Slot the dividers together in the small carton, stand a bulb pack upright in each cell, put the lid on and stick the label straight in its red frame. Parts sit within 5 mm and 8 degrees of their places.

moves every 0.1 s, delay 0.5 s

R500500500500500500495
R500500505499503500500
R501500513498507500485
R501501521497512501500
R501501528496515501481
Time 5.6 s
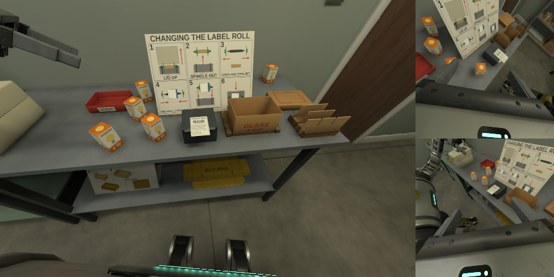C549 R559508283422549539544497590110e627544236 L429527329566563542561489421110e374542257 E504549

R501501532495517501500
R501500533494519501482
R501500532495519502500
R502500532495519501486
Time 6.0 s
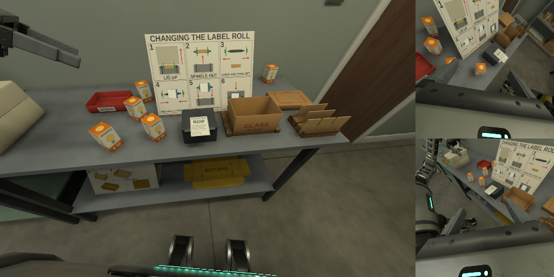C549 R559508286425550544550499587090e627542235 L429527329566563542561489421110e374542257 E504549

R504500532495519501500
R506500530495519502491
R509500529495519502500
R512500528495519501496
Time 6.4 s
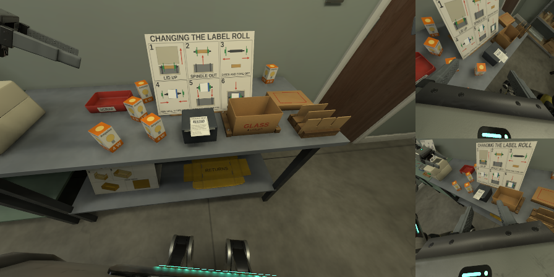C549 R559509300438553557571507571053e629529227 L429527329566563542561489421110e374542257 E504549

R516500526495519501500
R519500524495519502500
R522502521495518501500
R523505519495518501500
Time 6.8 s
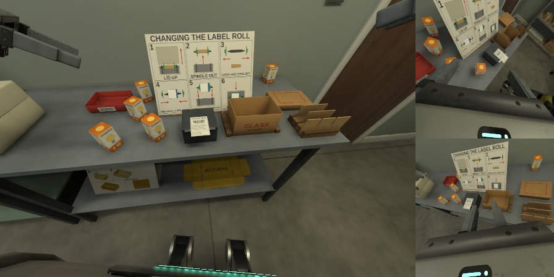C549 R561509313454557568587513548030e625505219 L429527329566563542561489421110e374542257 E504549

R522508517495519501500
R521512515495519501500
R519516512495519501500e486484511
R518519510495518501500e493492515
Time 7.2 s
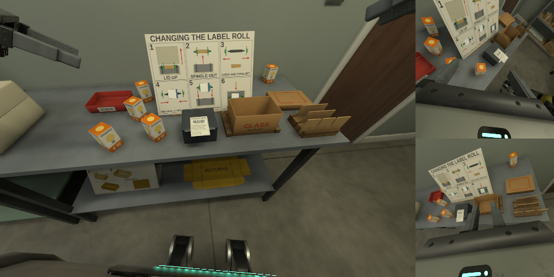C549 R568509324473562574596518521026e616488220 L429527329566563542561489421110e374542257 E504549

R517522509495518501500e496496518
R515523508495519501500e497498520
R514525507494519501500e498500522
R514526506494519501500e499502524
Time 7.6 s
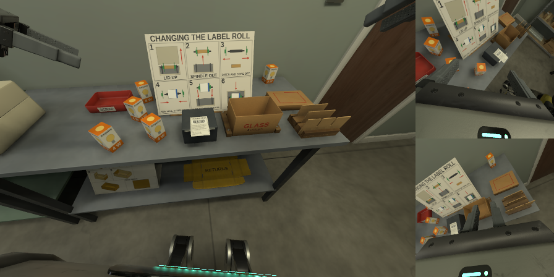C549 R578513331492568573598520492026e608477223 L429527329566563542561489421110e374542257 E504549

R513528505495518501500e501504525
R512528504495518501500e502507526
R512529503495519501500e502510527
R512529503495519501500e502512528
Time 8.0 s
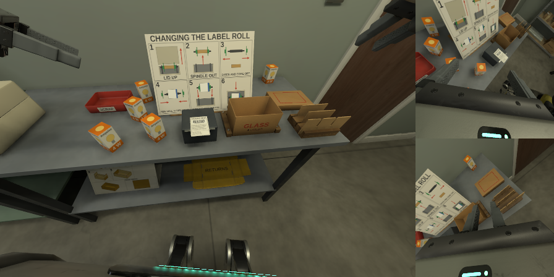C549 R585523335510573567591520464026e606475230 L429527329566563542561489421110e374542257 E504549

R511529504494518502500e502514528
R511529504494518502500e501516528
R511530503495518501500e501518528
R511529503495518501500e499517527
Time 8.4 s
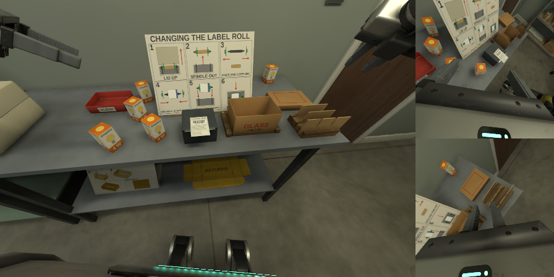C549 R590535337526579556578517439026e606477241 L429527329566563542561489421110e374542257 E504549

R511529503495519501500e495514527
R510529503495519501500e494516527
R509528502494518501500e494517525
R509528502495517501500e492515523
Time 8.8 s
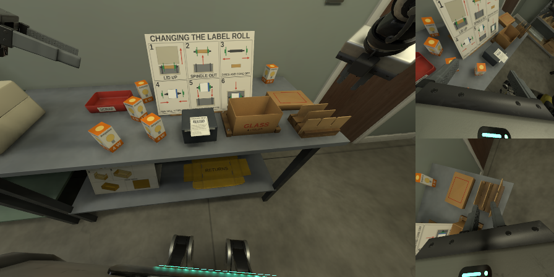C549 R595547338538584540558512419026e607483253 L429527329566563542561489421110e374542257 E504549

R508524502496515501500
R506518501496511501500
R504510501498507501500
R501504501
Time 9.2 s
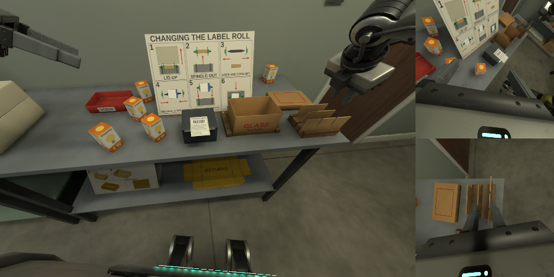C549 R600560339545587521533506406026e605490265 L429527329566563542561489421110e374542257 E504549

hold
hold
hold
R501502500
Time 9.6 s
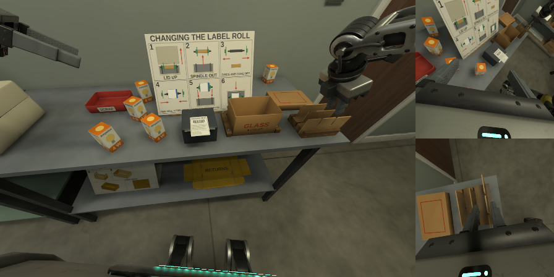C549 R603569340547588506513500401026e602495273 L429527329566563542561489421110e374542257 E504549

R503511499
R505521498500501500492
R506524499
R505521500
R503513500
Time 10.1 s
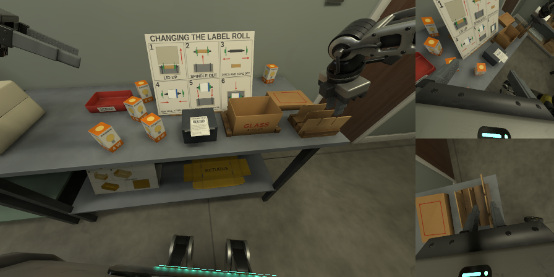C549 R603570340546588506512500401026e601496274 L429527329566563542561489421110e374542257 E504549

hold
hold
R499500500500500500482
hold
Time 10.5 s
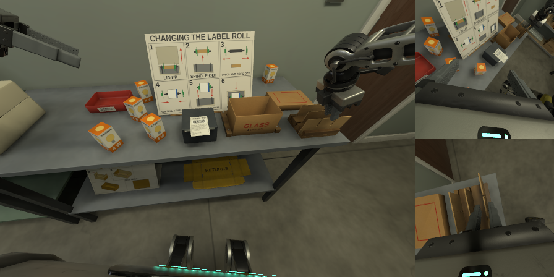C549 R605577340547588505511500401018e602498275 L429527329566563542561489421110e374542257 E504549

hold
hold
R500487500
R501473499
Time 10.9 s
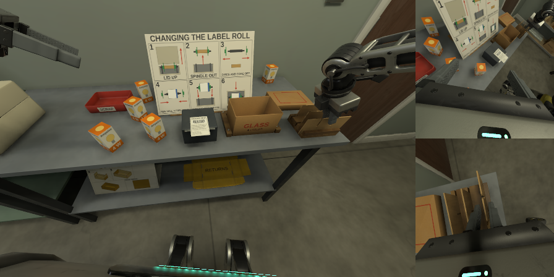C549 R606580340546588505511500401018e602500276 L429527329566563542561489421110e374542257 E504549

R503463496500498500500e506487485
R506461490499495499500e512487478
R514466478499489499500
R521474467500484500500
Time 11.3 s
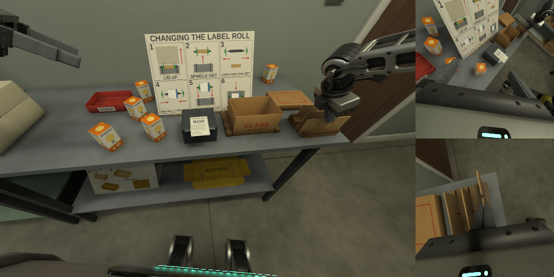C549 R605580340547588505511500401002e602500276 L429527329566563542561489421110e374542257 E504549

R524480461500482500500
R524481460499482500500
R523481461499482500500
R522483463499483500500
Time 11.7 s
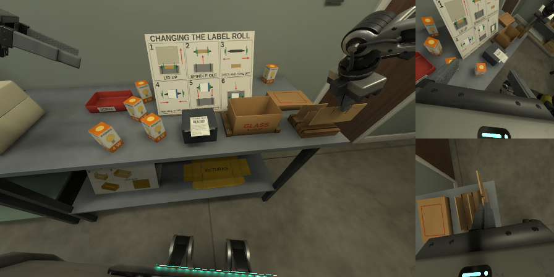C549 R607564337547588508517500401002e605495270 L429527329566563542561489421110e374542257 E504549

R518487470499486500500
R513491478499490499500
R507495488499495499500
hold
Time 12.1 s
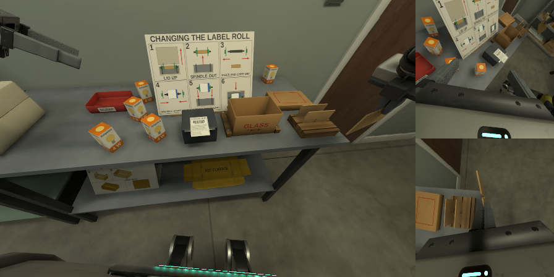C549 R617555320542588520543500409002e619497246 L429527329566563542561489421110e374542257 E504549

hold
R501500500500500500500
hold
R500500500
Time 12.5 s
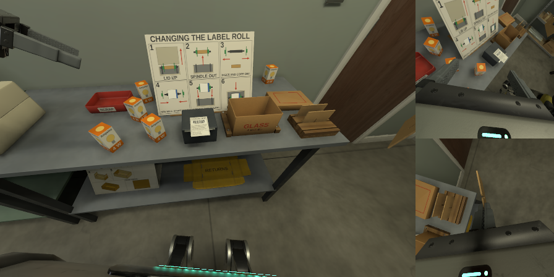C549 R623550309538588528559500419002e628515229 L429527329566563542561489421110e374542257 E504549

hold
hold
R501501500
R503501499
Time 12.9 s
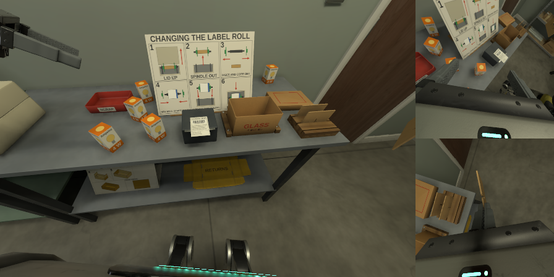C549 R624550309538588528559500420002e628518228 L429527329566563542561489421110e374542257 E504549

R505501499
R505502500500499500500
R506503500500498500500e501506496
R506504500500498500500e501506495
R506504501500498500500e501506496
R505506503500496500500e500504499
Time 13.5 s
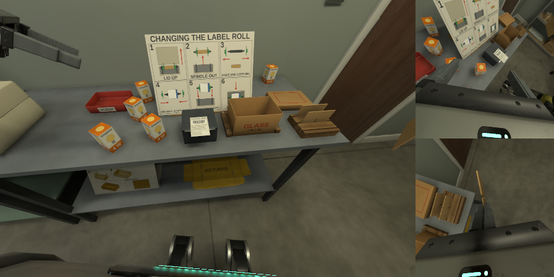C549 R624550308538588528559500420002e628519228 L429527329566563542561489421110e374542257 E504549

R504506505500495500500e500496495
R503506505500495500500e499491495
R503503502e501506498
R502502501500499500500e502528505
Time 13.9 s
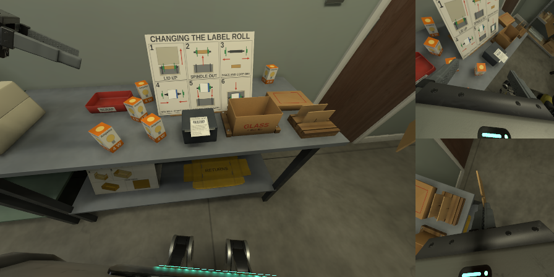C549 R627552308537588529561500421002e629521227 L429527329566563542561489421110e374542257 E504549

R499502504500498500500e501537513 Le499499499
R495505511500493500500e500529515
R492504517500489500500e499518515
R491505518500489500500e499509513
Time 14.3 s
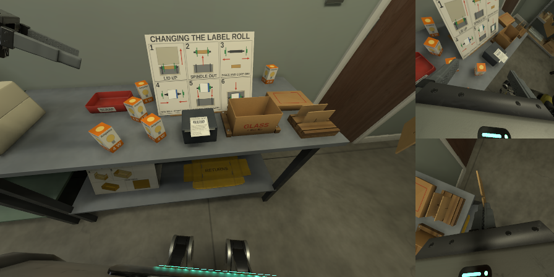C549 R628554310535588531566500425002e628520225 L429527329566563542561489421110e374542257 E504549

R490502519501489500500e499505512
R488500520501488500500e498504515
R486498520500488500500e498504516
R486495520500488500500e498500516
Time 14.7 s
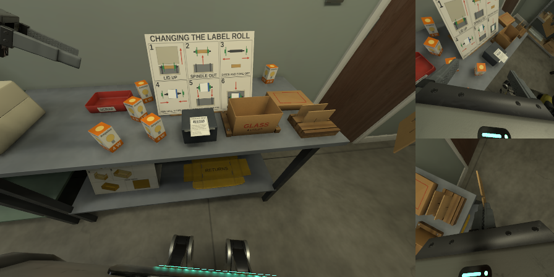C549 R628555313533588533571500429002e629532230 L429527329566563542561489421110e374542257 E504549

R486493520500488500500e497499518
R486492519500489500500e497496517
R486491517500490500500e497496515
R487490515501491500500e497494514
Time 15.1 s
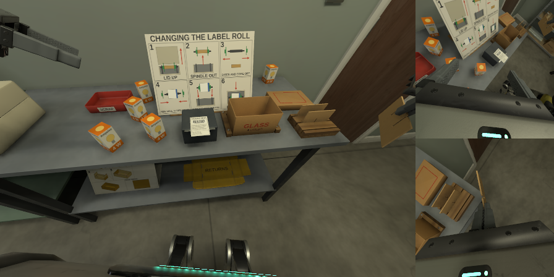C549 R623556321527588538582500442002e628536236 L429527329566563542561489421110e374542257 E504549

R489490514501491501500e498493510
R490490512500492501500e497492512
R491491510500493500500e497494511
R492492508500495500500e498494508
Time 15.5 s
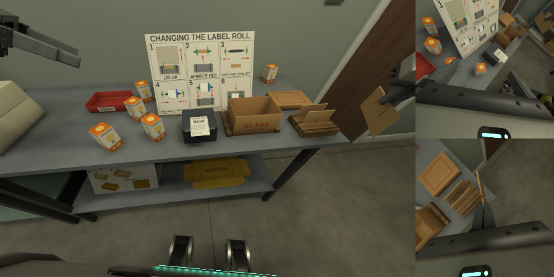C549 R616553330519588542591500459002e626535245 L429527329566563542561489421110e374542257 E504549

R495493507501496500500e498494507
R496494505501497500500e499495504
R497497502500498500500
hold
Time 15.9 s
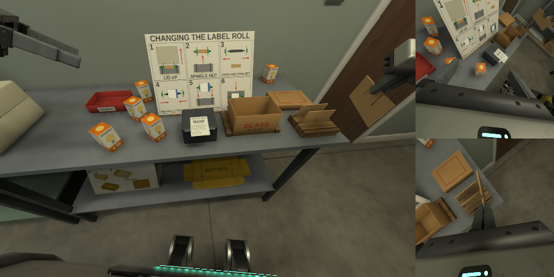C549 R612549335514588545595500470002e625532249 L429527329566563542561489421110e374542257 E504549

R500500500
hold
hold
R492501502500495500500
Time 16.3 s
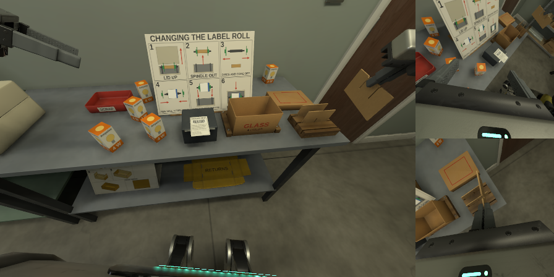C549 R609546338511588546597500476002e625530252 L429527329566563542561489421110e374542257 E504549

R484503505500489500500
R478504506500486500500
R474504507500484500500
R472504507500482500500
R471505507500481501500
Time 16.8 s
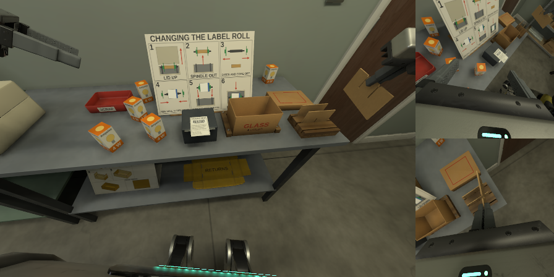C549 R609546338511588546597500477002e625530252 L429527329566563542561489421110e374542257 E504549

R471505507500481501500
R470505508500481500500
R470504508500481500500
R470504507500481500500
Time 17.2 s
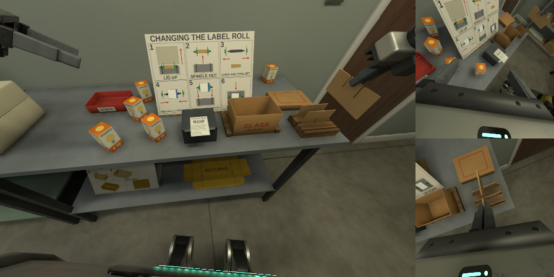C549 R599547341501588547600500500002e624531255 L429527329566563542561489421110e374542257 E504549

R470504506500481500500
R471505506500481500500
R471505506500481501500
R471505507500481501500
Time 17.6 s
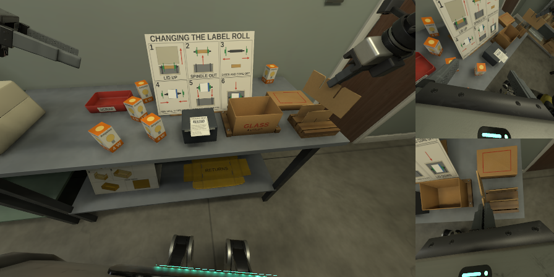C549 R586549344487588545596500528002e621532260 L429527329566563542561489421110e374542257 E504549

R471505507501481500500
R471505506501481500500
R471505505500481500500
R471505506500481500500
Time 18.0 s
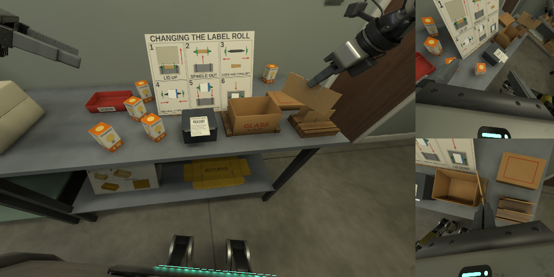C549 R573551347475588539584500554002e618534266 L429527329566563542561489421110e374542257 E504549

R471505506500481500500
R472504505500482500500
R474504505500483500500
R476504505500484500500
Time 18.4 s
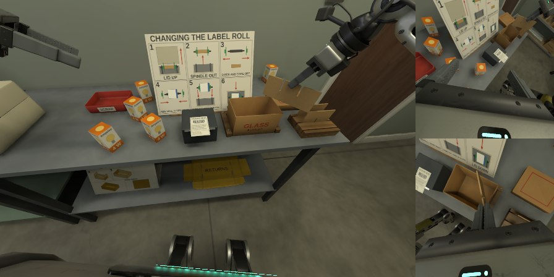C549 R561553350464588531566500575002e612535273 L429527329566563542561489421110e374542257 E504549

R479503504500486500500
R483503503500488500500
R491502502
R497501501501498500500
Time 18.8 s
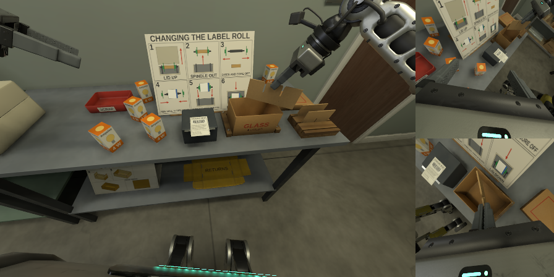C549 R548555352457588520542500591002e604536282 L429527329566563542561489421110e374542257 E504549

hold
hold
hold
R499503500499500500500
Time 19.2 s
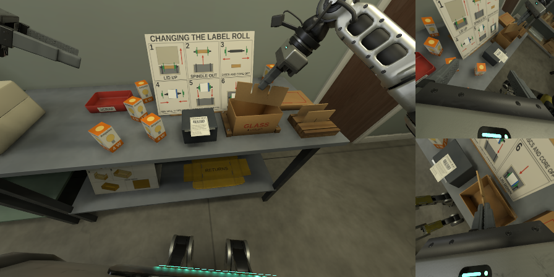C549 R540557353454588511524501597002e597536288 L429527329566563542561489421110e374542257 E504549

R498507500
R498511500499499500500
R499513499500497500500
R500516499500491500500
R501519499500486500500
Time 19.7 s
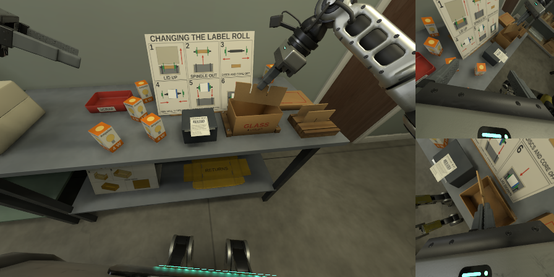C549 R540557353454588511523500597002e596536288 L429527329566563542561489421110e374542257 E504549

R500523499500483501500
R500525499500483501500
R500526499500486500500
R500524500500490499500
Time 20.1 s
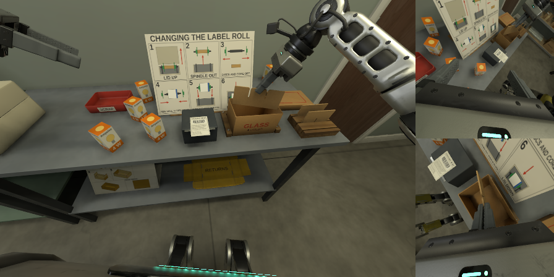C549 R539561353454588509521501598002e596538288 L429527329566563542561489421110e374542257 E504549

R500515500500494499500
R500505500500498500500
hold
hold
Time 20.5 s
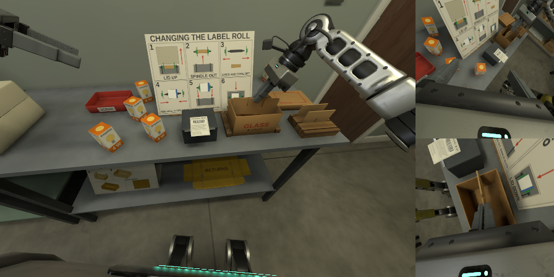C549 R539570353452588498498501600002e593541289 L429527329566563542561489421110e374542257 E504549

R500506500501500500500
R501513500
R501513500
R500509501
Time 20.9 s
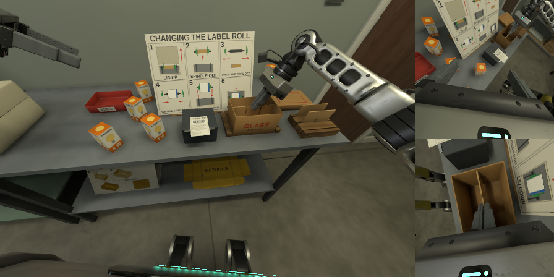C549 R539577353453588494488501599002e591543290 L429527329566563542561489421110e374542257 E504549

hold
hold
hold
R500500500500500500510
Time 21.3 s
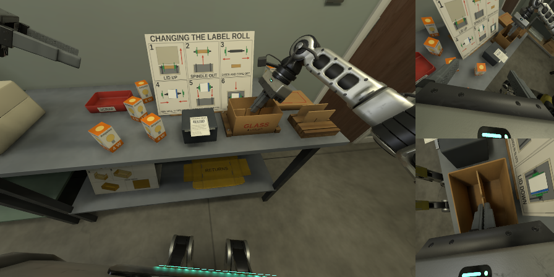C549 R539580353453588494488500599002e591544290 L429527329566563542561489421110e374542257 E504549

R500500500500500500506
R500499500
R500497500
R500496500
hold
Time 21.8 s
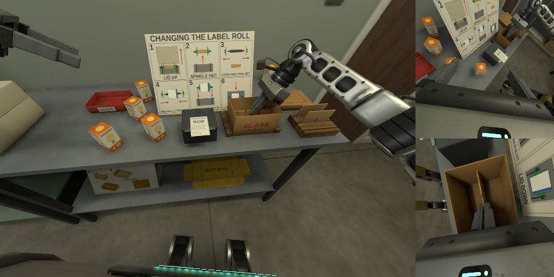C549 R539582353453588494488500599002e591545290 L429527329566563542561489421110e374542257 E504549

R500500500500500500510
hold
hold
hold
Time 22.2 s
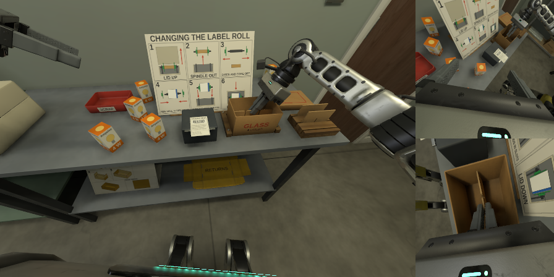C549 R539582353453588494488500599006e591545290 L429527329566563542561489421110e374542257 E504549

hold
hold
hold
hold
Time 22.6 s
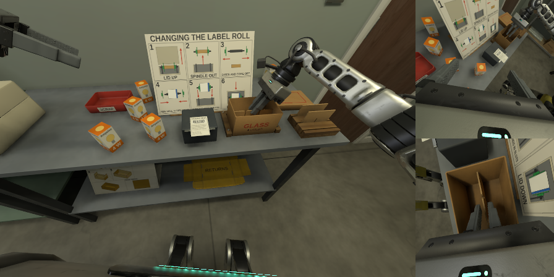C549 R539581353453588494488500599016e591545290 L429527329566563542561489421110e374542257 E504549

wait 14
R500487500
R501473500
R502466500501504500500
R504469500501508501500
R508480501501513501500
R510492502500517501500
R512499502500519501500
R512500502501519501500
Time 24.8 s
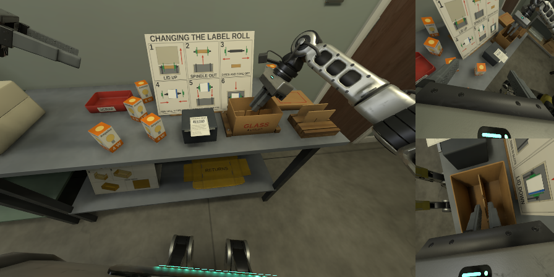C549 R539576353453588494488500599016e591542290 L429527329566563542561489421110e374542257 E504549

R512500502502519501500
R512500502501519502500
R513501502501519502500
R513501502501519501500
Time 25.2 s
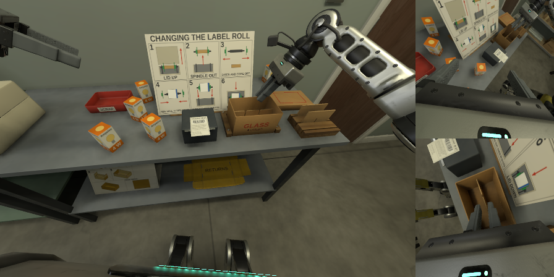C549 R542567353453588504506499600016e596540288 L429527329566563542561489421110e374542257 E504549

R513500501501519501500
R513500501501519501500
R514500501501519501500
R514501501500519501500
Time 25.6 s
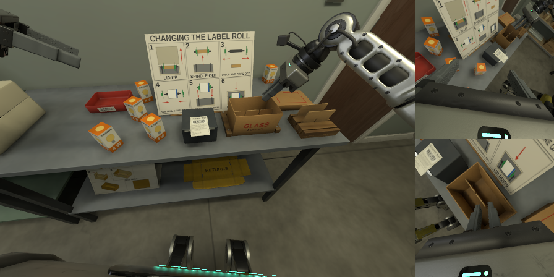C549 R548567354454587519534498594016e603541282 L429527329566563542561489421110e374542257 E504549

R513501501500519501500
R514501501501519501500
R514501501501519501500
R514500501500519501500
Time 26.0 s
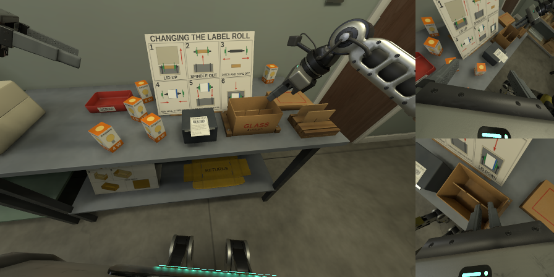C549 R553567355460586533559497580016e608542276 L429527329566563542561489421110e374542257 E504549

R515500500500519501500
R515500500500519500500
R515501500500519500500
R515500501501519501500
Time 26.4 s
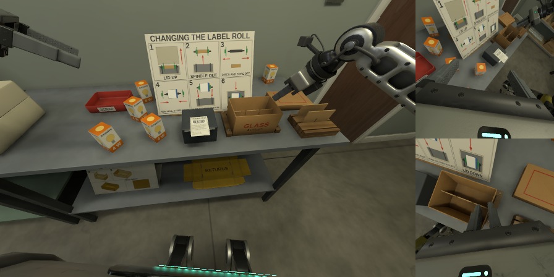C549 R559567355470585544580497560016e612542272 L429527329566563542561489421110e374542257 E504549

R516501500500519501500
R516501499500520501503
R515500499500520501500e501496500
R515501499500519501500
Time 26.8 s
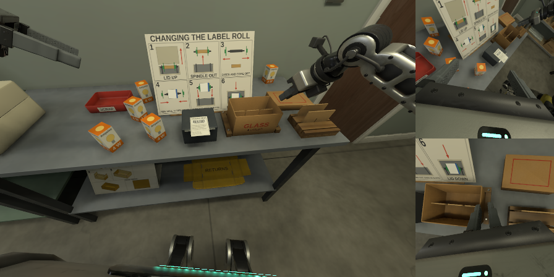C549 R566567356482584551594498535016e614542270 L429527329566563542561489421110e374542257 E504549

R515500499500519500500
R516501498499519500500
R516501498499519501500
R516501498500519501500
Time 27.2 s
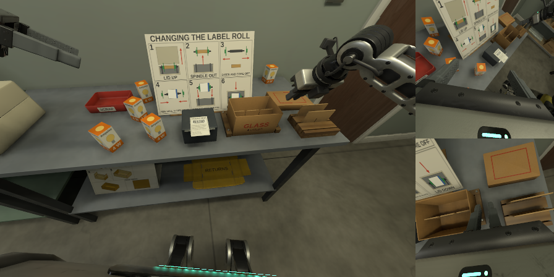C549 R572568356497584555600500507019e615542269 L429527329566563542561489421110e374542257 E504549

R516501498500519501500
R516501498499519501503
R516501498499519501500
R515500498499519500500
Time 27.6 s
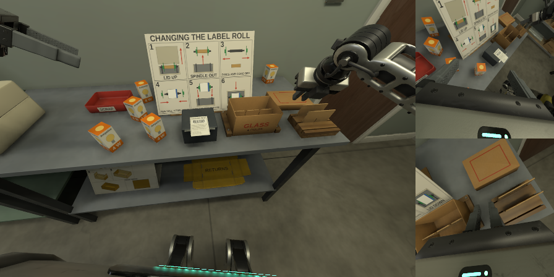C549 R579568355511584553598501478019e614541270 L429527329566563542561489421110e374542257 E504549

R516500498499519500500
R516501497499520501500
R516502497499519501500
R516501497499519501503
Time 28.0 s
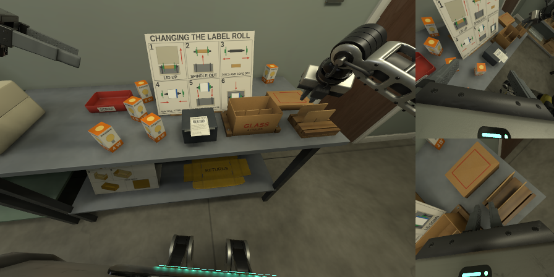C549 R586568354524585548588502452022e613541271 L429527329566563542561489421110e374542257 E504549

R515501497499519501500
R515500497499519501500
R515500496499519501500e495494507
R515501496499519501500e497490505
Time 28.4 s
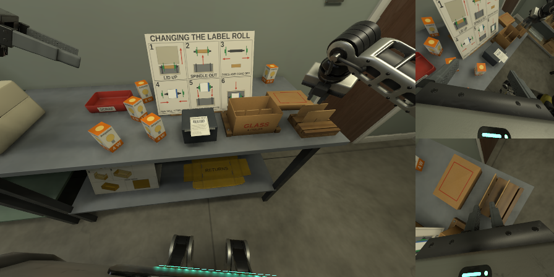C549 R593568353536586538570502429022e611541274 L429527329566563542561489421110e374542257 E504549

R515501496498519501500e496492505
R514501497498518501500e495492506
R511501498499514501500e496491506
R508500498500510501500e498492504
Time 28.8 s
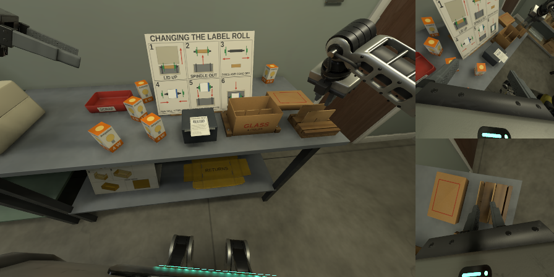C549 R600569352543587525547502412025e609540277 L429527329566563542561489421110e374542257 E504549

R504500499500505501500e499496502
R501500500500502500500e499500501
R500500500
hold
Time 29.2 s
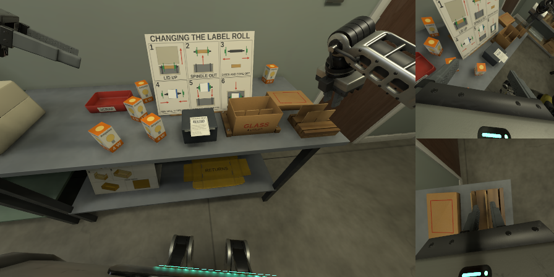C549 R606569350547588510521500402025e607537279 L429527329566563542561489421110e374542257 E504549

hold
R501511501
R501522502499499500493
R503526502
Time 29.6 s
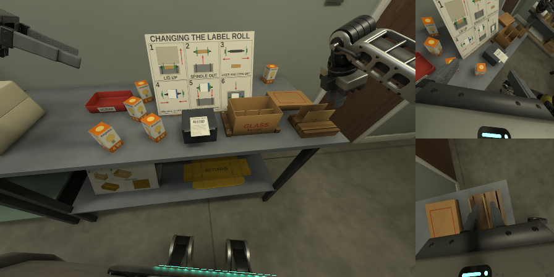C549 R608569350547588505511500401025e606535280 L429527329566563542561489421110e374542257 E504549

R504522501
R503513500
hold
hold
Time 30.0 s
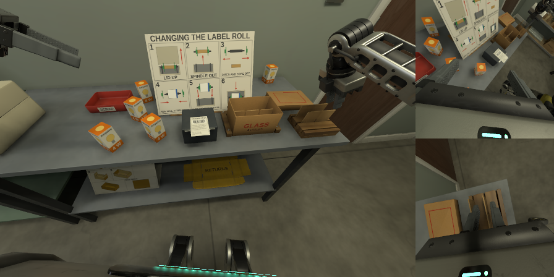C549 R608572350547588505511500401025e606536280 L429527329566563542561489421110e374542257 E504549

R500500500500500500482
hold
R500501500
hold
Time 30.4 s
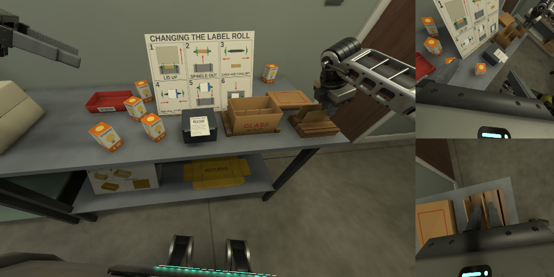C549 R609580351547588505512500401018e606539279 L429527329566563542561489421110e374542257 E504549

hold
hold
R500489500
R499476500
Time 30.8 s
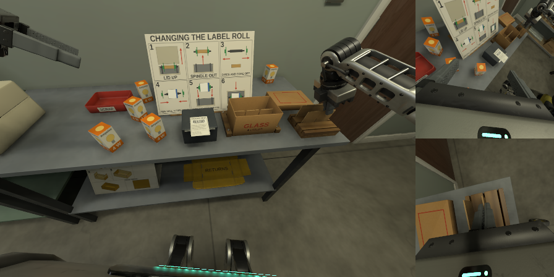C549 R609580351547588505512500401002e606539279 L429527329566563542561489421110e374542257 E504549

R497464501500498500500
R494460501500495500500
R487463503500490499500e500479502
R480469504499486498500e499480502
R476475505499483498500e497483503
R474480505499482498500e497483503
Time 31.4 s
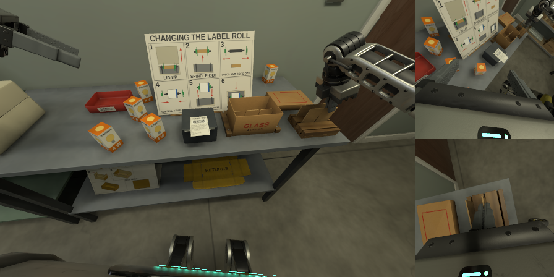C549 R609575351547588505512500401002e606537280 L429527329566563542561489421110e374542257 E504549

R473483505499482498500e497486502 Le501503502
R473484506499482498500
R472486506498482499500
R471488505498482499500
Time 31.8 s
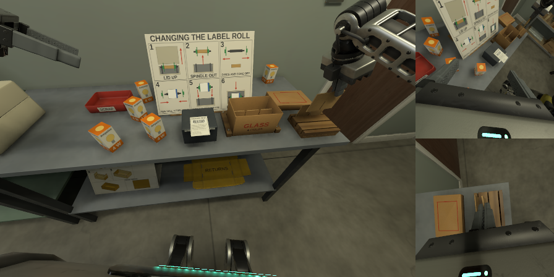C549 R604560352547588511525499403002e606529281 L429527329566563542561489421110e374542257 E504549

R469492505499482498500
R468496506500482498500
R467500506499482498500
R467502506499482498500
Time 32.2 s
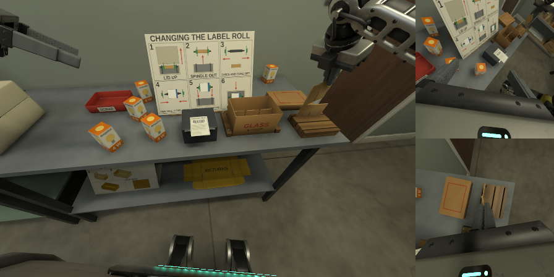C549 R593551354545586522550496413002e604523282 L429527329566563542561489421110e374542257 E504549

R467505505499482498500
R468507505499482499500
R468509505499482499500
R468510505499482498500
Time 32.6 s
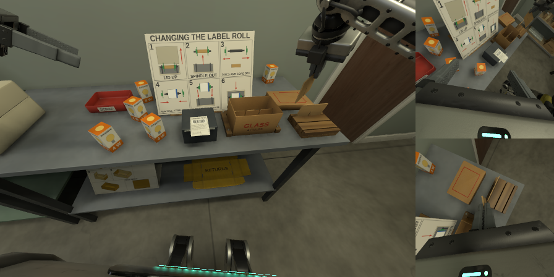C549 R580548356540586532571493430002e601522285 L429527329566563542561489421110e374542257 E504549

R469512505499483498500
R471512504499484499500
R477510503499487499500
R483506502500490499500
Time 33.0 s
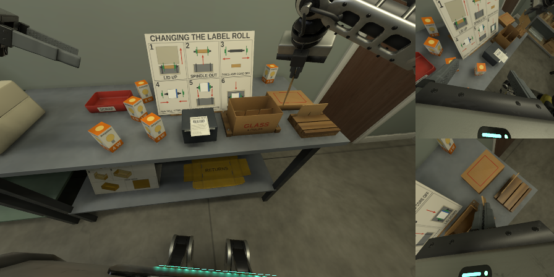C549 R565550358533585541587489452002e597522287 L429527329566563542561489421110e374542257 E504549

R492503502500495500500
hold
R500501500
hold
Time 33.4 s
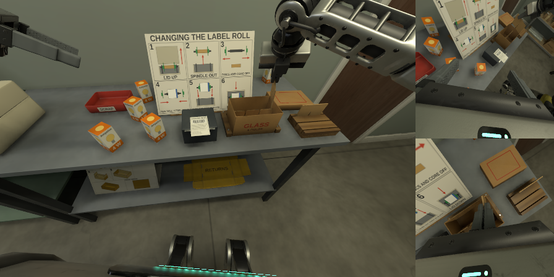C549 R552554360524585547596486475002e594524290 L429527329566563542561489421110e374542257 E504549

R500500500
hold
hold
R500503500500500498500
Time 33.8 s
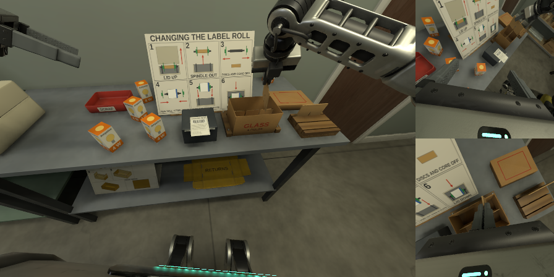C549 R548556361520585548598486484002e592525291 L429527329566563542561489421110e374542257 E504549

R500507500500500497500
R500509500
R500510500
R500510500500499500500
R500509500
R500505500500499500500
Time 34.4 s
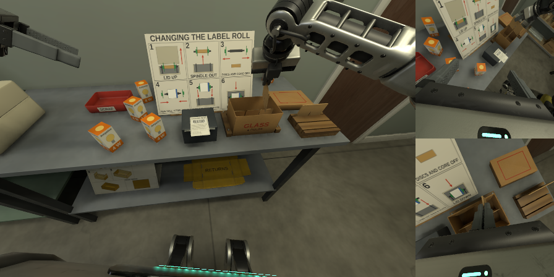C549 R548557361522585548597484484002e592525291 L429527329566563542561489421110e374542257 E504549

R500502500
hold
hold
R499501500499499500500
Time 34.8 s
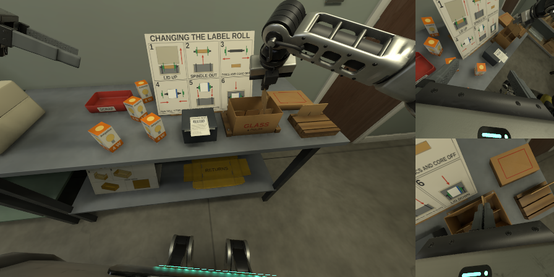C549 R548561361522585548597483485002e592527291 L429527329566563542561489421110e374542257 E504549

R498504500499496500500
R498505501499494500500
R498505501499495500500
R499505500499495500500
R499505500499495500500
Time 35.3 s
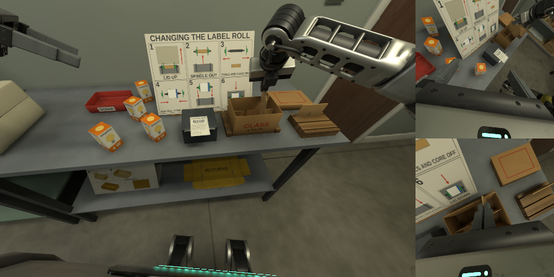C549 R548562361522585548597483485002e592528291 L429527329566563542561489421110e374542257 E504549

R499505500499496500500
R499506500499496500500
R499506500499495500500
R499506500500495500500
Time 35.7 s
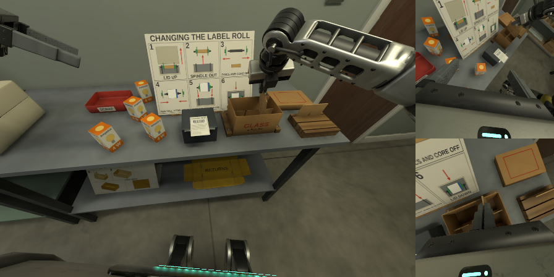C549 R547564361519586548598483493002e593529291 L429527329566563542561489421110e374542257 E504549

R498506500500495500500
R499506499499495500500
R499506499499494500500
R499506500499495500500
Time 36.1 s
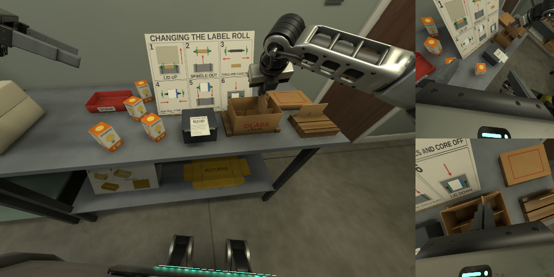C549 R546567361516586548598482500002e594530290 L429527329566563542561489421110e374542257 E504549

R499506500499497500500
R499506500
R500506500
R500506500
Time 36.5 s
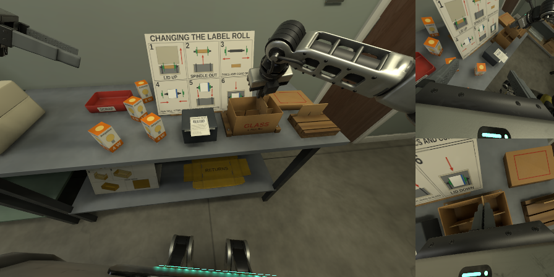C549 R546569361512587548598482507002e595531289 L429527329566563542561489421110e374542257 E504549

R501505500500500501500
R501505500500500503500
R501505500499500505500
R501505500499500506500
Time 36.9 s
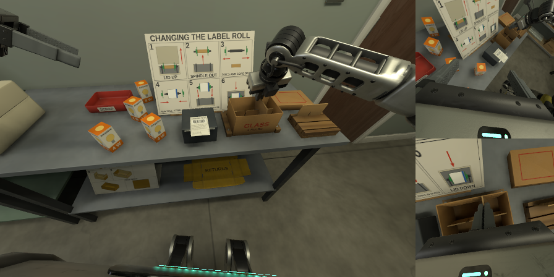C549 R545572361510587548598483512002e596532289 L429527329566563542561489421110e374542257 E504549

R502505500500500506500
R501505500500500505500
R501506500499500505500
R501506500499500505500
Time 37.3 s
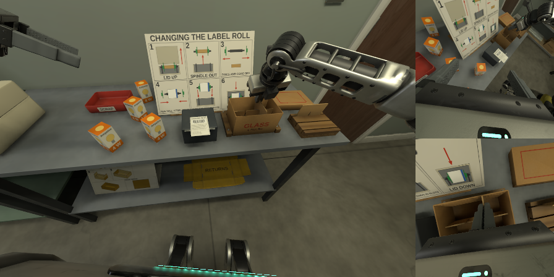C549 R546574361507587548598485512002e596533288 L429527329566563542561489421110e374542257 E504549

R501505500500500504500
R500505500
R500506500500500501500
R500506500
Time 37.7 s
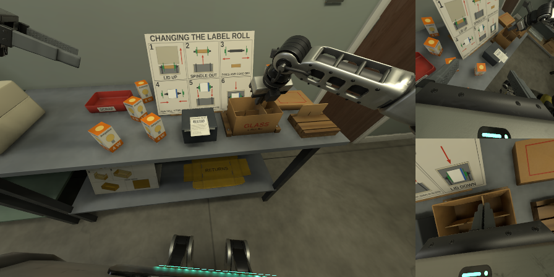C549 R546576361500588547599494512002e599536286 L429527329566563542561489421110e374542257 E504549

R500506500500500501500
R500506500
R500506500
hold
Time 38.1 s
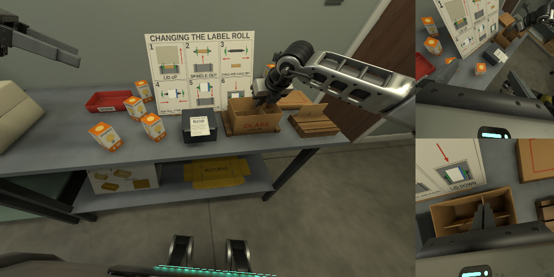C549 R546579361496588547599498512002e600537285 L429527329566563542561489421110e374542257 E504549

hold
R500502500499500501512
hold
R500501500500500500500
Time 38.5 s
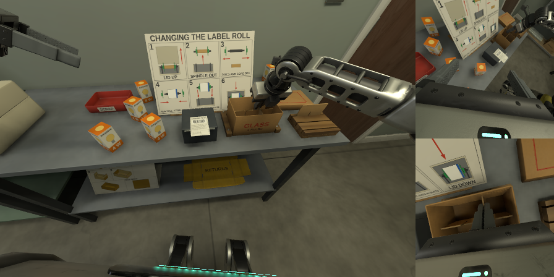C549 R546581361495588547599499512002e600539285 L429527329566563542561489421110e374542257 E504549

hold
R500499500
R500489500
R501476500
R504466501500502500500e500483502
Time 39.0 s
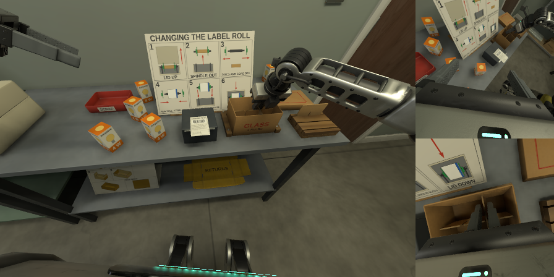C549 R546582361494589546599500512014e600539284 L429527329566563542561489421110e374542257 E504549

R508465501500505500500e501482501
R515476501500511500500e502485500
R522491501500516500503e503494498
R526499501500519500500
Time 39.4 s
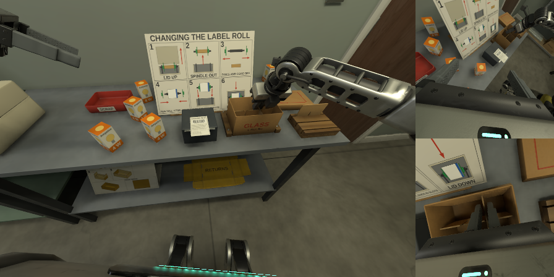C549 R546581361495589546599500512014e600538285 L429527329566563542561489421110e374542257 E504549

R526501500500520500500
R526502500500520500500
R526502501499519500500
R527502500499519500500
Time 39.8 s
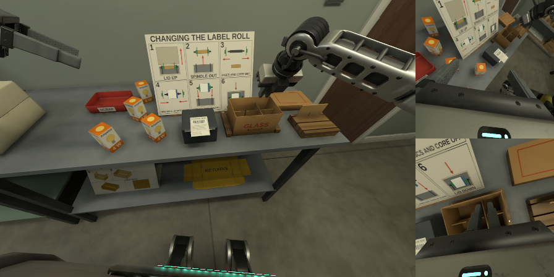C549 R550568361498588547600500504014e601532285 L429527329566563542561489421110e374542257 E504549

R526501500500520499503
R526501500500520499500
R525501500500519500504
R526501500500519500500
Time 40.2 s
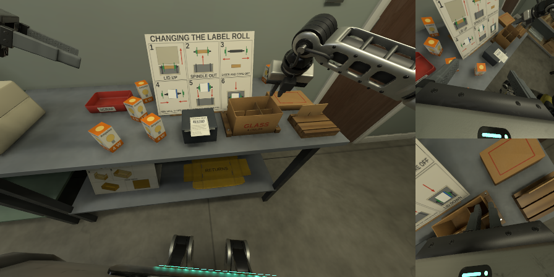C549 R561568362512588545597500475017e603532284 L429527329566563542561489421110e374542257 E504549

R526501499500519500500
R525501499500519500500
R525501499500520499500
R525501499500520499503
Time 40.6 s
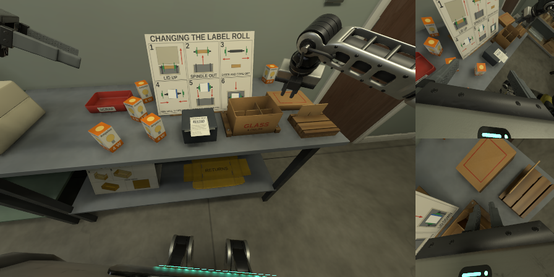C549 R572568362524589539585500448020e603531284 L429527329566563542561489421110e374542257 E504549

R525502499500519500500
R525502499500519500500
R525501499500519500500
R523500499500518500500
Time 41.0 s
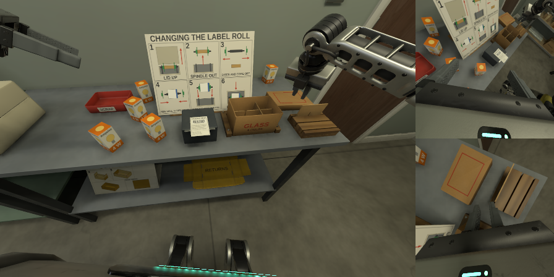C549 R583569362534589531567500426021e603531284 L429527329566563542561489421110e374542257 E504549

R521501499500517500500
R518501499500515500503
R516501499500512499500
R510500499500508499500
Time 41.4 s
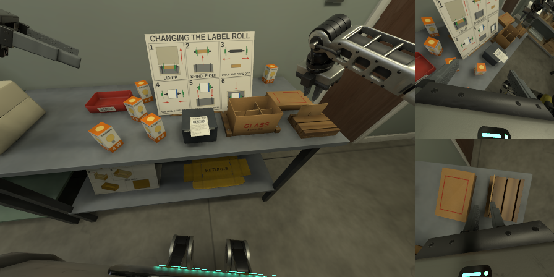C549 R596570361543589518540500408024e600531285 L429527329566563542561489421110e374542257 E504549

R503500500500503500500
hold
hold
hold
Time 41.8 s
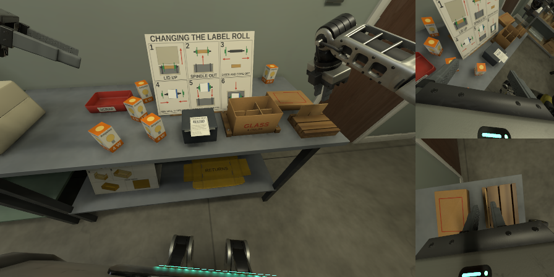C549 R603570361545589508519500402027e598531287 L429527329566563542561489421110e374542257 E504549

R503510500500500499497
R505520500500500499491
R505524500
R504521500
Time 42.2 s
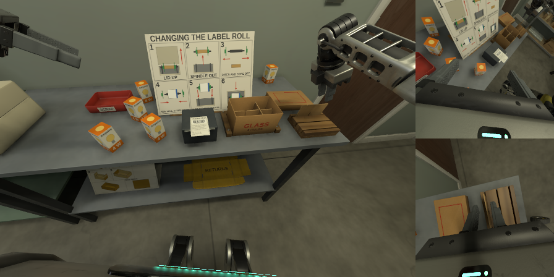C549 R606570361546589505512500401027e597530288 L429527329566563542561489421110e374542257 E504549

R502512500
R501504500
hold
R500500500500500500482
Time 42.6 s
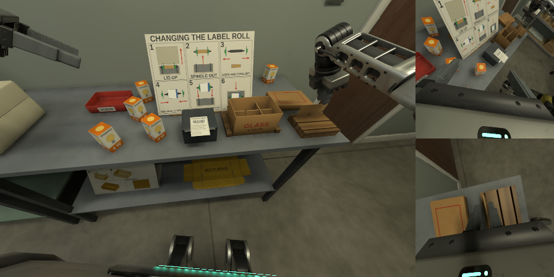C549 R607575361547588505512500401018e597532287 L429527329566563542561489421110e374542257 E504549

hold
hold
hold
hold
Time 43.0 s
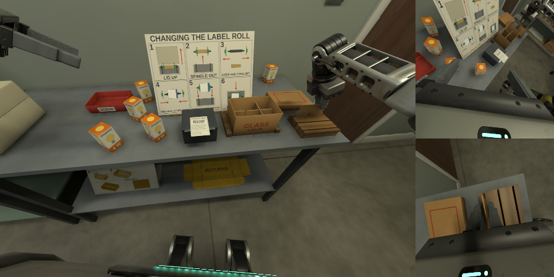C549 R608580361547588505512500401018e598535287 L429527329566563542561489421110e374542257 E504549

hold
R500487500
R499473500
R496462501501497500500
R491460501501492500500
R485466500501487501500
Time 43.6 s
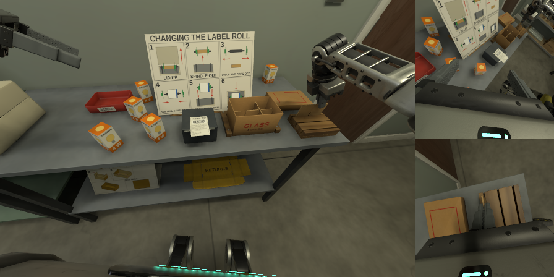C549 R608580361547588505512500401002e598535287 L429527329566563542561489421110e374542257 E504549

R480476500501483501500
R477482501501482501500
R476484502501481502500
R476485501501481502500
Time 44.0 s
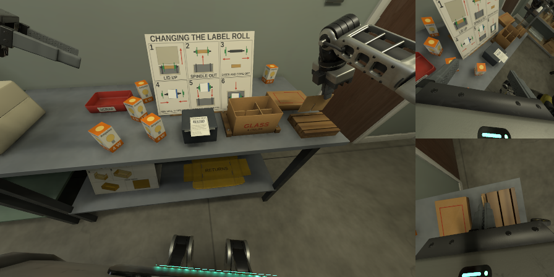C549 R607568361547588508515501401002e598530287 L429527329566563542561489421110e374542257 E504549

R475487501501481502500
R474488501501481501500
R474489501501481501500
R473491500502481502500
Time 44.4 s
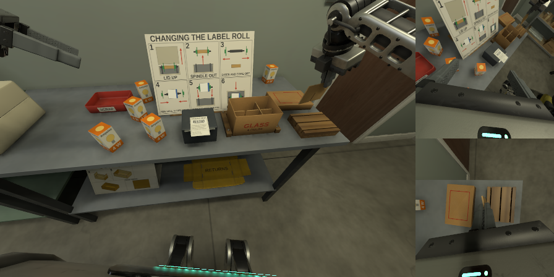C549 R598557361542589520539502408002e601526285 L429527329566563542561489421110e374542257 E504549

R472492500502481502500
R472494500501481502500
R471496500501481501500
R470498500501481501500
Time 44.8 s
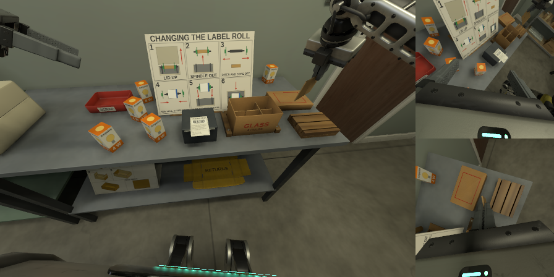C549 R587552362533589532564505423002e603525283 L429527329566563542561489421110e374542257 E504549

R470500499502481502500e501500499
R470502499501480502500
R470503499501480502500
R469504499501481502500
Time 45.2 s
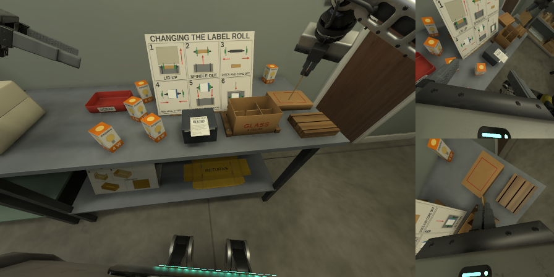C549 R575548361520589542582508444002e604525283 L429527329566563542561489421110e374542257 E504549

R470505499502481501500
R471506499502481501500
R471507498501481502500
R471508498501481502500
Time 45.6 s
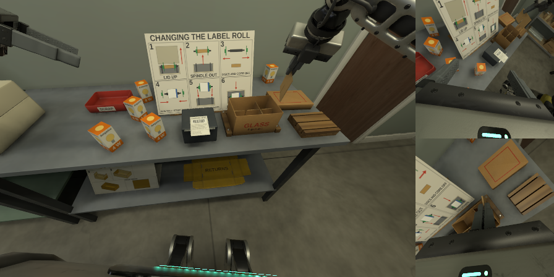C549 R562548361505588547595510470002e603524283 L429526329566563542561489421110e374542258 E504549

R471509498502481502500
R473509498502482501500
R475508498501483501500
R479507498501486501500
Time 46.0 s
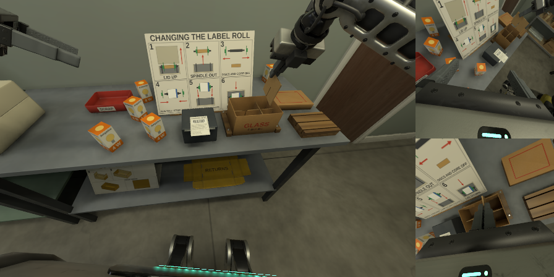C549 R549551360490587548599512498002e602527284 L429526329566563542561489421110e374542258 E504549

R484506498501489501500
R491503499500494501500
R497501500500498501500
R500500500
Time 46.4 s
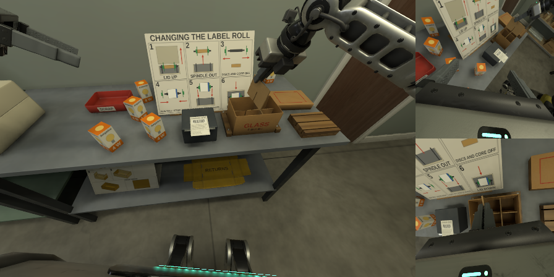C549 R537554359475586545596514526002e600530286 L429526329566563542561489421110e374542258 E504549

hold
hold
hold
R500504500500500496500
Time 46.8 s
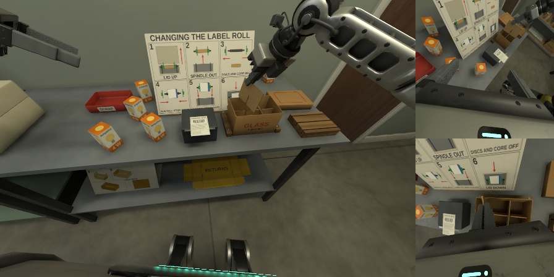C549 R532556359468585542591515539002e598532287 L429526329566563542561489421110e374542258 E504549

R500508501500500493500
R499511501500502493500
R500512501500505493500
R501513500501509493500
R502513501501513494500
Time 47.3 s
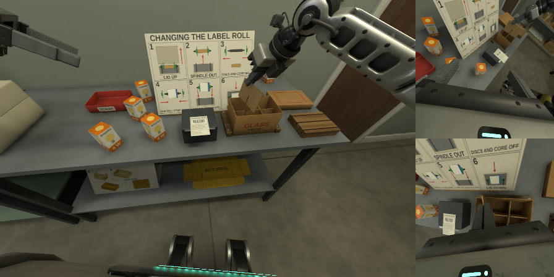C549 R532556359468585542591515539002e598532287 L429526329566563542561489421110e374542258 E504549

R503514501500516496500
R504516501500516498500
R503517500500510499500
R501517500
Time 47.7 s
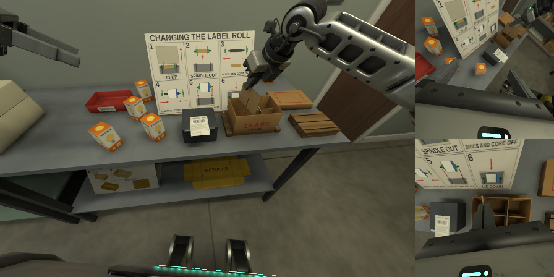C549 R532561359478588543593506536002e596532289 L429526329566563542561489421110e374542258 E504549

R500516500
R500516500
R500518500
R500521499
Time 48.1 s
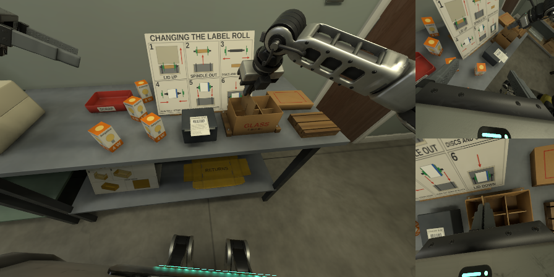C549 R533567360493588547599500515002e593533291 L429526329566563542561489421110e374542257 E504549

R500518500
R500513500
R500506500
R500502500
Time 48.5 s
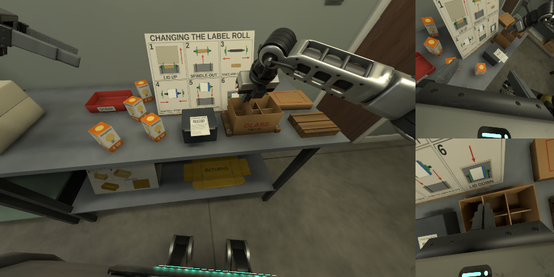C549 R533574360495588547599499512002e593536290 L429526329566563542561489421110e374542258 E504549

hold
hold
R500501500500500500512
hold
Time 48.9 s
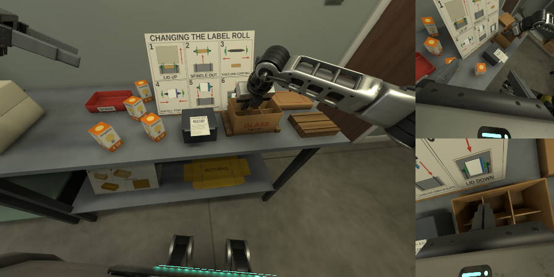C549 R533581360495588547599499512002e593539290 L429526329566563542561489421110e374542258 E504549

hold
hold
R500492500
R500480500
R497468499500499500500
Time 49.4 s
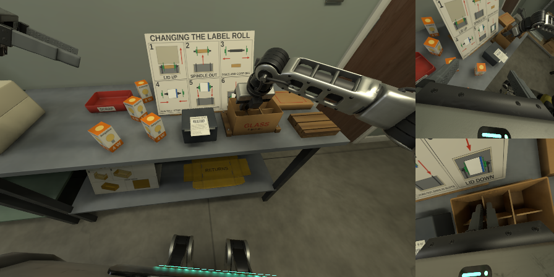C549 R533582359495588547599499512014e593540290 L429526329566563542561489421110e374542258 E504549

R491463498500497501503
R478470494501494501512
R459485489502489501500e485490509
R446496485503485501509e479497511
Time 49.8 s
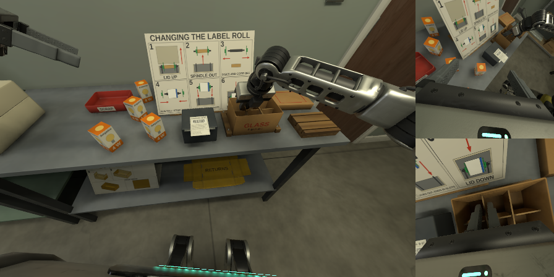C549 R533580359495588547599499512014e593539290 L429526329566563542561489421110e374542257 E504549

R443499484503484502500e477501511
R444500483503484502509
R444499484503484502500
R443499484503483502510
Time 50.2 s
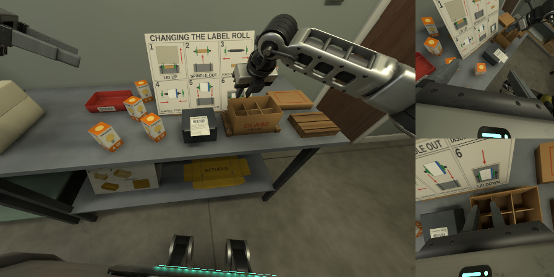C549 R526566358491588547598500519026e591533291 L429526329566563542561489421110e374542258 E504549

R443500483503483502500
R444500483503484502509
R444499483503484503500
R445499483503484503509
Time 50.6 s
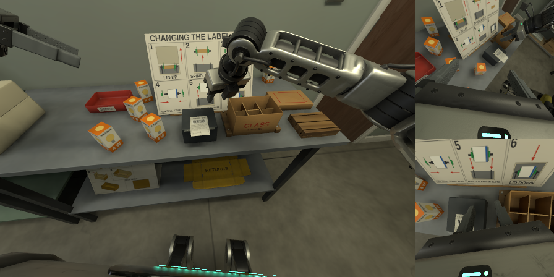C549 R502566350478585547591501541044e581533296 L429527329566563542561489421110e374542257 E504549

R446499483503485502500
R453499485502487502504
R463499489502489502500
R477499493501493501500
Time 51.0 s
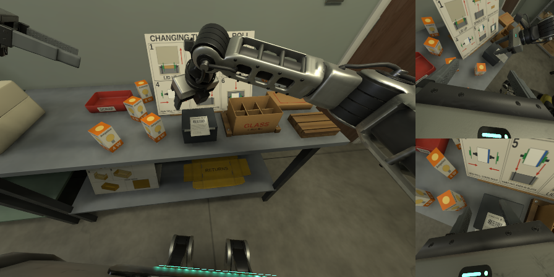C549 R475566342462582543576501565063e564534300 L429527329566563542561489421110e374542257 E504549

hold
R498499499
hold
R500500500
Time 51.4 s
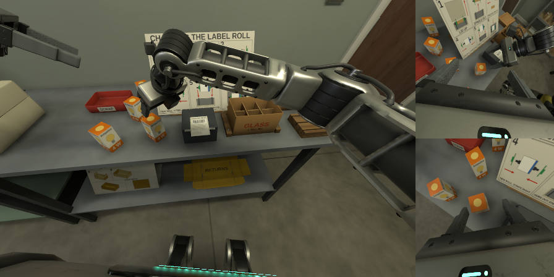C549 R456566336453580538563501577076e553535301 L429527329566563542561489421110e374542257 E504549

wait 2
R499508501501500500500
R496516502501500500494
R494521503
R495522504500500500491
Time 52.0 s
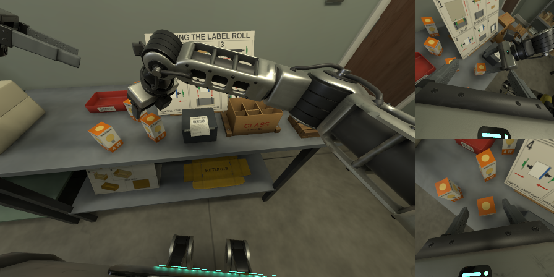C549 R452565335451579536560500580076e549534301 L429527329566563542561489421110e374542257 E504549

R496520503
R497515503
R498508501
R499503500
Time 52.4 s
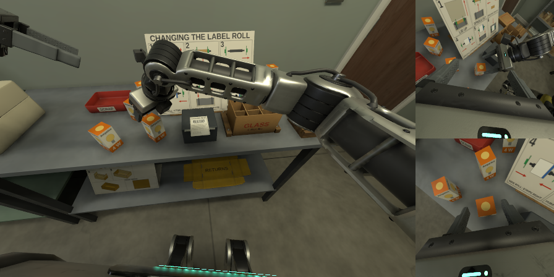C549 R451570336451579537560500580070e548536301 L429527329566563542561489421110e374542257 E504549

hold
R500500500500500500477
hold
hold
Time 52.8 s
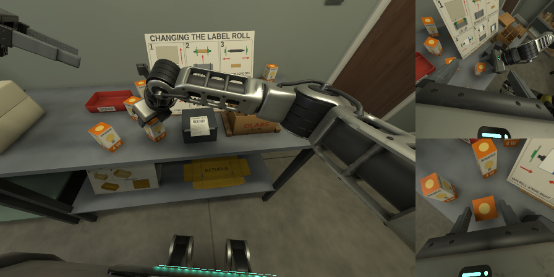C549 R449577337451579537560500580063e547540300 L429527329566563542561489421110e374542257 E504549

hold
hold
R500500501500500500492
hold
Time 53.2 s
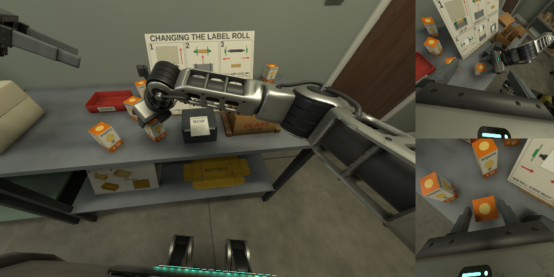C549 R449578337451579537560500580048e546541300 L429527329566563542561489421110e374542257 E504549

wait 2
R502488500
R505474500500501500500
R516464502500505500500
R528461503500509500500
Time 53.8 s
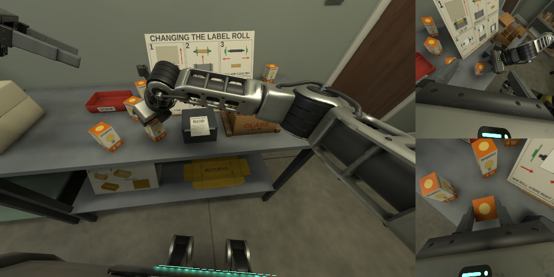C549 R449578337451579537560500580046e546541300 L429527329566563542561489421110e374542257 E504549

R537460505500512500500
R541462505500512500500
R544465505500513500500
R547469505500514500500
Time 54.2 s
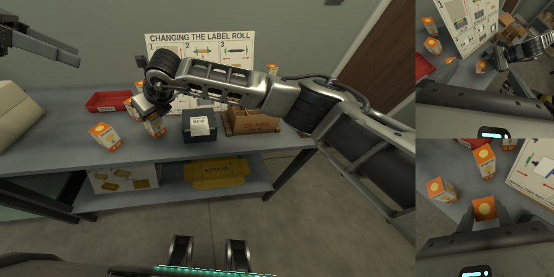C549 R452568337452579538562500578046e549536301 L429527329566563542561489421110e374542257 E504549

R551475506499514500500
R554481507499513500500
R556489507500513500500
R557496506500513500500
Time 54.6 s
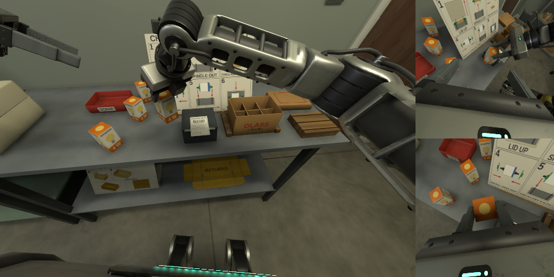C549 R467554339458579546574500568046e557530301 L429527329566563542561489421110e374542257 E504549

R557501506500513500500
R557506506499513499500
R556509506499513499500
R556511506500513500500
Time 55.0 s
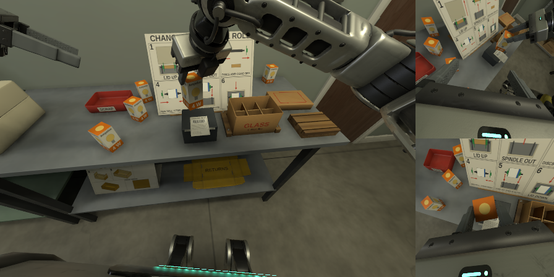C549 R489544342468579553586500552046e572524299 L429527329566563542561489421110e374542257 E504549

R554513505500513500500
R551514505500512500500
R541512504500509500500e522503481
R530509503500507499500
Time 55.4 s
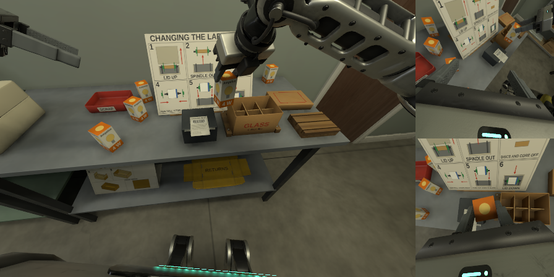C549 R513545344479579558594500534046e588526293 L429527329566563542561489421110e374542257 E504549

R515504501
R505502500
hold
hold
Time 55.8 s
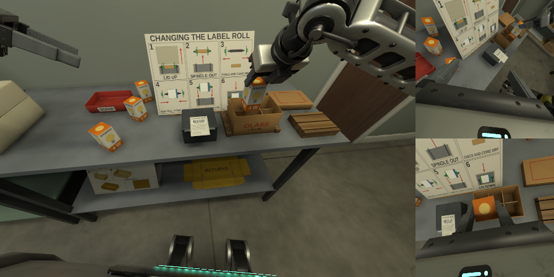C549 R536550347489579561599501517046e602530284 L429527329566563542561489421110e374542257 E504549

hold
R499502501499500500500
R499504502
R499507502499500500500
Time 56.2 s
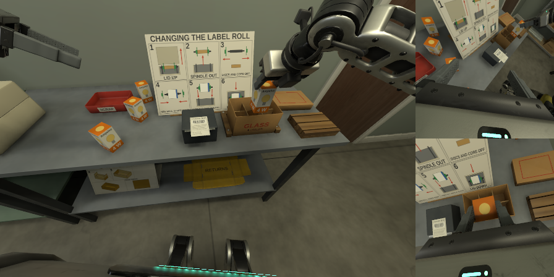C549 R542552347492579561599500512046e607530280 L429527329566563542561489421110e374542257 E504549

R500508500
R500510498
R500511497
R500513499
R500517500
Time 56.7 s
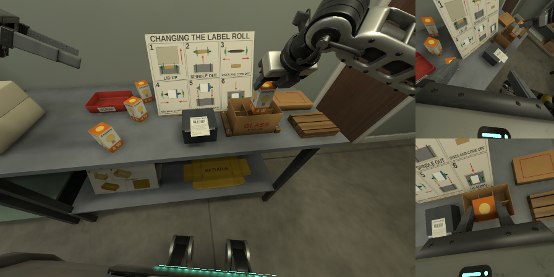C549 R541553348492579560599500512046e606530280 L429527329566563542561489421110e374542257 E504549

R500523500
R500529500
R500532500
R500531500
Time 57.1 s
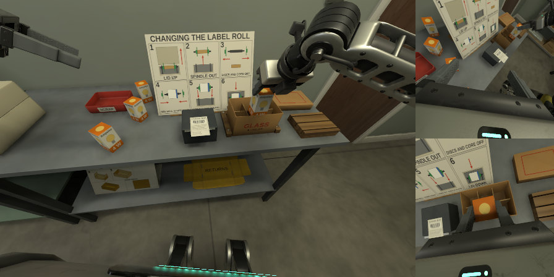C549 R541558347492580560599500512046e607532280 L429527329566563542561489421110e374542257 E504549

R500522500
R500512500
R500505500
hold
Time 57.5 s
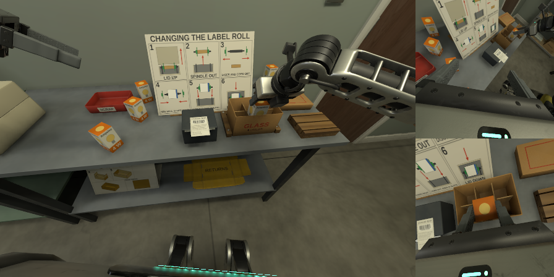C549 R541571347492580560599500512046e607538278 L429527329566563542561489421110e374542257 E504549

hold
R500501500500500500510
R500501500500500500509
hold
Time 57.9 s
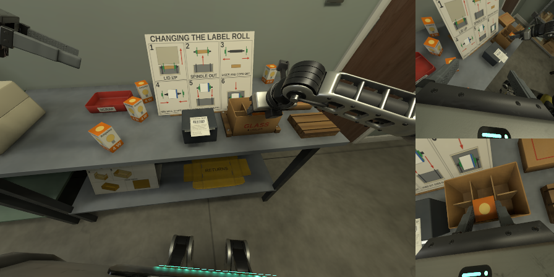C549 R541577347492580560599500512046e607541278 L429527329566563542561489421110e374542257 E504549

hold
R500494501
R500483501
R500475500
R500475499
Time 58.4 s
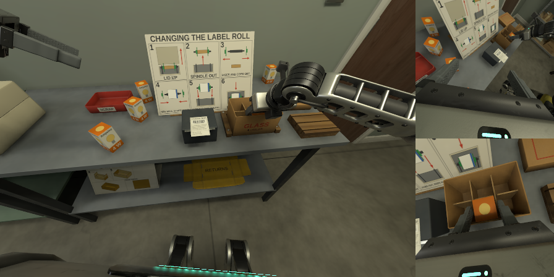C549 R541577347492580560599500512055e608542277 L429527329566563542561489421110e374542257 E504549

R500482500
R500492500
R500498500
hold
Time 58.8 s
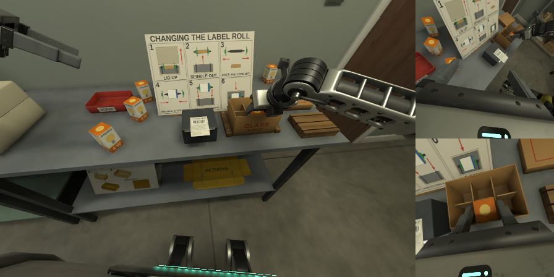C549 R541574348492579560599500512055e607540278 L429527329566563542561489421110e374542257 E504549

hold
B500500496
B500500484
B500500466
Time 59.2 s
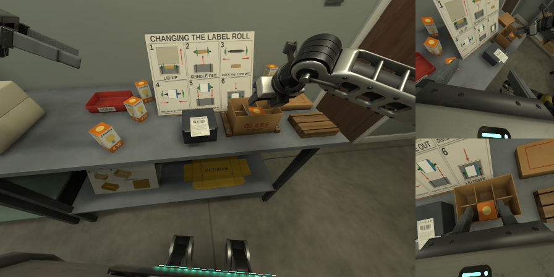C549 R541566347492580560599500512055e607537279 L429527329566563542561489421110e374542257 E504549

L501500501 B500500450
R502500500 L502500501 B500500439
B500500434
B500500435
B500500441
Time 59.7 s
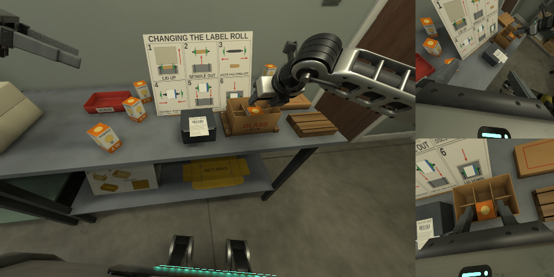C549 R541566347492580560599500512055e607537279 L429527329566563542561489421110e374542257 E504549

B500500451
B500500466
R499500500 B500500484
R498500500 L498500499 B507500497
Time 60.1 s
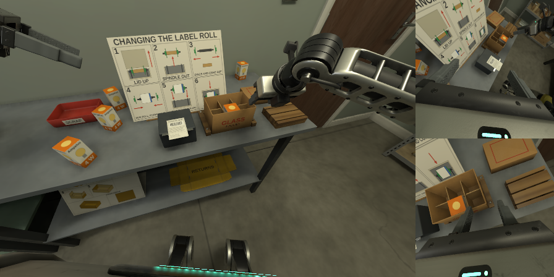C549 R542566347492580560599500512055e607537279 L430527329566563542561489421110e374542258 E504549

B522500501
B537500500
B547500499
B547500500
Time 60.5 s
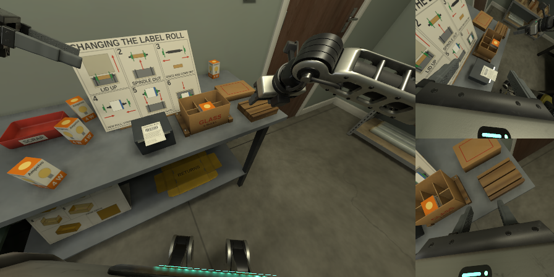C549 R542566347492579560599500513055e607537279 L429527329566563542561489421110e374542258 E504549

B538500500
B521500500
hold
hold
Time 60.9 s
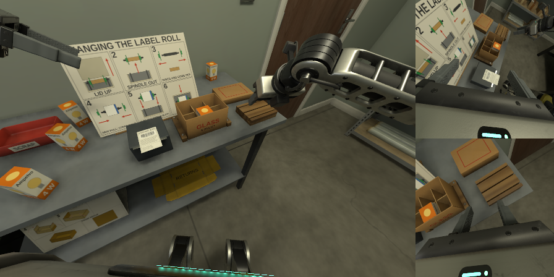C549 R541566347492579560599500512055e607537279 L429527329566563542561489421110e374542257 E504549

hold
hold
hold
hold
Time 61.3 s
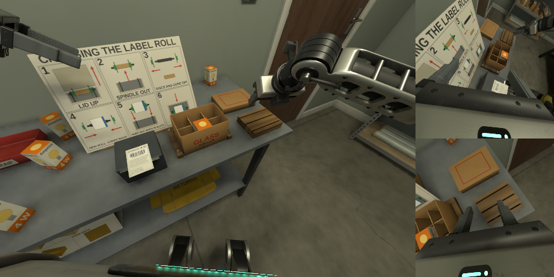C549 R541567347492580560599500512055e607537278 L429527329566563541561488421110e374542256 E504549

E502499
E519487
E547468
E576449
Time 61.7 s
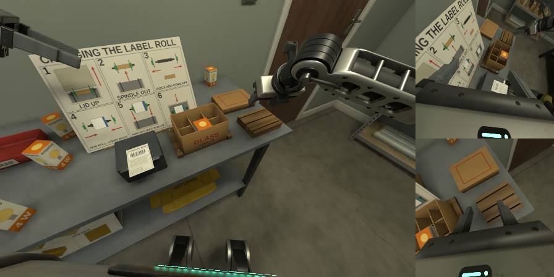C549 R541566347492580560599500512055e607537279 L429527329566563542561489421110e374542257 E504549

E590440
E581445
E554464
hold
hold
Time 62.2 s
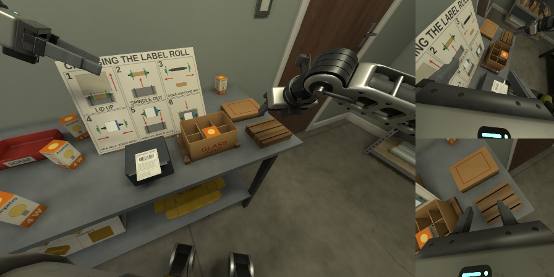C545 R554568341499580561600500502055e612539266 L440529335570563534552489415110e378544269 E510544

hold
hold
hold
hold
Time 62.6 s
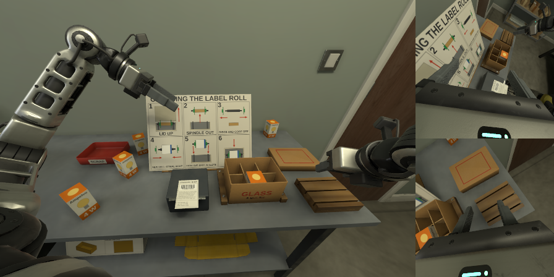C533 R587573316518580558595500470055e619544227 L477534346577563511523489403110e397549303 E528532

L488500501500499501500
L473500502500498502496
L459501503500497503500e485499483
L452501503500496505485e492509488
L448502504500496505500
L446502505500496505483
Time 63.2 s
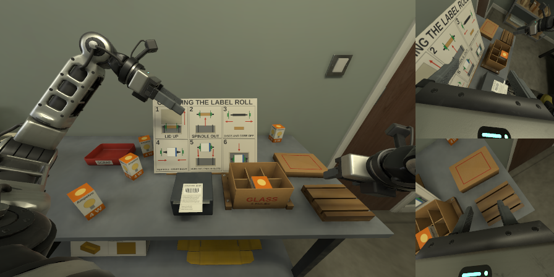C532 R589574314519580558595500468055e619544224 L479534346577563509521489403110e398549304 E529532

L448502512500496506500e492495491
L453503521500495506500e488481490
L462509531500495506500
L471519538500495506500
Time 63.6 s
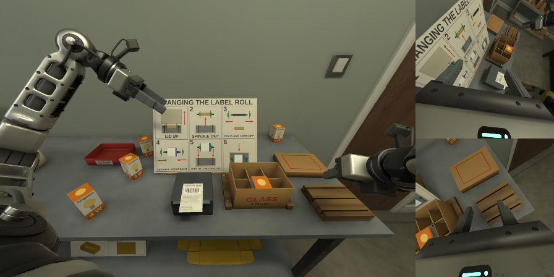C532 R589573314519580558595500468055e619544224 L464534347574566513526490404093e394550299 E529532

L477531537501495506500
L480540532501495506500
L483546529500495506500
L485546527500495505500
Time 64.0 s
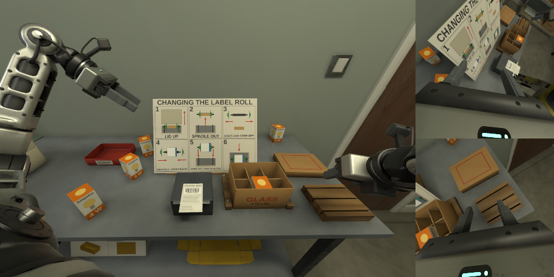C532 R589574314519579558595500468055e619544224 L443535352568571517532492406076e391549296 E529532

L486546525501495505500
L486543523501496505500
L489535518501497504500e504507504
L492524513500497503500e505508504
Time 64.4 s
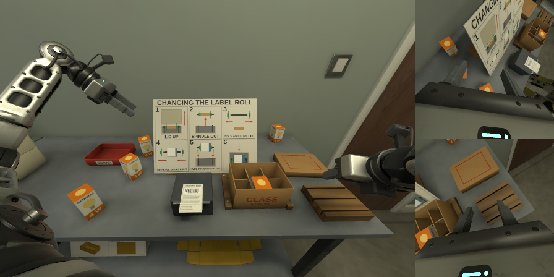C532 R589574314519580558595500468055e619544224 L432547367561576522539495408076e390545295 E529532

L496514507e503505502
hold
hold
hold
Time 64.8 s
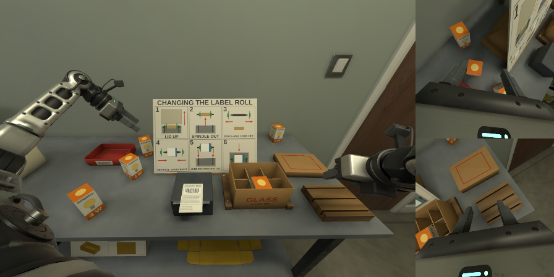C532 R589574314519580558595500468055e619544224 L426566378554580526545499411076e391547296 E529532

hold
L502508502501499500500
L505515504501498500493
L506521504
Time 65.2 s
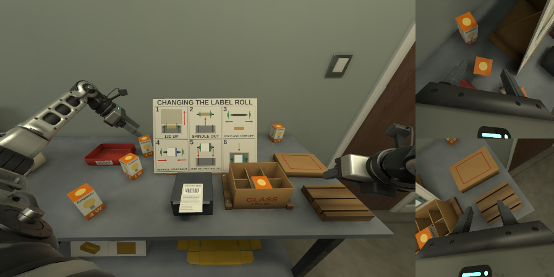C532 R589574314519580558595500468055e619544224 L423573381551581527547500412076e392549297 E529532

L506521503500499500493
L505520503
L504516502
L502509502
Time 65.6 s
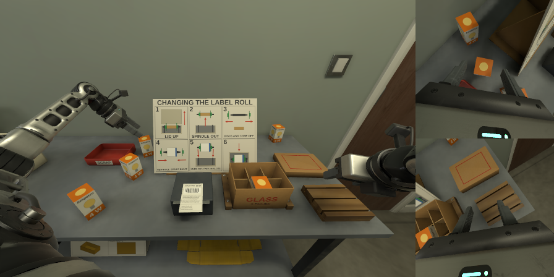C532 R589574314519580558595500468055e619544224 L424575382551581528548500412074e392550297 E529532

hold
hold
L500499499500500500477
L500500499
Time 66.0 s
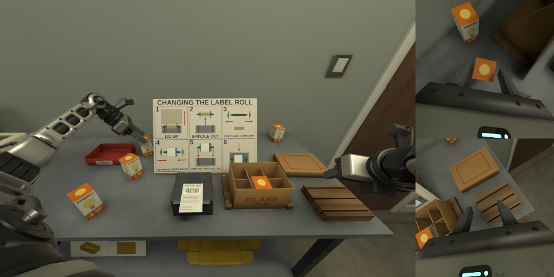C532 R589574314519580558595500468055e619544224 L426584383551581529549500413062e393554297 E529532

hold
hold
hold
L500501501500500500492
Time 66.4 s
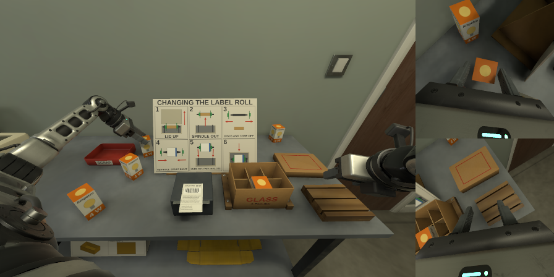C532 R589574314519580558595500468055e619544224 L427585383551581529549500413061e394555297 E529532

hold
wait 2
R500498500 L500499500
R500493500e500493500 L500493500e500494499
R500485500e500484500 L500484500e500485500
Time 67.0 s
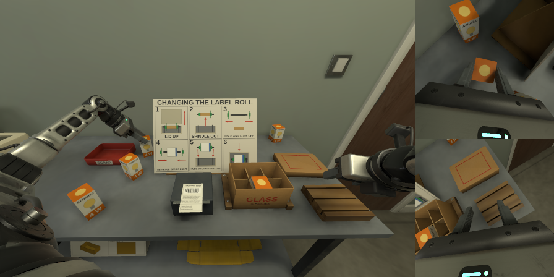C532 R589574314519580558595500468055e619544224 L427585383551581529549500413046e394555297 E529532

R500478500e500479500 L500477500e500479500
R500473500e500477501 L500473500e500476501
R500473500e500476501 L500474500e500476500
R500476500e500477500 L500476500e500477500
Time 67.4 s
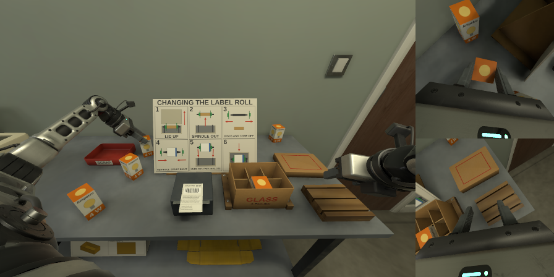C532 R589573314519580557595500468055e619544224 L427585383551581529549500413046e394555297 E529532

R500479500e500478500 L500478500e500478500
R500480500e500479500 L500479500e500478500
R500479500e500478500 L500478500e500478500
R500479500e500478500 L500479500e500479500
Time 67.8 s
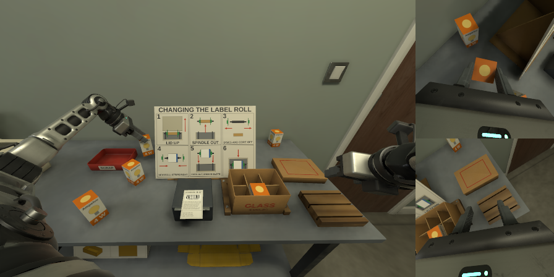C532 R589572314519579558595500468055e619545224 L427583383551581529549500413046e394556297 E529532

R500482500e500480500 L500483500e500481500
R500490500e500486499 L500490500e500486499
hold
hold
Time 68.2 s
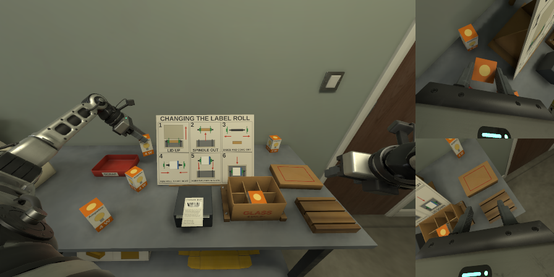C532 R589572314519580558595500468055e619544224 L427583383551581529549500413046e394554297 E529532

hold
hold
L500499500
L501499493500501500500
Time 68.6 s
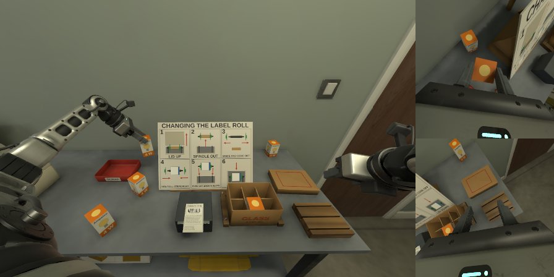C532 R589574314519580557595500468055e619545224 L427585383551581529549500413046e394555297 E529532

L502497480500503500500
L505495466500506500500
L507495455499508499500
L510495448499509499500
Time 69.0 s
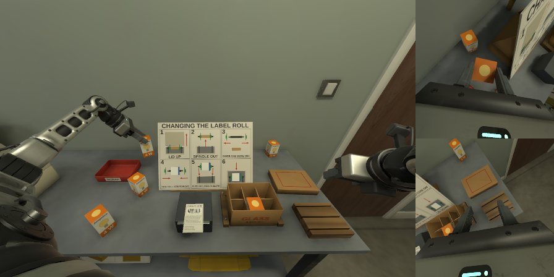C532 R589574314519580558595500468055e619544224 L427585383551581529549500413046e394555297 E529532

L513495445499509500500
L519496446499510500500
L524498448499510500500
L529499450499510500500
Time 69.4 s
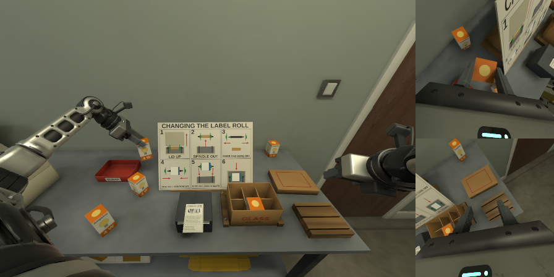C532 R589573314519580558595500468055e619544224 L429583370553581525543501410046e390560288 E529532

L535500453500510500500
L541500459500509500500
L547500467499508499500
L551500475499507499500
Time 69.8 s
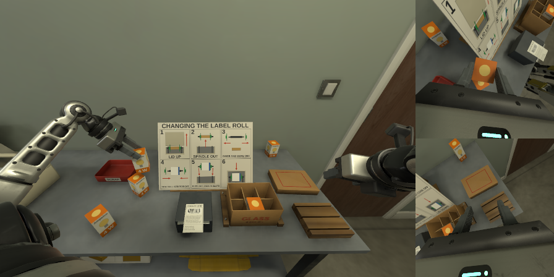C532 R589573314519580558595500468055e619544224 L435582350555581519532501405046e390569279 E529532

L555499484499505499500
L557499490500504499500
L556499493500503499500e503476537
L552499494500502499500e503467539
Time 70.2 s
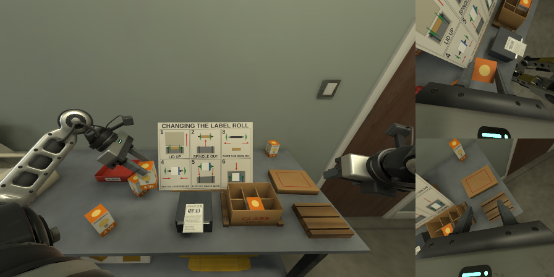C532 R589573314519580558595500468055e619544224 L450582332556582512519501402046e391576271 E529532

L542499496500502499500e501461534
L532499497e508474528
L529499498500501499500e518503524
L536500498500501499500e536532527
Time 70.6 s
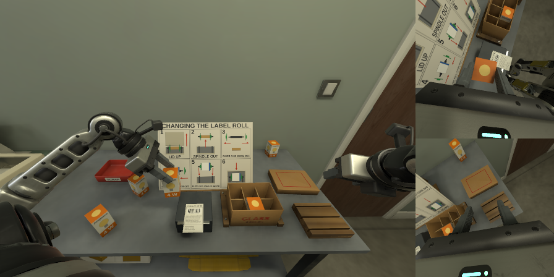C532 R589573314519580558595500468055e619544224 L473582325557582507512500401046e391571279 E529532

L547500496500502499500e551537532
L555499495500503500500e560529534
L557498494500503500500
L556499494500503500500
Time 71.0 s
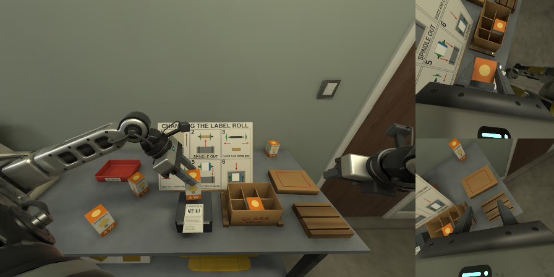C532 R589574314519579558595500468055e619544224 L490582323557582506510500400046e393558294 E529532

L556500495501502500500
L555502495501502500500
L554504496
L547506499500501499500
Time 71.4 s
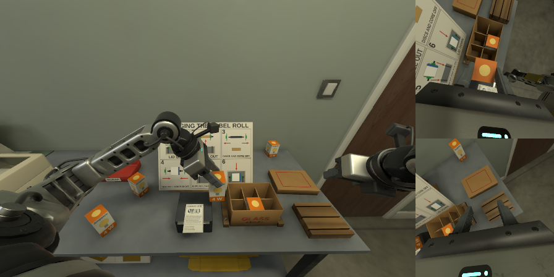C532 R589574314519580558595500468055e619544224 L510582321558581503506500400046e412571307 E529532

L536506500
L522505501
L509503501
hold
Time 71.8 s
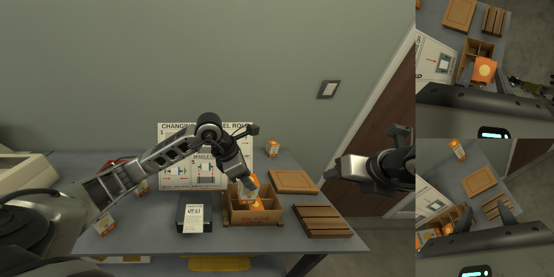C532 R589574314519580557595500468055e619544224 L534583319558582502503500400046e438576316 E529532

hold
hold
hold
L506500500
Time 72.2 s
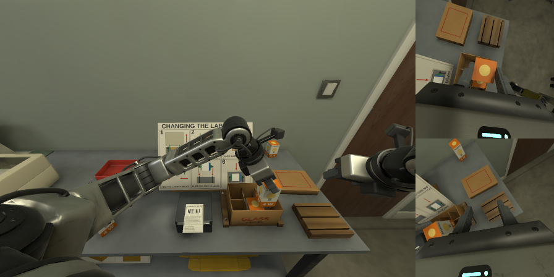C532 R589574314519580558595500468055e619544224 L548585319558581501502500400046e453576317 E529532

L512501501
R500500500 L514502501
L512502500
L507502499500500500500
L502503500
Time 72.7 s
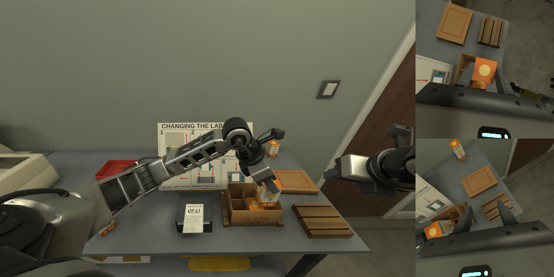C532 R589574314519580558595500468055e619544224 L548585319558581501502500400046e453576316 E529532

L500505500
L500509500
L501511499
L502511498
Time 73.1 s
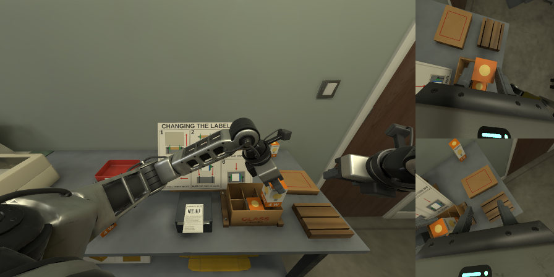C532 R589574314519580558595500468055e619544224 L553586319558581501502500400046e458576316 E529532

L502513498
L501516499
L499519501
L499521501
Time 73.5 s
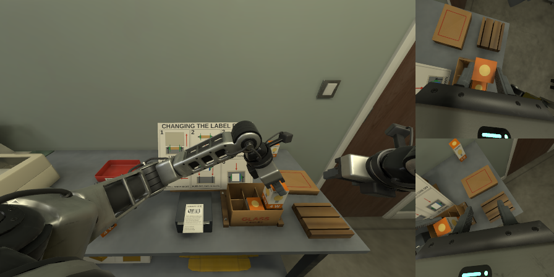C532 R589574314519580558595500468055e619544224 L553589319558581501502500400046e457578315 E529532

L499522501e495511492
L499522500
L499516500
L499510501
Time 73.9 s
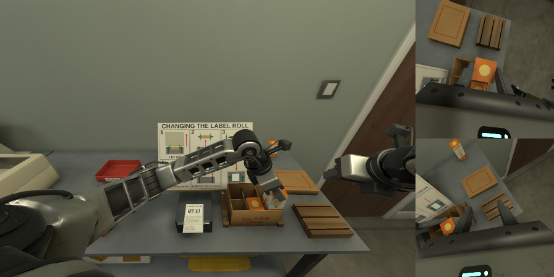C532 R589574314519580558595500468055e619544224 L554594318558581501502500400046e457579314 E529532

L500505501
L500502500
hold
hold
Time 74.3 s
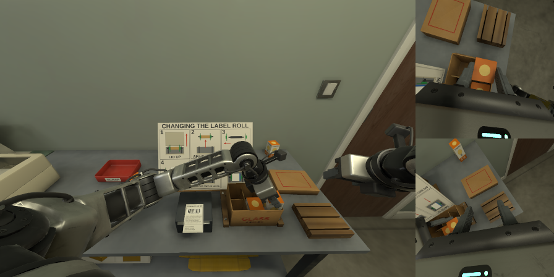C532 R589574314519580558595500468055e619544224 L554603319558581501502500400046e454583311 E529532

hold
L500500500500500500510
L500500500500500500509
hold
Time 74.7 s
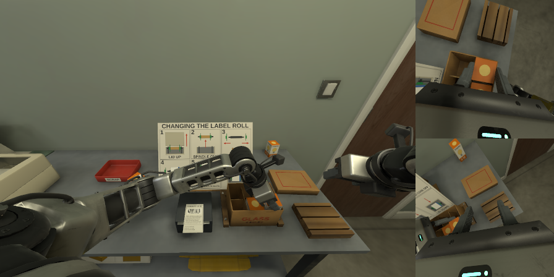C532 R589574314519580558595500468055e619544224 L554606319558581501502500400046e454584311 E529532

hold
L500498500
L497488501
L492478503500500500506
L477477509500499500500
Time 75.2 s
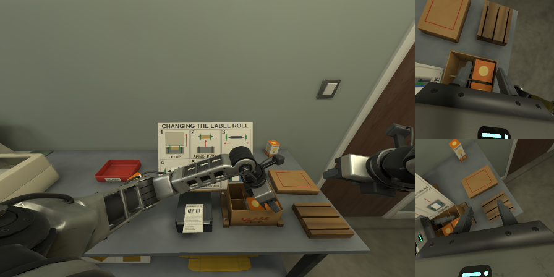C532 R589574314519580558595500468055e619544224 L554606319558581501502500400055e454584311 E529532

L462481515500498500507
L454484518500497500500
L452484519500497499505
L452484519500498499500
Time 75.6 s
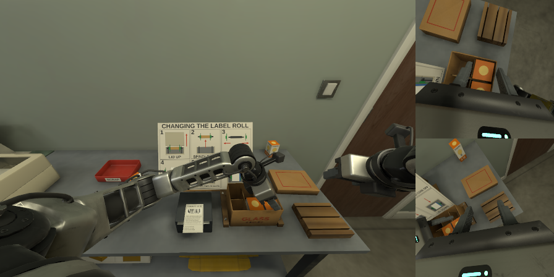C532 R589574314519580558595500468055e619544224 L553602319558581501502500400055e454584311 E529532

L452485518500498500505
L452485519500497500500e458485492
L452486519500497500504e458484489
L451487519500496500500e457479487
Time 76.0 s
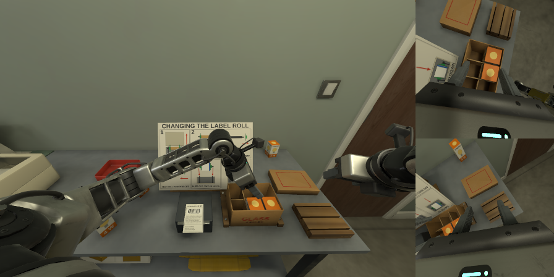C532 R589574314519580558595500468055e619544224 L537594326558581504506500400071e442580314 E529532

L451488518500496499500e456476483
L450491518501495499500e456474478
L451494517501495499500e460468477
L463496513500496500500
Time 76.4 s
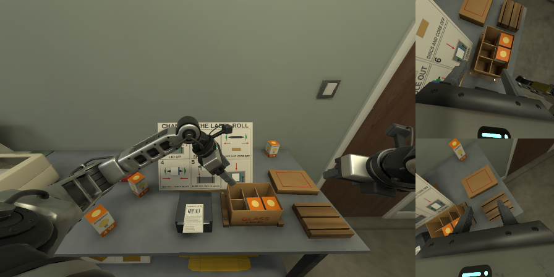C532 R589574314519580558595500468055e619544224 L516587334559580506510500400080e422573311 E529532

L475497509500497500500
L482499507500497500500
L482499506500497500500e483467489
L481499505500498499500e484443489
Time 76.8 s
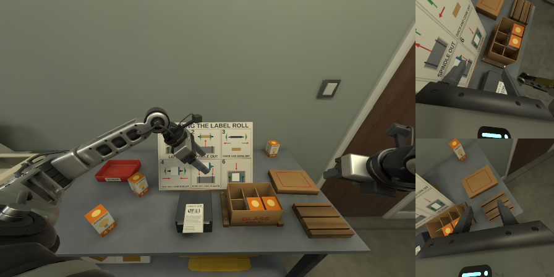C532 R589573314519580558595500468055e619544224 L492583342560579512517501402080e399560301 E529532

L481499506501498499500e490420489
L476499508501497500500e498424488
L468498512501495500500e499449484
L462497513501494499500
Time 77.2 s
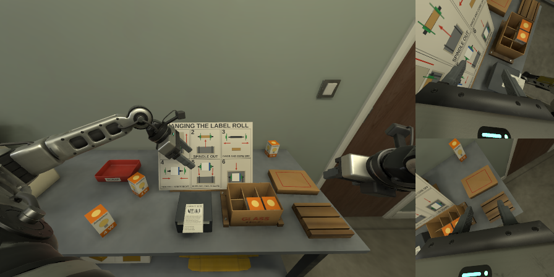C532 R589574314519580558595500468055e619544224 L483582345559579514521501402080e393552297 E529532

L456498514500493498500
L451498516500493499500
L449499518501493499500
L450501521501493499500
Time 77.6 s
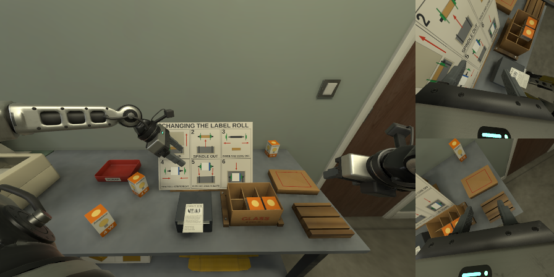C532 R589573314519580558595500468055e618544224 L473581348559579517525502403080e389524293 E529532

L454505527501492499500
L460509534501491499500
L468514541501491499500
L475517546501491499500
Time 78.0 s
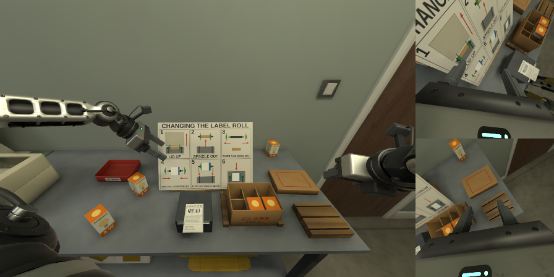C532 R589573314519580558595500468055e619544224 L454580355559577524535502406080e387514284 E529532

L480520548501491499500
L485521548501490498500
L493521546501486498500
L502520543502483498500
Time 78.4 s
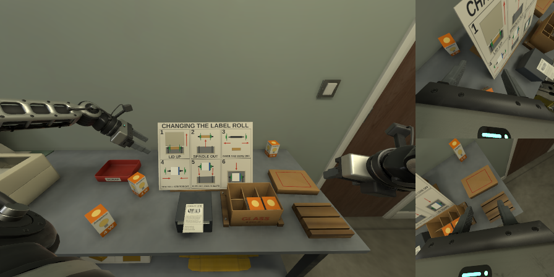C532 R589573314519580558595500468055e619544224 L435582368557575532546503411080e385517283 E529532

L511516537503481497500
L517513531503481497500
L519511526503481497500
L519509522503483497500
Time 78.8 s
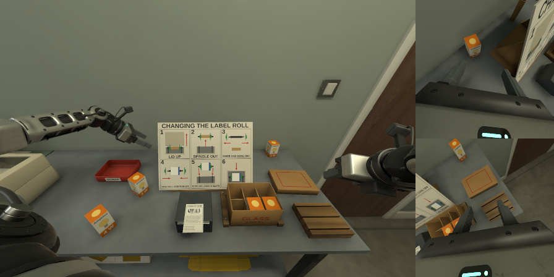C532 R589573314519580558595500468055e619544224 L427591388554573541558502419080e388535293 E529532

L516507517502487497500
L512504512502491498500
L506502506
hold
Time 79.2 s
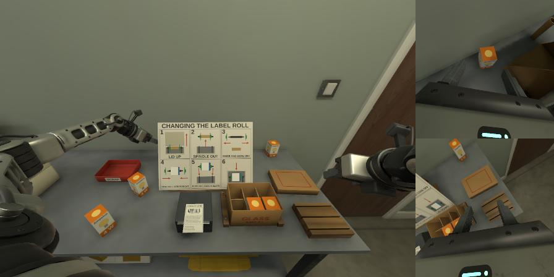C532 R589573314519580558595500468055e619544224 L432598402544570556577501437080e395549301 E529532

hold
hold
hold
L504506502500499500497
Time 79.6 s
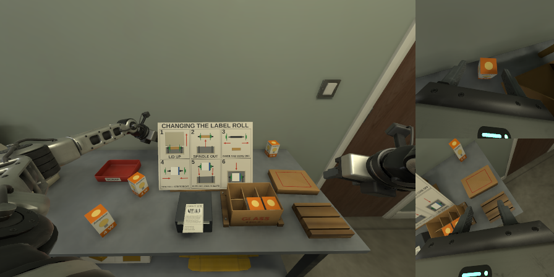C532 R589573314519580558595500468055e619544224 L438601409536567565587500451080e399553304 E529532

L509512504499499500491
L512517506
L511518507500500500495
L509517507
L506514507
L503508504
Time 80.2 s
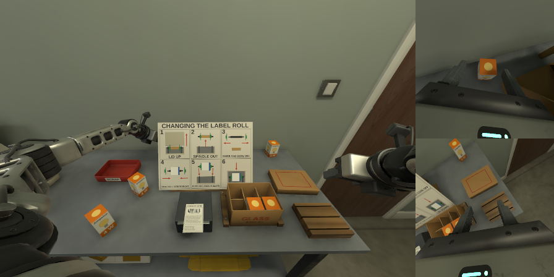C532 R589573314519580558595500468055e619544224 L438602409536567565588500452077e400554305 E529532

hold
hold
L500500500500500500473
hold
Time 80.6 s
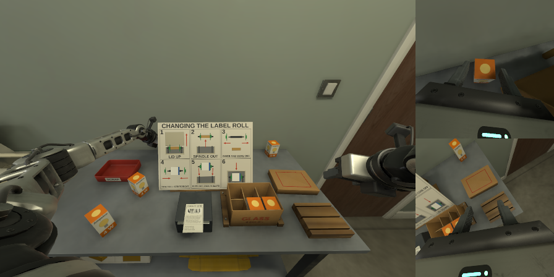C532 R589573314519580558595500468055e619544224 L443609412536567565588500452066e405559308 E529532

hold
L499501500
hold
L499501500500500500492
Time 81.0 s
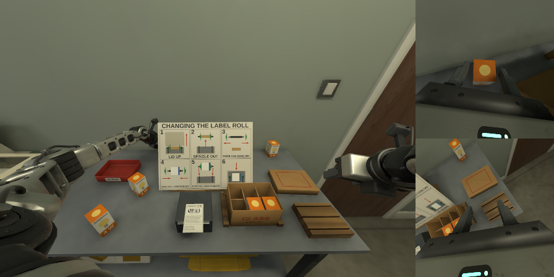C532 R589573314519580558595500468055e619544224 L444611413536567565588500452066e407560309 E529532

hold
hold
L493491495
L485481489
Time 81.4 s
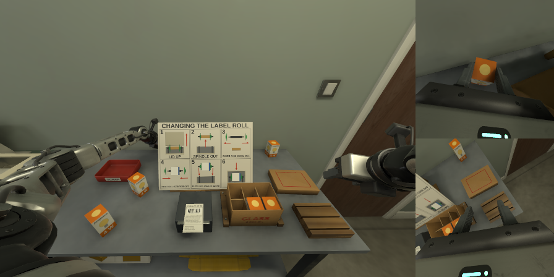C532 R589573314519580558595500468055e619544224 L444611413536567565588500452046e407560309 E529532

L476475479
L469476470
L469474464
L475470461
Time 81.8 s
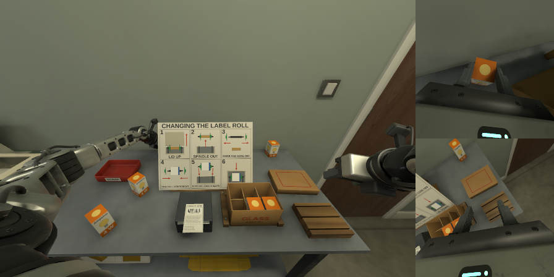C532 R589573314519580558595500468055e619544224 L443611413536567565588499452046e407560309 E529532

L485465460
L494462460
L501462459e493447468
L505464458500502500500
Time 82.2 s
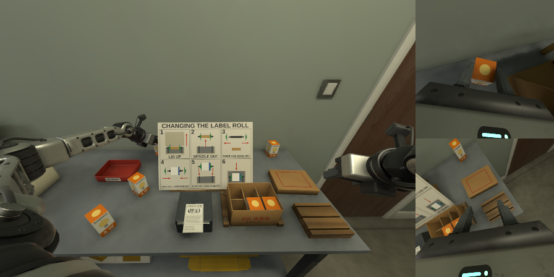C532 R589573314519580558595500468055e619544224 L431599401535567565588500452046e392545298 E529532

L509471454500503500500
L514479450500505500500
L519490448500507499500
L522500448499508499500
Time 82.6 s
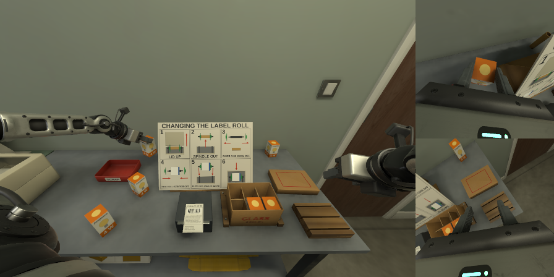C532 R589573314519580558595500468055e619544224 L427586386535567565588500452046e386524288 E529532

L525507449499509499500
L528510450500510500500
L532511452500512500500
L537510456500514500500
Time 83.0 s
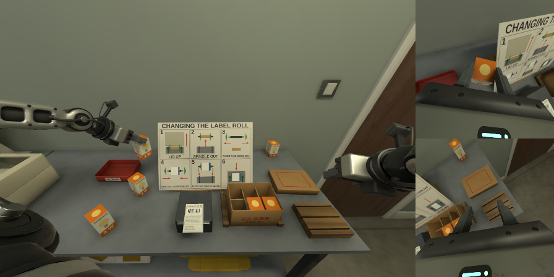C532 R589573314519580558595500468055e619544224 L431575365538567563585501448046e385507273 E529532

L544508464500516500500
L550506471499517500500
L555504479499518500500
L557502485500519500500
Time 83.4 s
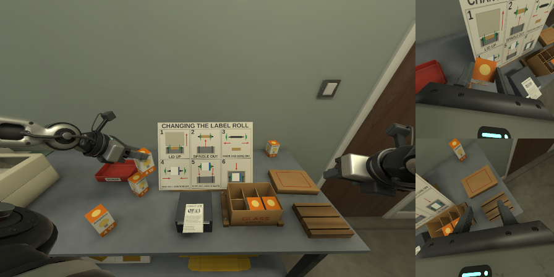C532 R589573314519580558595500468055e619544224 L442578344547567557577500437046e386502261 E529532

L557501488500520499500
L557500489500520499500
L557500490500519499500
L557501490500519499500
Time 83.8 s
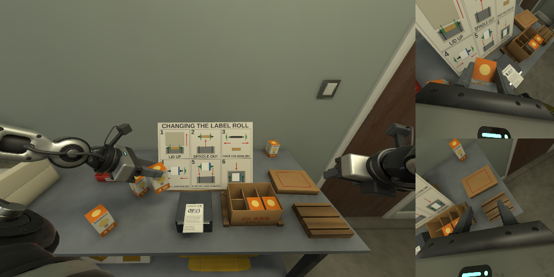C532 R589573314519580558595500468055e619544224 L461581329558568545560500420046e388498264 E529532

L557500489500519499500
L556500490500518500500
L554503494500514500500
L552506497500510499500
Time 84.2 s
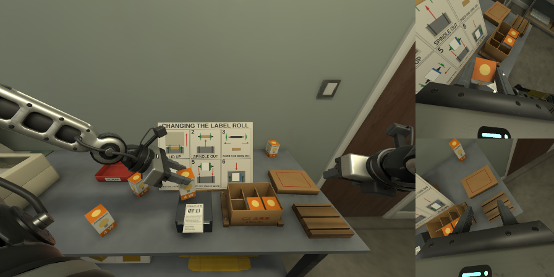C532 R589573314519580558595500468055e619544224 L485582324569568526535500406046e399493286 E529532

L542507499500505499500
L531506500
L516503501
L506500501
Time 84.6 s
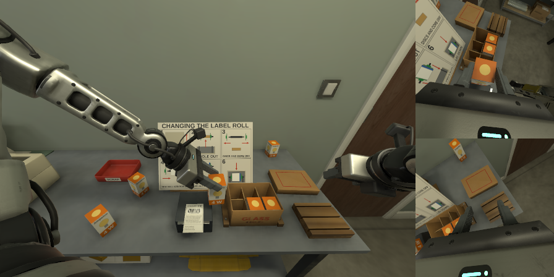C532 R589573314519580557595500468055e619544224 L512583319573568504507499400046e420496308 E529532

hold
hold
hold
L500500503
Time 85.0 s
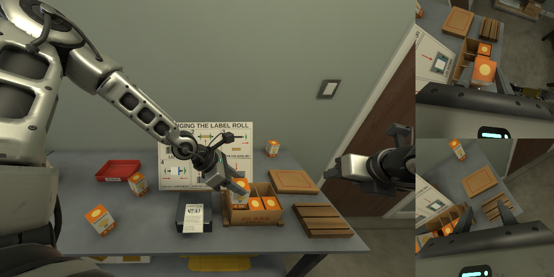C532 R589573314519580557595500468055e619544224 L526586318573568501502499400046e434496314 E529532

L500501504500501499500
L501504503
L500508501
L499510498
L498512497
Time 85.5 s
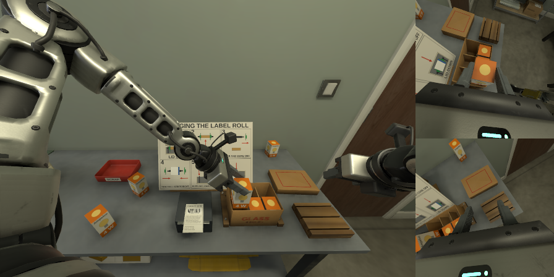C532 R589573314519580558595500468055e619544224 L526585318574568501502499400046e437495315 E529532

L498513498
L499516499e507509507
L500519500e506514509
L501521501e506517510
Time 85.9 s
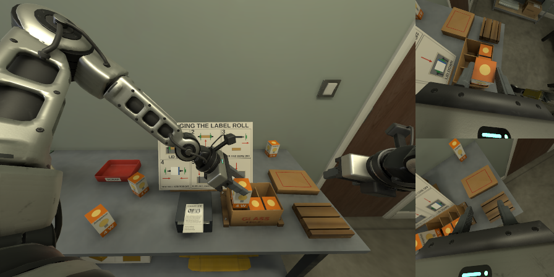C532 R589573314519580558595500468055e619544224 L526588319574567500501499400046e436498316 E529532

L501522501e505519510
L500522501
L500516501
L500510500
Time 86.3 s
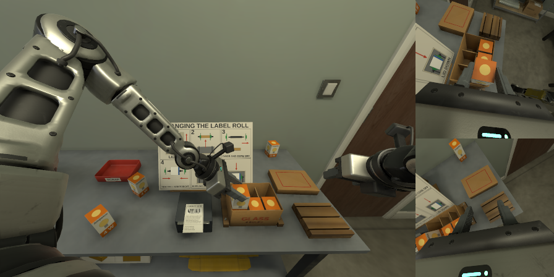C532 R589573314519580558595500468055e619544224 L526594318574567500501499400046e439501318 E529532

L500504500
L500502500
hold
hold
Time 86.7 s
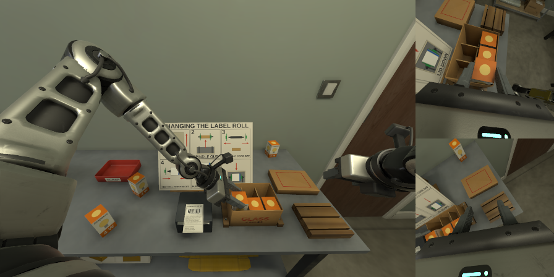C532 R589574314519580558595500468055e619544224 L526604319574567500502499400046e441508322 E529532

L500499500500500500510
L500500500500500500509
L500500500
hold
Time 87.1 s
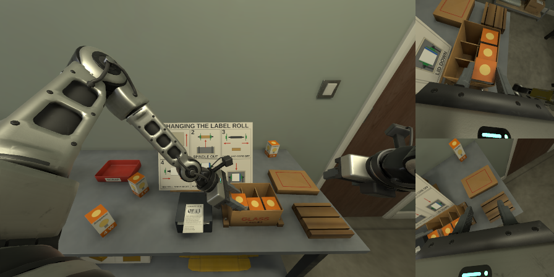C532 R589574314519580558595500468055e619544224 L526606319574567500501499400046e443511323 E529532

L500499500
L500493500
L500486500
L500484500
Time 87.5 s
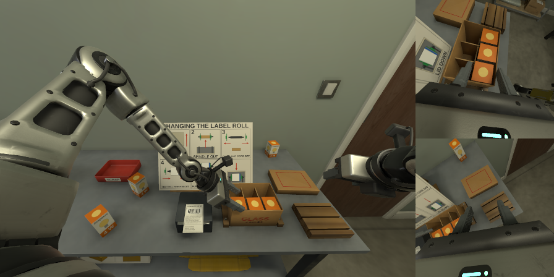C532 R589574314519580558595500468055e619544224 L526605319574567500502499400055e443511323 E529532

L500486500
L500492500
hold
hold
hold
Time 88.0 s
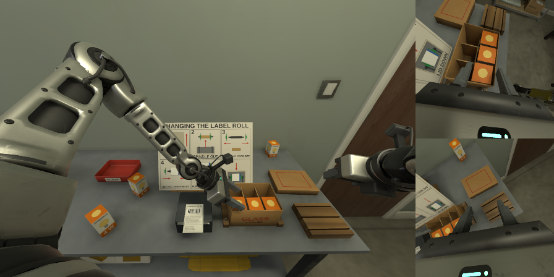C532 R589574314519580558595500468055e619544224 L526602319574567501501499400055e441508322 E529532

L499499500
L497497501
L493495502499499501500
L489493504498499501500
L486490505497499502500
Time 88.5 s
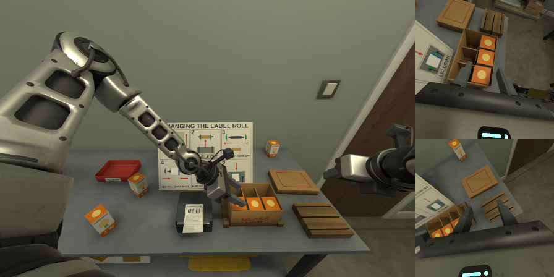C532 R589574314519580558595500468055e619544224 L526599319574567500502499400055e440506321 E529532

L483487506497499502500
L480486506498498503500
L476486506498498503500e464503485
L474486507498497504500e458511483
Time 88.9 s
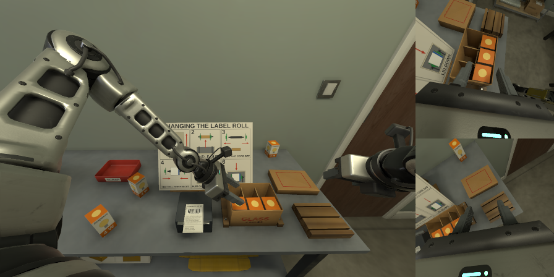C532 R589574314519580558595500468055e619544224 L523597320574568500503498400055e435505320 E529532

L472487508499496504500e457516481
L471488508499495504500e458518479
L470489507499493505500e460524478
L471491508500492505500e464529478
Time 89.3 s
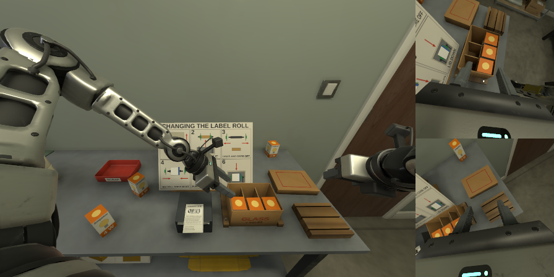C532 R589574314519580558595500468055e619544224 L516592322571570500505495400055e425505316 E529532

L472492510501491505500e468534478
L473494510501490505500e473539479
L475495511502488504500
L477496512502487504500
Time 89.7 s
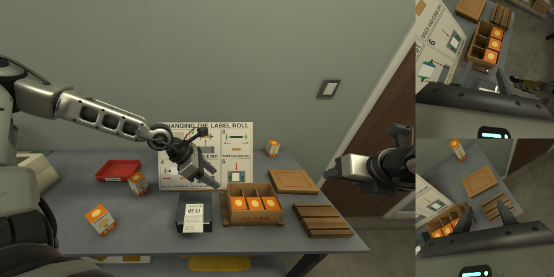C532 R589573314519580558595500468055e619544224 L504586325567574503512493401055e407511308 E529532

L480496512502486503500
L482496511502486502500e496541488
L485496510501486501500e501541491
L487497510501486501500e504537494
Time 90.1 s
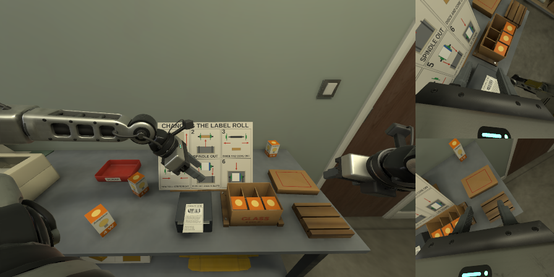C532 R589573314519580558595500468055e619544224 L492582329561578513526496404055e393526299 E529532

L490497509501488500500e507531496
L492498506501489500500e508527497
L493498505500490500500e508523498
L495498504500493500500e507516500
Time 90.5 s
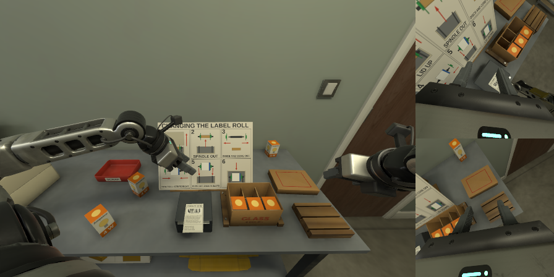C532 R589573314519580558595500468055e619544224 L484580334554579527545500411055e388545292 E529532

L497498503500495499500e505511500
hold
L499499501500499500500
L500500500
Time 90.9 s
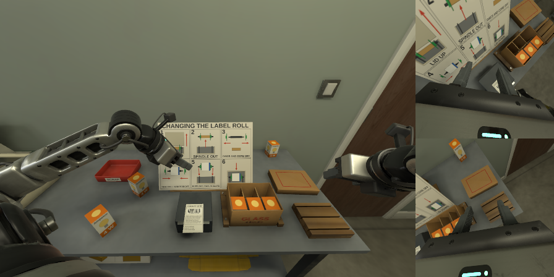C532 R589573314519580558595500468055e619544224 L479579337549579537560500420055e390559290 E529532

hold
hold
B499500499
B499500494
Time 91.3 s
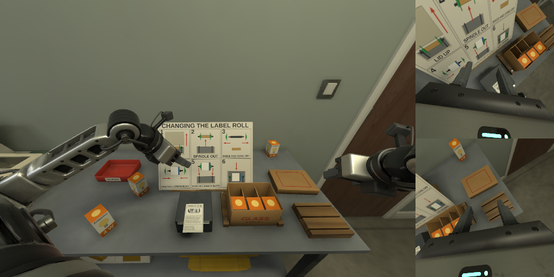C532 R589573314519580558595500468055e619544224 L478578339547579540565500424055e392565289 E529532

B500500484
L500500500 B501500473
B500500462
R501500499 L501500500 B500500452
B500500444
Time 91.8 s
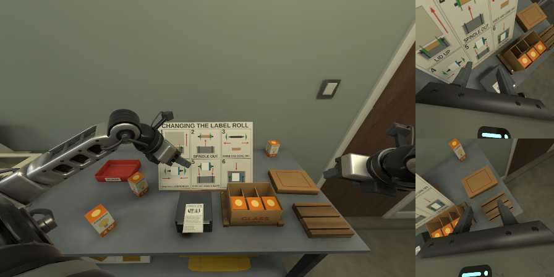C532 R589573314519580558595500468055e619544224 L478579339546579540565500424055e392564289 E529532

B500500436
B500500430
R501500499 L501500500 B500500425
B500500422
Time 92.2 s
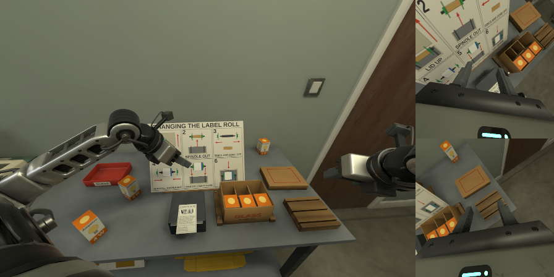C532 R589573314519580557595500468055e619544224 L478579338547579540565500424055e392564289 E529532

B500500420
B500500420
B500500422
B500500424
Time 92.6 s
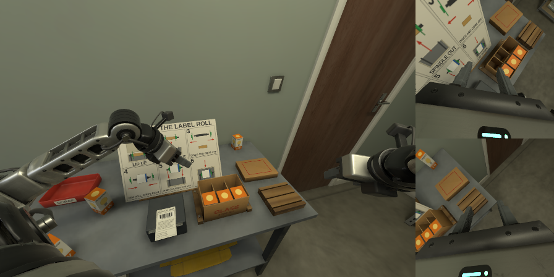C532 R589573314519580558595500468055e619544224 L478579339546579540565500424055e392564290 E529532

B500500428
B500500434
B500500442
B500500450
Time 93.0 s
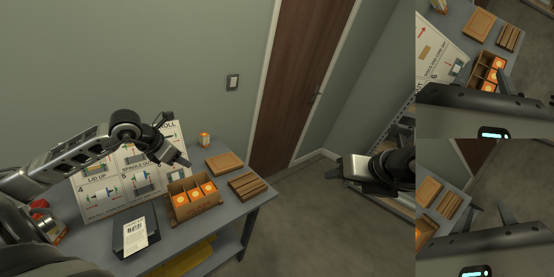C532 R589573314519580558595500468055e619544223 L479579339546579540565500424055e392564290 E529532

R499500501 L499500500 B500500459
B500500469
B500500480
L499500500 B500500491
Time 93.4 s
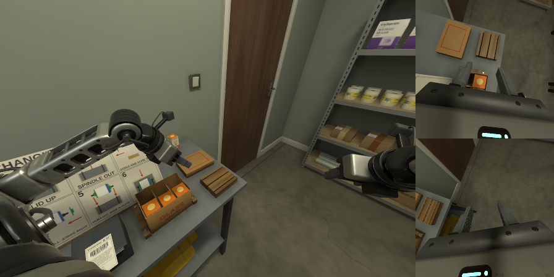C532 R589573314519579558595500468055e619544223 L479579339546579540565500424055e392564290 E529532

R499500501 B506500498
B518500500
B533500500
L501501502 B546500500
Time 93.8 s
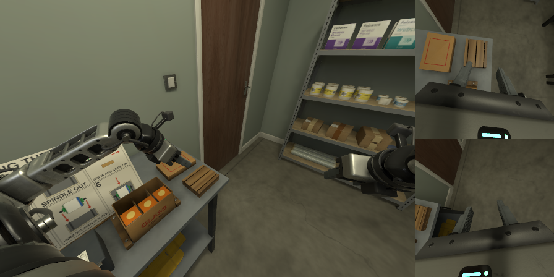C532 R589573314519580558595500468055e619544224 L478579339546579540565500424055e392564290 E529532

B555500500
B559500500
B559500500
B555500500
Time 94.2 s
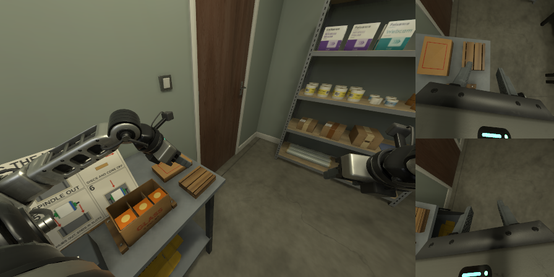C532 R589573315519579558595500468055e619544225 L478578339547579540565500424055e393564290 E529532

B546500500
B534500500
B520500500
hold
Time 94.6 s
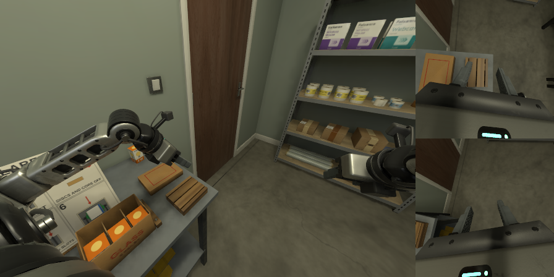C532 R589573314519580558595500468055e619544224 L478578339547579540565500424055e392564289 E529532

B500500505
B498500513
B500500521
B500500528
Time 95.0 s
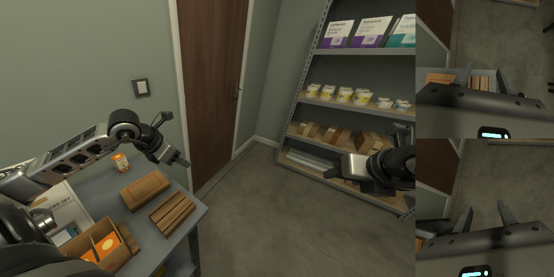C532 R589574314519580557595500468055e618544224 L478579338546579540565500424055e392564289 E529532

B501500535
R499500500 L499500500 B501500542
B501500549
R499500501 B500500555
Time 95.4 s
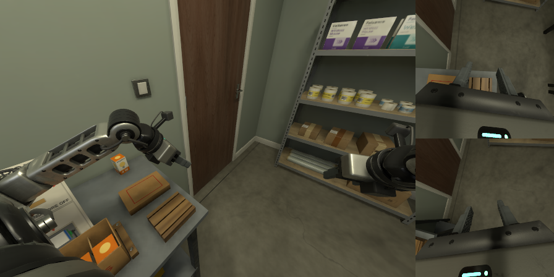C532 R589573314519579558595500468055e619544224 L478578339546579540565500424055e392564290 E529532

B500500561
L499500499 B500500566
B500500570
B500500574
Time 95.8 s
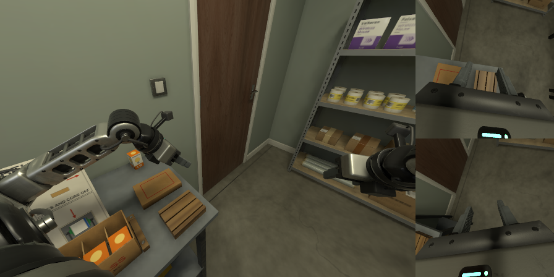C532 R589573314519580558595500468055e619544224 L478578339547579540565500424055e392564289 E529532

B500500578
B500500581
B500500582
B500500584
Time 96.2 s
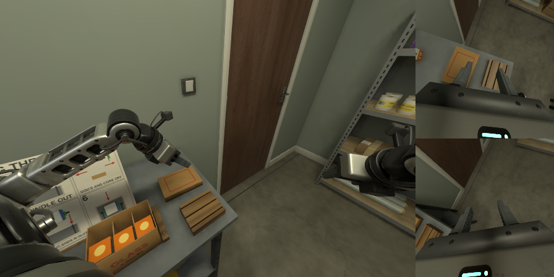C532 R589573315519580557595500468055e618544224 L478578339547579540565500424055e392564289 E529532

B500500585
R499500500 B500500585
B500500583
R500500500 B500500582
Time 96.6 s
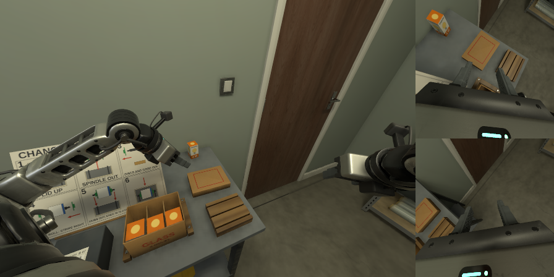C532 R589573315519580557595500468055e618544224 L478578338547579540565500424055e392565289 E529532

B500500580
B500500577
B500500574
B500500570
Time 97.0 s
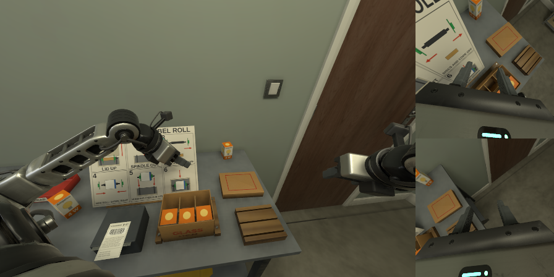C532 R589573315519580557595500468055e618544225 L478578338547579540565500424055e392565289 E529532

B500500565
B500500559
B500500554
B500500548
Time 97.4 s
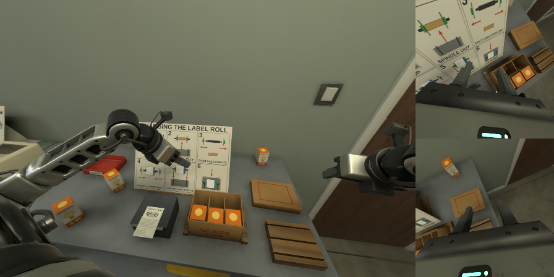C532 R589573315519580557595500468055e618544225 L478578338547579540565500424055e392565289 E529532

B500500541
R501500499 L501500500 B500500534
B500500527
B500500519
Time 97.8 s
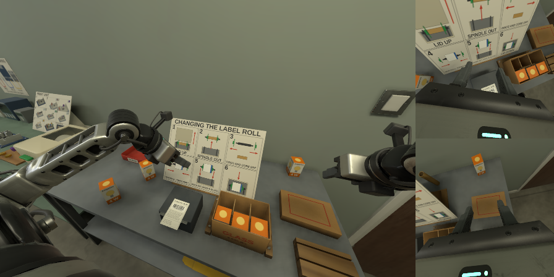C532 R589573315519580557595500468055e618544225 L478578338547579540565500424055e392565289 E529532

B500500512
R501500499 L501500500
hold
hold
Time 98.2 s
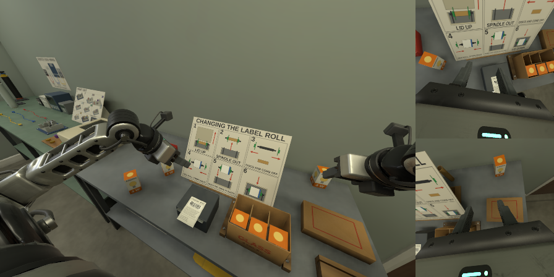C532 R589573315519580557595500468055e619544224 L478578338547579540565500424055e392564289 E529532

hold
hold
R500503500 L500503500
R500509500e500509500 L500509500e500509500
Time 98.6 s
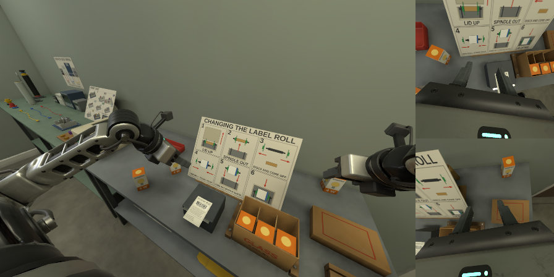C532 R589573314519580557595500468055e619544224 L478578338547579540565500424055e392564289 E529532

R500518500e500518500 L500518500e500518500
R500524500e500523500 L500524500e500523499
R500525500e500523499 L500525500e500524498
R500524500e500522499 L500524500e500523499
R500523500e500522500 L500522500e500522500
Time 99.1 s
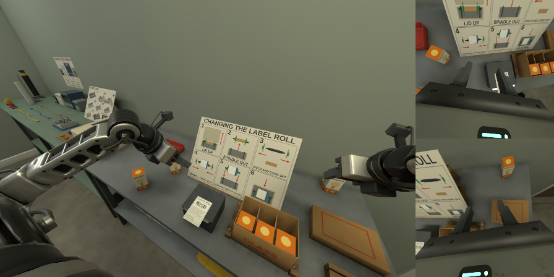C532 R589574314519580558595500468055e619544224 L478579339546579540565500424055e392564289 E529532

R500520500e500521500 L500520500e500520501
R500514500e500518501 L500514500e500517503
hold
hold
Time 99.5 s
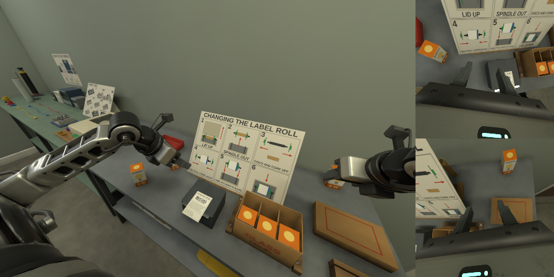C532 R589575314519580558595500468055e619545224 L478580338547579540565500424055e392565289 E529532

hold
hold
hold
hold
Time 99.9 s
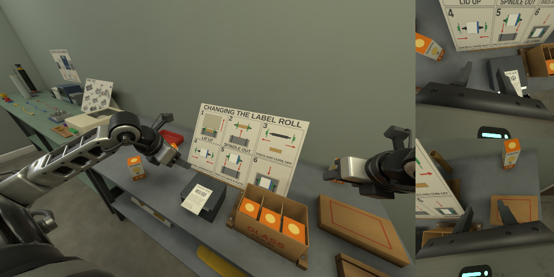C532 R589574314519580558595500468055e619544224 L478579338547579540565500424055e392564289 E529532

L497501503500500501500
L489501509500500502500
L479502517500501504500
L468503523499502506500
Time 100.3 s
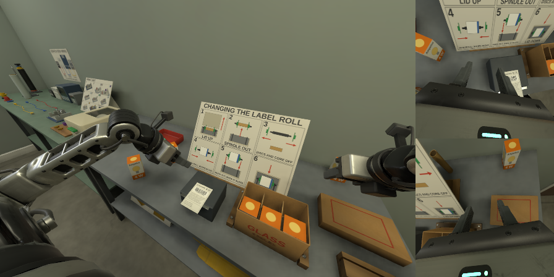C532 R589573314519580558595500468055e619544224 L478579339547579540565500424055e392564289 E529532

L458503526498503506500
L449503525497504506500
L443503522497506505500
L441503516497507503500
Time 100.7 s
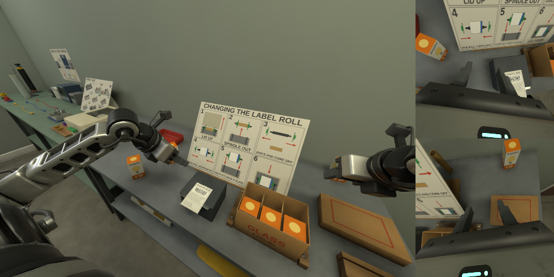C532 R589573314519580558595500468055e619544224 L475579341545580540565501424055e392564289 E529532

L441503510497507501500e496504488
L445502505498507499500e495501488
L452501501499507498500e495500489
L461500498500506497500e497501491
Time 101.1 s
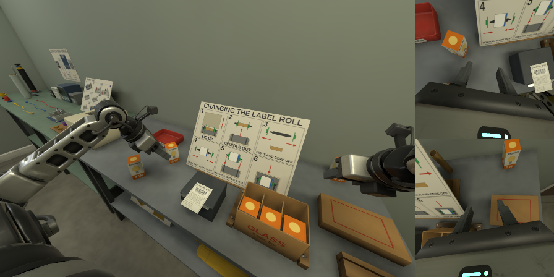C532 R589573314519580558595500468055e619544224 L456580352540585535561504421055e391566285 E529532

L472500497501504497500e498501493
L484500498501503499500
L494500499
hold
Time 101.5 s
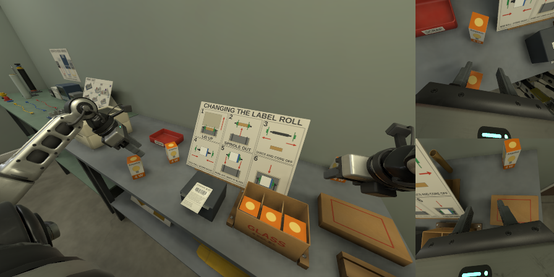C532 R589573314519580558595500468055e619544224 L432581355544586528552501414055e389568280 E529532

hold
L500500500500500500521
hold
hold
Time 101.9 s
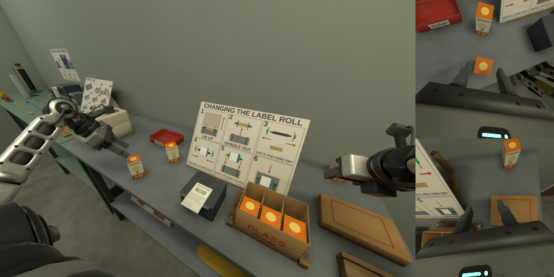C532 R589573314519580558595500468055e619544224 L421581354549584525546500411055e388568277 E529532

hold
L501501500
L502508501
L503515502500500500494
L504520503
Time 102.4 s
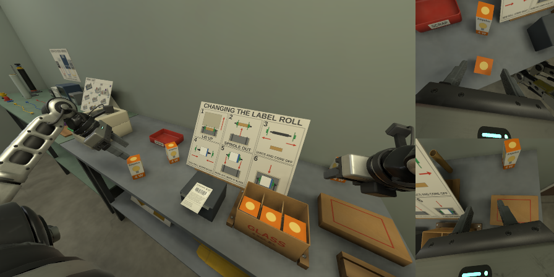C532 R589573314519580558595500468055e619544224 L421581354548584525546500411076e388568277 E529532

L504522503499500500486
L504520502
L503516502
L502509501
hold
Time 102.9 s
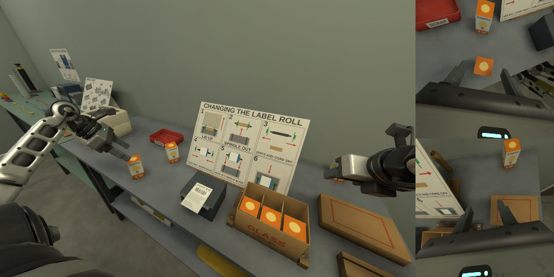C532 R589573314519580558595500468055e619544224 L422584355548584525546500411076e389569276 E529532

hold
L500500500500500500477
hold
hold
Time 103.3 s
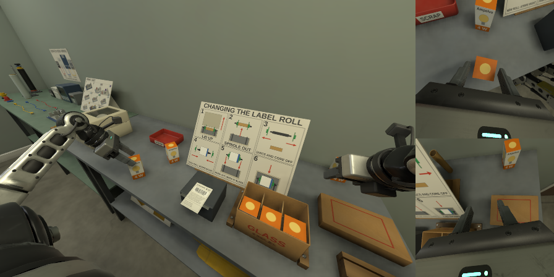C532 R589573314519580558595500468055e619544224 L424592356548584525546499411062e389571275 E529532

hold
hold
L500500500500500500492
hold
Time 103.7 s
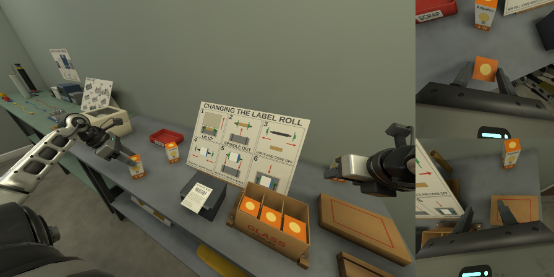C532 R589573314519580558595500468055e619544224 L424593356548584525546499411046e389571275 E529532

hold
L507493498501498500500
L517486495501494500500
L532488492500488501500
L545495489500483500500
L551498487500481499500
L552497487500481499500
L553493489500483500500
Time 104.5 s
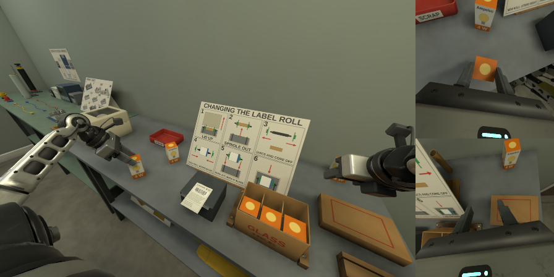C532 R589573314519580558595500468055e619544224 L425592356548584525547500412045e390572275 E529532

L552488492500486499500
L543483496500491499500
L535480499500496499500
L530480501500498499500
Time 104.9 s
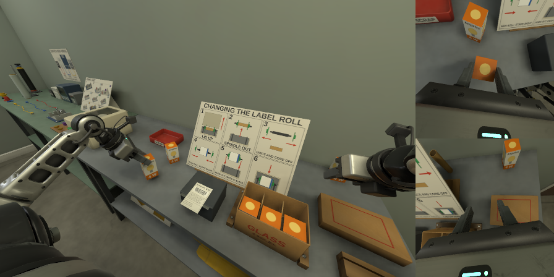C532 R589573314519580558595500468055e619544224 L442589351541584536566500425045e390574273 E529532

L524483502e505464526
L517485503500499500500e510489520
L515486503e518512519
L516487502e524522520
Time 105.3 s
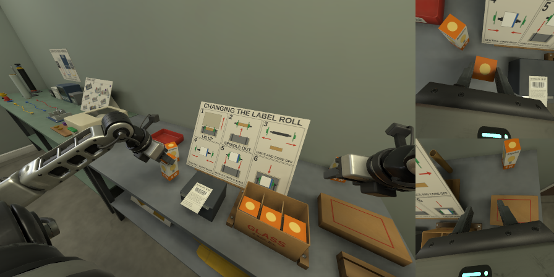C532 R589573314519580558595500468055e619544224 L463584348533584544580501439045e390564285 E529532

L517488501e527523520
L523487497e531518523
L536484489500501500500e542513530
L545484479500502500500e547506532
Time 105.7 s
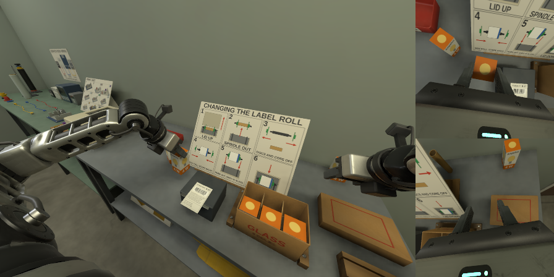C532 R589573314519580557595500468055e619544224 L474577348532584545581501441045e392551297 E529532

L548489471500502500500e544494530
L546493467500502499500e540487525
L545494466500502499500e541482523
L546495466e544477522
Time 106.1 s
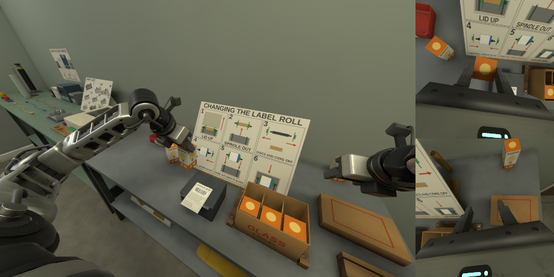C532 R589573314519580557595500468055e619544224 L482571348532584544581500441045e404560306 E529532

L546497466e548474519
L545499465499498500500e552472515
L544501465499496500500e555470510
L543503466500494500500e557467504
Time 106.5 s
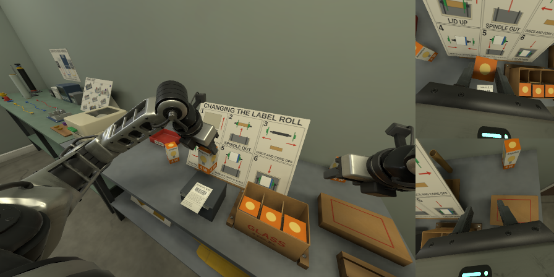C532 R589573314519580557595500468055e619544224 L501566337533584544579501439045e423559319 E529532

L542504466500493499500e557464498
L537504469500493499500e551465492
L529503476500494500500e541474490
L519501485500496500500e526483492
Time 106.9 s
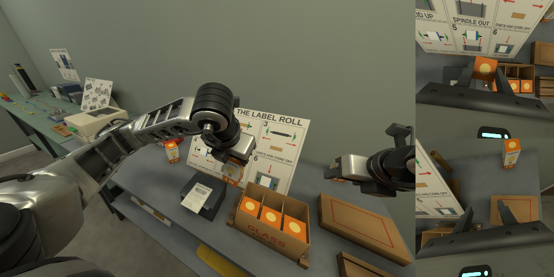C532 R589573314519580558595500468055e619544224 L524565320532584544580501440045e450545328 E529532

L508500493e511492496
Le502498499
L500500500
hold
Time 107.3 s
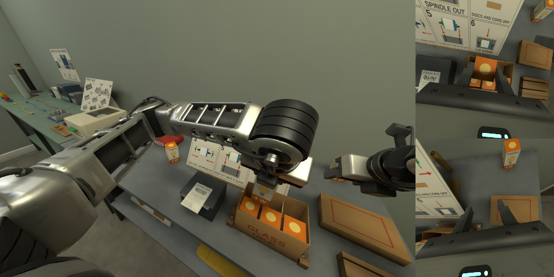C532 R589573314519580557595500468055e619544224 L539567308528583547585501448045e468533327 E529532

hold
L503500506499500500500e497493500
L507500512e494489501
L507500514499500499500e495492500
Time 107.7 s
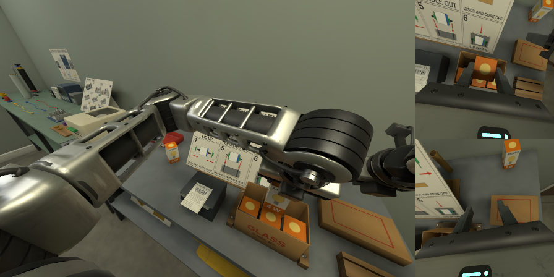C532 R589573314519580558595500468055e619544224 L544567304526583548587501451045e475529324 E529532

L506500511e495496501
L503500507e498498500
Le500501500
hold
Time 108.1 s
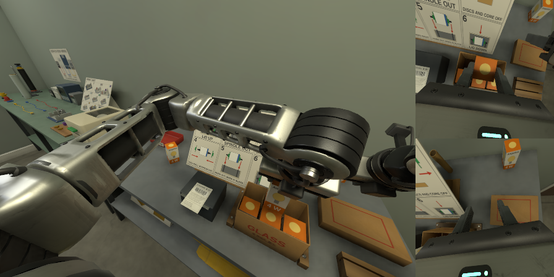C532 R589573314519580558595500468055e619544224 L545567306526584548587501451045e474528324 E529532

hold
L500500500
hold
hold
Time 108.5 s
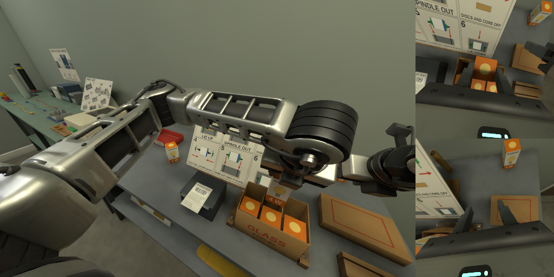C532 R589573314519580558595500468055e619544224 L547567310527584547587499451045e473525325 E529532

L500501499500500501500
L499503497
L499506498
L500508499
L501510501
L501511502
L500514502
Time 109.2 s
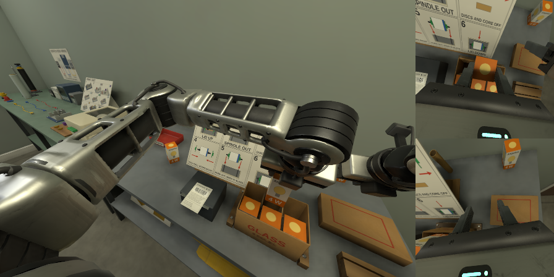C532 R589573314519580558595500468055e619544224 L547567309527584547587500451045e473526325 E529532

L500517501
L500523500
L500529499
L499532499
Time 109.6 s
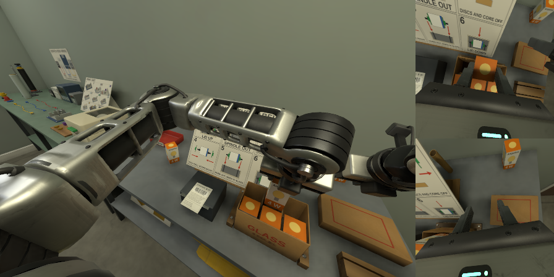C532 R589573314519580558595500468055e619544224 L547571309527584547587500451045e473528325 E529532

L499530499
L499522499
L500512499
L500505499
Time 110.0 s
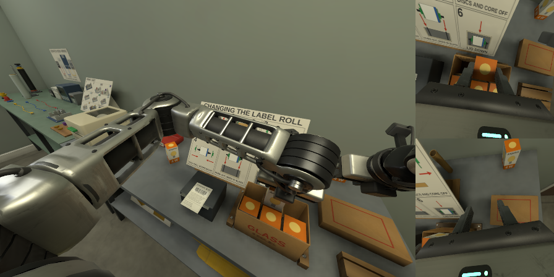C532 R589573314519580558595500468055e619544224 L547580310526584547587500451045e473532325 E529532

hold
hold
hold
L500500501500500500510
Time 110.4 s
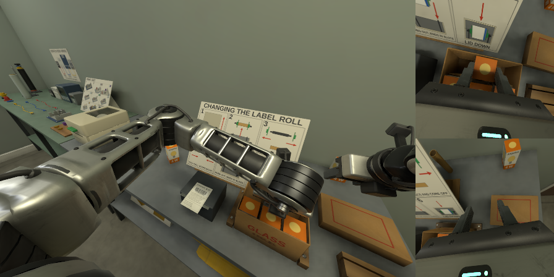C532 R589573314519580558595500468055e619544224 L547591309527584547587500451045e473538325 E529532

hold
L500500500
hold
L500493500
L500480500
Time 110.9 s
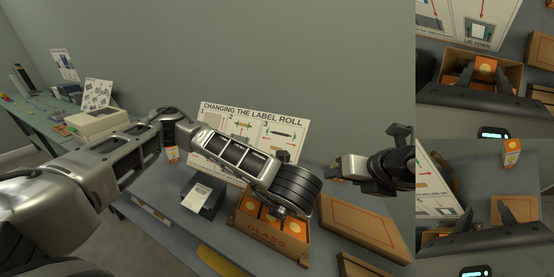C532 R589573314519580558595500468055e619544224 L547592309527584547587500451047e473539325 E529532

L493474506500497500500
L479478516500493500500e480484505
L466486527501489500503
L459494533501487500500
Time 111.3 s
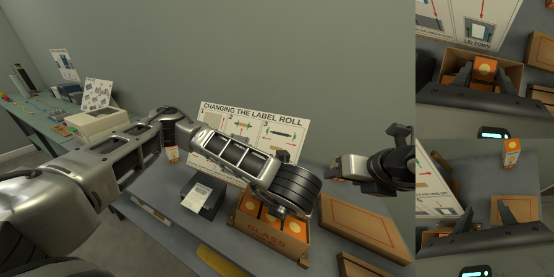C532 R589573314519580558595500468055e619544224 L547592309526584547587500451055e473539325 E529532

L456498535500485500500
L454500536500485500503
L454500536501485500505
L454500535501485501500e458498497
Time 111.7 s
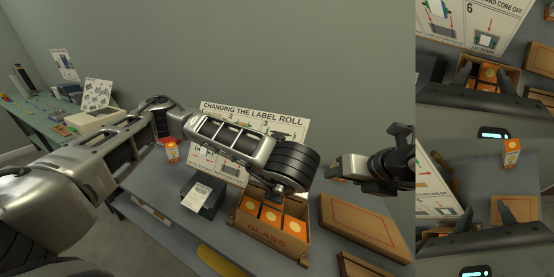C532 R589572314519580558595500468055e619543224 L541581314523584549590500457055e469533326 E529532

L454500535501485501500
L455499535501485500500
L455500535501485500505
L454499535501485500500
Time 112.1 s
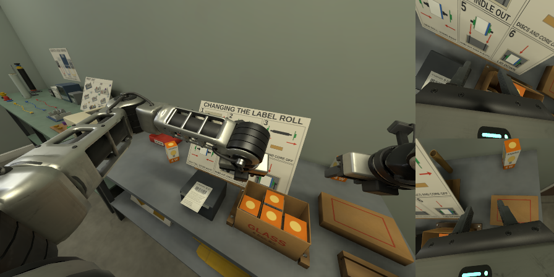C532 R589572314519579558595500468055e619544224 L522580329513584553597500477064e451533328 E529532

L454500535501485501500
L454500535500485500500e471498487
L455499535500485500504
L455499534501485500500
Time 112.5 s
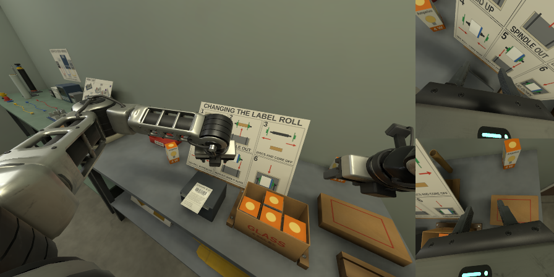C532 R589574314519580558595500468055e619544224 L502581344500583556600500499069e433534326 E529532

L456499533501486501500
L458499531501486501500
L464499527501488500503
L470500522501490500500
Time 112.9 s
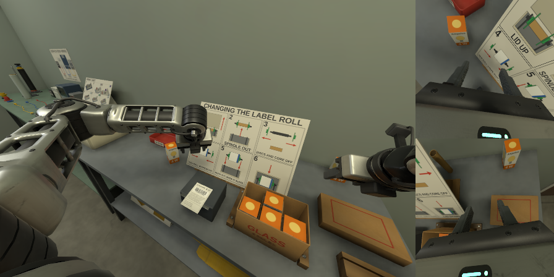C532 R589573314519580558595500468055e619544224 L482581359488583555598500521073e419534321 E529532

L479500515501493500500
L491500507
hold
hold
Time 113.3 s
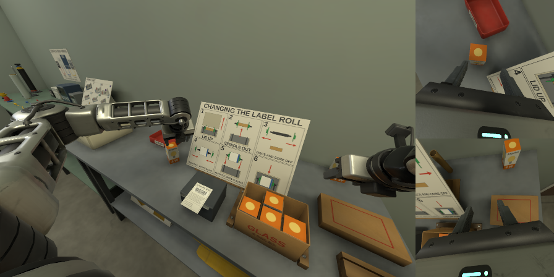C532 R589573314519580558595500468055e619544224 L464581373476582552591501541076e411535317 E529532

hold
hold
L500507501
L499515503500499500493
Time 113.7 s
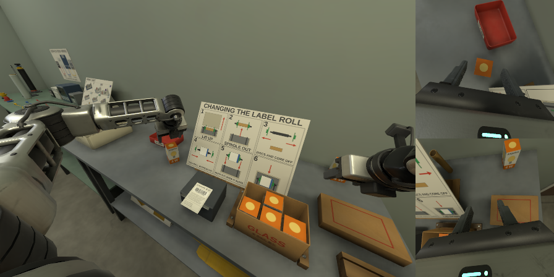C532 R589574314519580558595500468055e619544224 L457581378472582550587500548075e409535315 E529532

L498521504
L498522505500499500493
L498520505e502501502
L499516504e502501501
L499508502
hold
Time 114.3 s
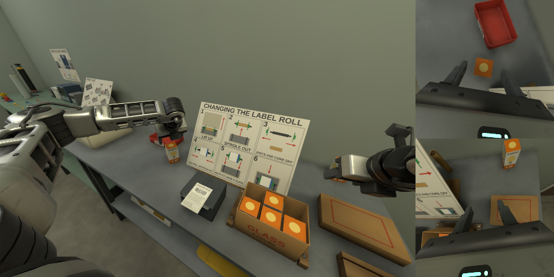C532 R589573314519580558595500468055e619544224 L456584379472582550587500549069e409536315 E529532

hold
L501500500500500500477
hold
hold
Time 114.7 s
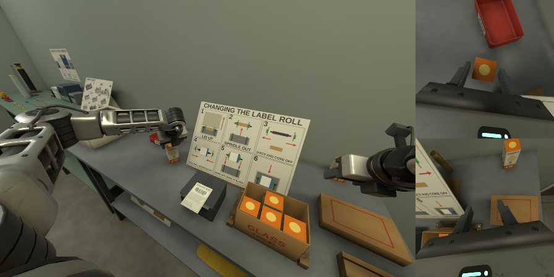C532 R589573314519580558595500468055e619544224 L456592381471582550587500550062e410537316 E529532

hold
hold
L500501500500500500492
hold
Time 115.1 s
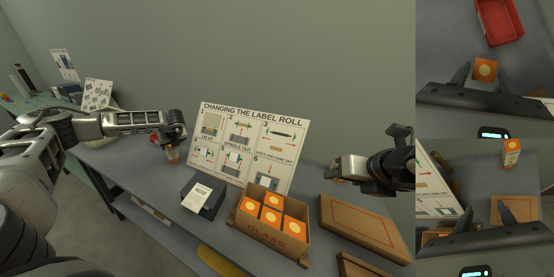C532 R589573314519580558595500468055e619544224 L456593381471582550587500550057e410538316 E529532

hold
L500487498500501500500
L502474495500502500500
L509464485500506500500
L517462475500510500500
L521462467499513500500
L523463464499514500500
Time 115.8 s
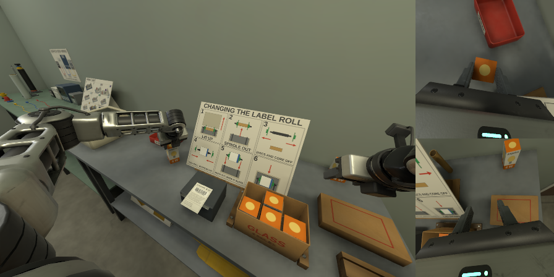C532 R589573314519580558595500468055e619544224 L456593381471582550587500550046e411538316 E529532

L524465463500514500500
L525468461500515500500
L526473458500515500500e504486501
L528478456499515500500e508486504
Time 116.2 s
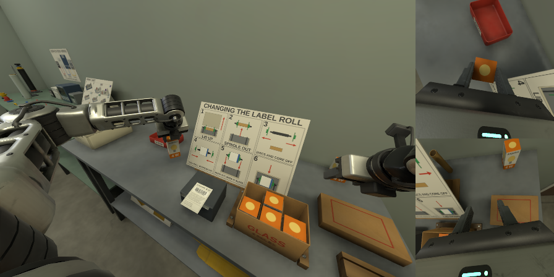C532 R589573314519580558595500468055e619544224 L461577373477582553592500540046e408535314 E529532

L532487455499515500500
L536495456499516500500
L542499462500516500500
L549501468500515500500
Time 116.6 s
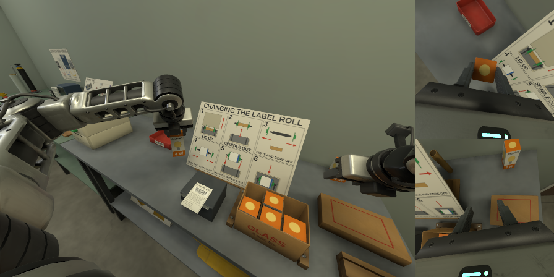C532 R589573314519580558595500468055e619544224 L471563356489582557598500519046e407531313 E529532

L553504474499515500500e546491519
L554506477499515500500e547490515
L554509479500515499500
L554511479500515499500
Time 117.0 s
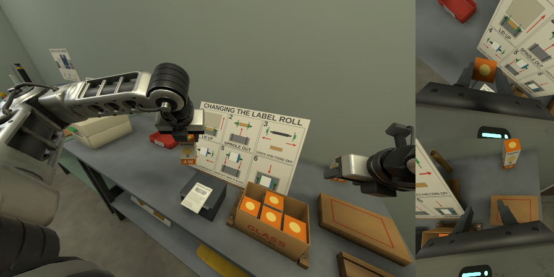C532 R589573314519580558595500468055e619544224 L485558338502582558600500496046e412526317 E529532

L552513480500514500500
L549513481500514500500
L540511484500511499500
L529508489500508499500
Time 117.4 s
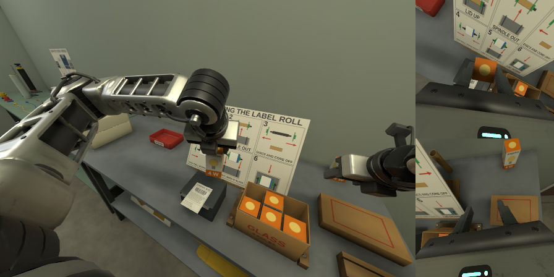C532 R589573314519580557595500468055e619544224 L507560327514582555597500475046e431522324 E529532

L515505495500505499500
L504502498
L500500500
hold
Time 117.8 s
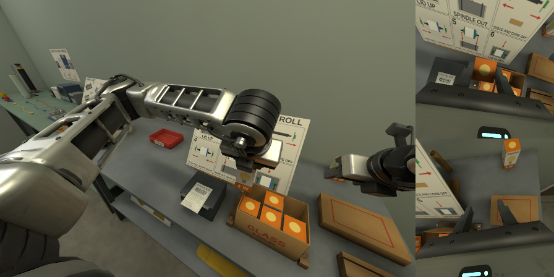C532 R589573314519580558595500468055e619544224 L529565318525582551589501455046e451523327 E529532

hold
hold
L501501500
L503503500500499501500
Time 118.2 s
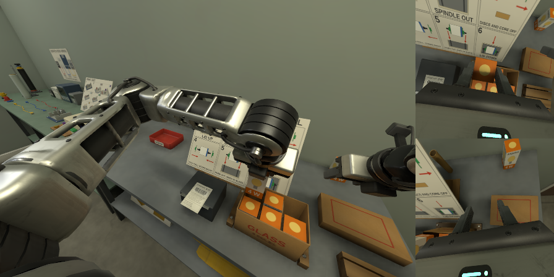C532 R589573314519580558595500468055e619544224 L535567316529582550587500450046e458524327 E529532

L502506500
L501509500
L499511501
L499511503
L499513503
L500516501e499505501
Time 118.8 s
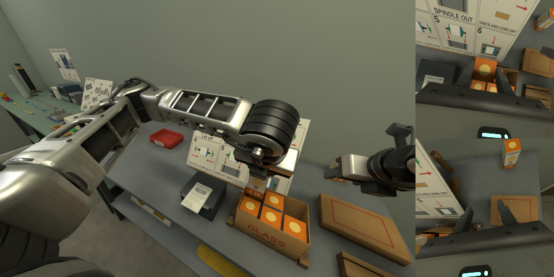C532 R589573314519580558595500468055e619544224 L535567316528582550587500451046e459525327 E529532

L500519499
L500521499
L500523499
L500521499
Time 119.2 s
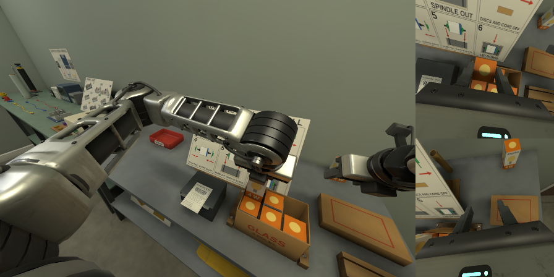C532 R589573314519580558595500468055e619544224 L535572317528582550587500451046e459527328 E529532

L500516499
L500510499
L500505499
hold
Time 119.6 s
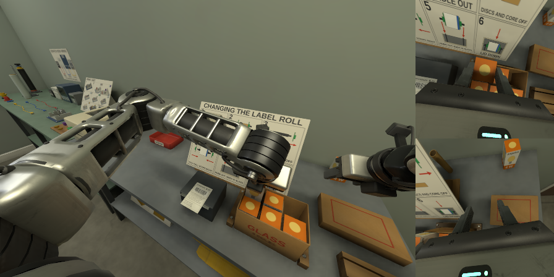C532 R589573314519580558595500468055e619544224 L535580317528582550587500451046e459531328 E529532

hold
R510502508500500500503 L500500500500500500510
R521504517500501500507 L499498501500500500509
R531506525501501500500 L497488502
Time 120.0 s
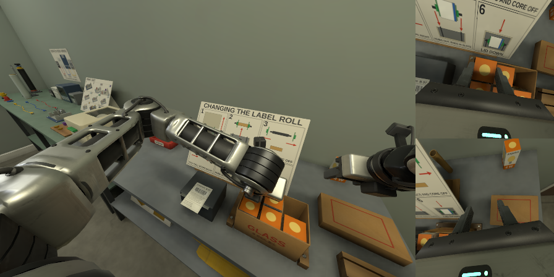C532 R589573314519580558595500468055e619544224 L535587317528582550587500451046e459535328 E529532

R537506529501502500504 L491478504500501500500
R541507531501502499500 L474479509500504500500
R542507533501502499504 L458486517500507500500e438492498
R542507533 L450489520500508500500e426494491
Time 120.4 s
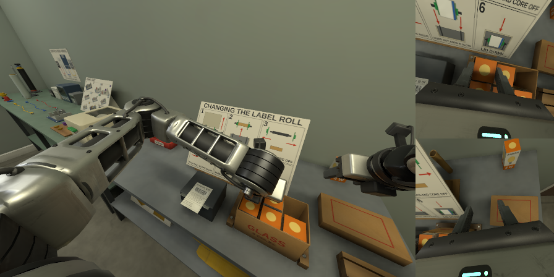C532 R591573316519580558595500468058e619544224 L535587317528582550587500451056e460535328 E529532

R542507533501501500504 L450489520500508500500e424496482
R542507532502502499500 L451490519500508500500
R539506530502502499500 L453490518500507500500
R532504525 L461492515500506500500
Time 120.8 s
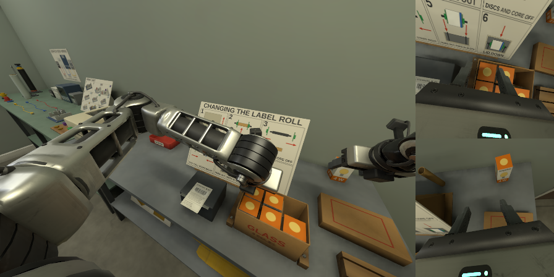C532 R605576328521579558594500466066e617545228 L530580319529582549586500449055e452532328 E529532

R524503518501501499500 L472494511500504500500
R513501510 L485497506500502500500
R504500504501501500503
hold
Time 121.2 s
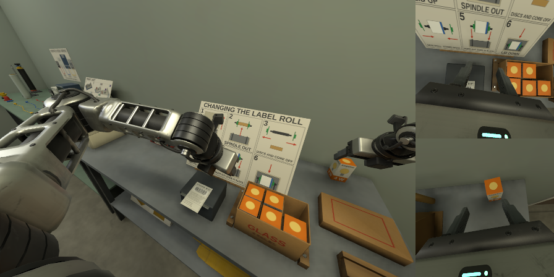C532 R623579342522579558593500464074e612545238 L509575327535582546579500439055e420530321 E529532

R500500500500500500500 L500500501
hold
hold
hold
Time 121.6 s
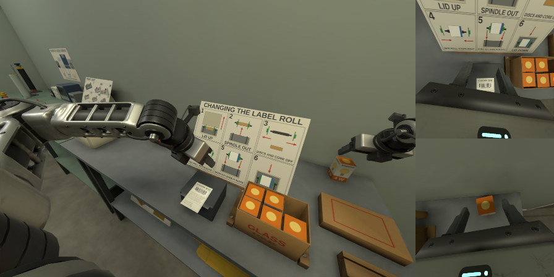C532 R634580349523578558593500463074e606544247 L496572332538582543575500434055e403532310 E529532

hold
hold
R500507503
R500515505500500500492
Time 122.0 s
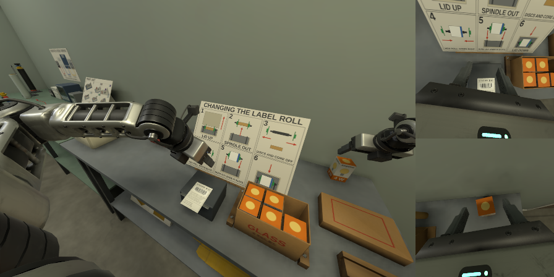C532 R634580350523578558593500463077e606544247 L496572332538582543575500434055e403532310 E529532

R501521506
R502521506500500499485
R502519506
R501515505
R501509502
hold
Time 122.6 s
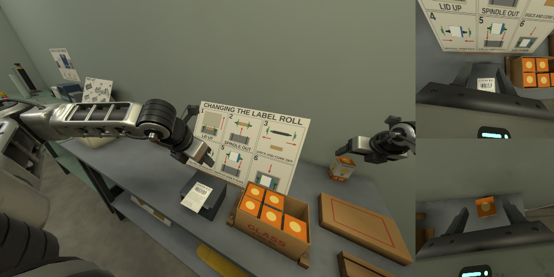C532 R634584351523578558593500463069e604545248 L496572332538582543575500434055e403532310 E529532

hold
R500499500500500500477
R500500500
hold
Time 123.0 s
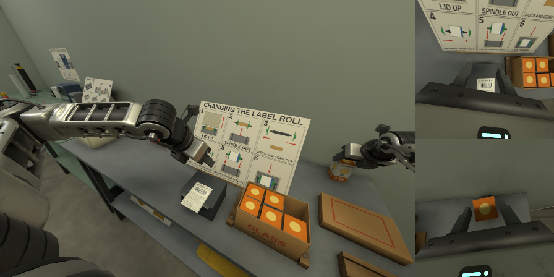C532 R634592353524578558593500463062e601548252 L496572332538582543575500434055e403532310 E529532

hold
hold
R500500500500500500492
hold
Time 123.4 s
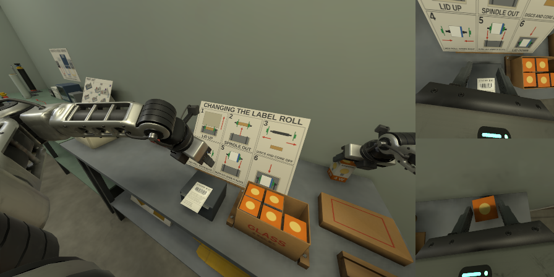C532 R635592353524578558593500463047e600548252 L496572332538582543575500434055e403532310 E529532

hold
R499487499
R496474498
R486463492500501500500
R476461484
R470460479500502501500
R467462477500502501500
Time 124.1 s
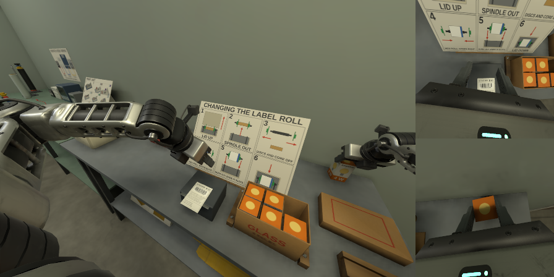C532 R634592353524578558593499463046e600548252 L496572332538582543575500434055e403532310 E529532

R463466476500502501500
R461469475499502500500
R459475473499502500500
R457481472499502501500
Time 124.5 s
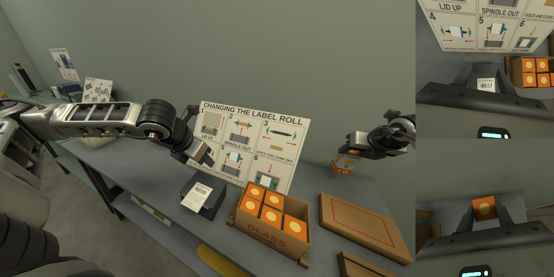C532 R627576349525577558592499461046e606544246 L496572332538582543575500434055e403532310 E529532

R455490470500502501500e504492493
R453496470500502500500
R453501470499502500500
R453505470499502501500
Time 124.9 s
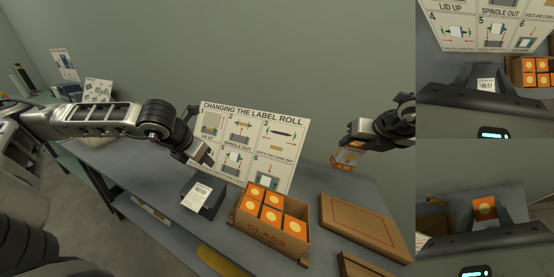C532 R611562338527577558591500458046e612539239 L496572332538582543575500434055e403532310 E529532

R453509470499502501500
R453512470499502500500
R454513471499502500500 L500500500
R457514472500502501500
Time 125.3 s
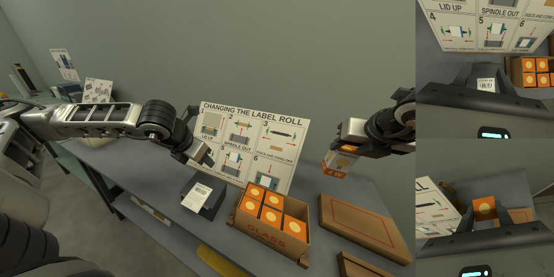C532 R592558325528577557590500456046e614536235 L496573332538582543575500434055e403532310 E529532

R465513477500502501500e490496515
R475510484e492490512
R487505492e495492507
R495502497
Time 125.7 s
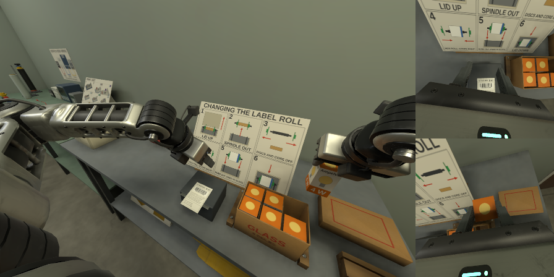C532 R573562312530577556588500453046e613537238 L496573332538582543575500434055e403532310 E529532

hold
hold
hold
R498502501
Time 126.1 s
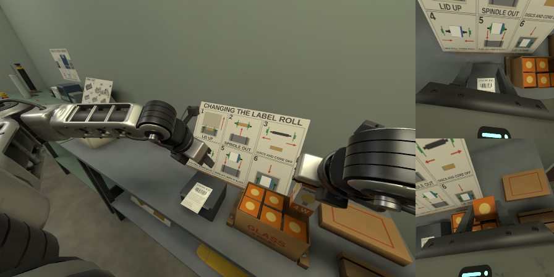C532 R560567303531577556587500451046e609536244 L496573332538582543575500434055e403532310 E529532

R496505501499500500500e497493503
R496508501e497492503
R498508500e500496500
R501510500500500500500e501502499
R504512501e501505498
R503514501e502507498
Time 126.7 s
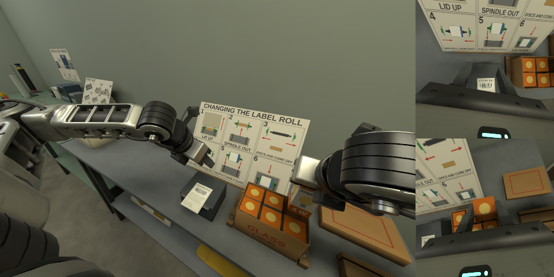C532 R559568303530578555587501451046e608535245 L496573332538582543575500434055e403532310 E529532

R501516500e501507498
R500518499e499508500
R499520499e501511499
R499521500
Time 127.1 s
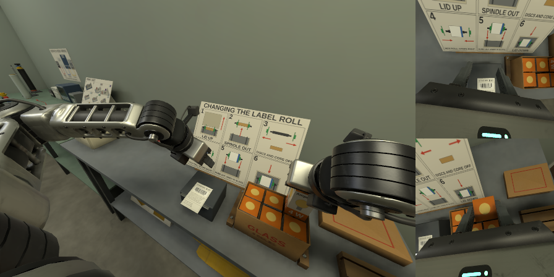C532 R558571303531578555587500451046e608534245 L496573332538582543575500434055e403532310 E529532

R499521500
R499516499
R499510499
hold
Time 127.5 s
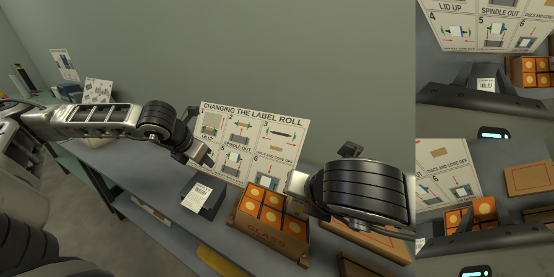C532 R559577304531578555587500451046e608537244 L496573332538582543575500434055e403532310 E529532

R500502500
hold
hold
R500500500500500500510
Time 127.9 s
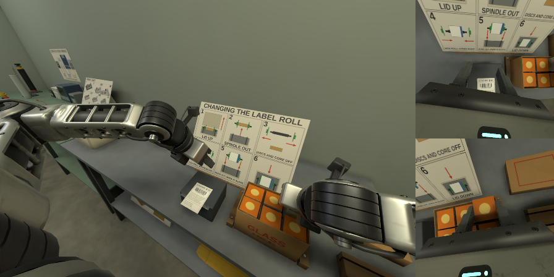C532 R559586304531578555587500451046e608542244 L496573332538582543575500434055e403532310 E529532

R500500500500500500509
hold
hold
R501499500
R502493500
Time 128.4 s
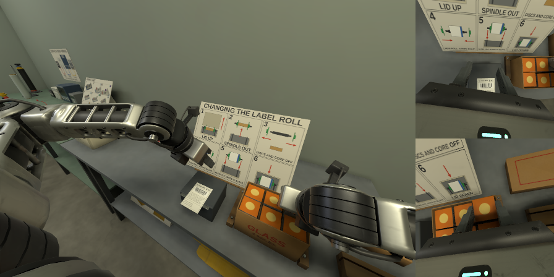C532 R558587303531578555587500451046e608543244 L496573332538582543575500434055e403532310 E529532

R502487500
R500486500
R499488500
R499492500
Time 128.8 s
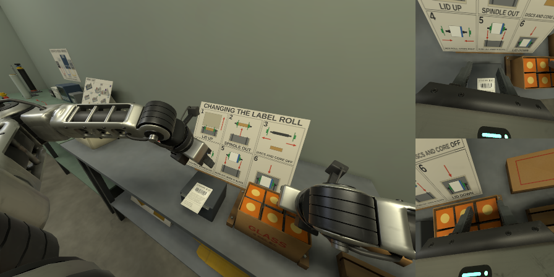C532 R558587304530578555587500451055e608543244 L496573332538582543575500434055e403532310 E529532

hold
hold
hold
R501498500 L500498500
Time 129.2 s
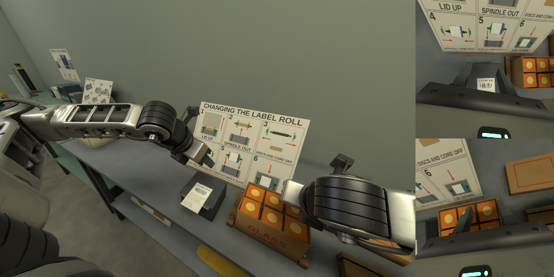C532 R559583304531578555587500451055e608541244 L496573332538582543575500434055e403532310 E529532

R500492500e500491500 L500492500e500492500
R500484500e500482500 L500484500e500483500
R500478500e500476500 L500478500e500477500
R500474500e500475500 L500474499e500476500
R500473500e500475500 L500473500e500476500
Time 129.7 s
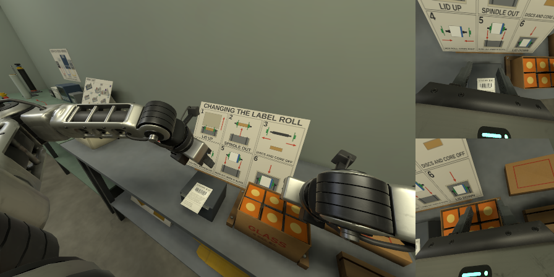C532 R558581304531578555587500451055e608540245 L496573332538582543575500434055e403532310 E529532

R500474500e500476500 L500474500e500477500
R500478500e500478500 L500478500e500478500
R500480500e500480500 L500480500e500480500
R500482500e500482500 L500482500e500481500
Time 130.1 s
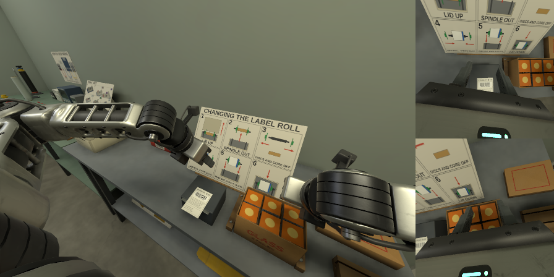C532 R558581304531578555587500451055e608541245 L496573332538582543575500434055e403533310 E529532

R500485500e500483500 L500485500e500482500
R500492500e500488500 L500492500e500487500
L500498500
hold
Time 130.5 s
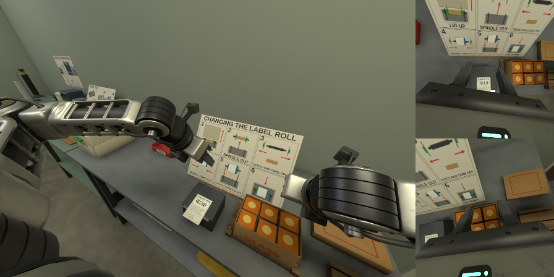C532 R558579304531578555587500451055e608539245 L496571332538582543575500434055e403532310 E529532

hold
hold
hold
E488505
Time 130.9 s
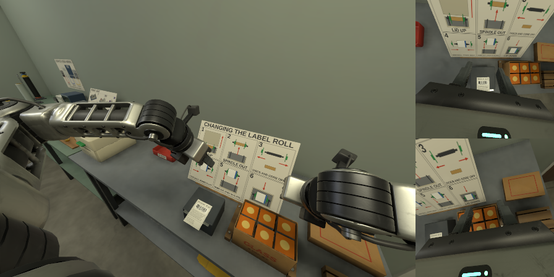C532 R558581304531578554587500451055e608539245 L496573332538582543575500434055e403532310 E529532

E462517
E428532
E398546
E382553
E384552
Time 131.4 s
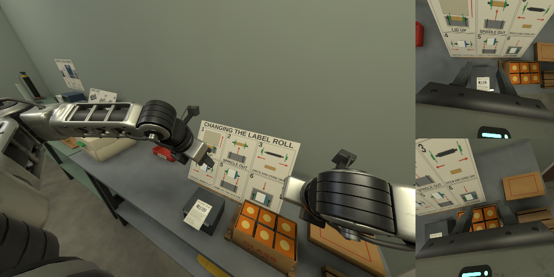C532 R558581304531578555587500451055e608539245 L496573332538582543575500434055e403532310 E529532

E404543
E439528
hold
hold
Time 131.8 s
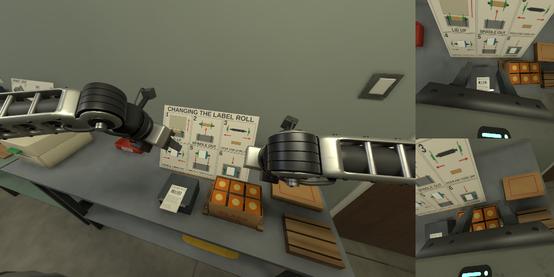C540 R532577319513578561598500480055e597536278 L464569327523582553592500460055e382528278 E512539

hold
hold
hold
hold
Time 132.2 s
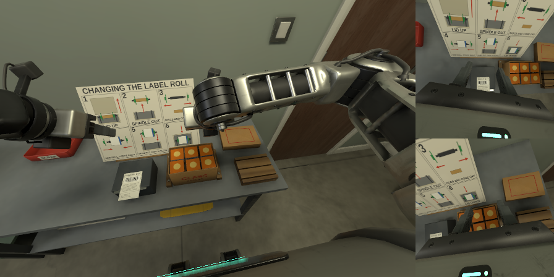C550 R494573327489578562598500518055e570531313 L428565308502582558600500497055e370524232 E489549

R509506505499500500496 L511500507499500500500
R519512511497500500490 L524500515498499499497
R529519517496500500500 L536500523497499499500
R534522519495500500493 L542500527497499499492
R537524520495500501500 L545500529497499499500
R539525521494500501493 L547500529497498499488e536491557
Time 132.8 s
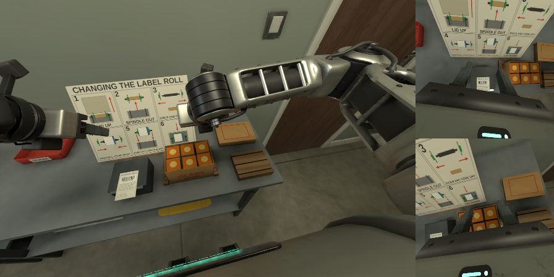C550 R492573327487578561598500521055e568531315 L426565307500582558600500499055e370524229 E488550

R539526522494501500500 L547500529497498499500e538490550
R539525522495501500493 L547500529497499499484
R539525522495500500500 L546502529497499498500
R539525522494500501493 L546505529497499498490
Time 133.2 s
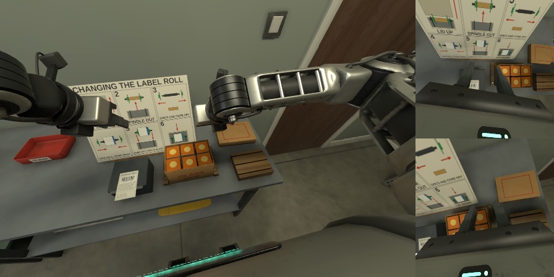C550 R503580333487581557598501520038e582534310 L440565316501584554600499501045e377521250 E488550

R539525522494500501500e516500485 L545512528497499498500
R539525522494500500493e513498488 L542521527497499499495
R538524522495500500500 L537531524497498499500
R538525522495501500497 L533538521497498498500
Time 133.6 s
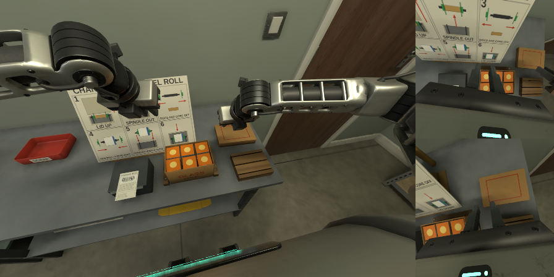C550 R519592342487586550598503519024e597537301 L460566328501587550600497503017e393519272 E488550

R537523521495501500500 L528544518497499498500
R533521519495500501495 L525547516497499498500
R527517515496500501500 L523549515498499499500
R521513512497500500500 L522549514498499499500
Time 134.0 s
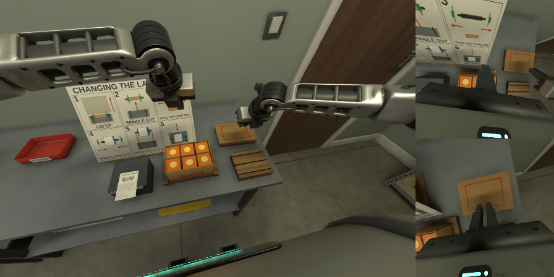C550 R536602352487590542598505519010e605537294 L479571340501589545600496506000e412521286 E488550

R512507507 L521549514497499498500
L520546514497499498500
L516538511498499499500
L511527507
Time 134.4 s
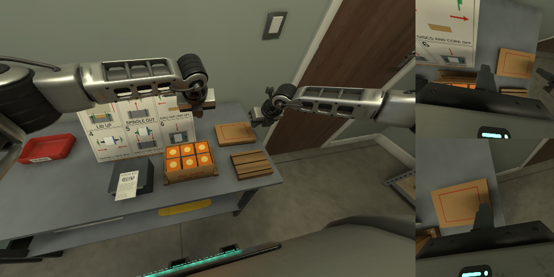C550 R551613361486593535598508518000e607539292 L492589348502592540599494509000e428531292 E488550

L505515504
hold
hold
hold
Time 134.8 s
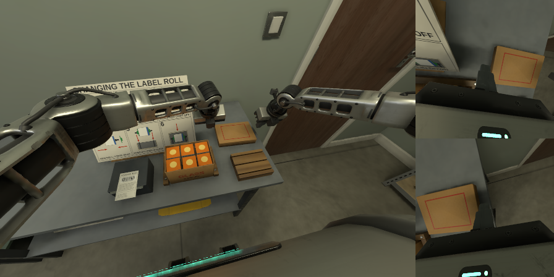C550 R557616365486594532598508518000e606540292 L502609354503593536599492511000e444543292 E488550

hold
hold
hold
R499509499 L499509500499500499500
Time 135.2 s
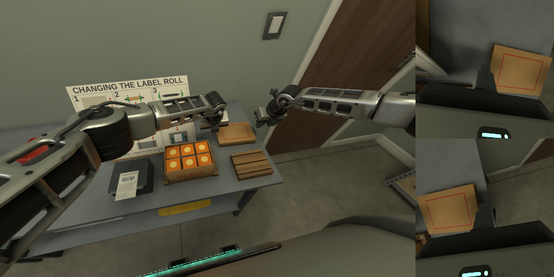C550 R557616365486594532598508518000e606540292 L505616356503594535599492512000e451547291 E488550

R498518498 L499518500
R496521498 L502521500
R494518499 L506518501
R491511499 L509511501
R490505498 L510504501
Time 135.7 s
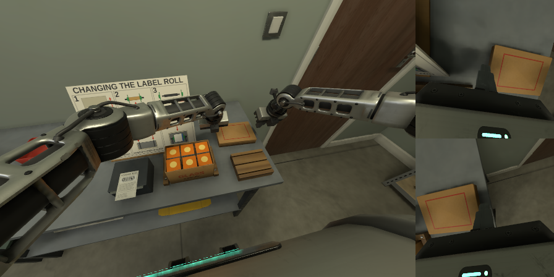C550 R557616365486594533598508518000e606540293 L505616356503593535599492512000e450547291 E488550

R493501499 L507501501
hold
L505500499500500499500
hold
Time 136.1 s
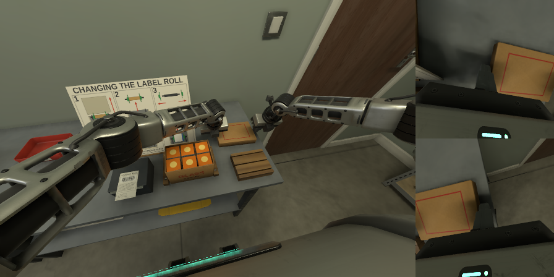C550 R555625364486594532598508518000e604543294 L506625357504594534599491512000e454552289 E488550

hold
R495490499 L505489499
R494478498e504489499 L504478498
R489468494e506485498 L499469493
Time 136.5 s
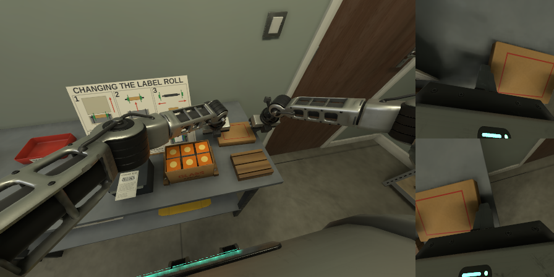C550 R554625364488594533598507517000e603544295 L507625357503594535599492512000e458552288 E488550

R484466488 L494466487
R480466484 L490465483
R479465481500498502500 L488465481500500498500
R477466479 L487465479
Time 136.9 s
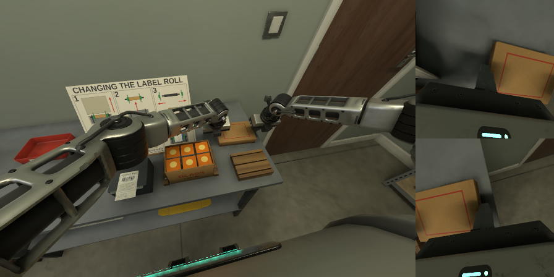C550 R554621364488594533598507517000e604542294 L507621357502594535599493513000e456550289 E488550

R475467479500498501500 L485466477499500499500
R473470477 L483469475499500499500e468480498
R472473475500498502500 L482473474e468481496
R470477472 L480477471500500498500
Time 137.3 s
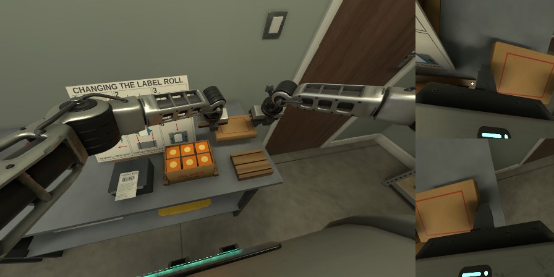C550 R549609359488594533598507517000e606538293 L502609352502594535599493513000e445544292 E488550

R468482470499498502500 L478482469
R466489469 L476489468499500498500
R466496468499497501500e487499513 L476496468
R466502468e484501515 L476501467500500499500
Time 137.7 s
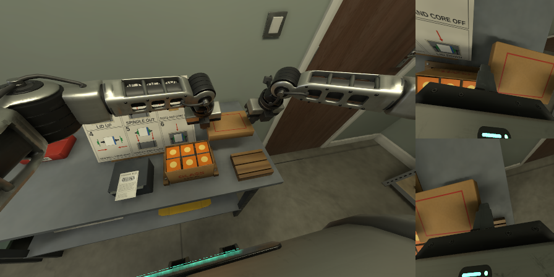C550 R540596350488594533598506518000e607534292 L494596342501594535599493515000e431536292 E488550

R466505467500498502500e481502516 L476504467500500499500
R466508467500498502500 L476507468
R467509468 L477509468500500498500
R467511468 L477511468
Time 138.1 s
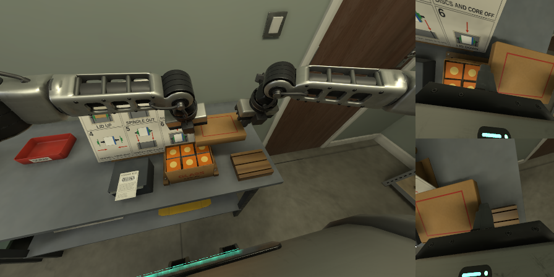C550 R529589338487594532598507519000e605533295 L483590329502594535598492516000e416531288 E488550

R469512469499498502500 L478512470
R473511474 L483511474
R478509480500498502500 L488509480500500498500
R486505488500498502500 L495504489
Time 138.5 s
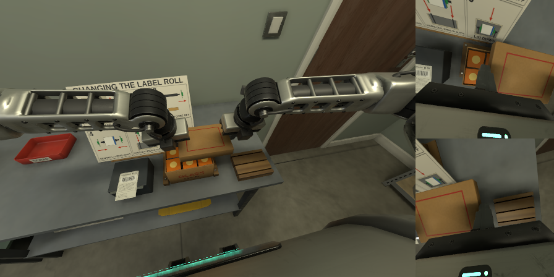C550 R517592325487594533598506521000e597534301 L471592316501594535598493517000e402531281 E488550

L501501496
R495499498
hold
hold
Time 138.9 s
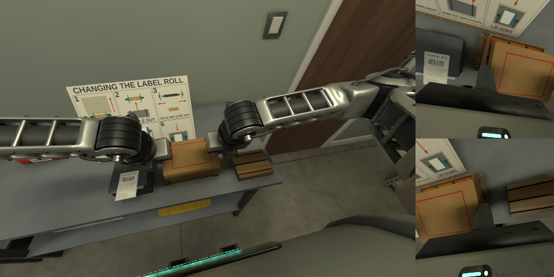C550 R507597314487594532597506521000e586539308 L461597304501594535598493518000e391534271 E488550

R497499511497499504500 L503495511497502500500e505492506
R498499522495499506500 L501491522495502502500e510487511
R499499526494499506500 L501490527494501503500
R498500522494500505500 L501493523495501502500
R498502513 L501498514497501501500
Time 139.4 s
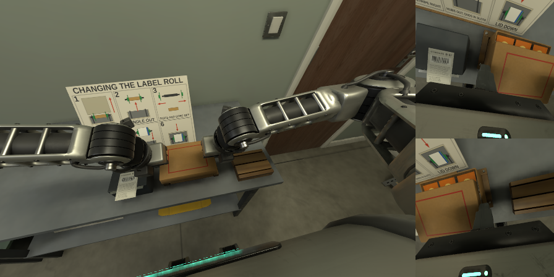C550 R505598312486594532597507522000e583541309 L459598302500594535598493519000e389535269 E488550

R498504504 L502503505
R498506500 L502506500
R498506499 L502506499
R497503498 L501503499
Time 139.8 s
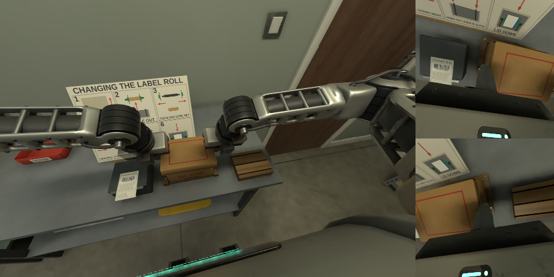C550 R505598319482595526597513522000e587540307 L458596309497596528598497518000e392532272 E488550

R496501496 L500501497
R495500495 L499500495501500499500
R495500495 L499500495
R495501496502499501500 L499502497503500499500
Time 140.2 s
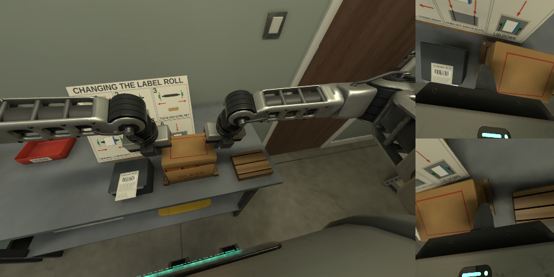C550 R505600322480595524597515521000e588541307 L458597313496597526598500517000e394532274 E488550

R496502497504499500500 L500504498504501499500
R497502497504499500500 L500506498504501499500
R497502498504500500500 L501506498504500498500
R497502499503500499500e495499503 L501505498504500497500
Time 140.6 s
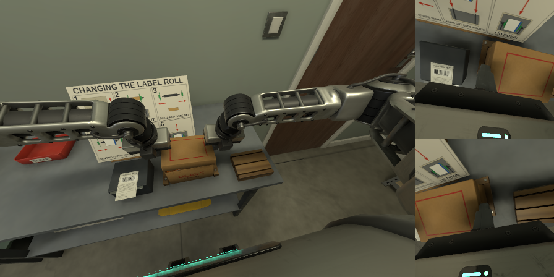C550 R504601321480595524597515521000e587541307 L458598312496596526598499518000e393532273 E488550

R497501499502499498500 L501505498503500497500
R497501499501499498500 L500506499501501497500
R497502499 L501506499500501497500
R498504500500500499500 L502506500
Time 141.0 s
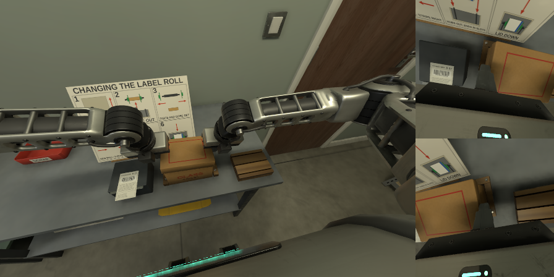C550 R503602320480594528597513522000e586542307 L457600311496595530598498517000e392534272 E488550

R499505500 L502506500500500498500
R499503500 L502504500
L502501500
hold
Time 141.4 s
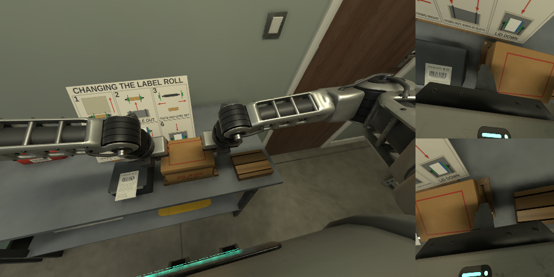C550 R503603320484593532597509522000e584542308 L457602311500594534598494517000e390536270 E488550

hold
R498504500 L502503500
R499508500 L503507500
R499509500 L503509500
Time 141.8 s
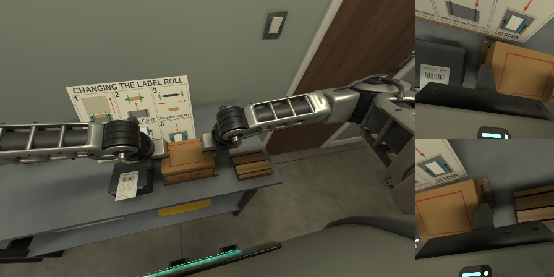C550 R503604320485594532597508522000e583543308 L457604311501594534598492517000e390537269 E488550

R499508500 L503507500
L502504500
hold
hold
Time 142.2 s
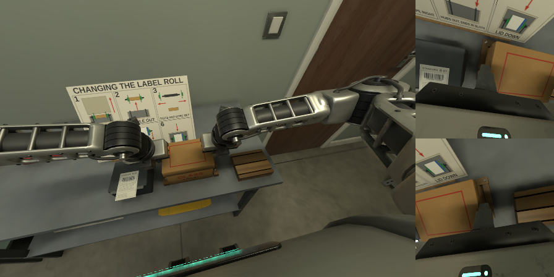C550 R503606320485594532597508522000e583543308 L457606311501594534598492518000e390538269 E488550

R504498500 L497497499e496495497
R510493501 L491492498e492490493
R512482503 L488483498
R510475502 L490476497
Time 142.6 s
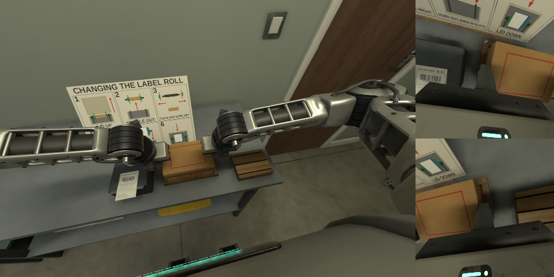C550 R504608321485594532597508522000e583545308 L457608311501594534598492518000e390540269 E488550

R508476502 L492476498
R506482501 L494481499
R503490501 L497490500
L499497500
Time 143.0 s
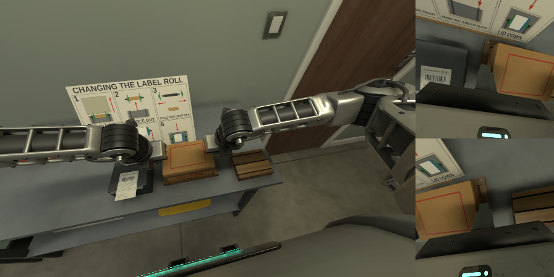C550 R506606321485594532597509522000e585544307 L454605310502594534598492517000e388537268 E488550

R500500500
hold
hold
B500500506
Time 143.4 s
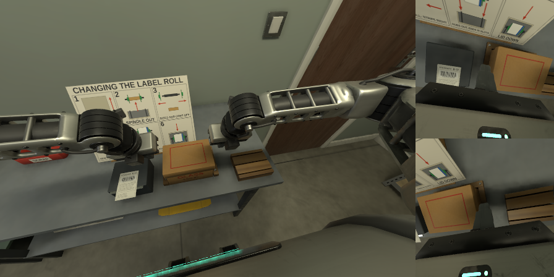C550 R509596322484593532597509522000e590539306 L452596310502594534598492517000e385532264 E488550

B500500516
B500500529
R499500500 B500500540
L499500500 B500500550
R499500500500499500500 B500500559
Re499495501 L499500499 B500500567
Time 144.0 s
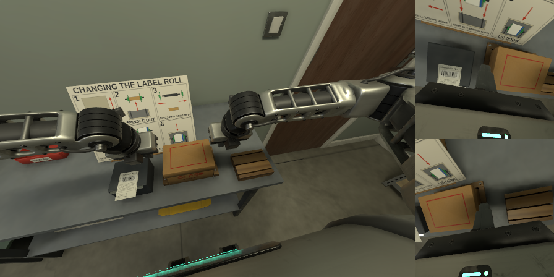C550 R509596321484594532597509522000e590538306 L451596310502594534598492517000e385532264 E488550

B500500572
B500500576
B500500578
B500500579
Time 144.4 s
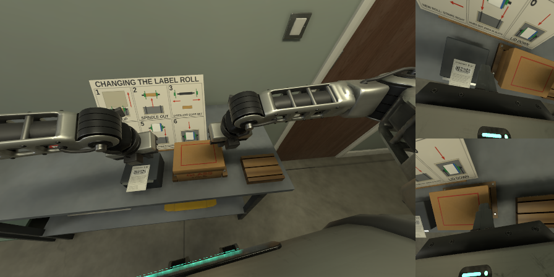C550 R509596322484594532597509522000e590538306 L451596310502594534598492517000e385532264 E488550

B500500577
B500500573
R500500500 B500500568
B500500561
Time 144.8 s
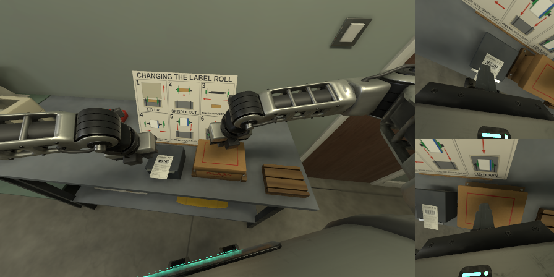C550 R509596322484594532597508523000e590537306 L451596310502594534598492517000e384532263 E488550

B500500552
B500500542
R501500500 L501500501 B500500531
B500500520
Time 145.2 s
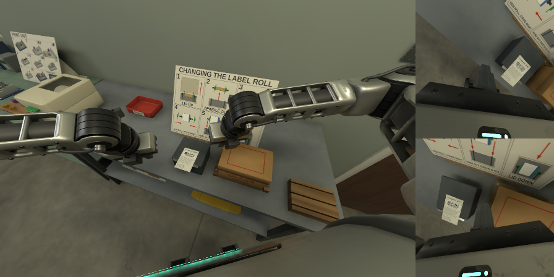C550 R509596322484594531597508523000e590537306 L451596310502594534598492517000e384532263 E488550

hold
R501500500500501500500 L501500500
hold
hold
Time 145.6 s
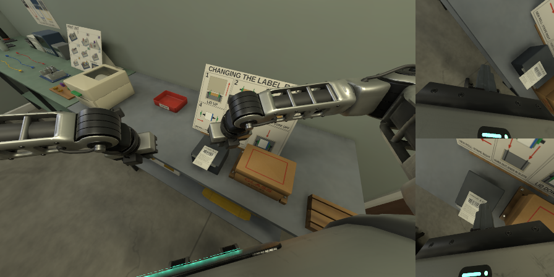C550 R509596322484594532597508523000e590537306 L451596310502594534598492517000e384532264 E488550

hold
R514498500501502500510 L505500499500499496510
R529496501502504499512 L511500498500498491508
R540494501503505499500 L515500497500497487500
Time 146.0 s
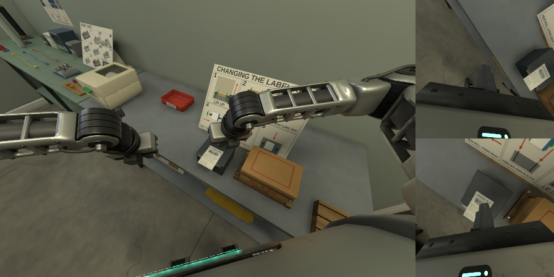C550 R509596322485594532597508523000e590537306 L451596310502594534598492517000e385532264 E488550

R545494501503506499507 L517500497501496485504
R549493502503507499500 L519500497501495483500
R552493502503507498508 L520500497501495482504
R553493502503508498500 L520499497501496482500
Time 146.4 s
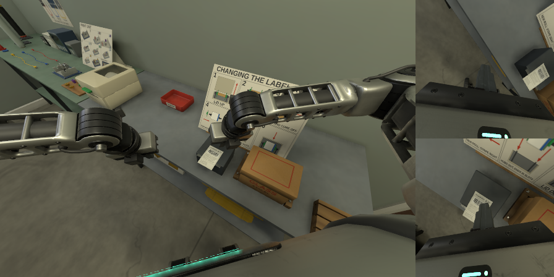C550 R511596322485593532597508521003e592537305 L452596310504594534598490518000e385532264 E488550

R553493501503508498508 L520499497500496482504
R554492501504507498500 L520499498500495482500
R554492502504507499507 L519499497501495482503e497511490
R554492502504508499500 L519499497501496482500e497511490
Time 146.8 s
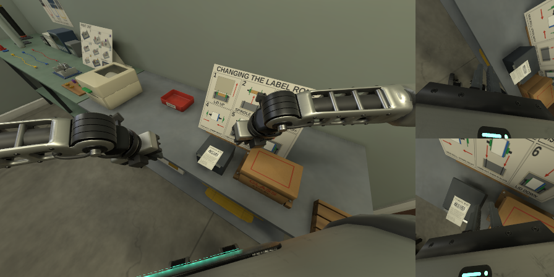C550 R530593322489592538599506513019e608534292 L459596308522591536592469523010e382536260 E488550

R554492501503508498508 L519499497501496482504e498513490
R553492501503507498500 L519498497501495482500
R554493502504507498508e504498455 L519498497500495483504
R554493501504508499500 L519498497500496483500
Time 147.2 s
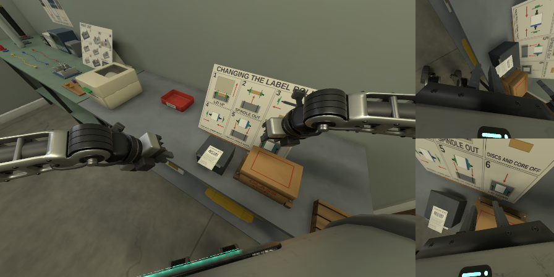C550 R553590323496590543600503502035e621531271 L468596307542582539579446529018e380542255 E488550

R554492501503508499507 L519498498501496482503
R554492501503508498500 L517498498501496483500
R553493501504507498507 L515498497501496485500
R550493501504507498500e496500480 L512498498501496487500
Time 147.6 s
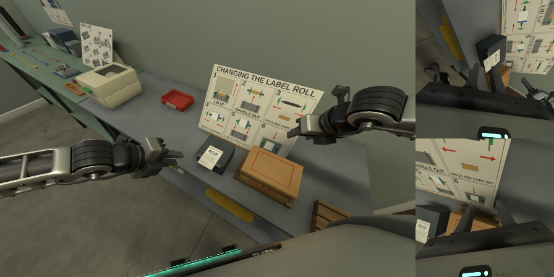C550 R576587324502588548600502492050e627527248 L476595306560568543560427533025e379547251 E488550

R545493501503506499504e497502485 L510499499500497490500e507522487
R538494501502505499500e498502489 L505500500500498495500
R531496501502505499500 L502500500500499498503
R518497501
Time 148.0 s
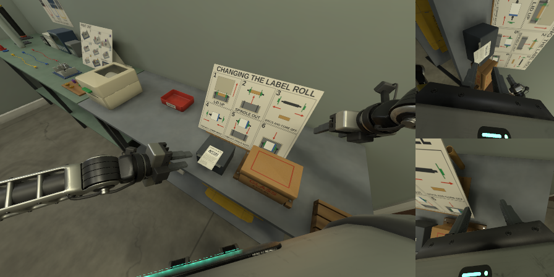C550 R599583324510585551598501480065e627526232 L484594305572551548537414535032e381557246 E488550

hold
hold
hold
hold
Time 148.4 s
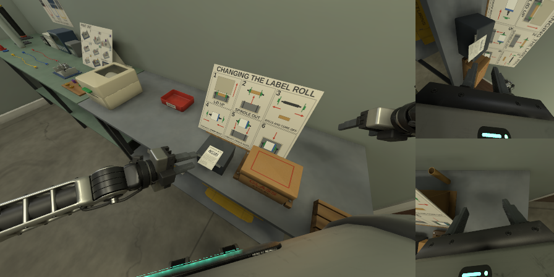C550 R619581325516583554596500472076e625526225 L488594305576540551523410536032e384566241 E488550

hold
L502509501500501500500e503507499
L504519502e507514497
R500500500 L506525503500501500500e511519495
L508526505e513520496
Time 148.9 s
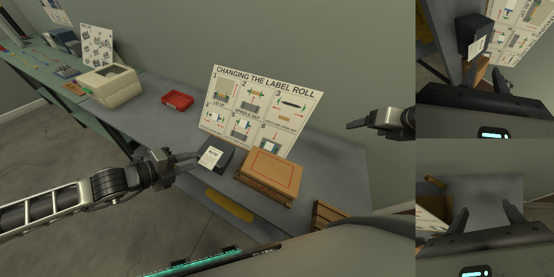C550 R624580325517582555595500469076e625526224 L488594305576539551522409536035e384566241 E488550

L511521507e516520499
L513514509
L514509509
L512507508
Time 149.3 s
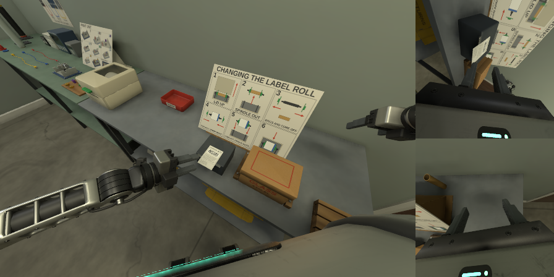C550 R623580325517582554595500469076e625526224 L490599305577539551522409536035e385569241 E488550

L507504505
hold
hold
L500500500500500500465
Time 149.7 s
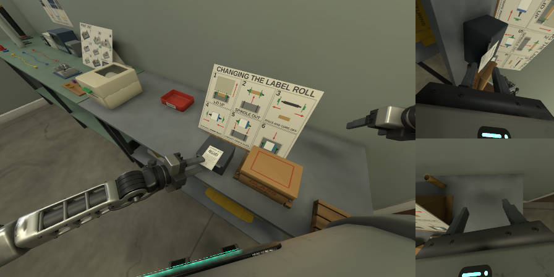C550 R623580325517582555595500469076e625526224 L495607308577539550523409536035e392577241 E488550

hold
hold
hold
hold
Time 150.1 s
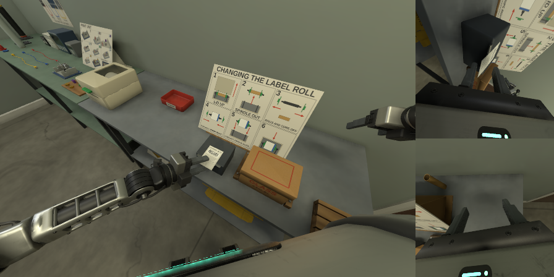C550 R624580325517582555595500469076e625526224 L497609310577539550523409536035e395579243 E488550

hold
R488501501500497500494 L499496498
R475502503500493500484 L498488496
R462503505499489500500 L495479492
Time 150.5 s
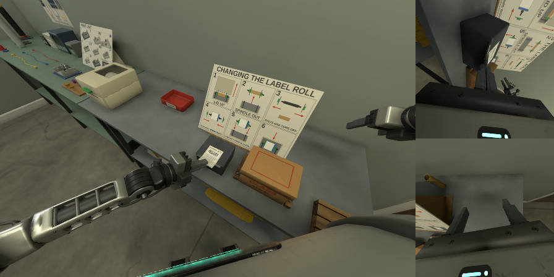C550 R623580325517582555595500469076e625526224 L497608310577539550522409535000e395579243 E488550

R455503506499486500488 L493474490
R450503507499485500500 L493474489e489490496
R448504507499485500489 L494477490e489490497
R448504507500485500500 L496487494
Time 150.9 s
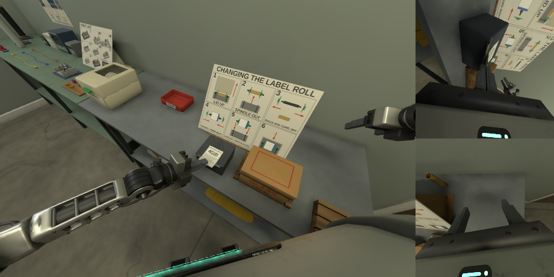C550 R620580325516582555596500472060e625526224 L497607310577539550522409536000e395579242 E488550

R448504507500485500489 L499496498
R448504507499484500500
R448504507499484500489
R447504506499485500500
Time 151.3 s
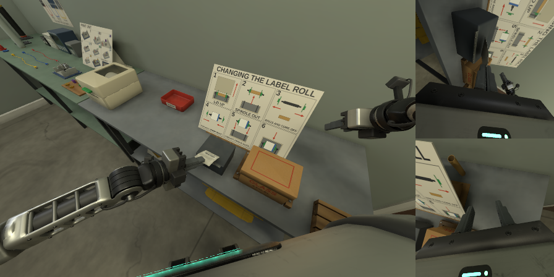C550 R601582328505583556600500492037e626526230 L494596306577539550523409536000e391576240 E488550

R448503506499485500493
R451503506499485501500
R455503505500486501494
R463503504500489500500
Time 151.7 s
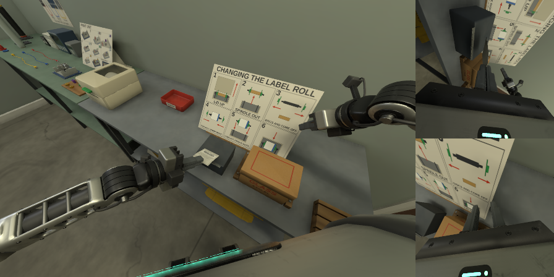C550 R578583331492583555599499515015e627527243 L494594305577539550523409536000e390575240 E488550

R472502503500492500500
R485501502
hold
hold
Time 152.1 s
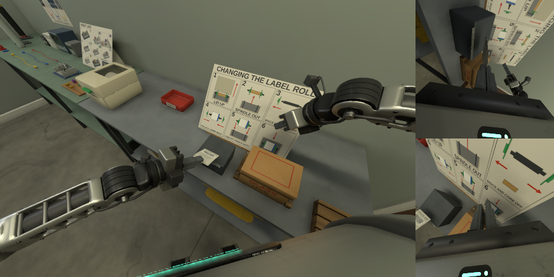C550 R556585333480584551593500536000e625529260 L494594305577539550523409536000e390575240 E488550

hold
hold
B499500505
B497500514
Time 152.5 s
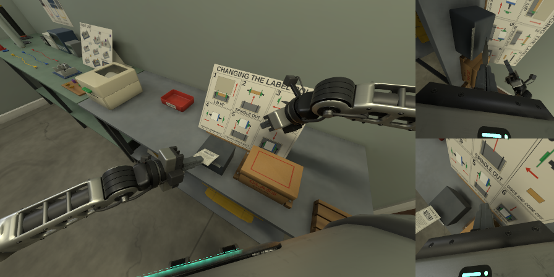C550 R546586334476584549589500545000e622531270 L494594305577539550523409536000e390575240 E488550

B495500524
B493500534
R499499500500499500500 B491500543
L499500500 B489499552
B487499559
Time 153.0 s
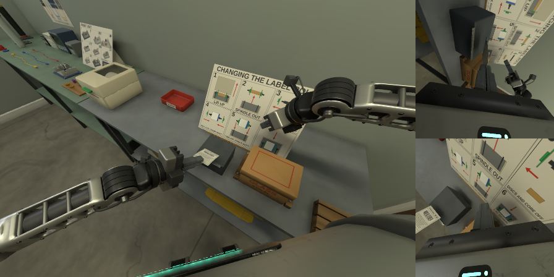C550 R547586334475584549589500545000e622530270 L494594305577539550523409536000e390575240 E488550

R500500500 B485499566
B485499571
R499500500 B484499576
L500500500 B483499579
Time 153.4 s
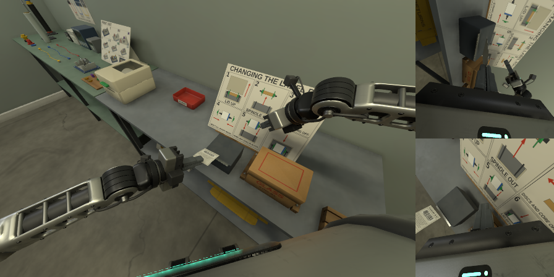C550 R546586334475584549589500546000e622530270 L494594305577539550523409536000e390575240 E488550

B483499581
B483499582
B483499581
B483498579
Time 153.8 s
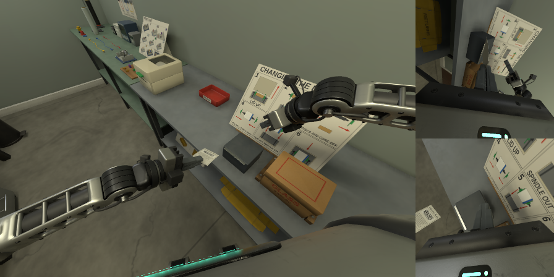C550 R546585334475584549589500546000e622530270 L494594305577539550523409536000e389574240 E488550

B484498576
B485499571
B486500566
B487500559
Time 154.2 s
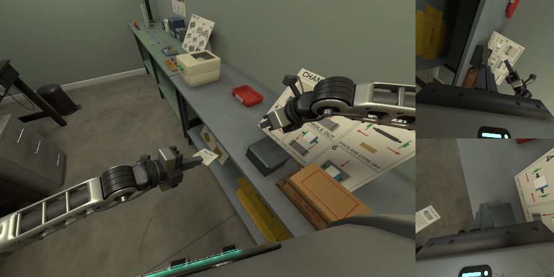C550 R546585334475584549589500546000e622531271 L493594305577539550523409536000e389574240 E488550

B489499552
R501500500 B491499543
B493500534
R501500500 L501500500 B495500525
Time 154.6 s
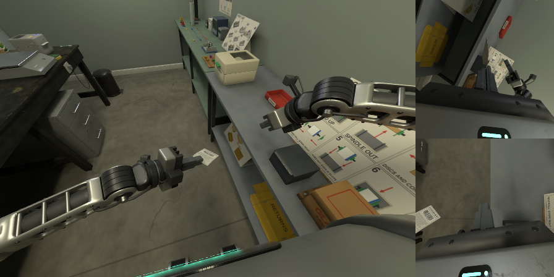C550 R546585334475584548589500546000e621531271 L493594305577539550523409536000e389574240 E488550

B497500515
R502501499 B497500505
L501500501 B492500500
R500500499 B481500500
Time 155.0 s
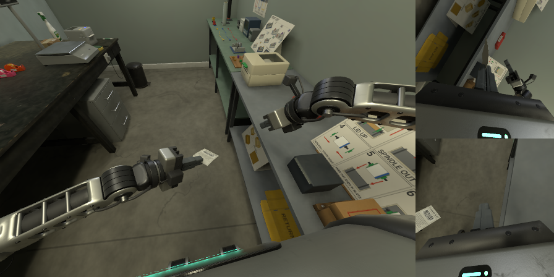C550 R546585334475584549589500546000e621531271 L494594305577539550523409536000e389574240 E488550

R500499499 B468500501
B457500501
B448500501
B441500501
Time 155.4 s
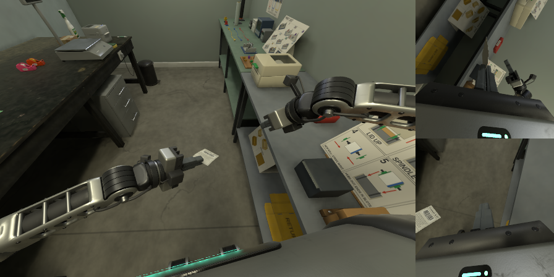C550 R547586334475584549589500546000e622530270 L494594305577539550523409536000e390575240 E488550

B437500501
B435500501
B435500501
B437500500
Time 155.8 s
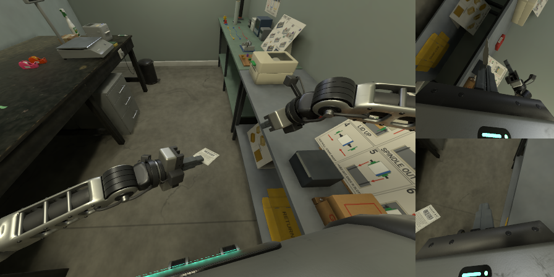C550 R547586334475584548589500546000e622530270 L494594305577539550523409536000e390575240 E488550

B442500500
B449500501
B458500501
B469500500
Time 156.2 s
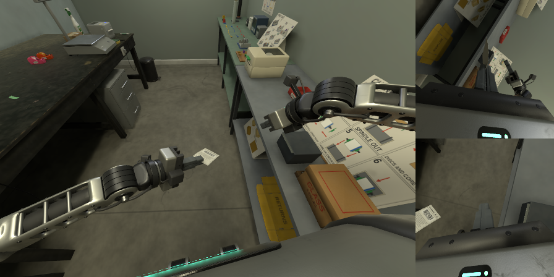C550 R547585334475584549589500546000e622530270 L494594305577539550523409536000e390575240 E488550

B480500500
hold
B498500494
B497500482
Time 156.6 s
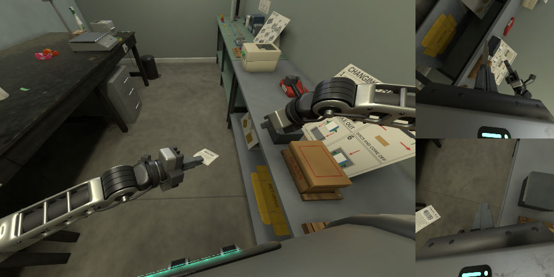C550 R547585334475584549589500546000e622530270 L494594305577539550523409536000e390575240 E488550

B493500469
R501499498500501500500 B490500457
R501499499 B488501446
L501500500 B486501437
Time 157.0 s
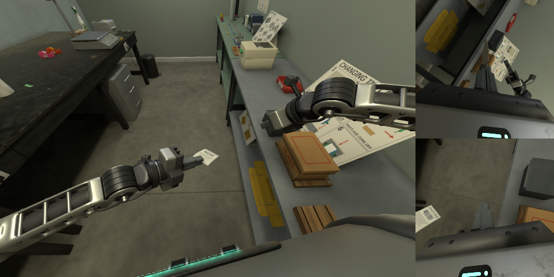C550 R547585334475584549589500546000e622530270 L494594305577539550523409536000e390575241 E488550

R501500500 B484501431
B483501426
B483501423
R500500499 B483501423
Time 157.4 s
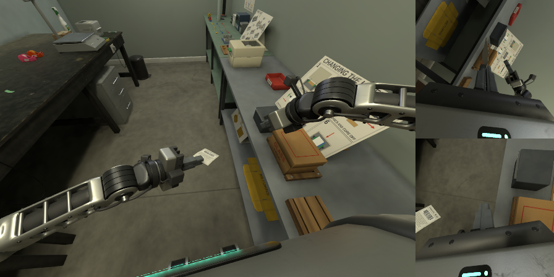C550 R547586334475584549589500545000e622530270 L494594305577539550523409536000e390575240 E488550

B484501425
B485501429
B486501436
R499500501 B488501445
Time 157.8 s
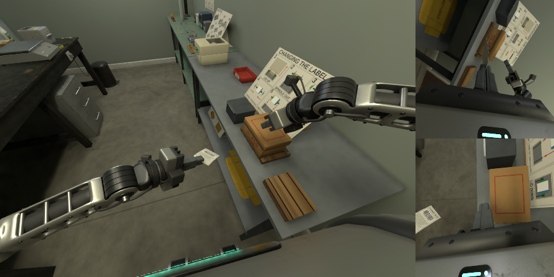C550 R547585334476584549589500545000e622530270 L494594305577539550523409536000e390575240 E488550

B490501455
B493500466
R499500501 L499500500 B495500478
hold
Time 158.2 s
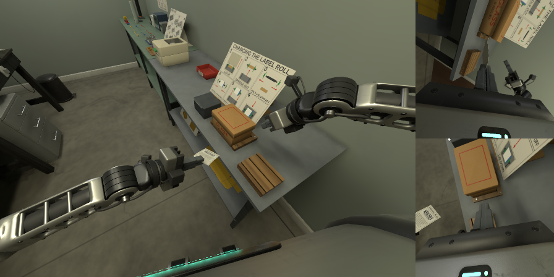C550 R547585334475584549589500545000e622530270 L494594305577539550523409536000e390575240 E488550

R498500500 L498500500
hold
hold
R501500500 L501500500
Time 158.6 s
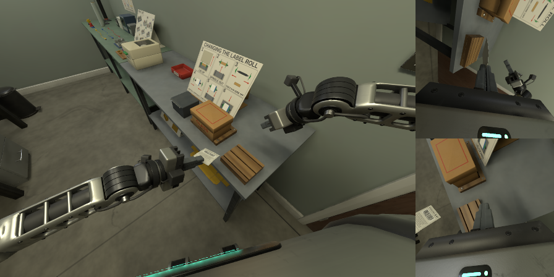C550 R547585334475584549589500545000e622530269 L494594305577539550523409536000e390575240 E488550

hold
hold
hold
B500500495
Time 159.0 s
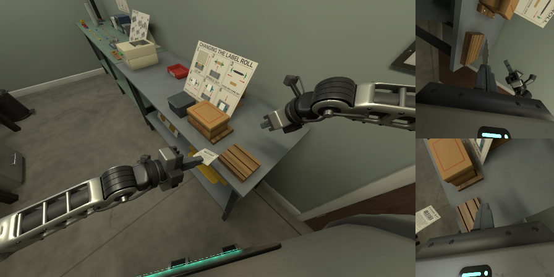C550 R547585334476584549589500545000e622530270 L494594305577539550523409536000e390575240 E488550

B500500482
B500500469
R501500500 L501500500 B500500465
B500500476
hold
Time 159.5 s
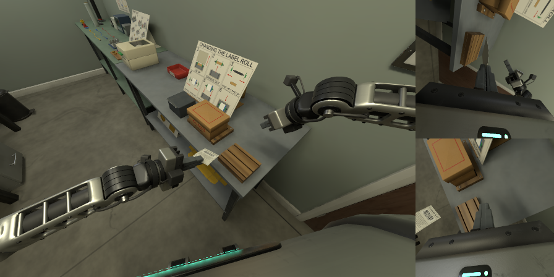C550 R547585334476584549589500545000e622530270 L494594305577539550523409536000e390575240 E488550

L499500500
R499500500 L499500500
hold
hold
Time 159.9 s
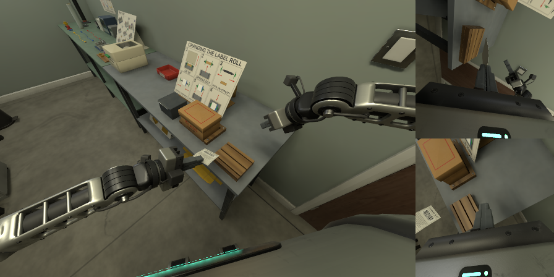C550 R547585334476584549589500545000e622530270 L494594305577539550523409536000e390575240 E488550

R503496509499499500500
R507492518498498499500
R512489528497498499500
R514486534497498498500
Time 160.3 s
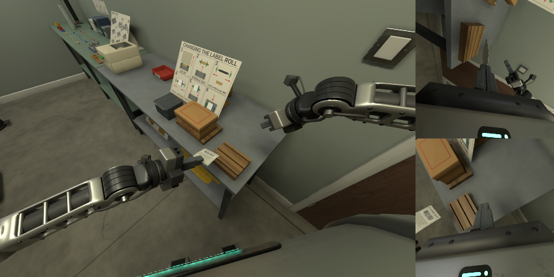C550 R547585334476584549589500545000e622530270 L494594305577539550523409536000e390575240 E488550

R515485536497497498500
R513485534497497499500
R511488527498498499500
R508492520499499499500
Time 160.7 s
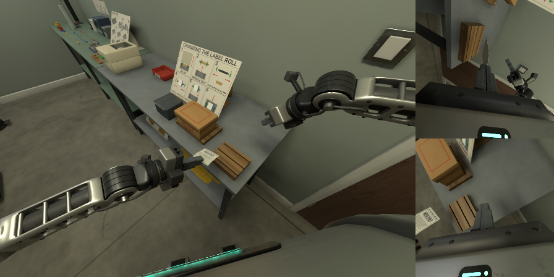C550 R548584338475585547589500546000e621530271 L494594305577539550523409536000e390575240 E488550

R505496510
R502498503500500499500
hold
R500500501500500500500
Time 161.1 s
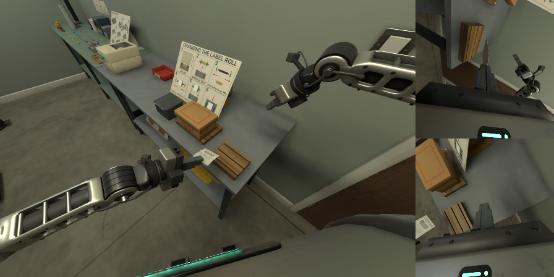C550 R554578352475587542587501550000e618530278 L494594305577539550523409536000e390575240 E488550

hold
hold
hold
Le503506495
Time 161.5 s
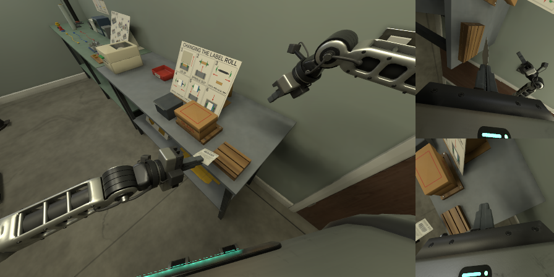C550 R556575358476588540586500551000e617530280 L494594305577539550523409536000e390575240 E488550

Le507512490
R500500499 Le509515488
L501499500e510514488
L506495504501502495500e507507497
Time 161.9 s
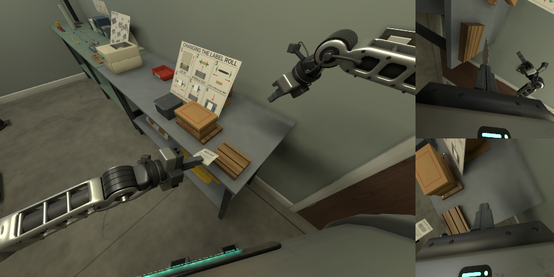C550 R556575358476588540586500551000e616530281 L494594305577539550523409536000e390575240 E488550

L512489509503505489500e501497511
L514484513504506485500e498491520
L514481514504505484500e497486525
L511482514505502485500e496481528
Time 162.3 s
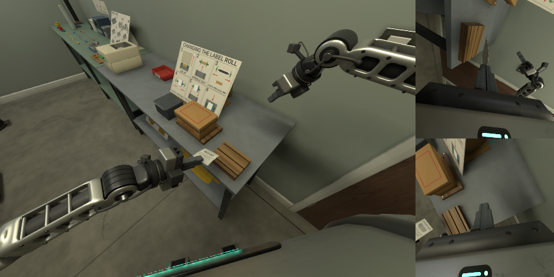C550 R556575358476588540586500551000e617530280 L494594305577539550523409536000e392579237 E488550

L510484515505500487500
L507485516504499488500
L505484519504497487500
L504482521504496486500
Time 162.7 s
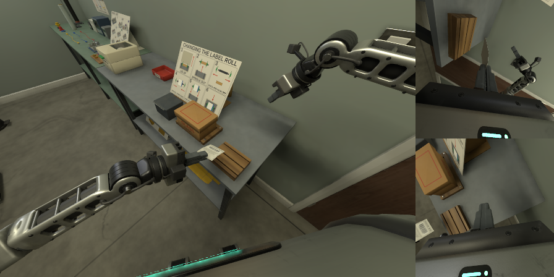C550 R556576358476588540586500551000e617530280 L498590308584526547512406532000e393579240 E488550

L504482522505494485500
L503483524505492486500
L501486525503490487500
L500487526503488488500
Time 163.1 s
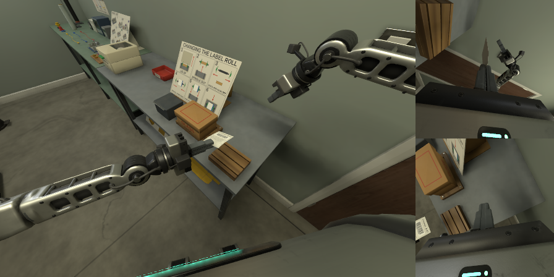C550 R556576358476588540586500551000e617530280 L503583314588505547493403525000e392568254 E488550

L498490527502486490500
L497493527501485491500
L495496526500484493500
L495498525499484494500e524519497
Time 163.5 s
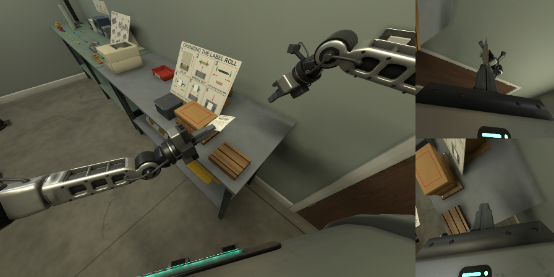C550 R556576358476588540586500551000e617530280 L504575324583484554471406517000e397568261 E488550

L494499525498483496500e524516498
L494501524497483497500e525514499
L494504522496483498500
L494506521495484499500
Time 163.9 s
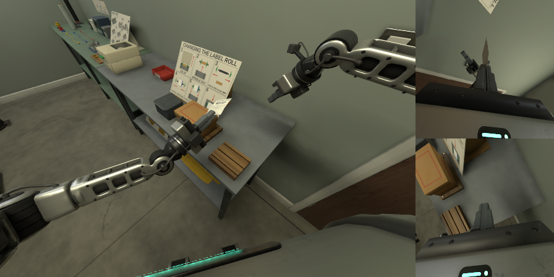C550 R556576358476588540586500551000e617530280 L503571336567470567454411506000e406577260 E488550

L494507520494484501500
L493508518494484502500
L493509516493484503500
L494510515492485503500
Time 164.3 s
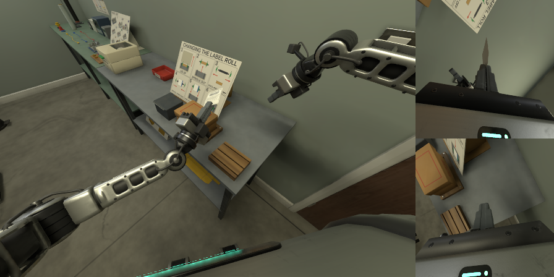C550 R556576358476588540586500551000e617530280 L501570346547468582448415496000e416584259 E488550

L494511514492486504500
L494511513492486505500
L494511511491486505500
R497500502 L494511510490487505500
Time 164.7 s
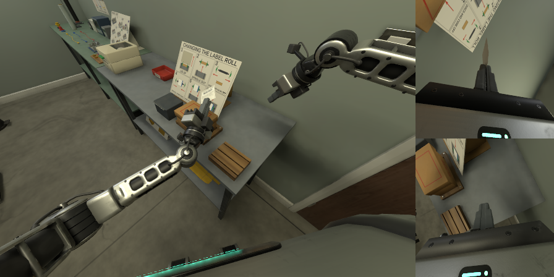C550 R556576358476588540586500551000e617530280 L498573355526475593450414491000e427588260 E488550

R487501506499501500500 L495512509490488506500
R475502511499501499500 L495512508490488507500e518494509
R463503517498501499500 L495513506489488507500e515491512
R456503520498502499500e467499539 L495512505489489507500
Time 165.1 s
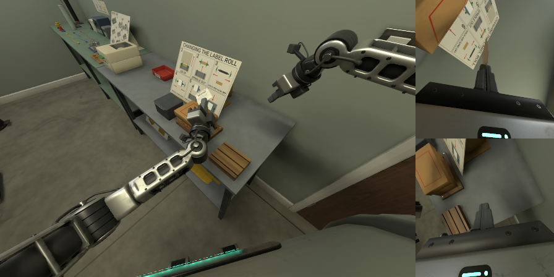C550 R556576358476588540586500551000e617530280 L495578361506487599457410491000e436589261 E488550

R452503522498503498500e462496539 L495511505488490507500
R451503521497503498500 L495512503488490507500
R450503521497502499500 L496511502488490507500
R450504521498502499500 L496512502489492507500
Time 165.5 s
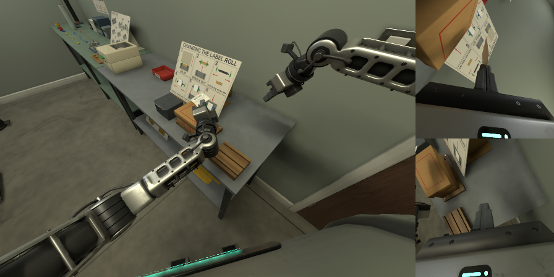C550 R551576360477589540587500550000e613530286 L493583365488502599467406497000e445587264 E488550

R450505520498502499500 L497512503493495504500
R449506517499502499500 L497511504
R448509511499502499500 L498506503
R448511506 L499502501
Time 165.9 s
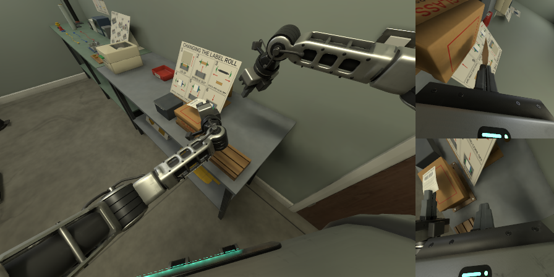C550 R531577369480591537588500547000e597529302 L491588367471516594477403509000e452584268 E488550

R449513502
R453513499
R462511498
R473508498
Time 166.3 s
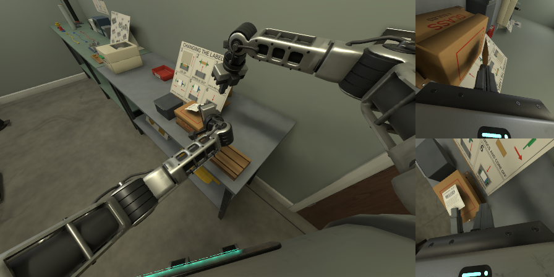C550 R509579377483592534590500544000e575530313 L490593368463524590482403518000e458581270 E488550

R487504499
R496501499500500500500
hold
hold
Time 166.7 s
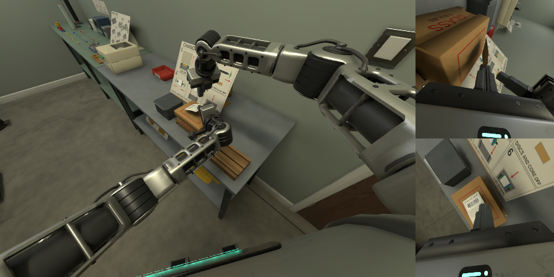C550 R487584378484593534590500543000e554532316 L489594369463524590482403518000e458581270 E488550

hold
R499509503 L500507499498501498500
R497518504 L501513498496501496500
R495524504 L502515498492501492500
R495524504 L502513498490500490500
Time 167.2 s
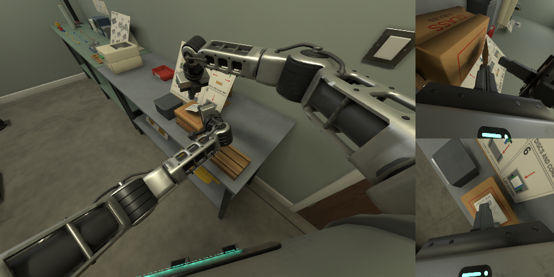C550 R480587378484593534590500543000e547533316 L489594369463524590481403518000e457581270 E488550

R496523504 L502508498493500493500
R497521503 L501504499
R498517502
R499513500
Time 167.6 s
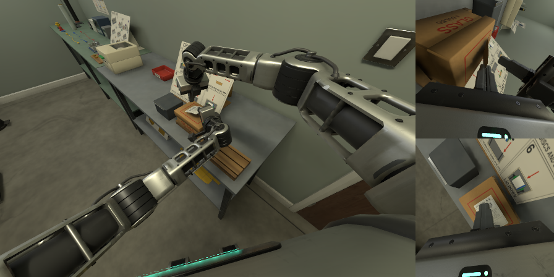C550 R479591379484593534590500543000e546535316 L490597368465529589478405522000e457582269 E488550

R500506500
R501504500
hold
hold
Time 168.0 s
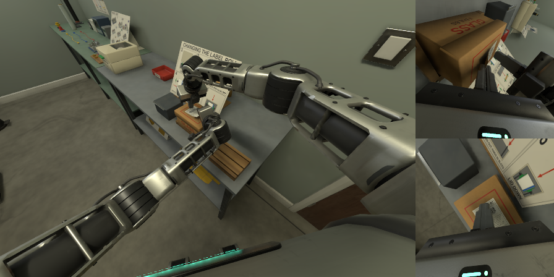C550 R478601380484593533590500543000e541540315 L490600367468539586470409530000e458582268 E488550

L500499501500500500510
L499498501500500500508
hold
L500500499
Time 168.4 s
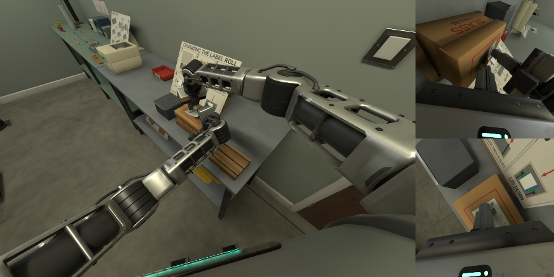C550 R477603381484593534590500543000e540541314 L490600368468539586470409530000e458582268 E488550

L505500495
L511498489500500500511
L514497481
R502503499 L514495474500500500521
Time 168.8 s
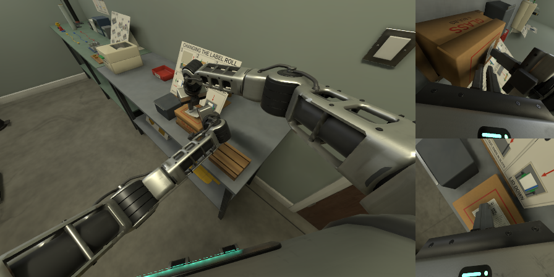C550 R477603381484593534590500543000e540541314 L490600368468539586470409530006e458582269 E488550

R506503495 L514493467
R510503491 L515494461499500500512
R513503488 L513490466e501508488
R514503486 L509490476e499503497
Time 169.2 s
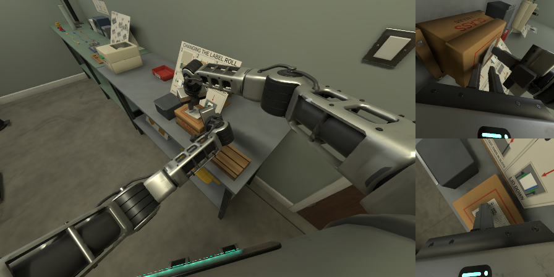C550 R477603381484593534590500543000e540541314 L494599363468539586470409530017e459584266 E488550

R515503487 L504495488e498500501
R515503486
R514503486
R514503486 L500500500
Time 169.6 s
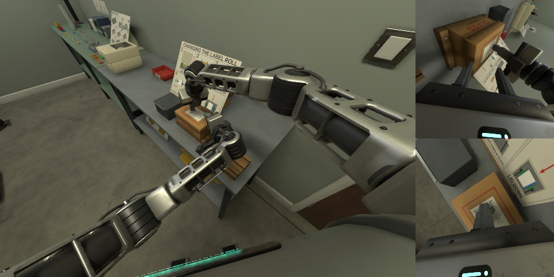C550 R480603378483592534590500544000e544541315 L499596350468539586470409530050e460588261 E488550

R514503488
R513501489
R509492492
R503479497499500500524
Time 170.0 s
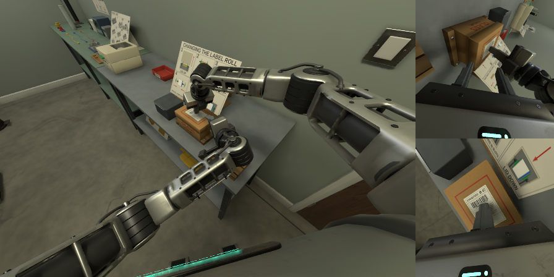C550 R485603373483592535590500543000e554541316 L501594345468539586470409530050e459588260 E488550

R496464502
R492458504500500500540
R490454506500500500540
R490454506500500500540
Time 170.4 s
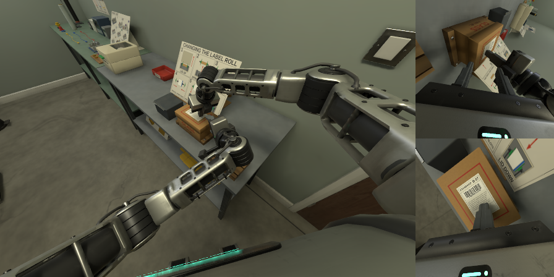C550 R490603368484593534590500543000e561541315 L501594345468539586470409530050e459588260 E488550

R491461505500500500540
R493473504500500500536
R497486503
hold
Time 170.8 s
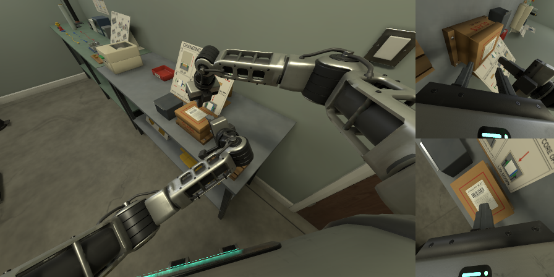C550 R488587369483593534590500543000e562535316 L501594345468539586470409530050e459588260 E488550

R500500500
hold
hold
R505496495500500500506e507494499 L495495490500504500508e500501500
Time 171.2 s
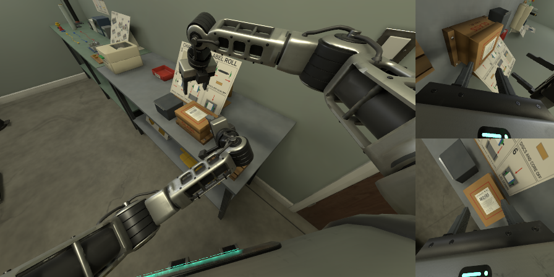C550 R485573371483593534590500543070e557527316 L501594345468539586470409530050e459588260 E488550

R511492489500500500510 L490490478500509500522e474513489
R513490487 L485486467500513500500
R511492488 L483484463500515500508
R506495494 L485484467500513500500
R502499498 L488488475500510500500
L494494487
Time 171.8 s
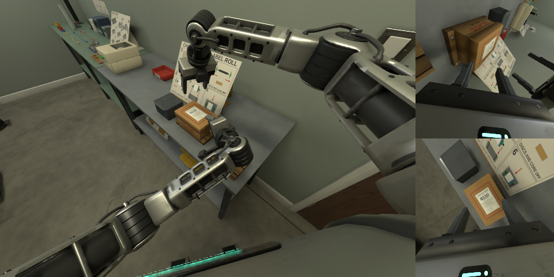C550 R486572370483593534590500543076e558526316 L500593344469539587471409531058e458589259 E488550

hold
hold
hold
hold
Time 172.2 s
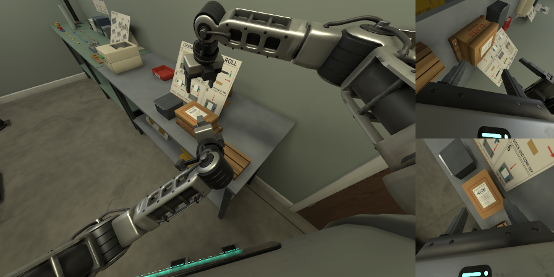C550 R490568366483592534590500543080e565524316 L494586329487539591477410536080e442595252 E488550

hold
hold
hold
hold
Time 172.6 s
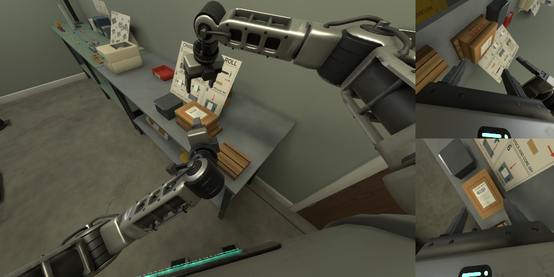C550 R490569366483593534590500543080e564524316 L492585326491539591479410537080e438596250 E488550

hold
hold
hold
hold
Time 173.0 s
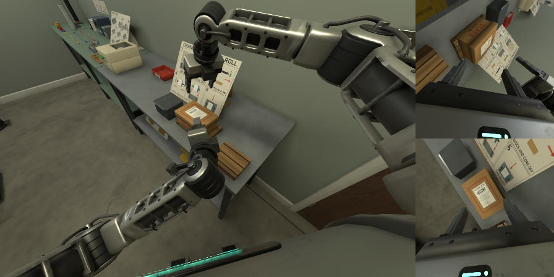C550 R490569366483593534590500543080e564524316 L492585326491539591478410537080e438596250 E488550

hold
hold
hold
hold
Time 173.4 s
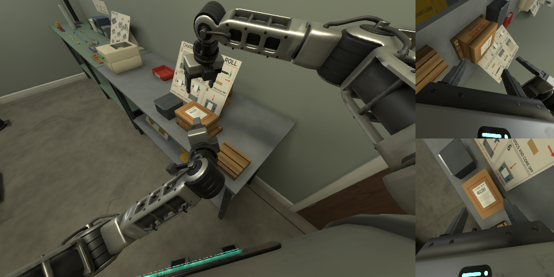C550 R490569366483593534590500543080e564524316 L492585326491539591478410537080e438596250 E488550

done
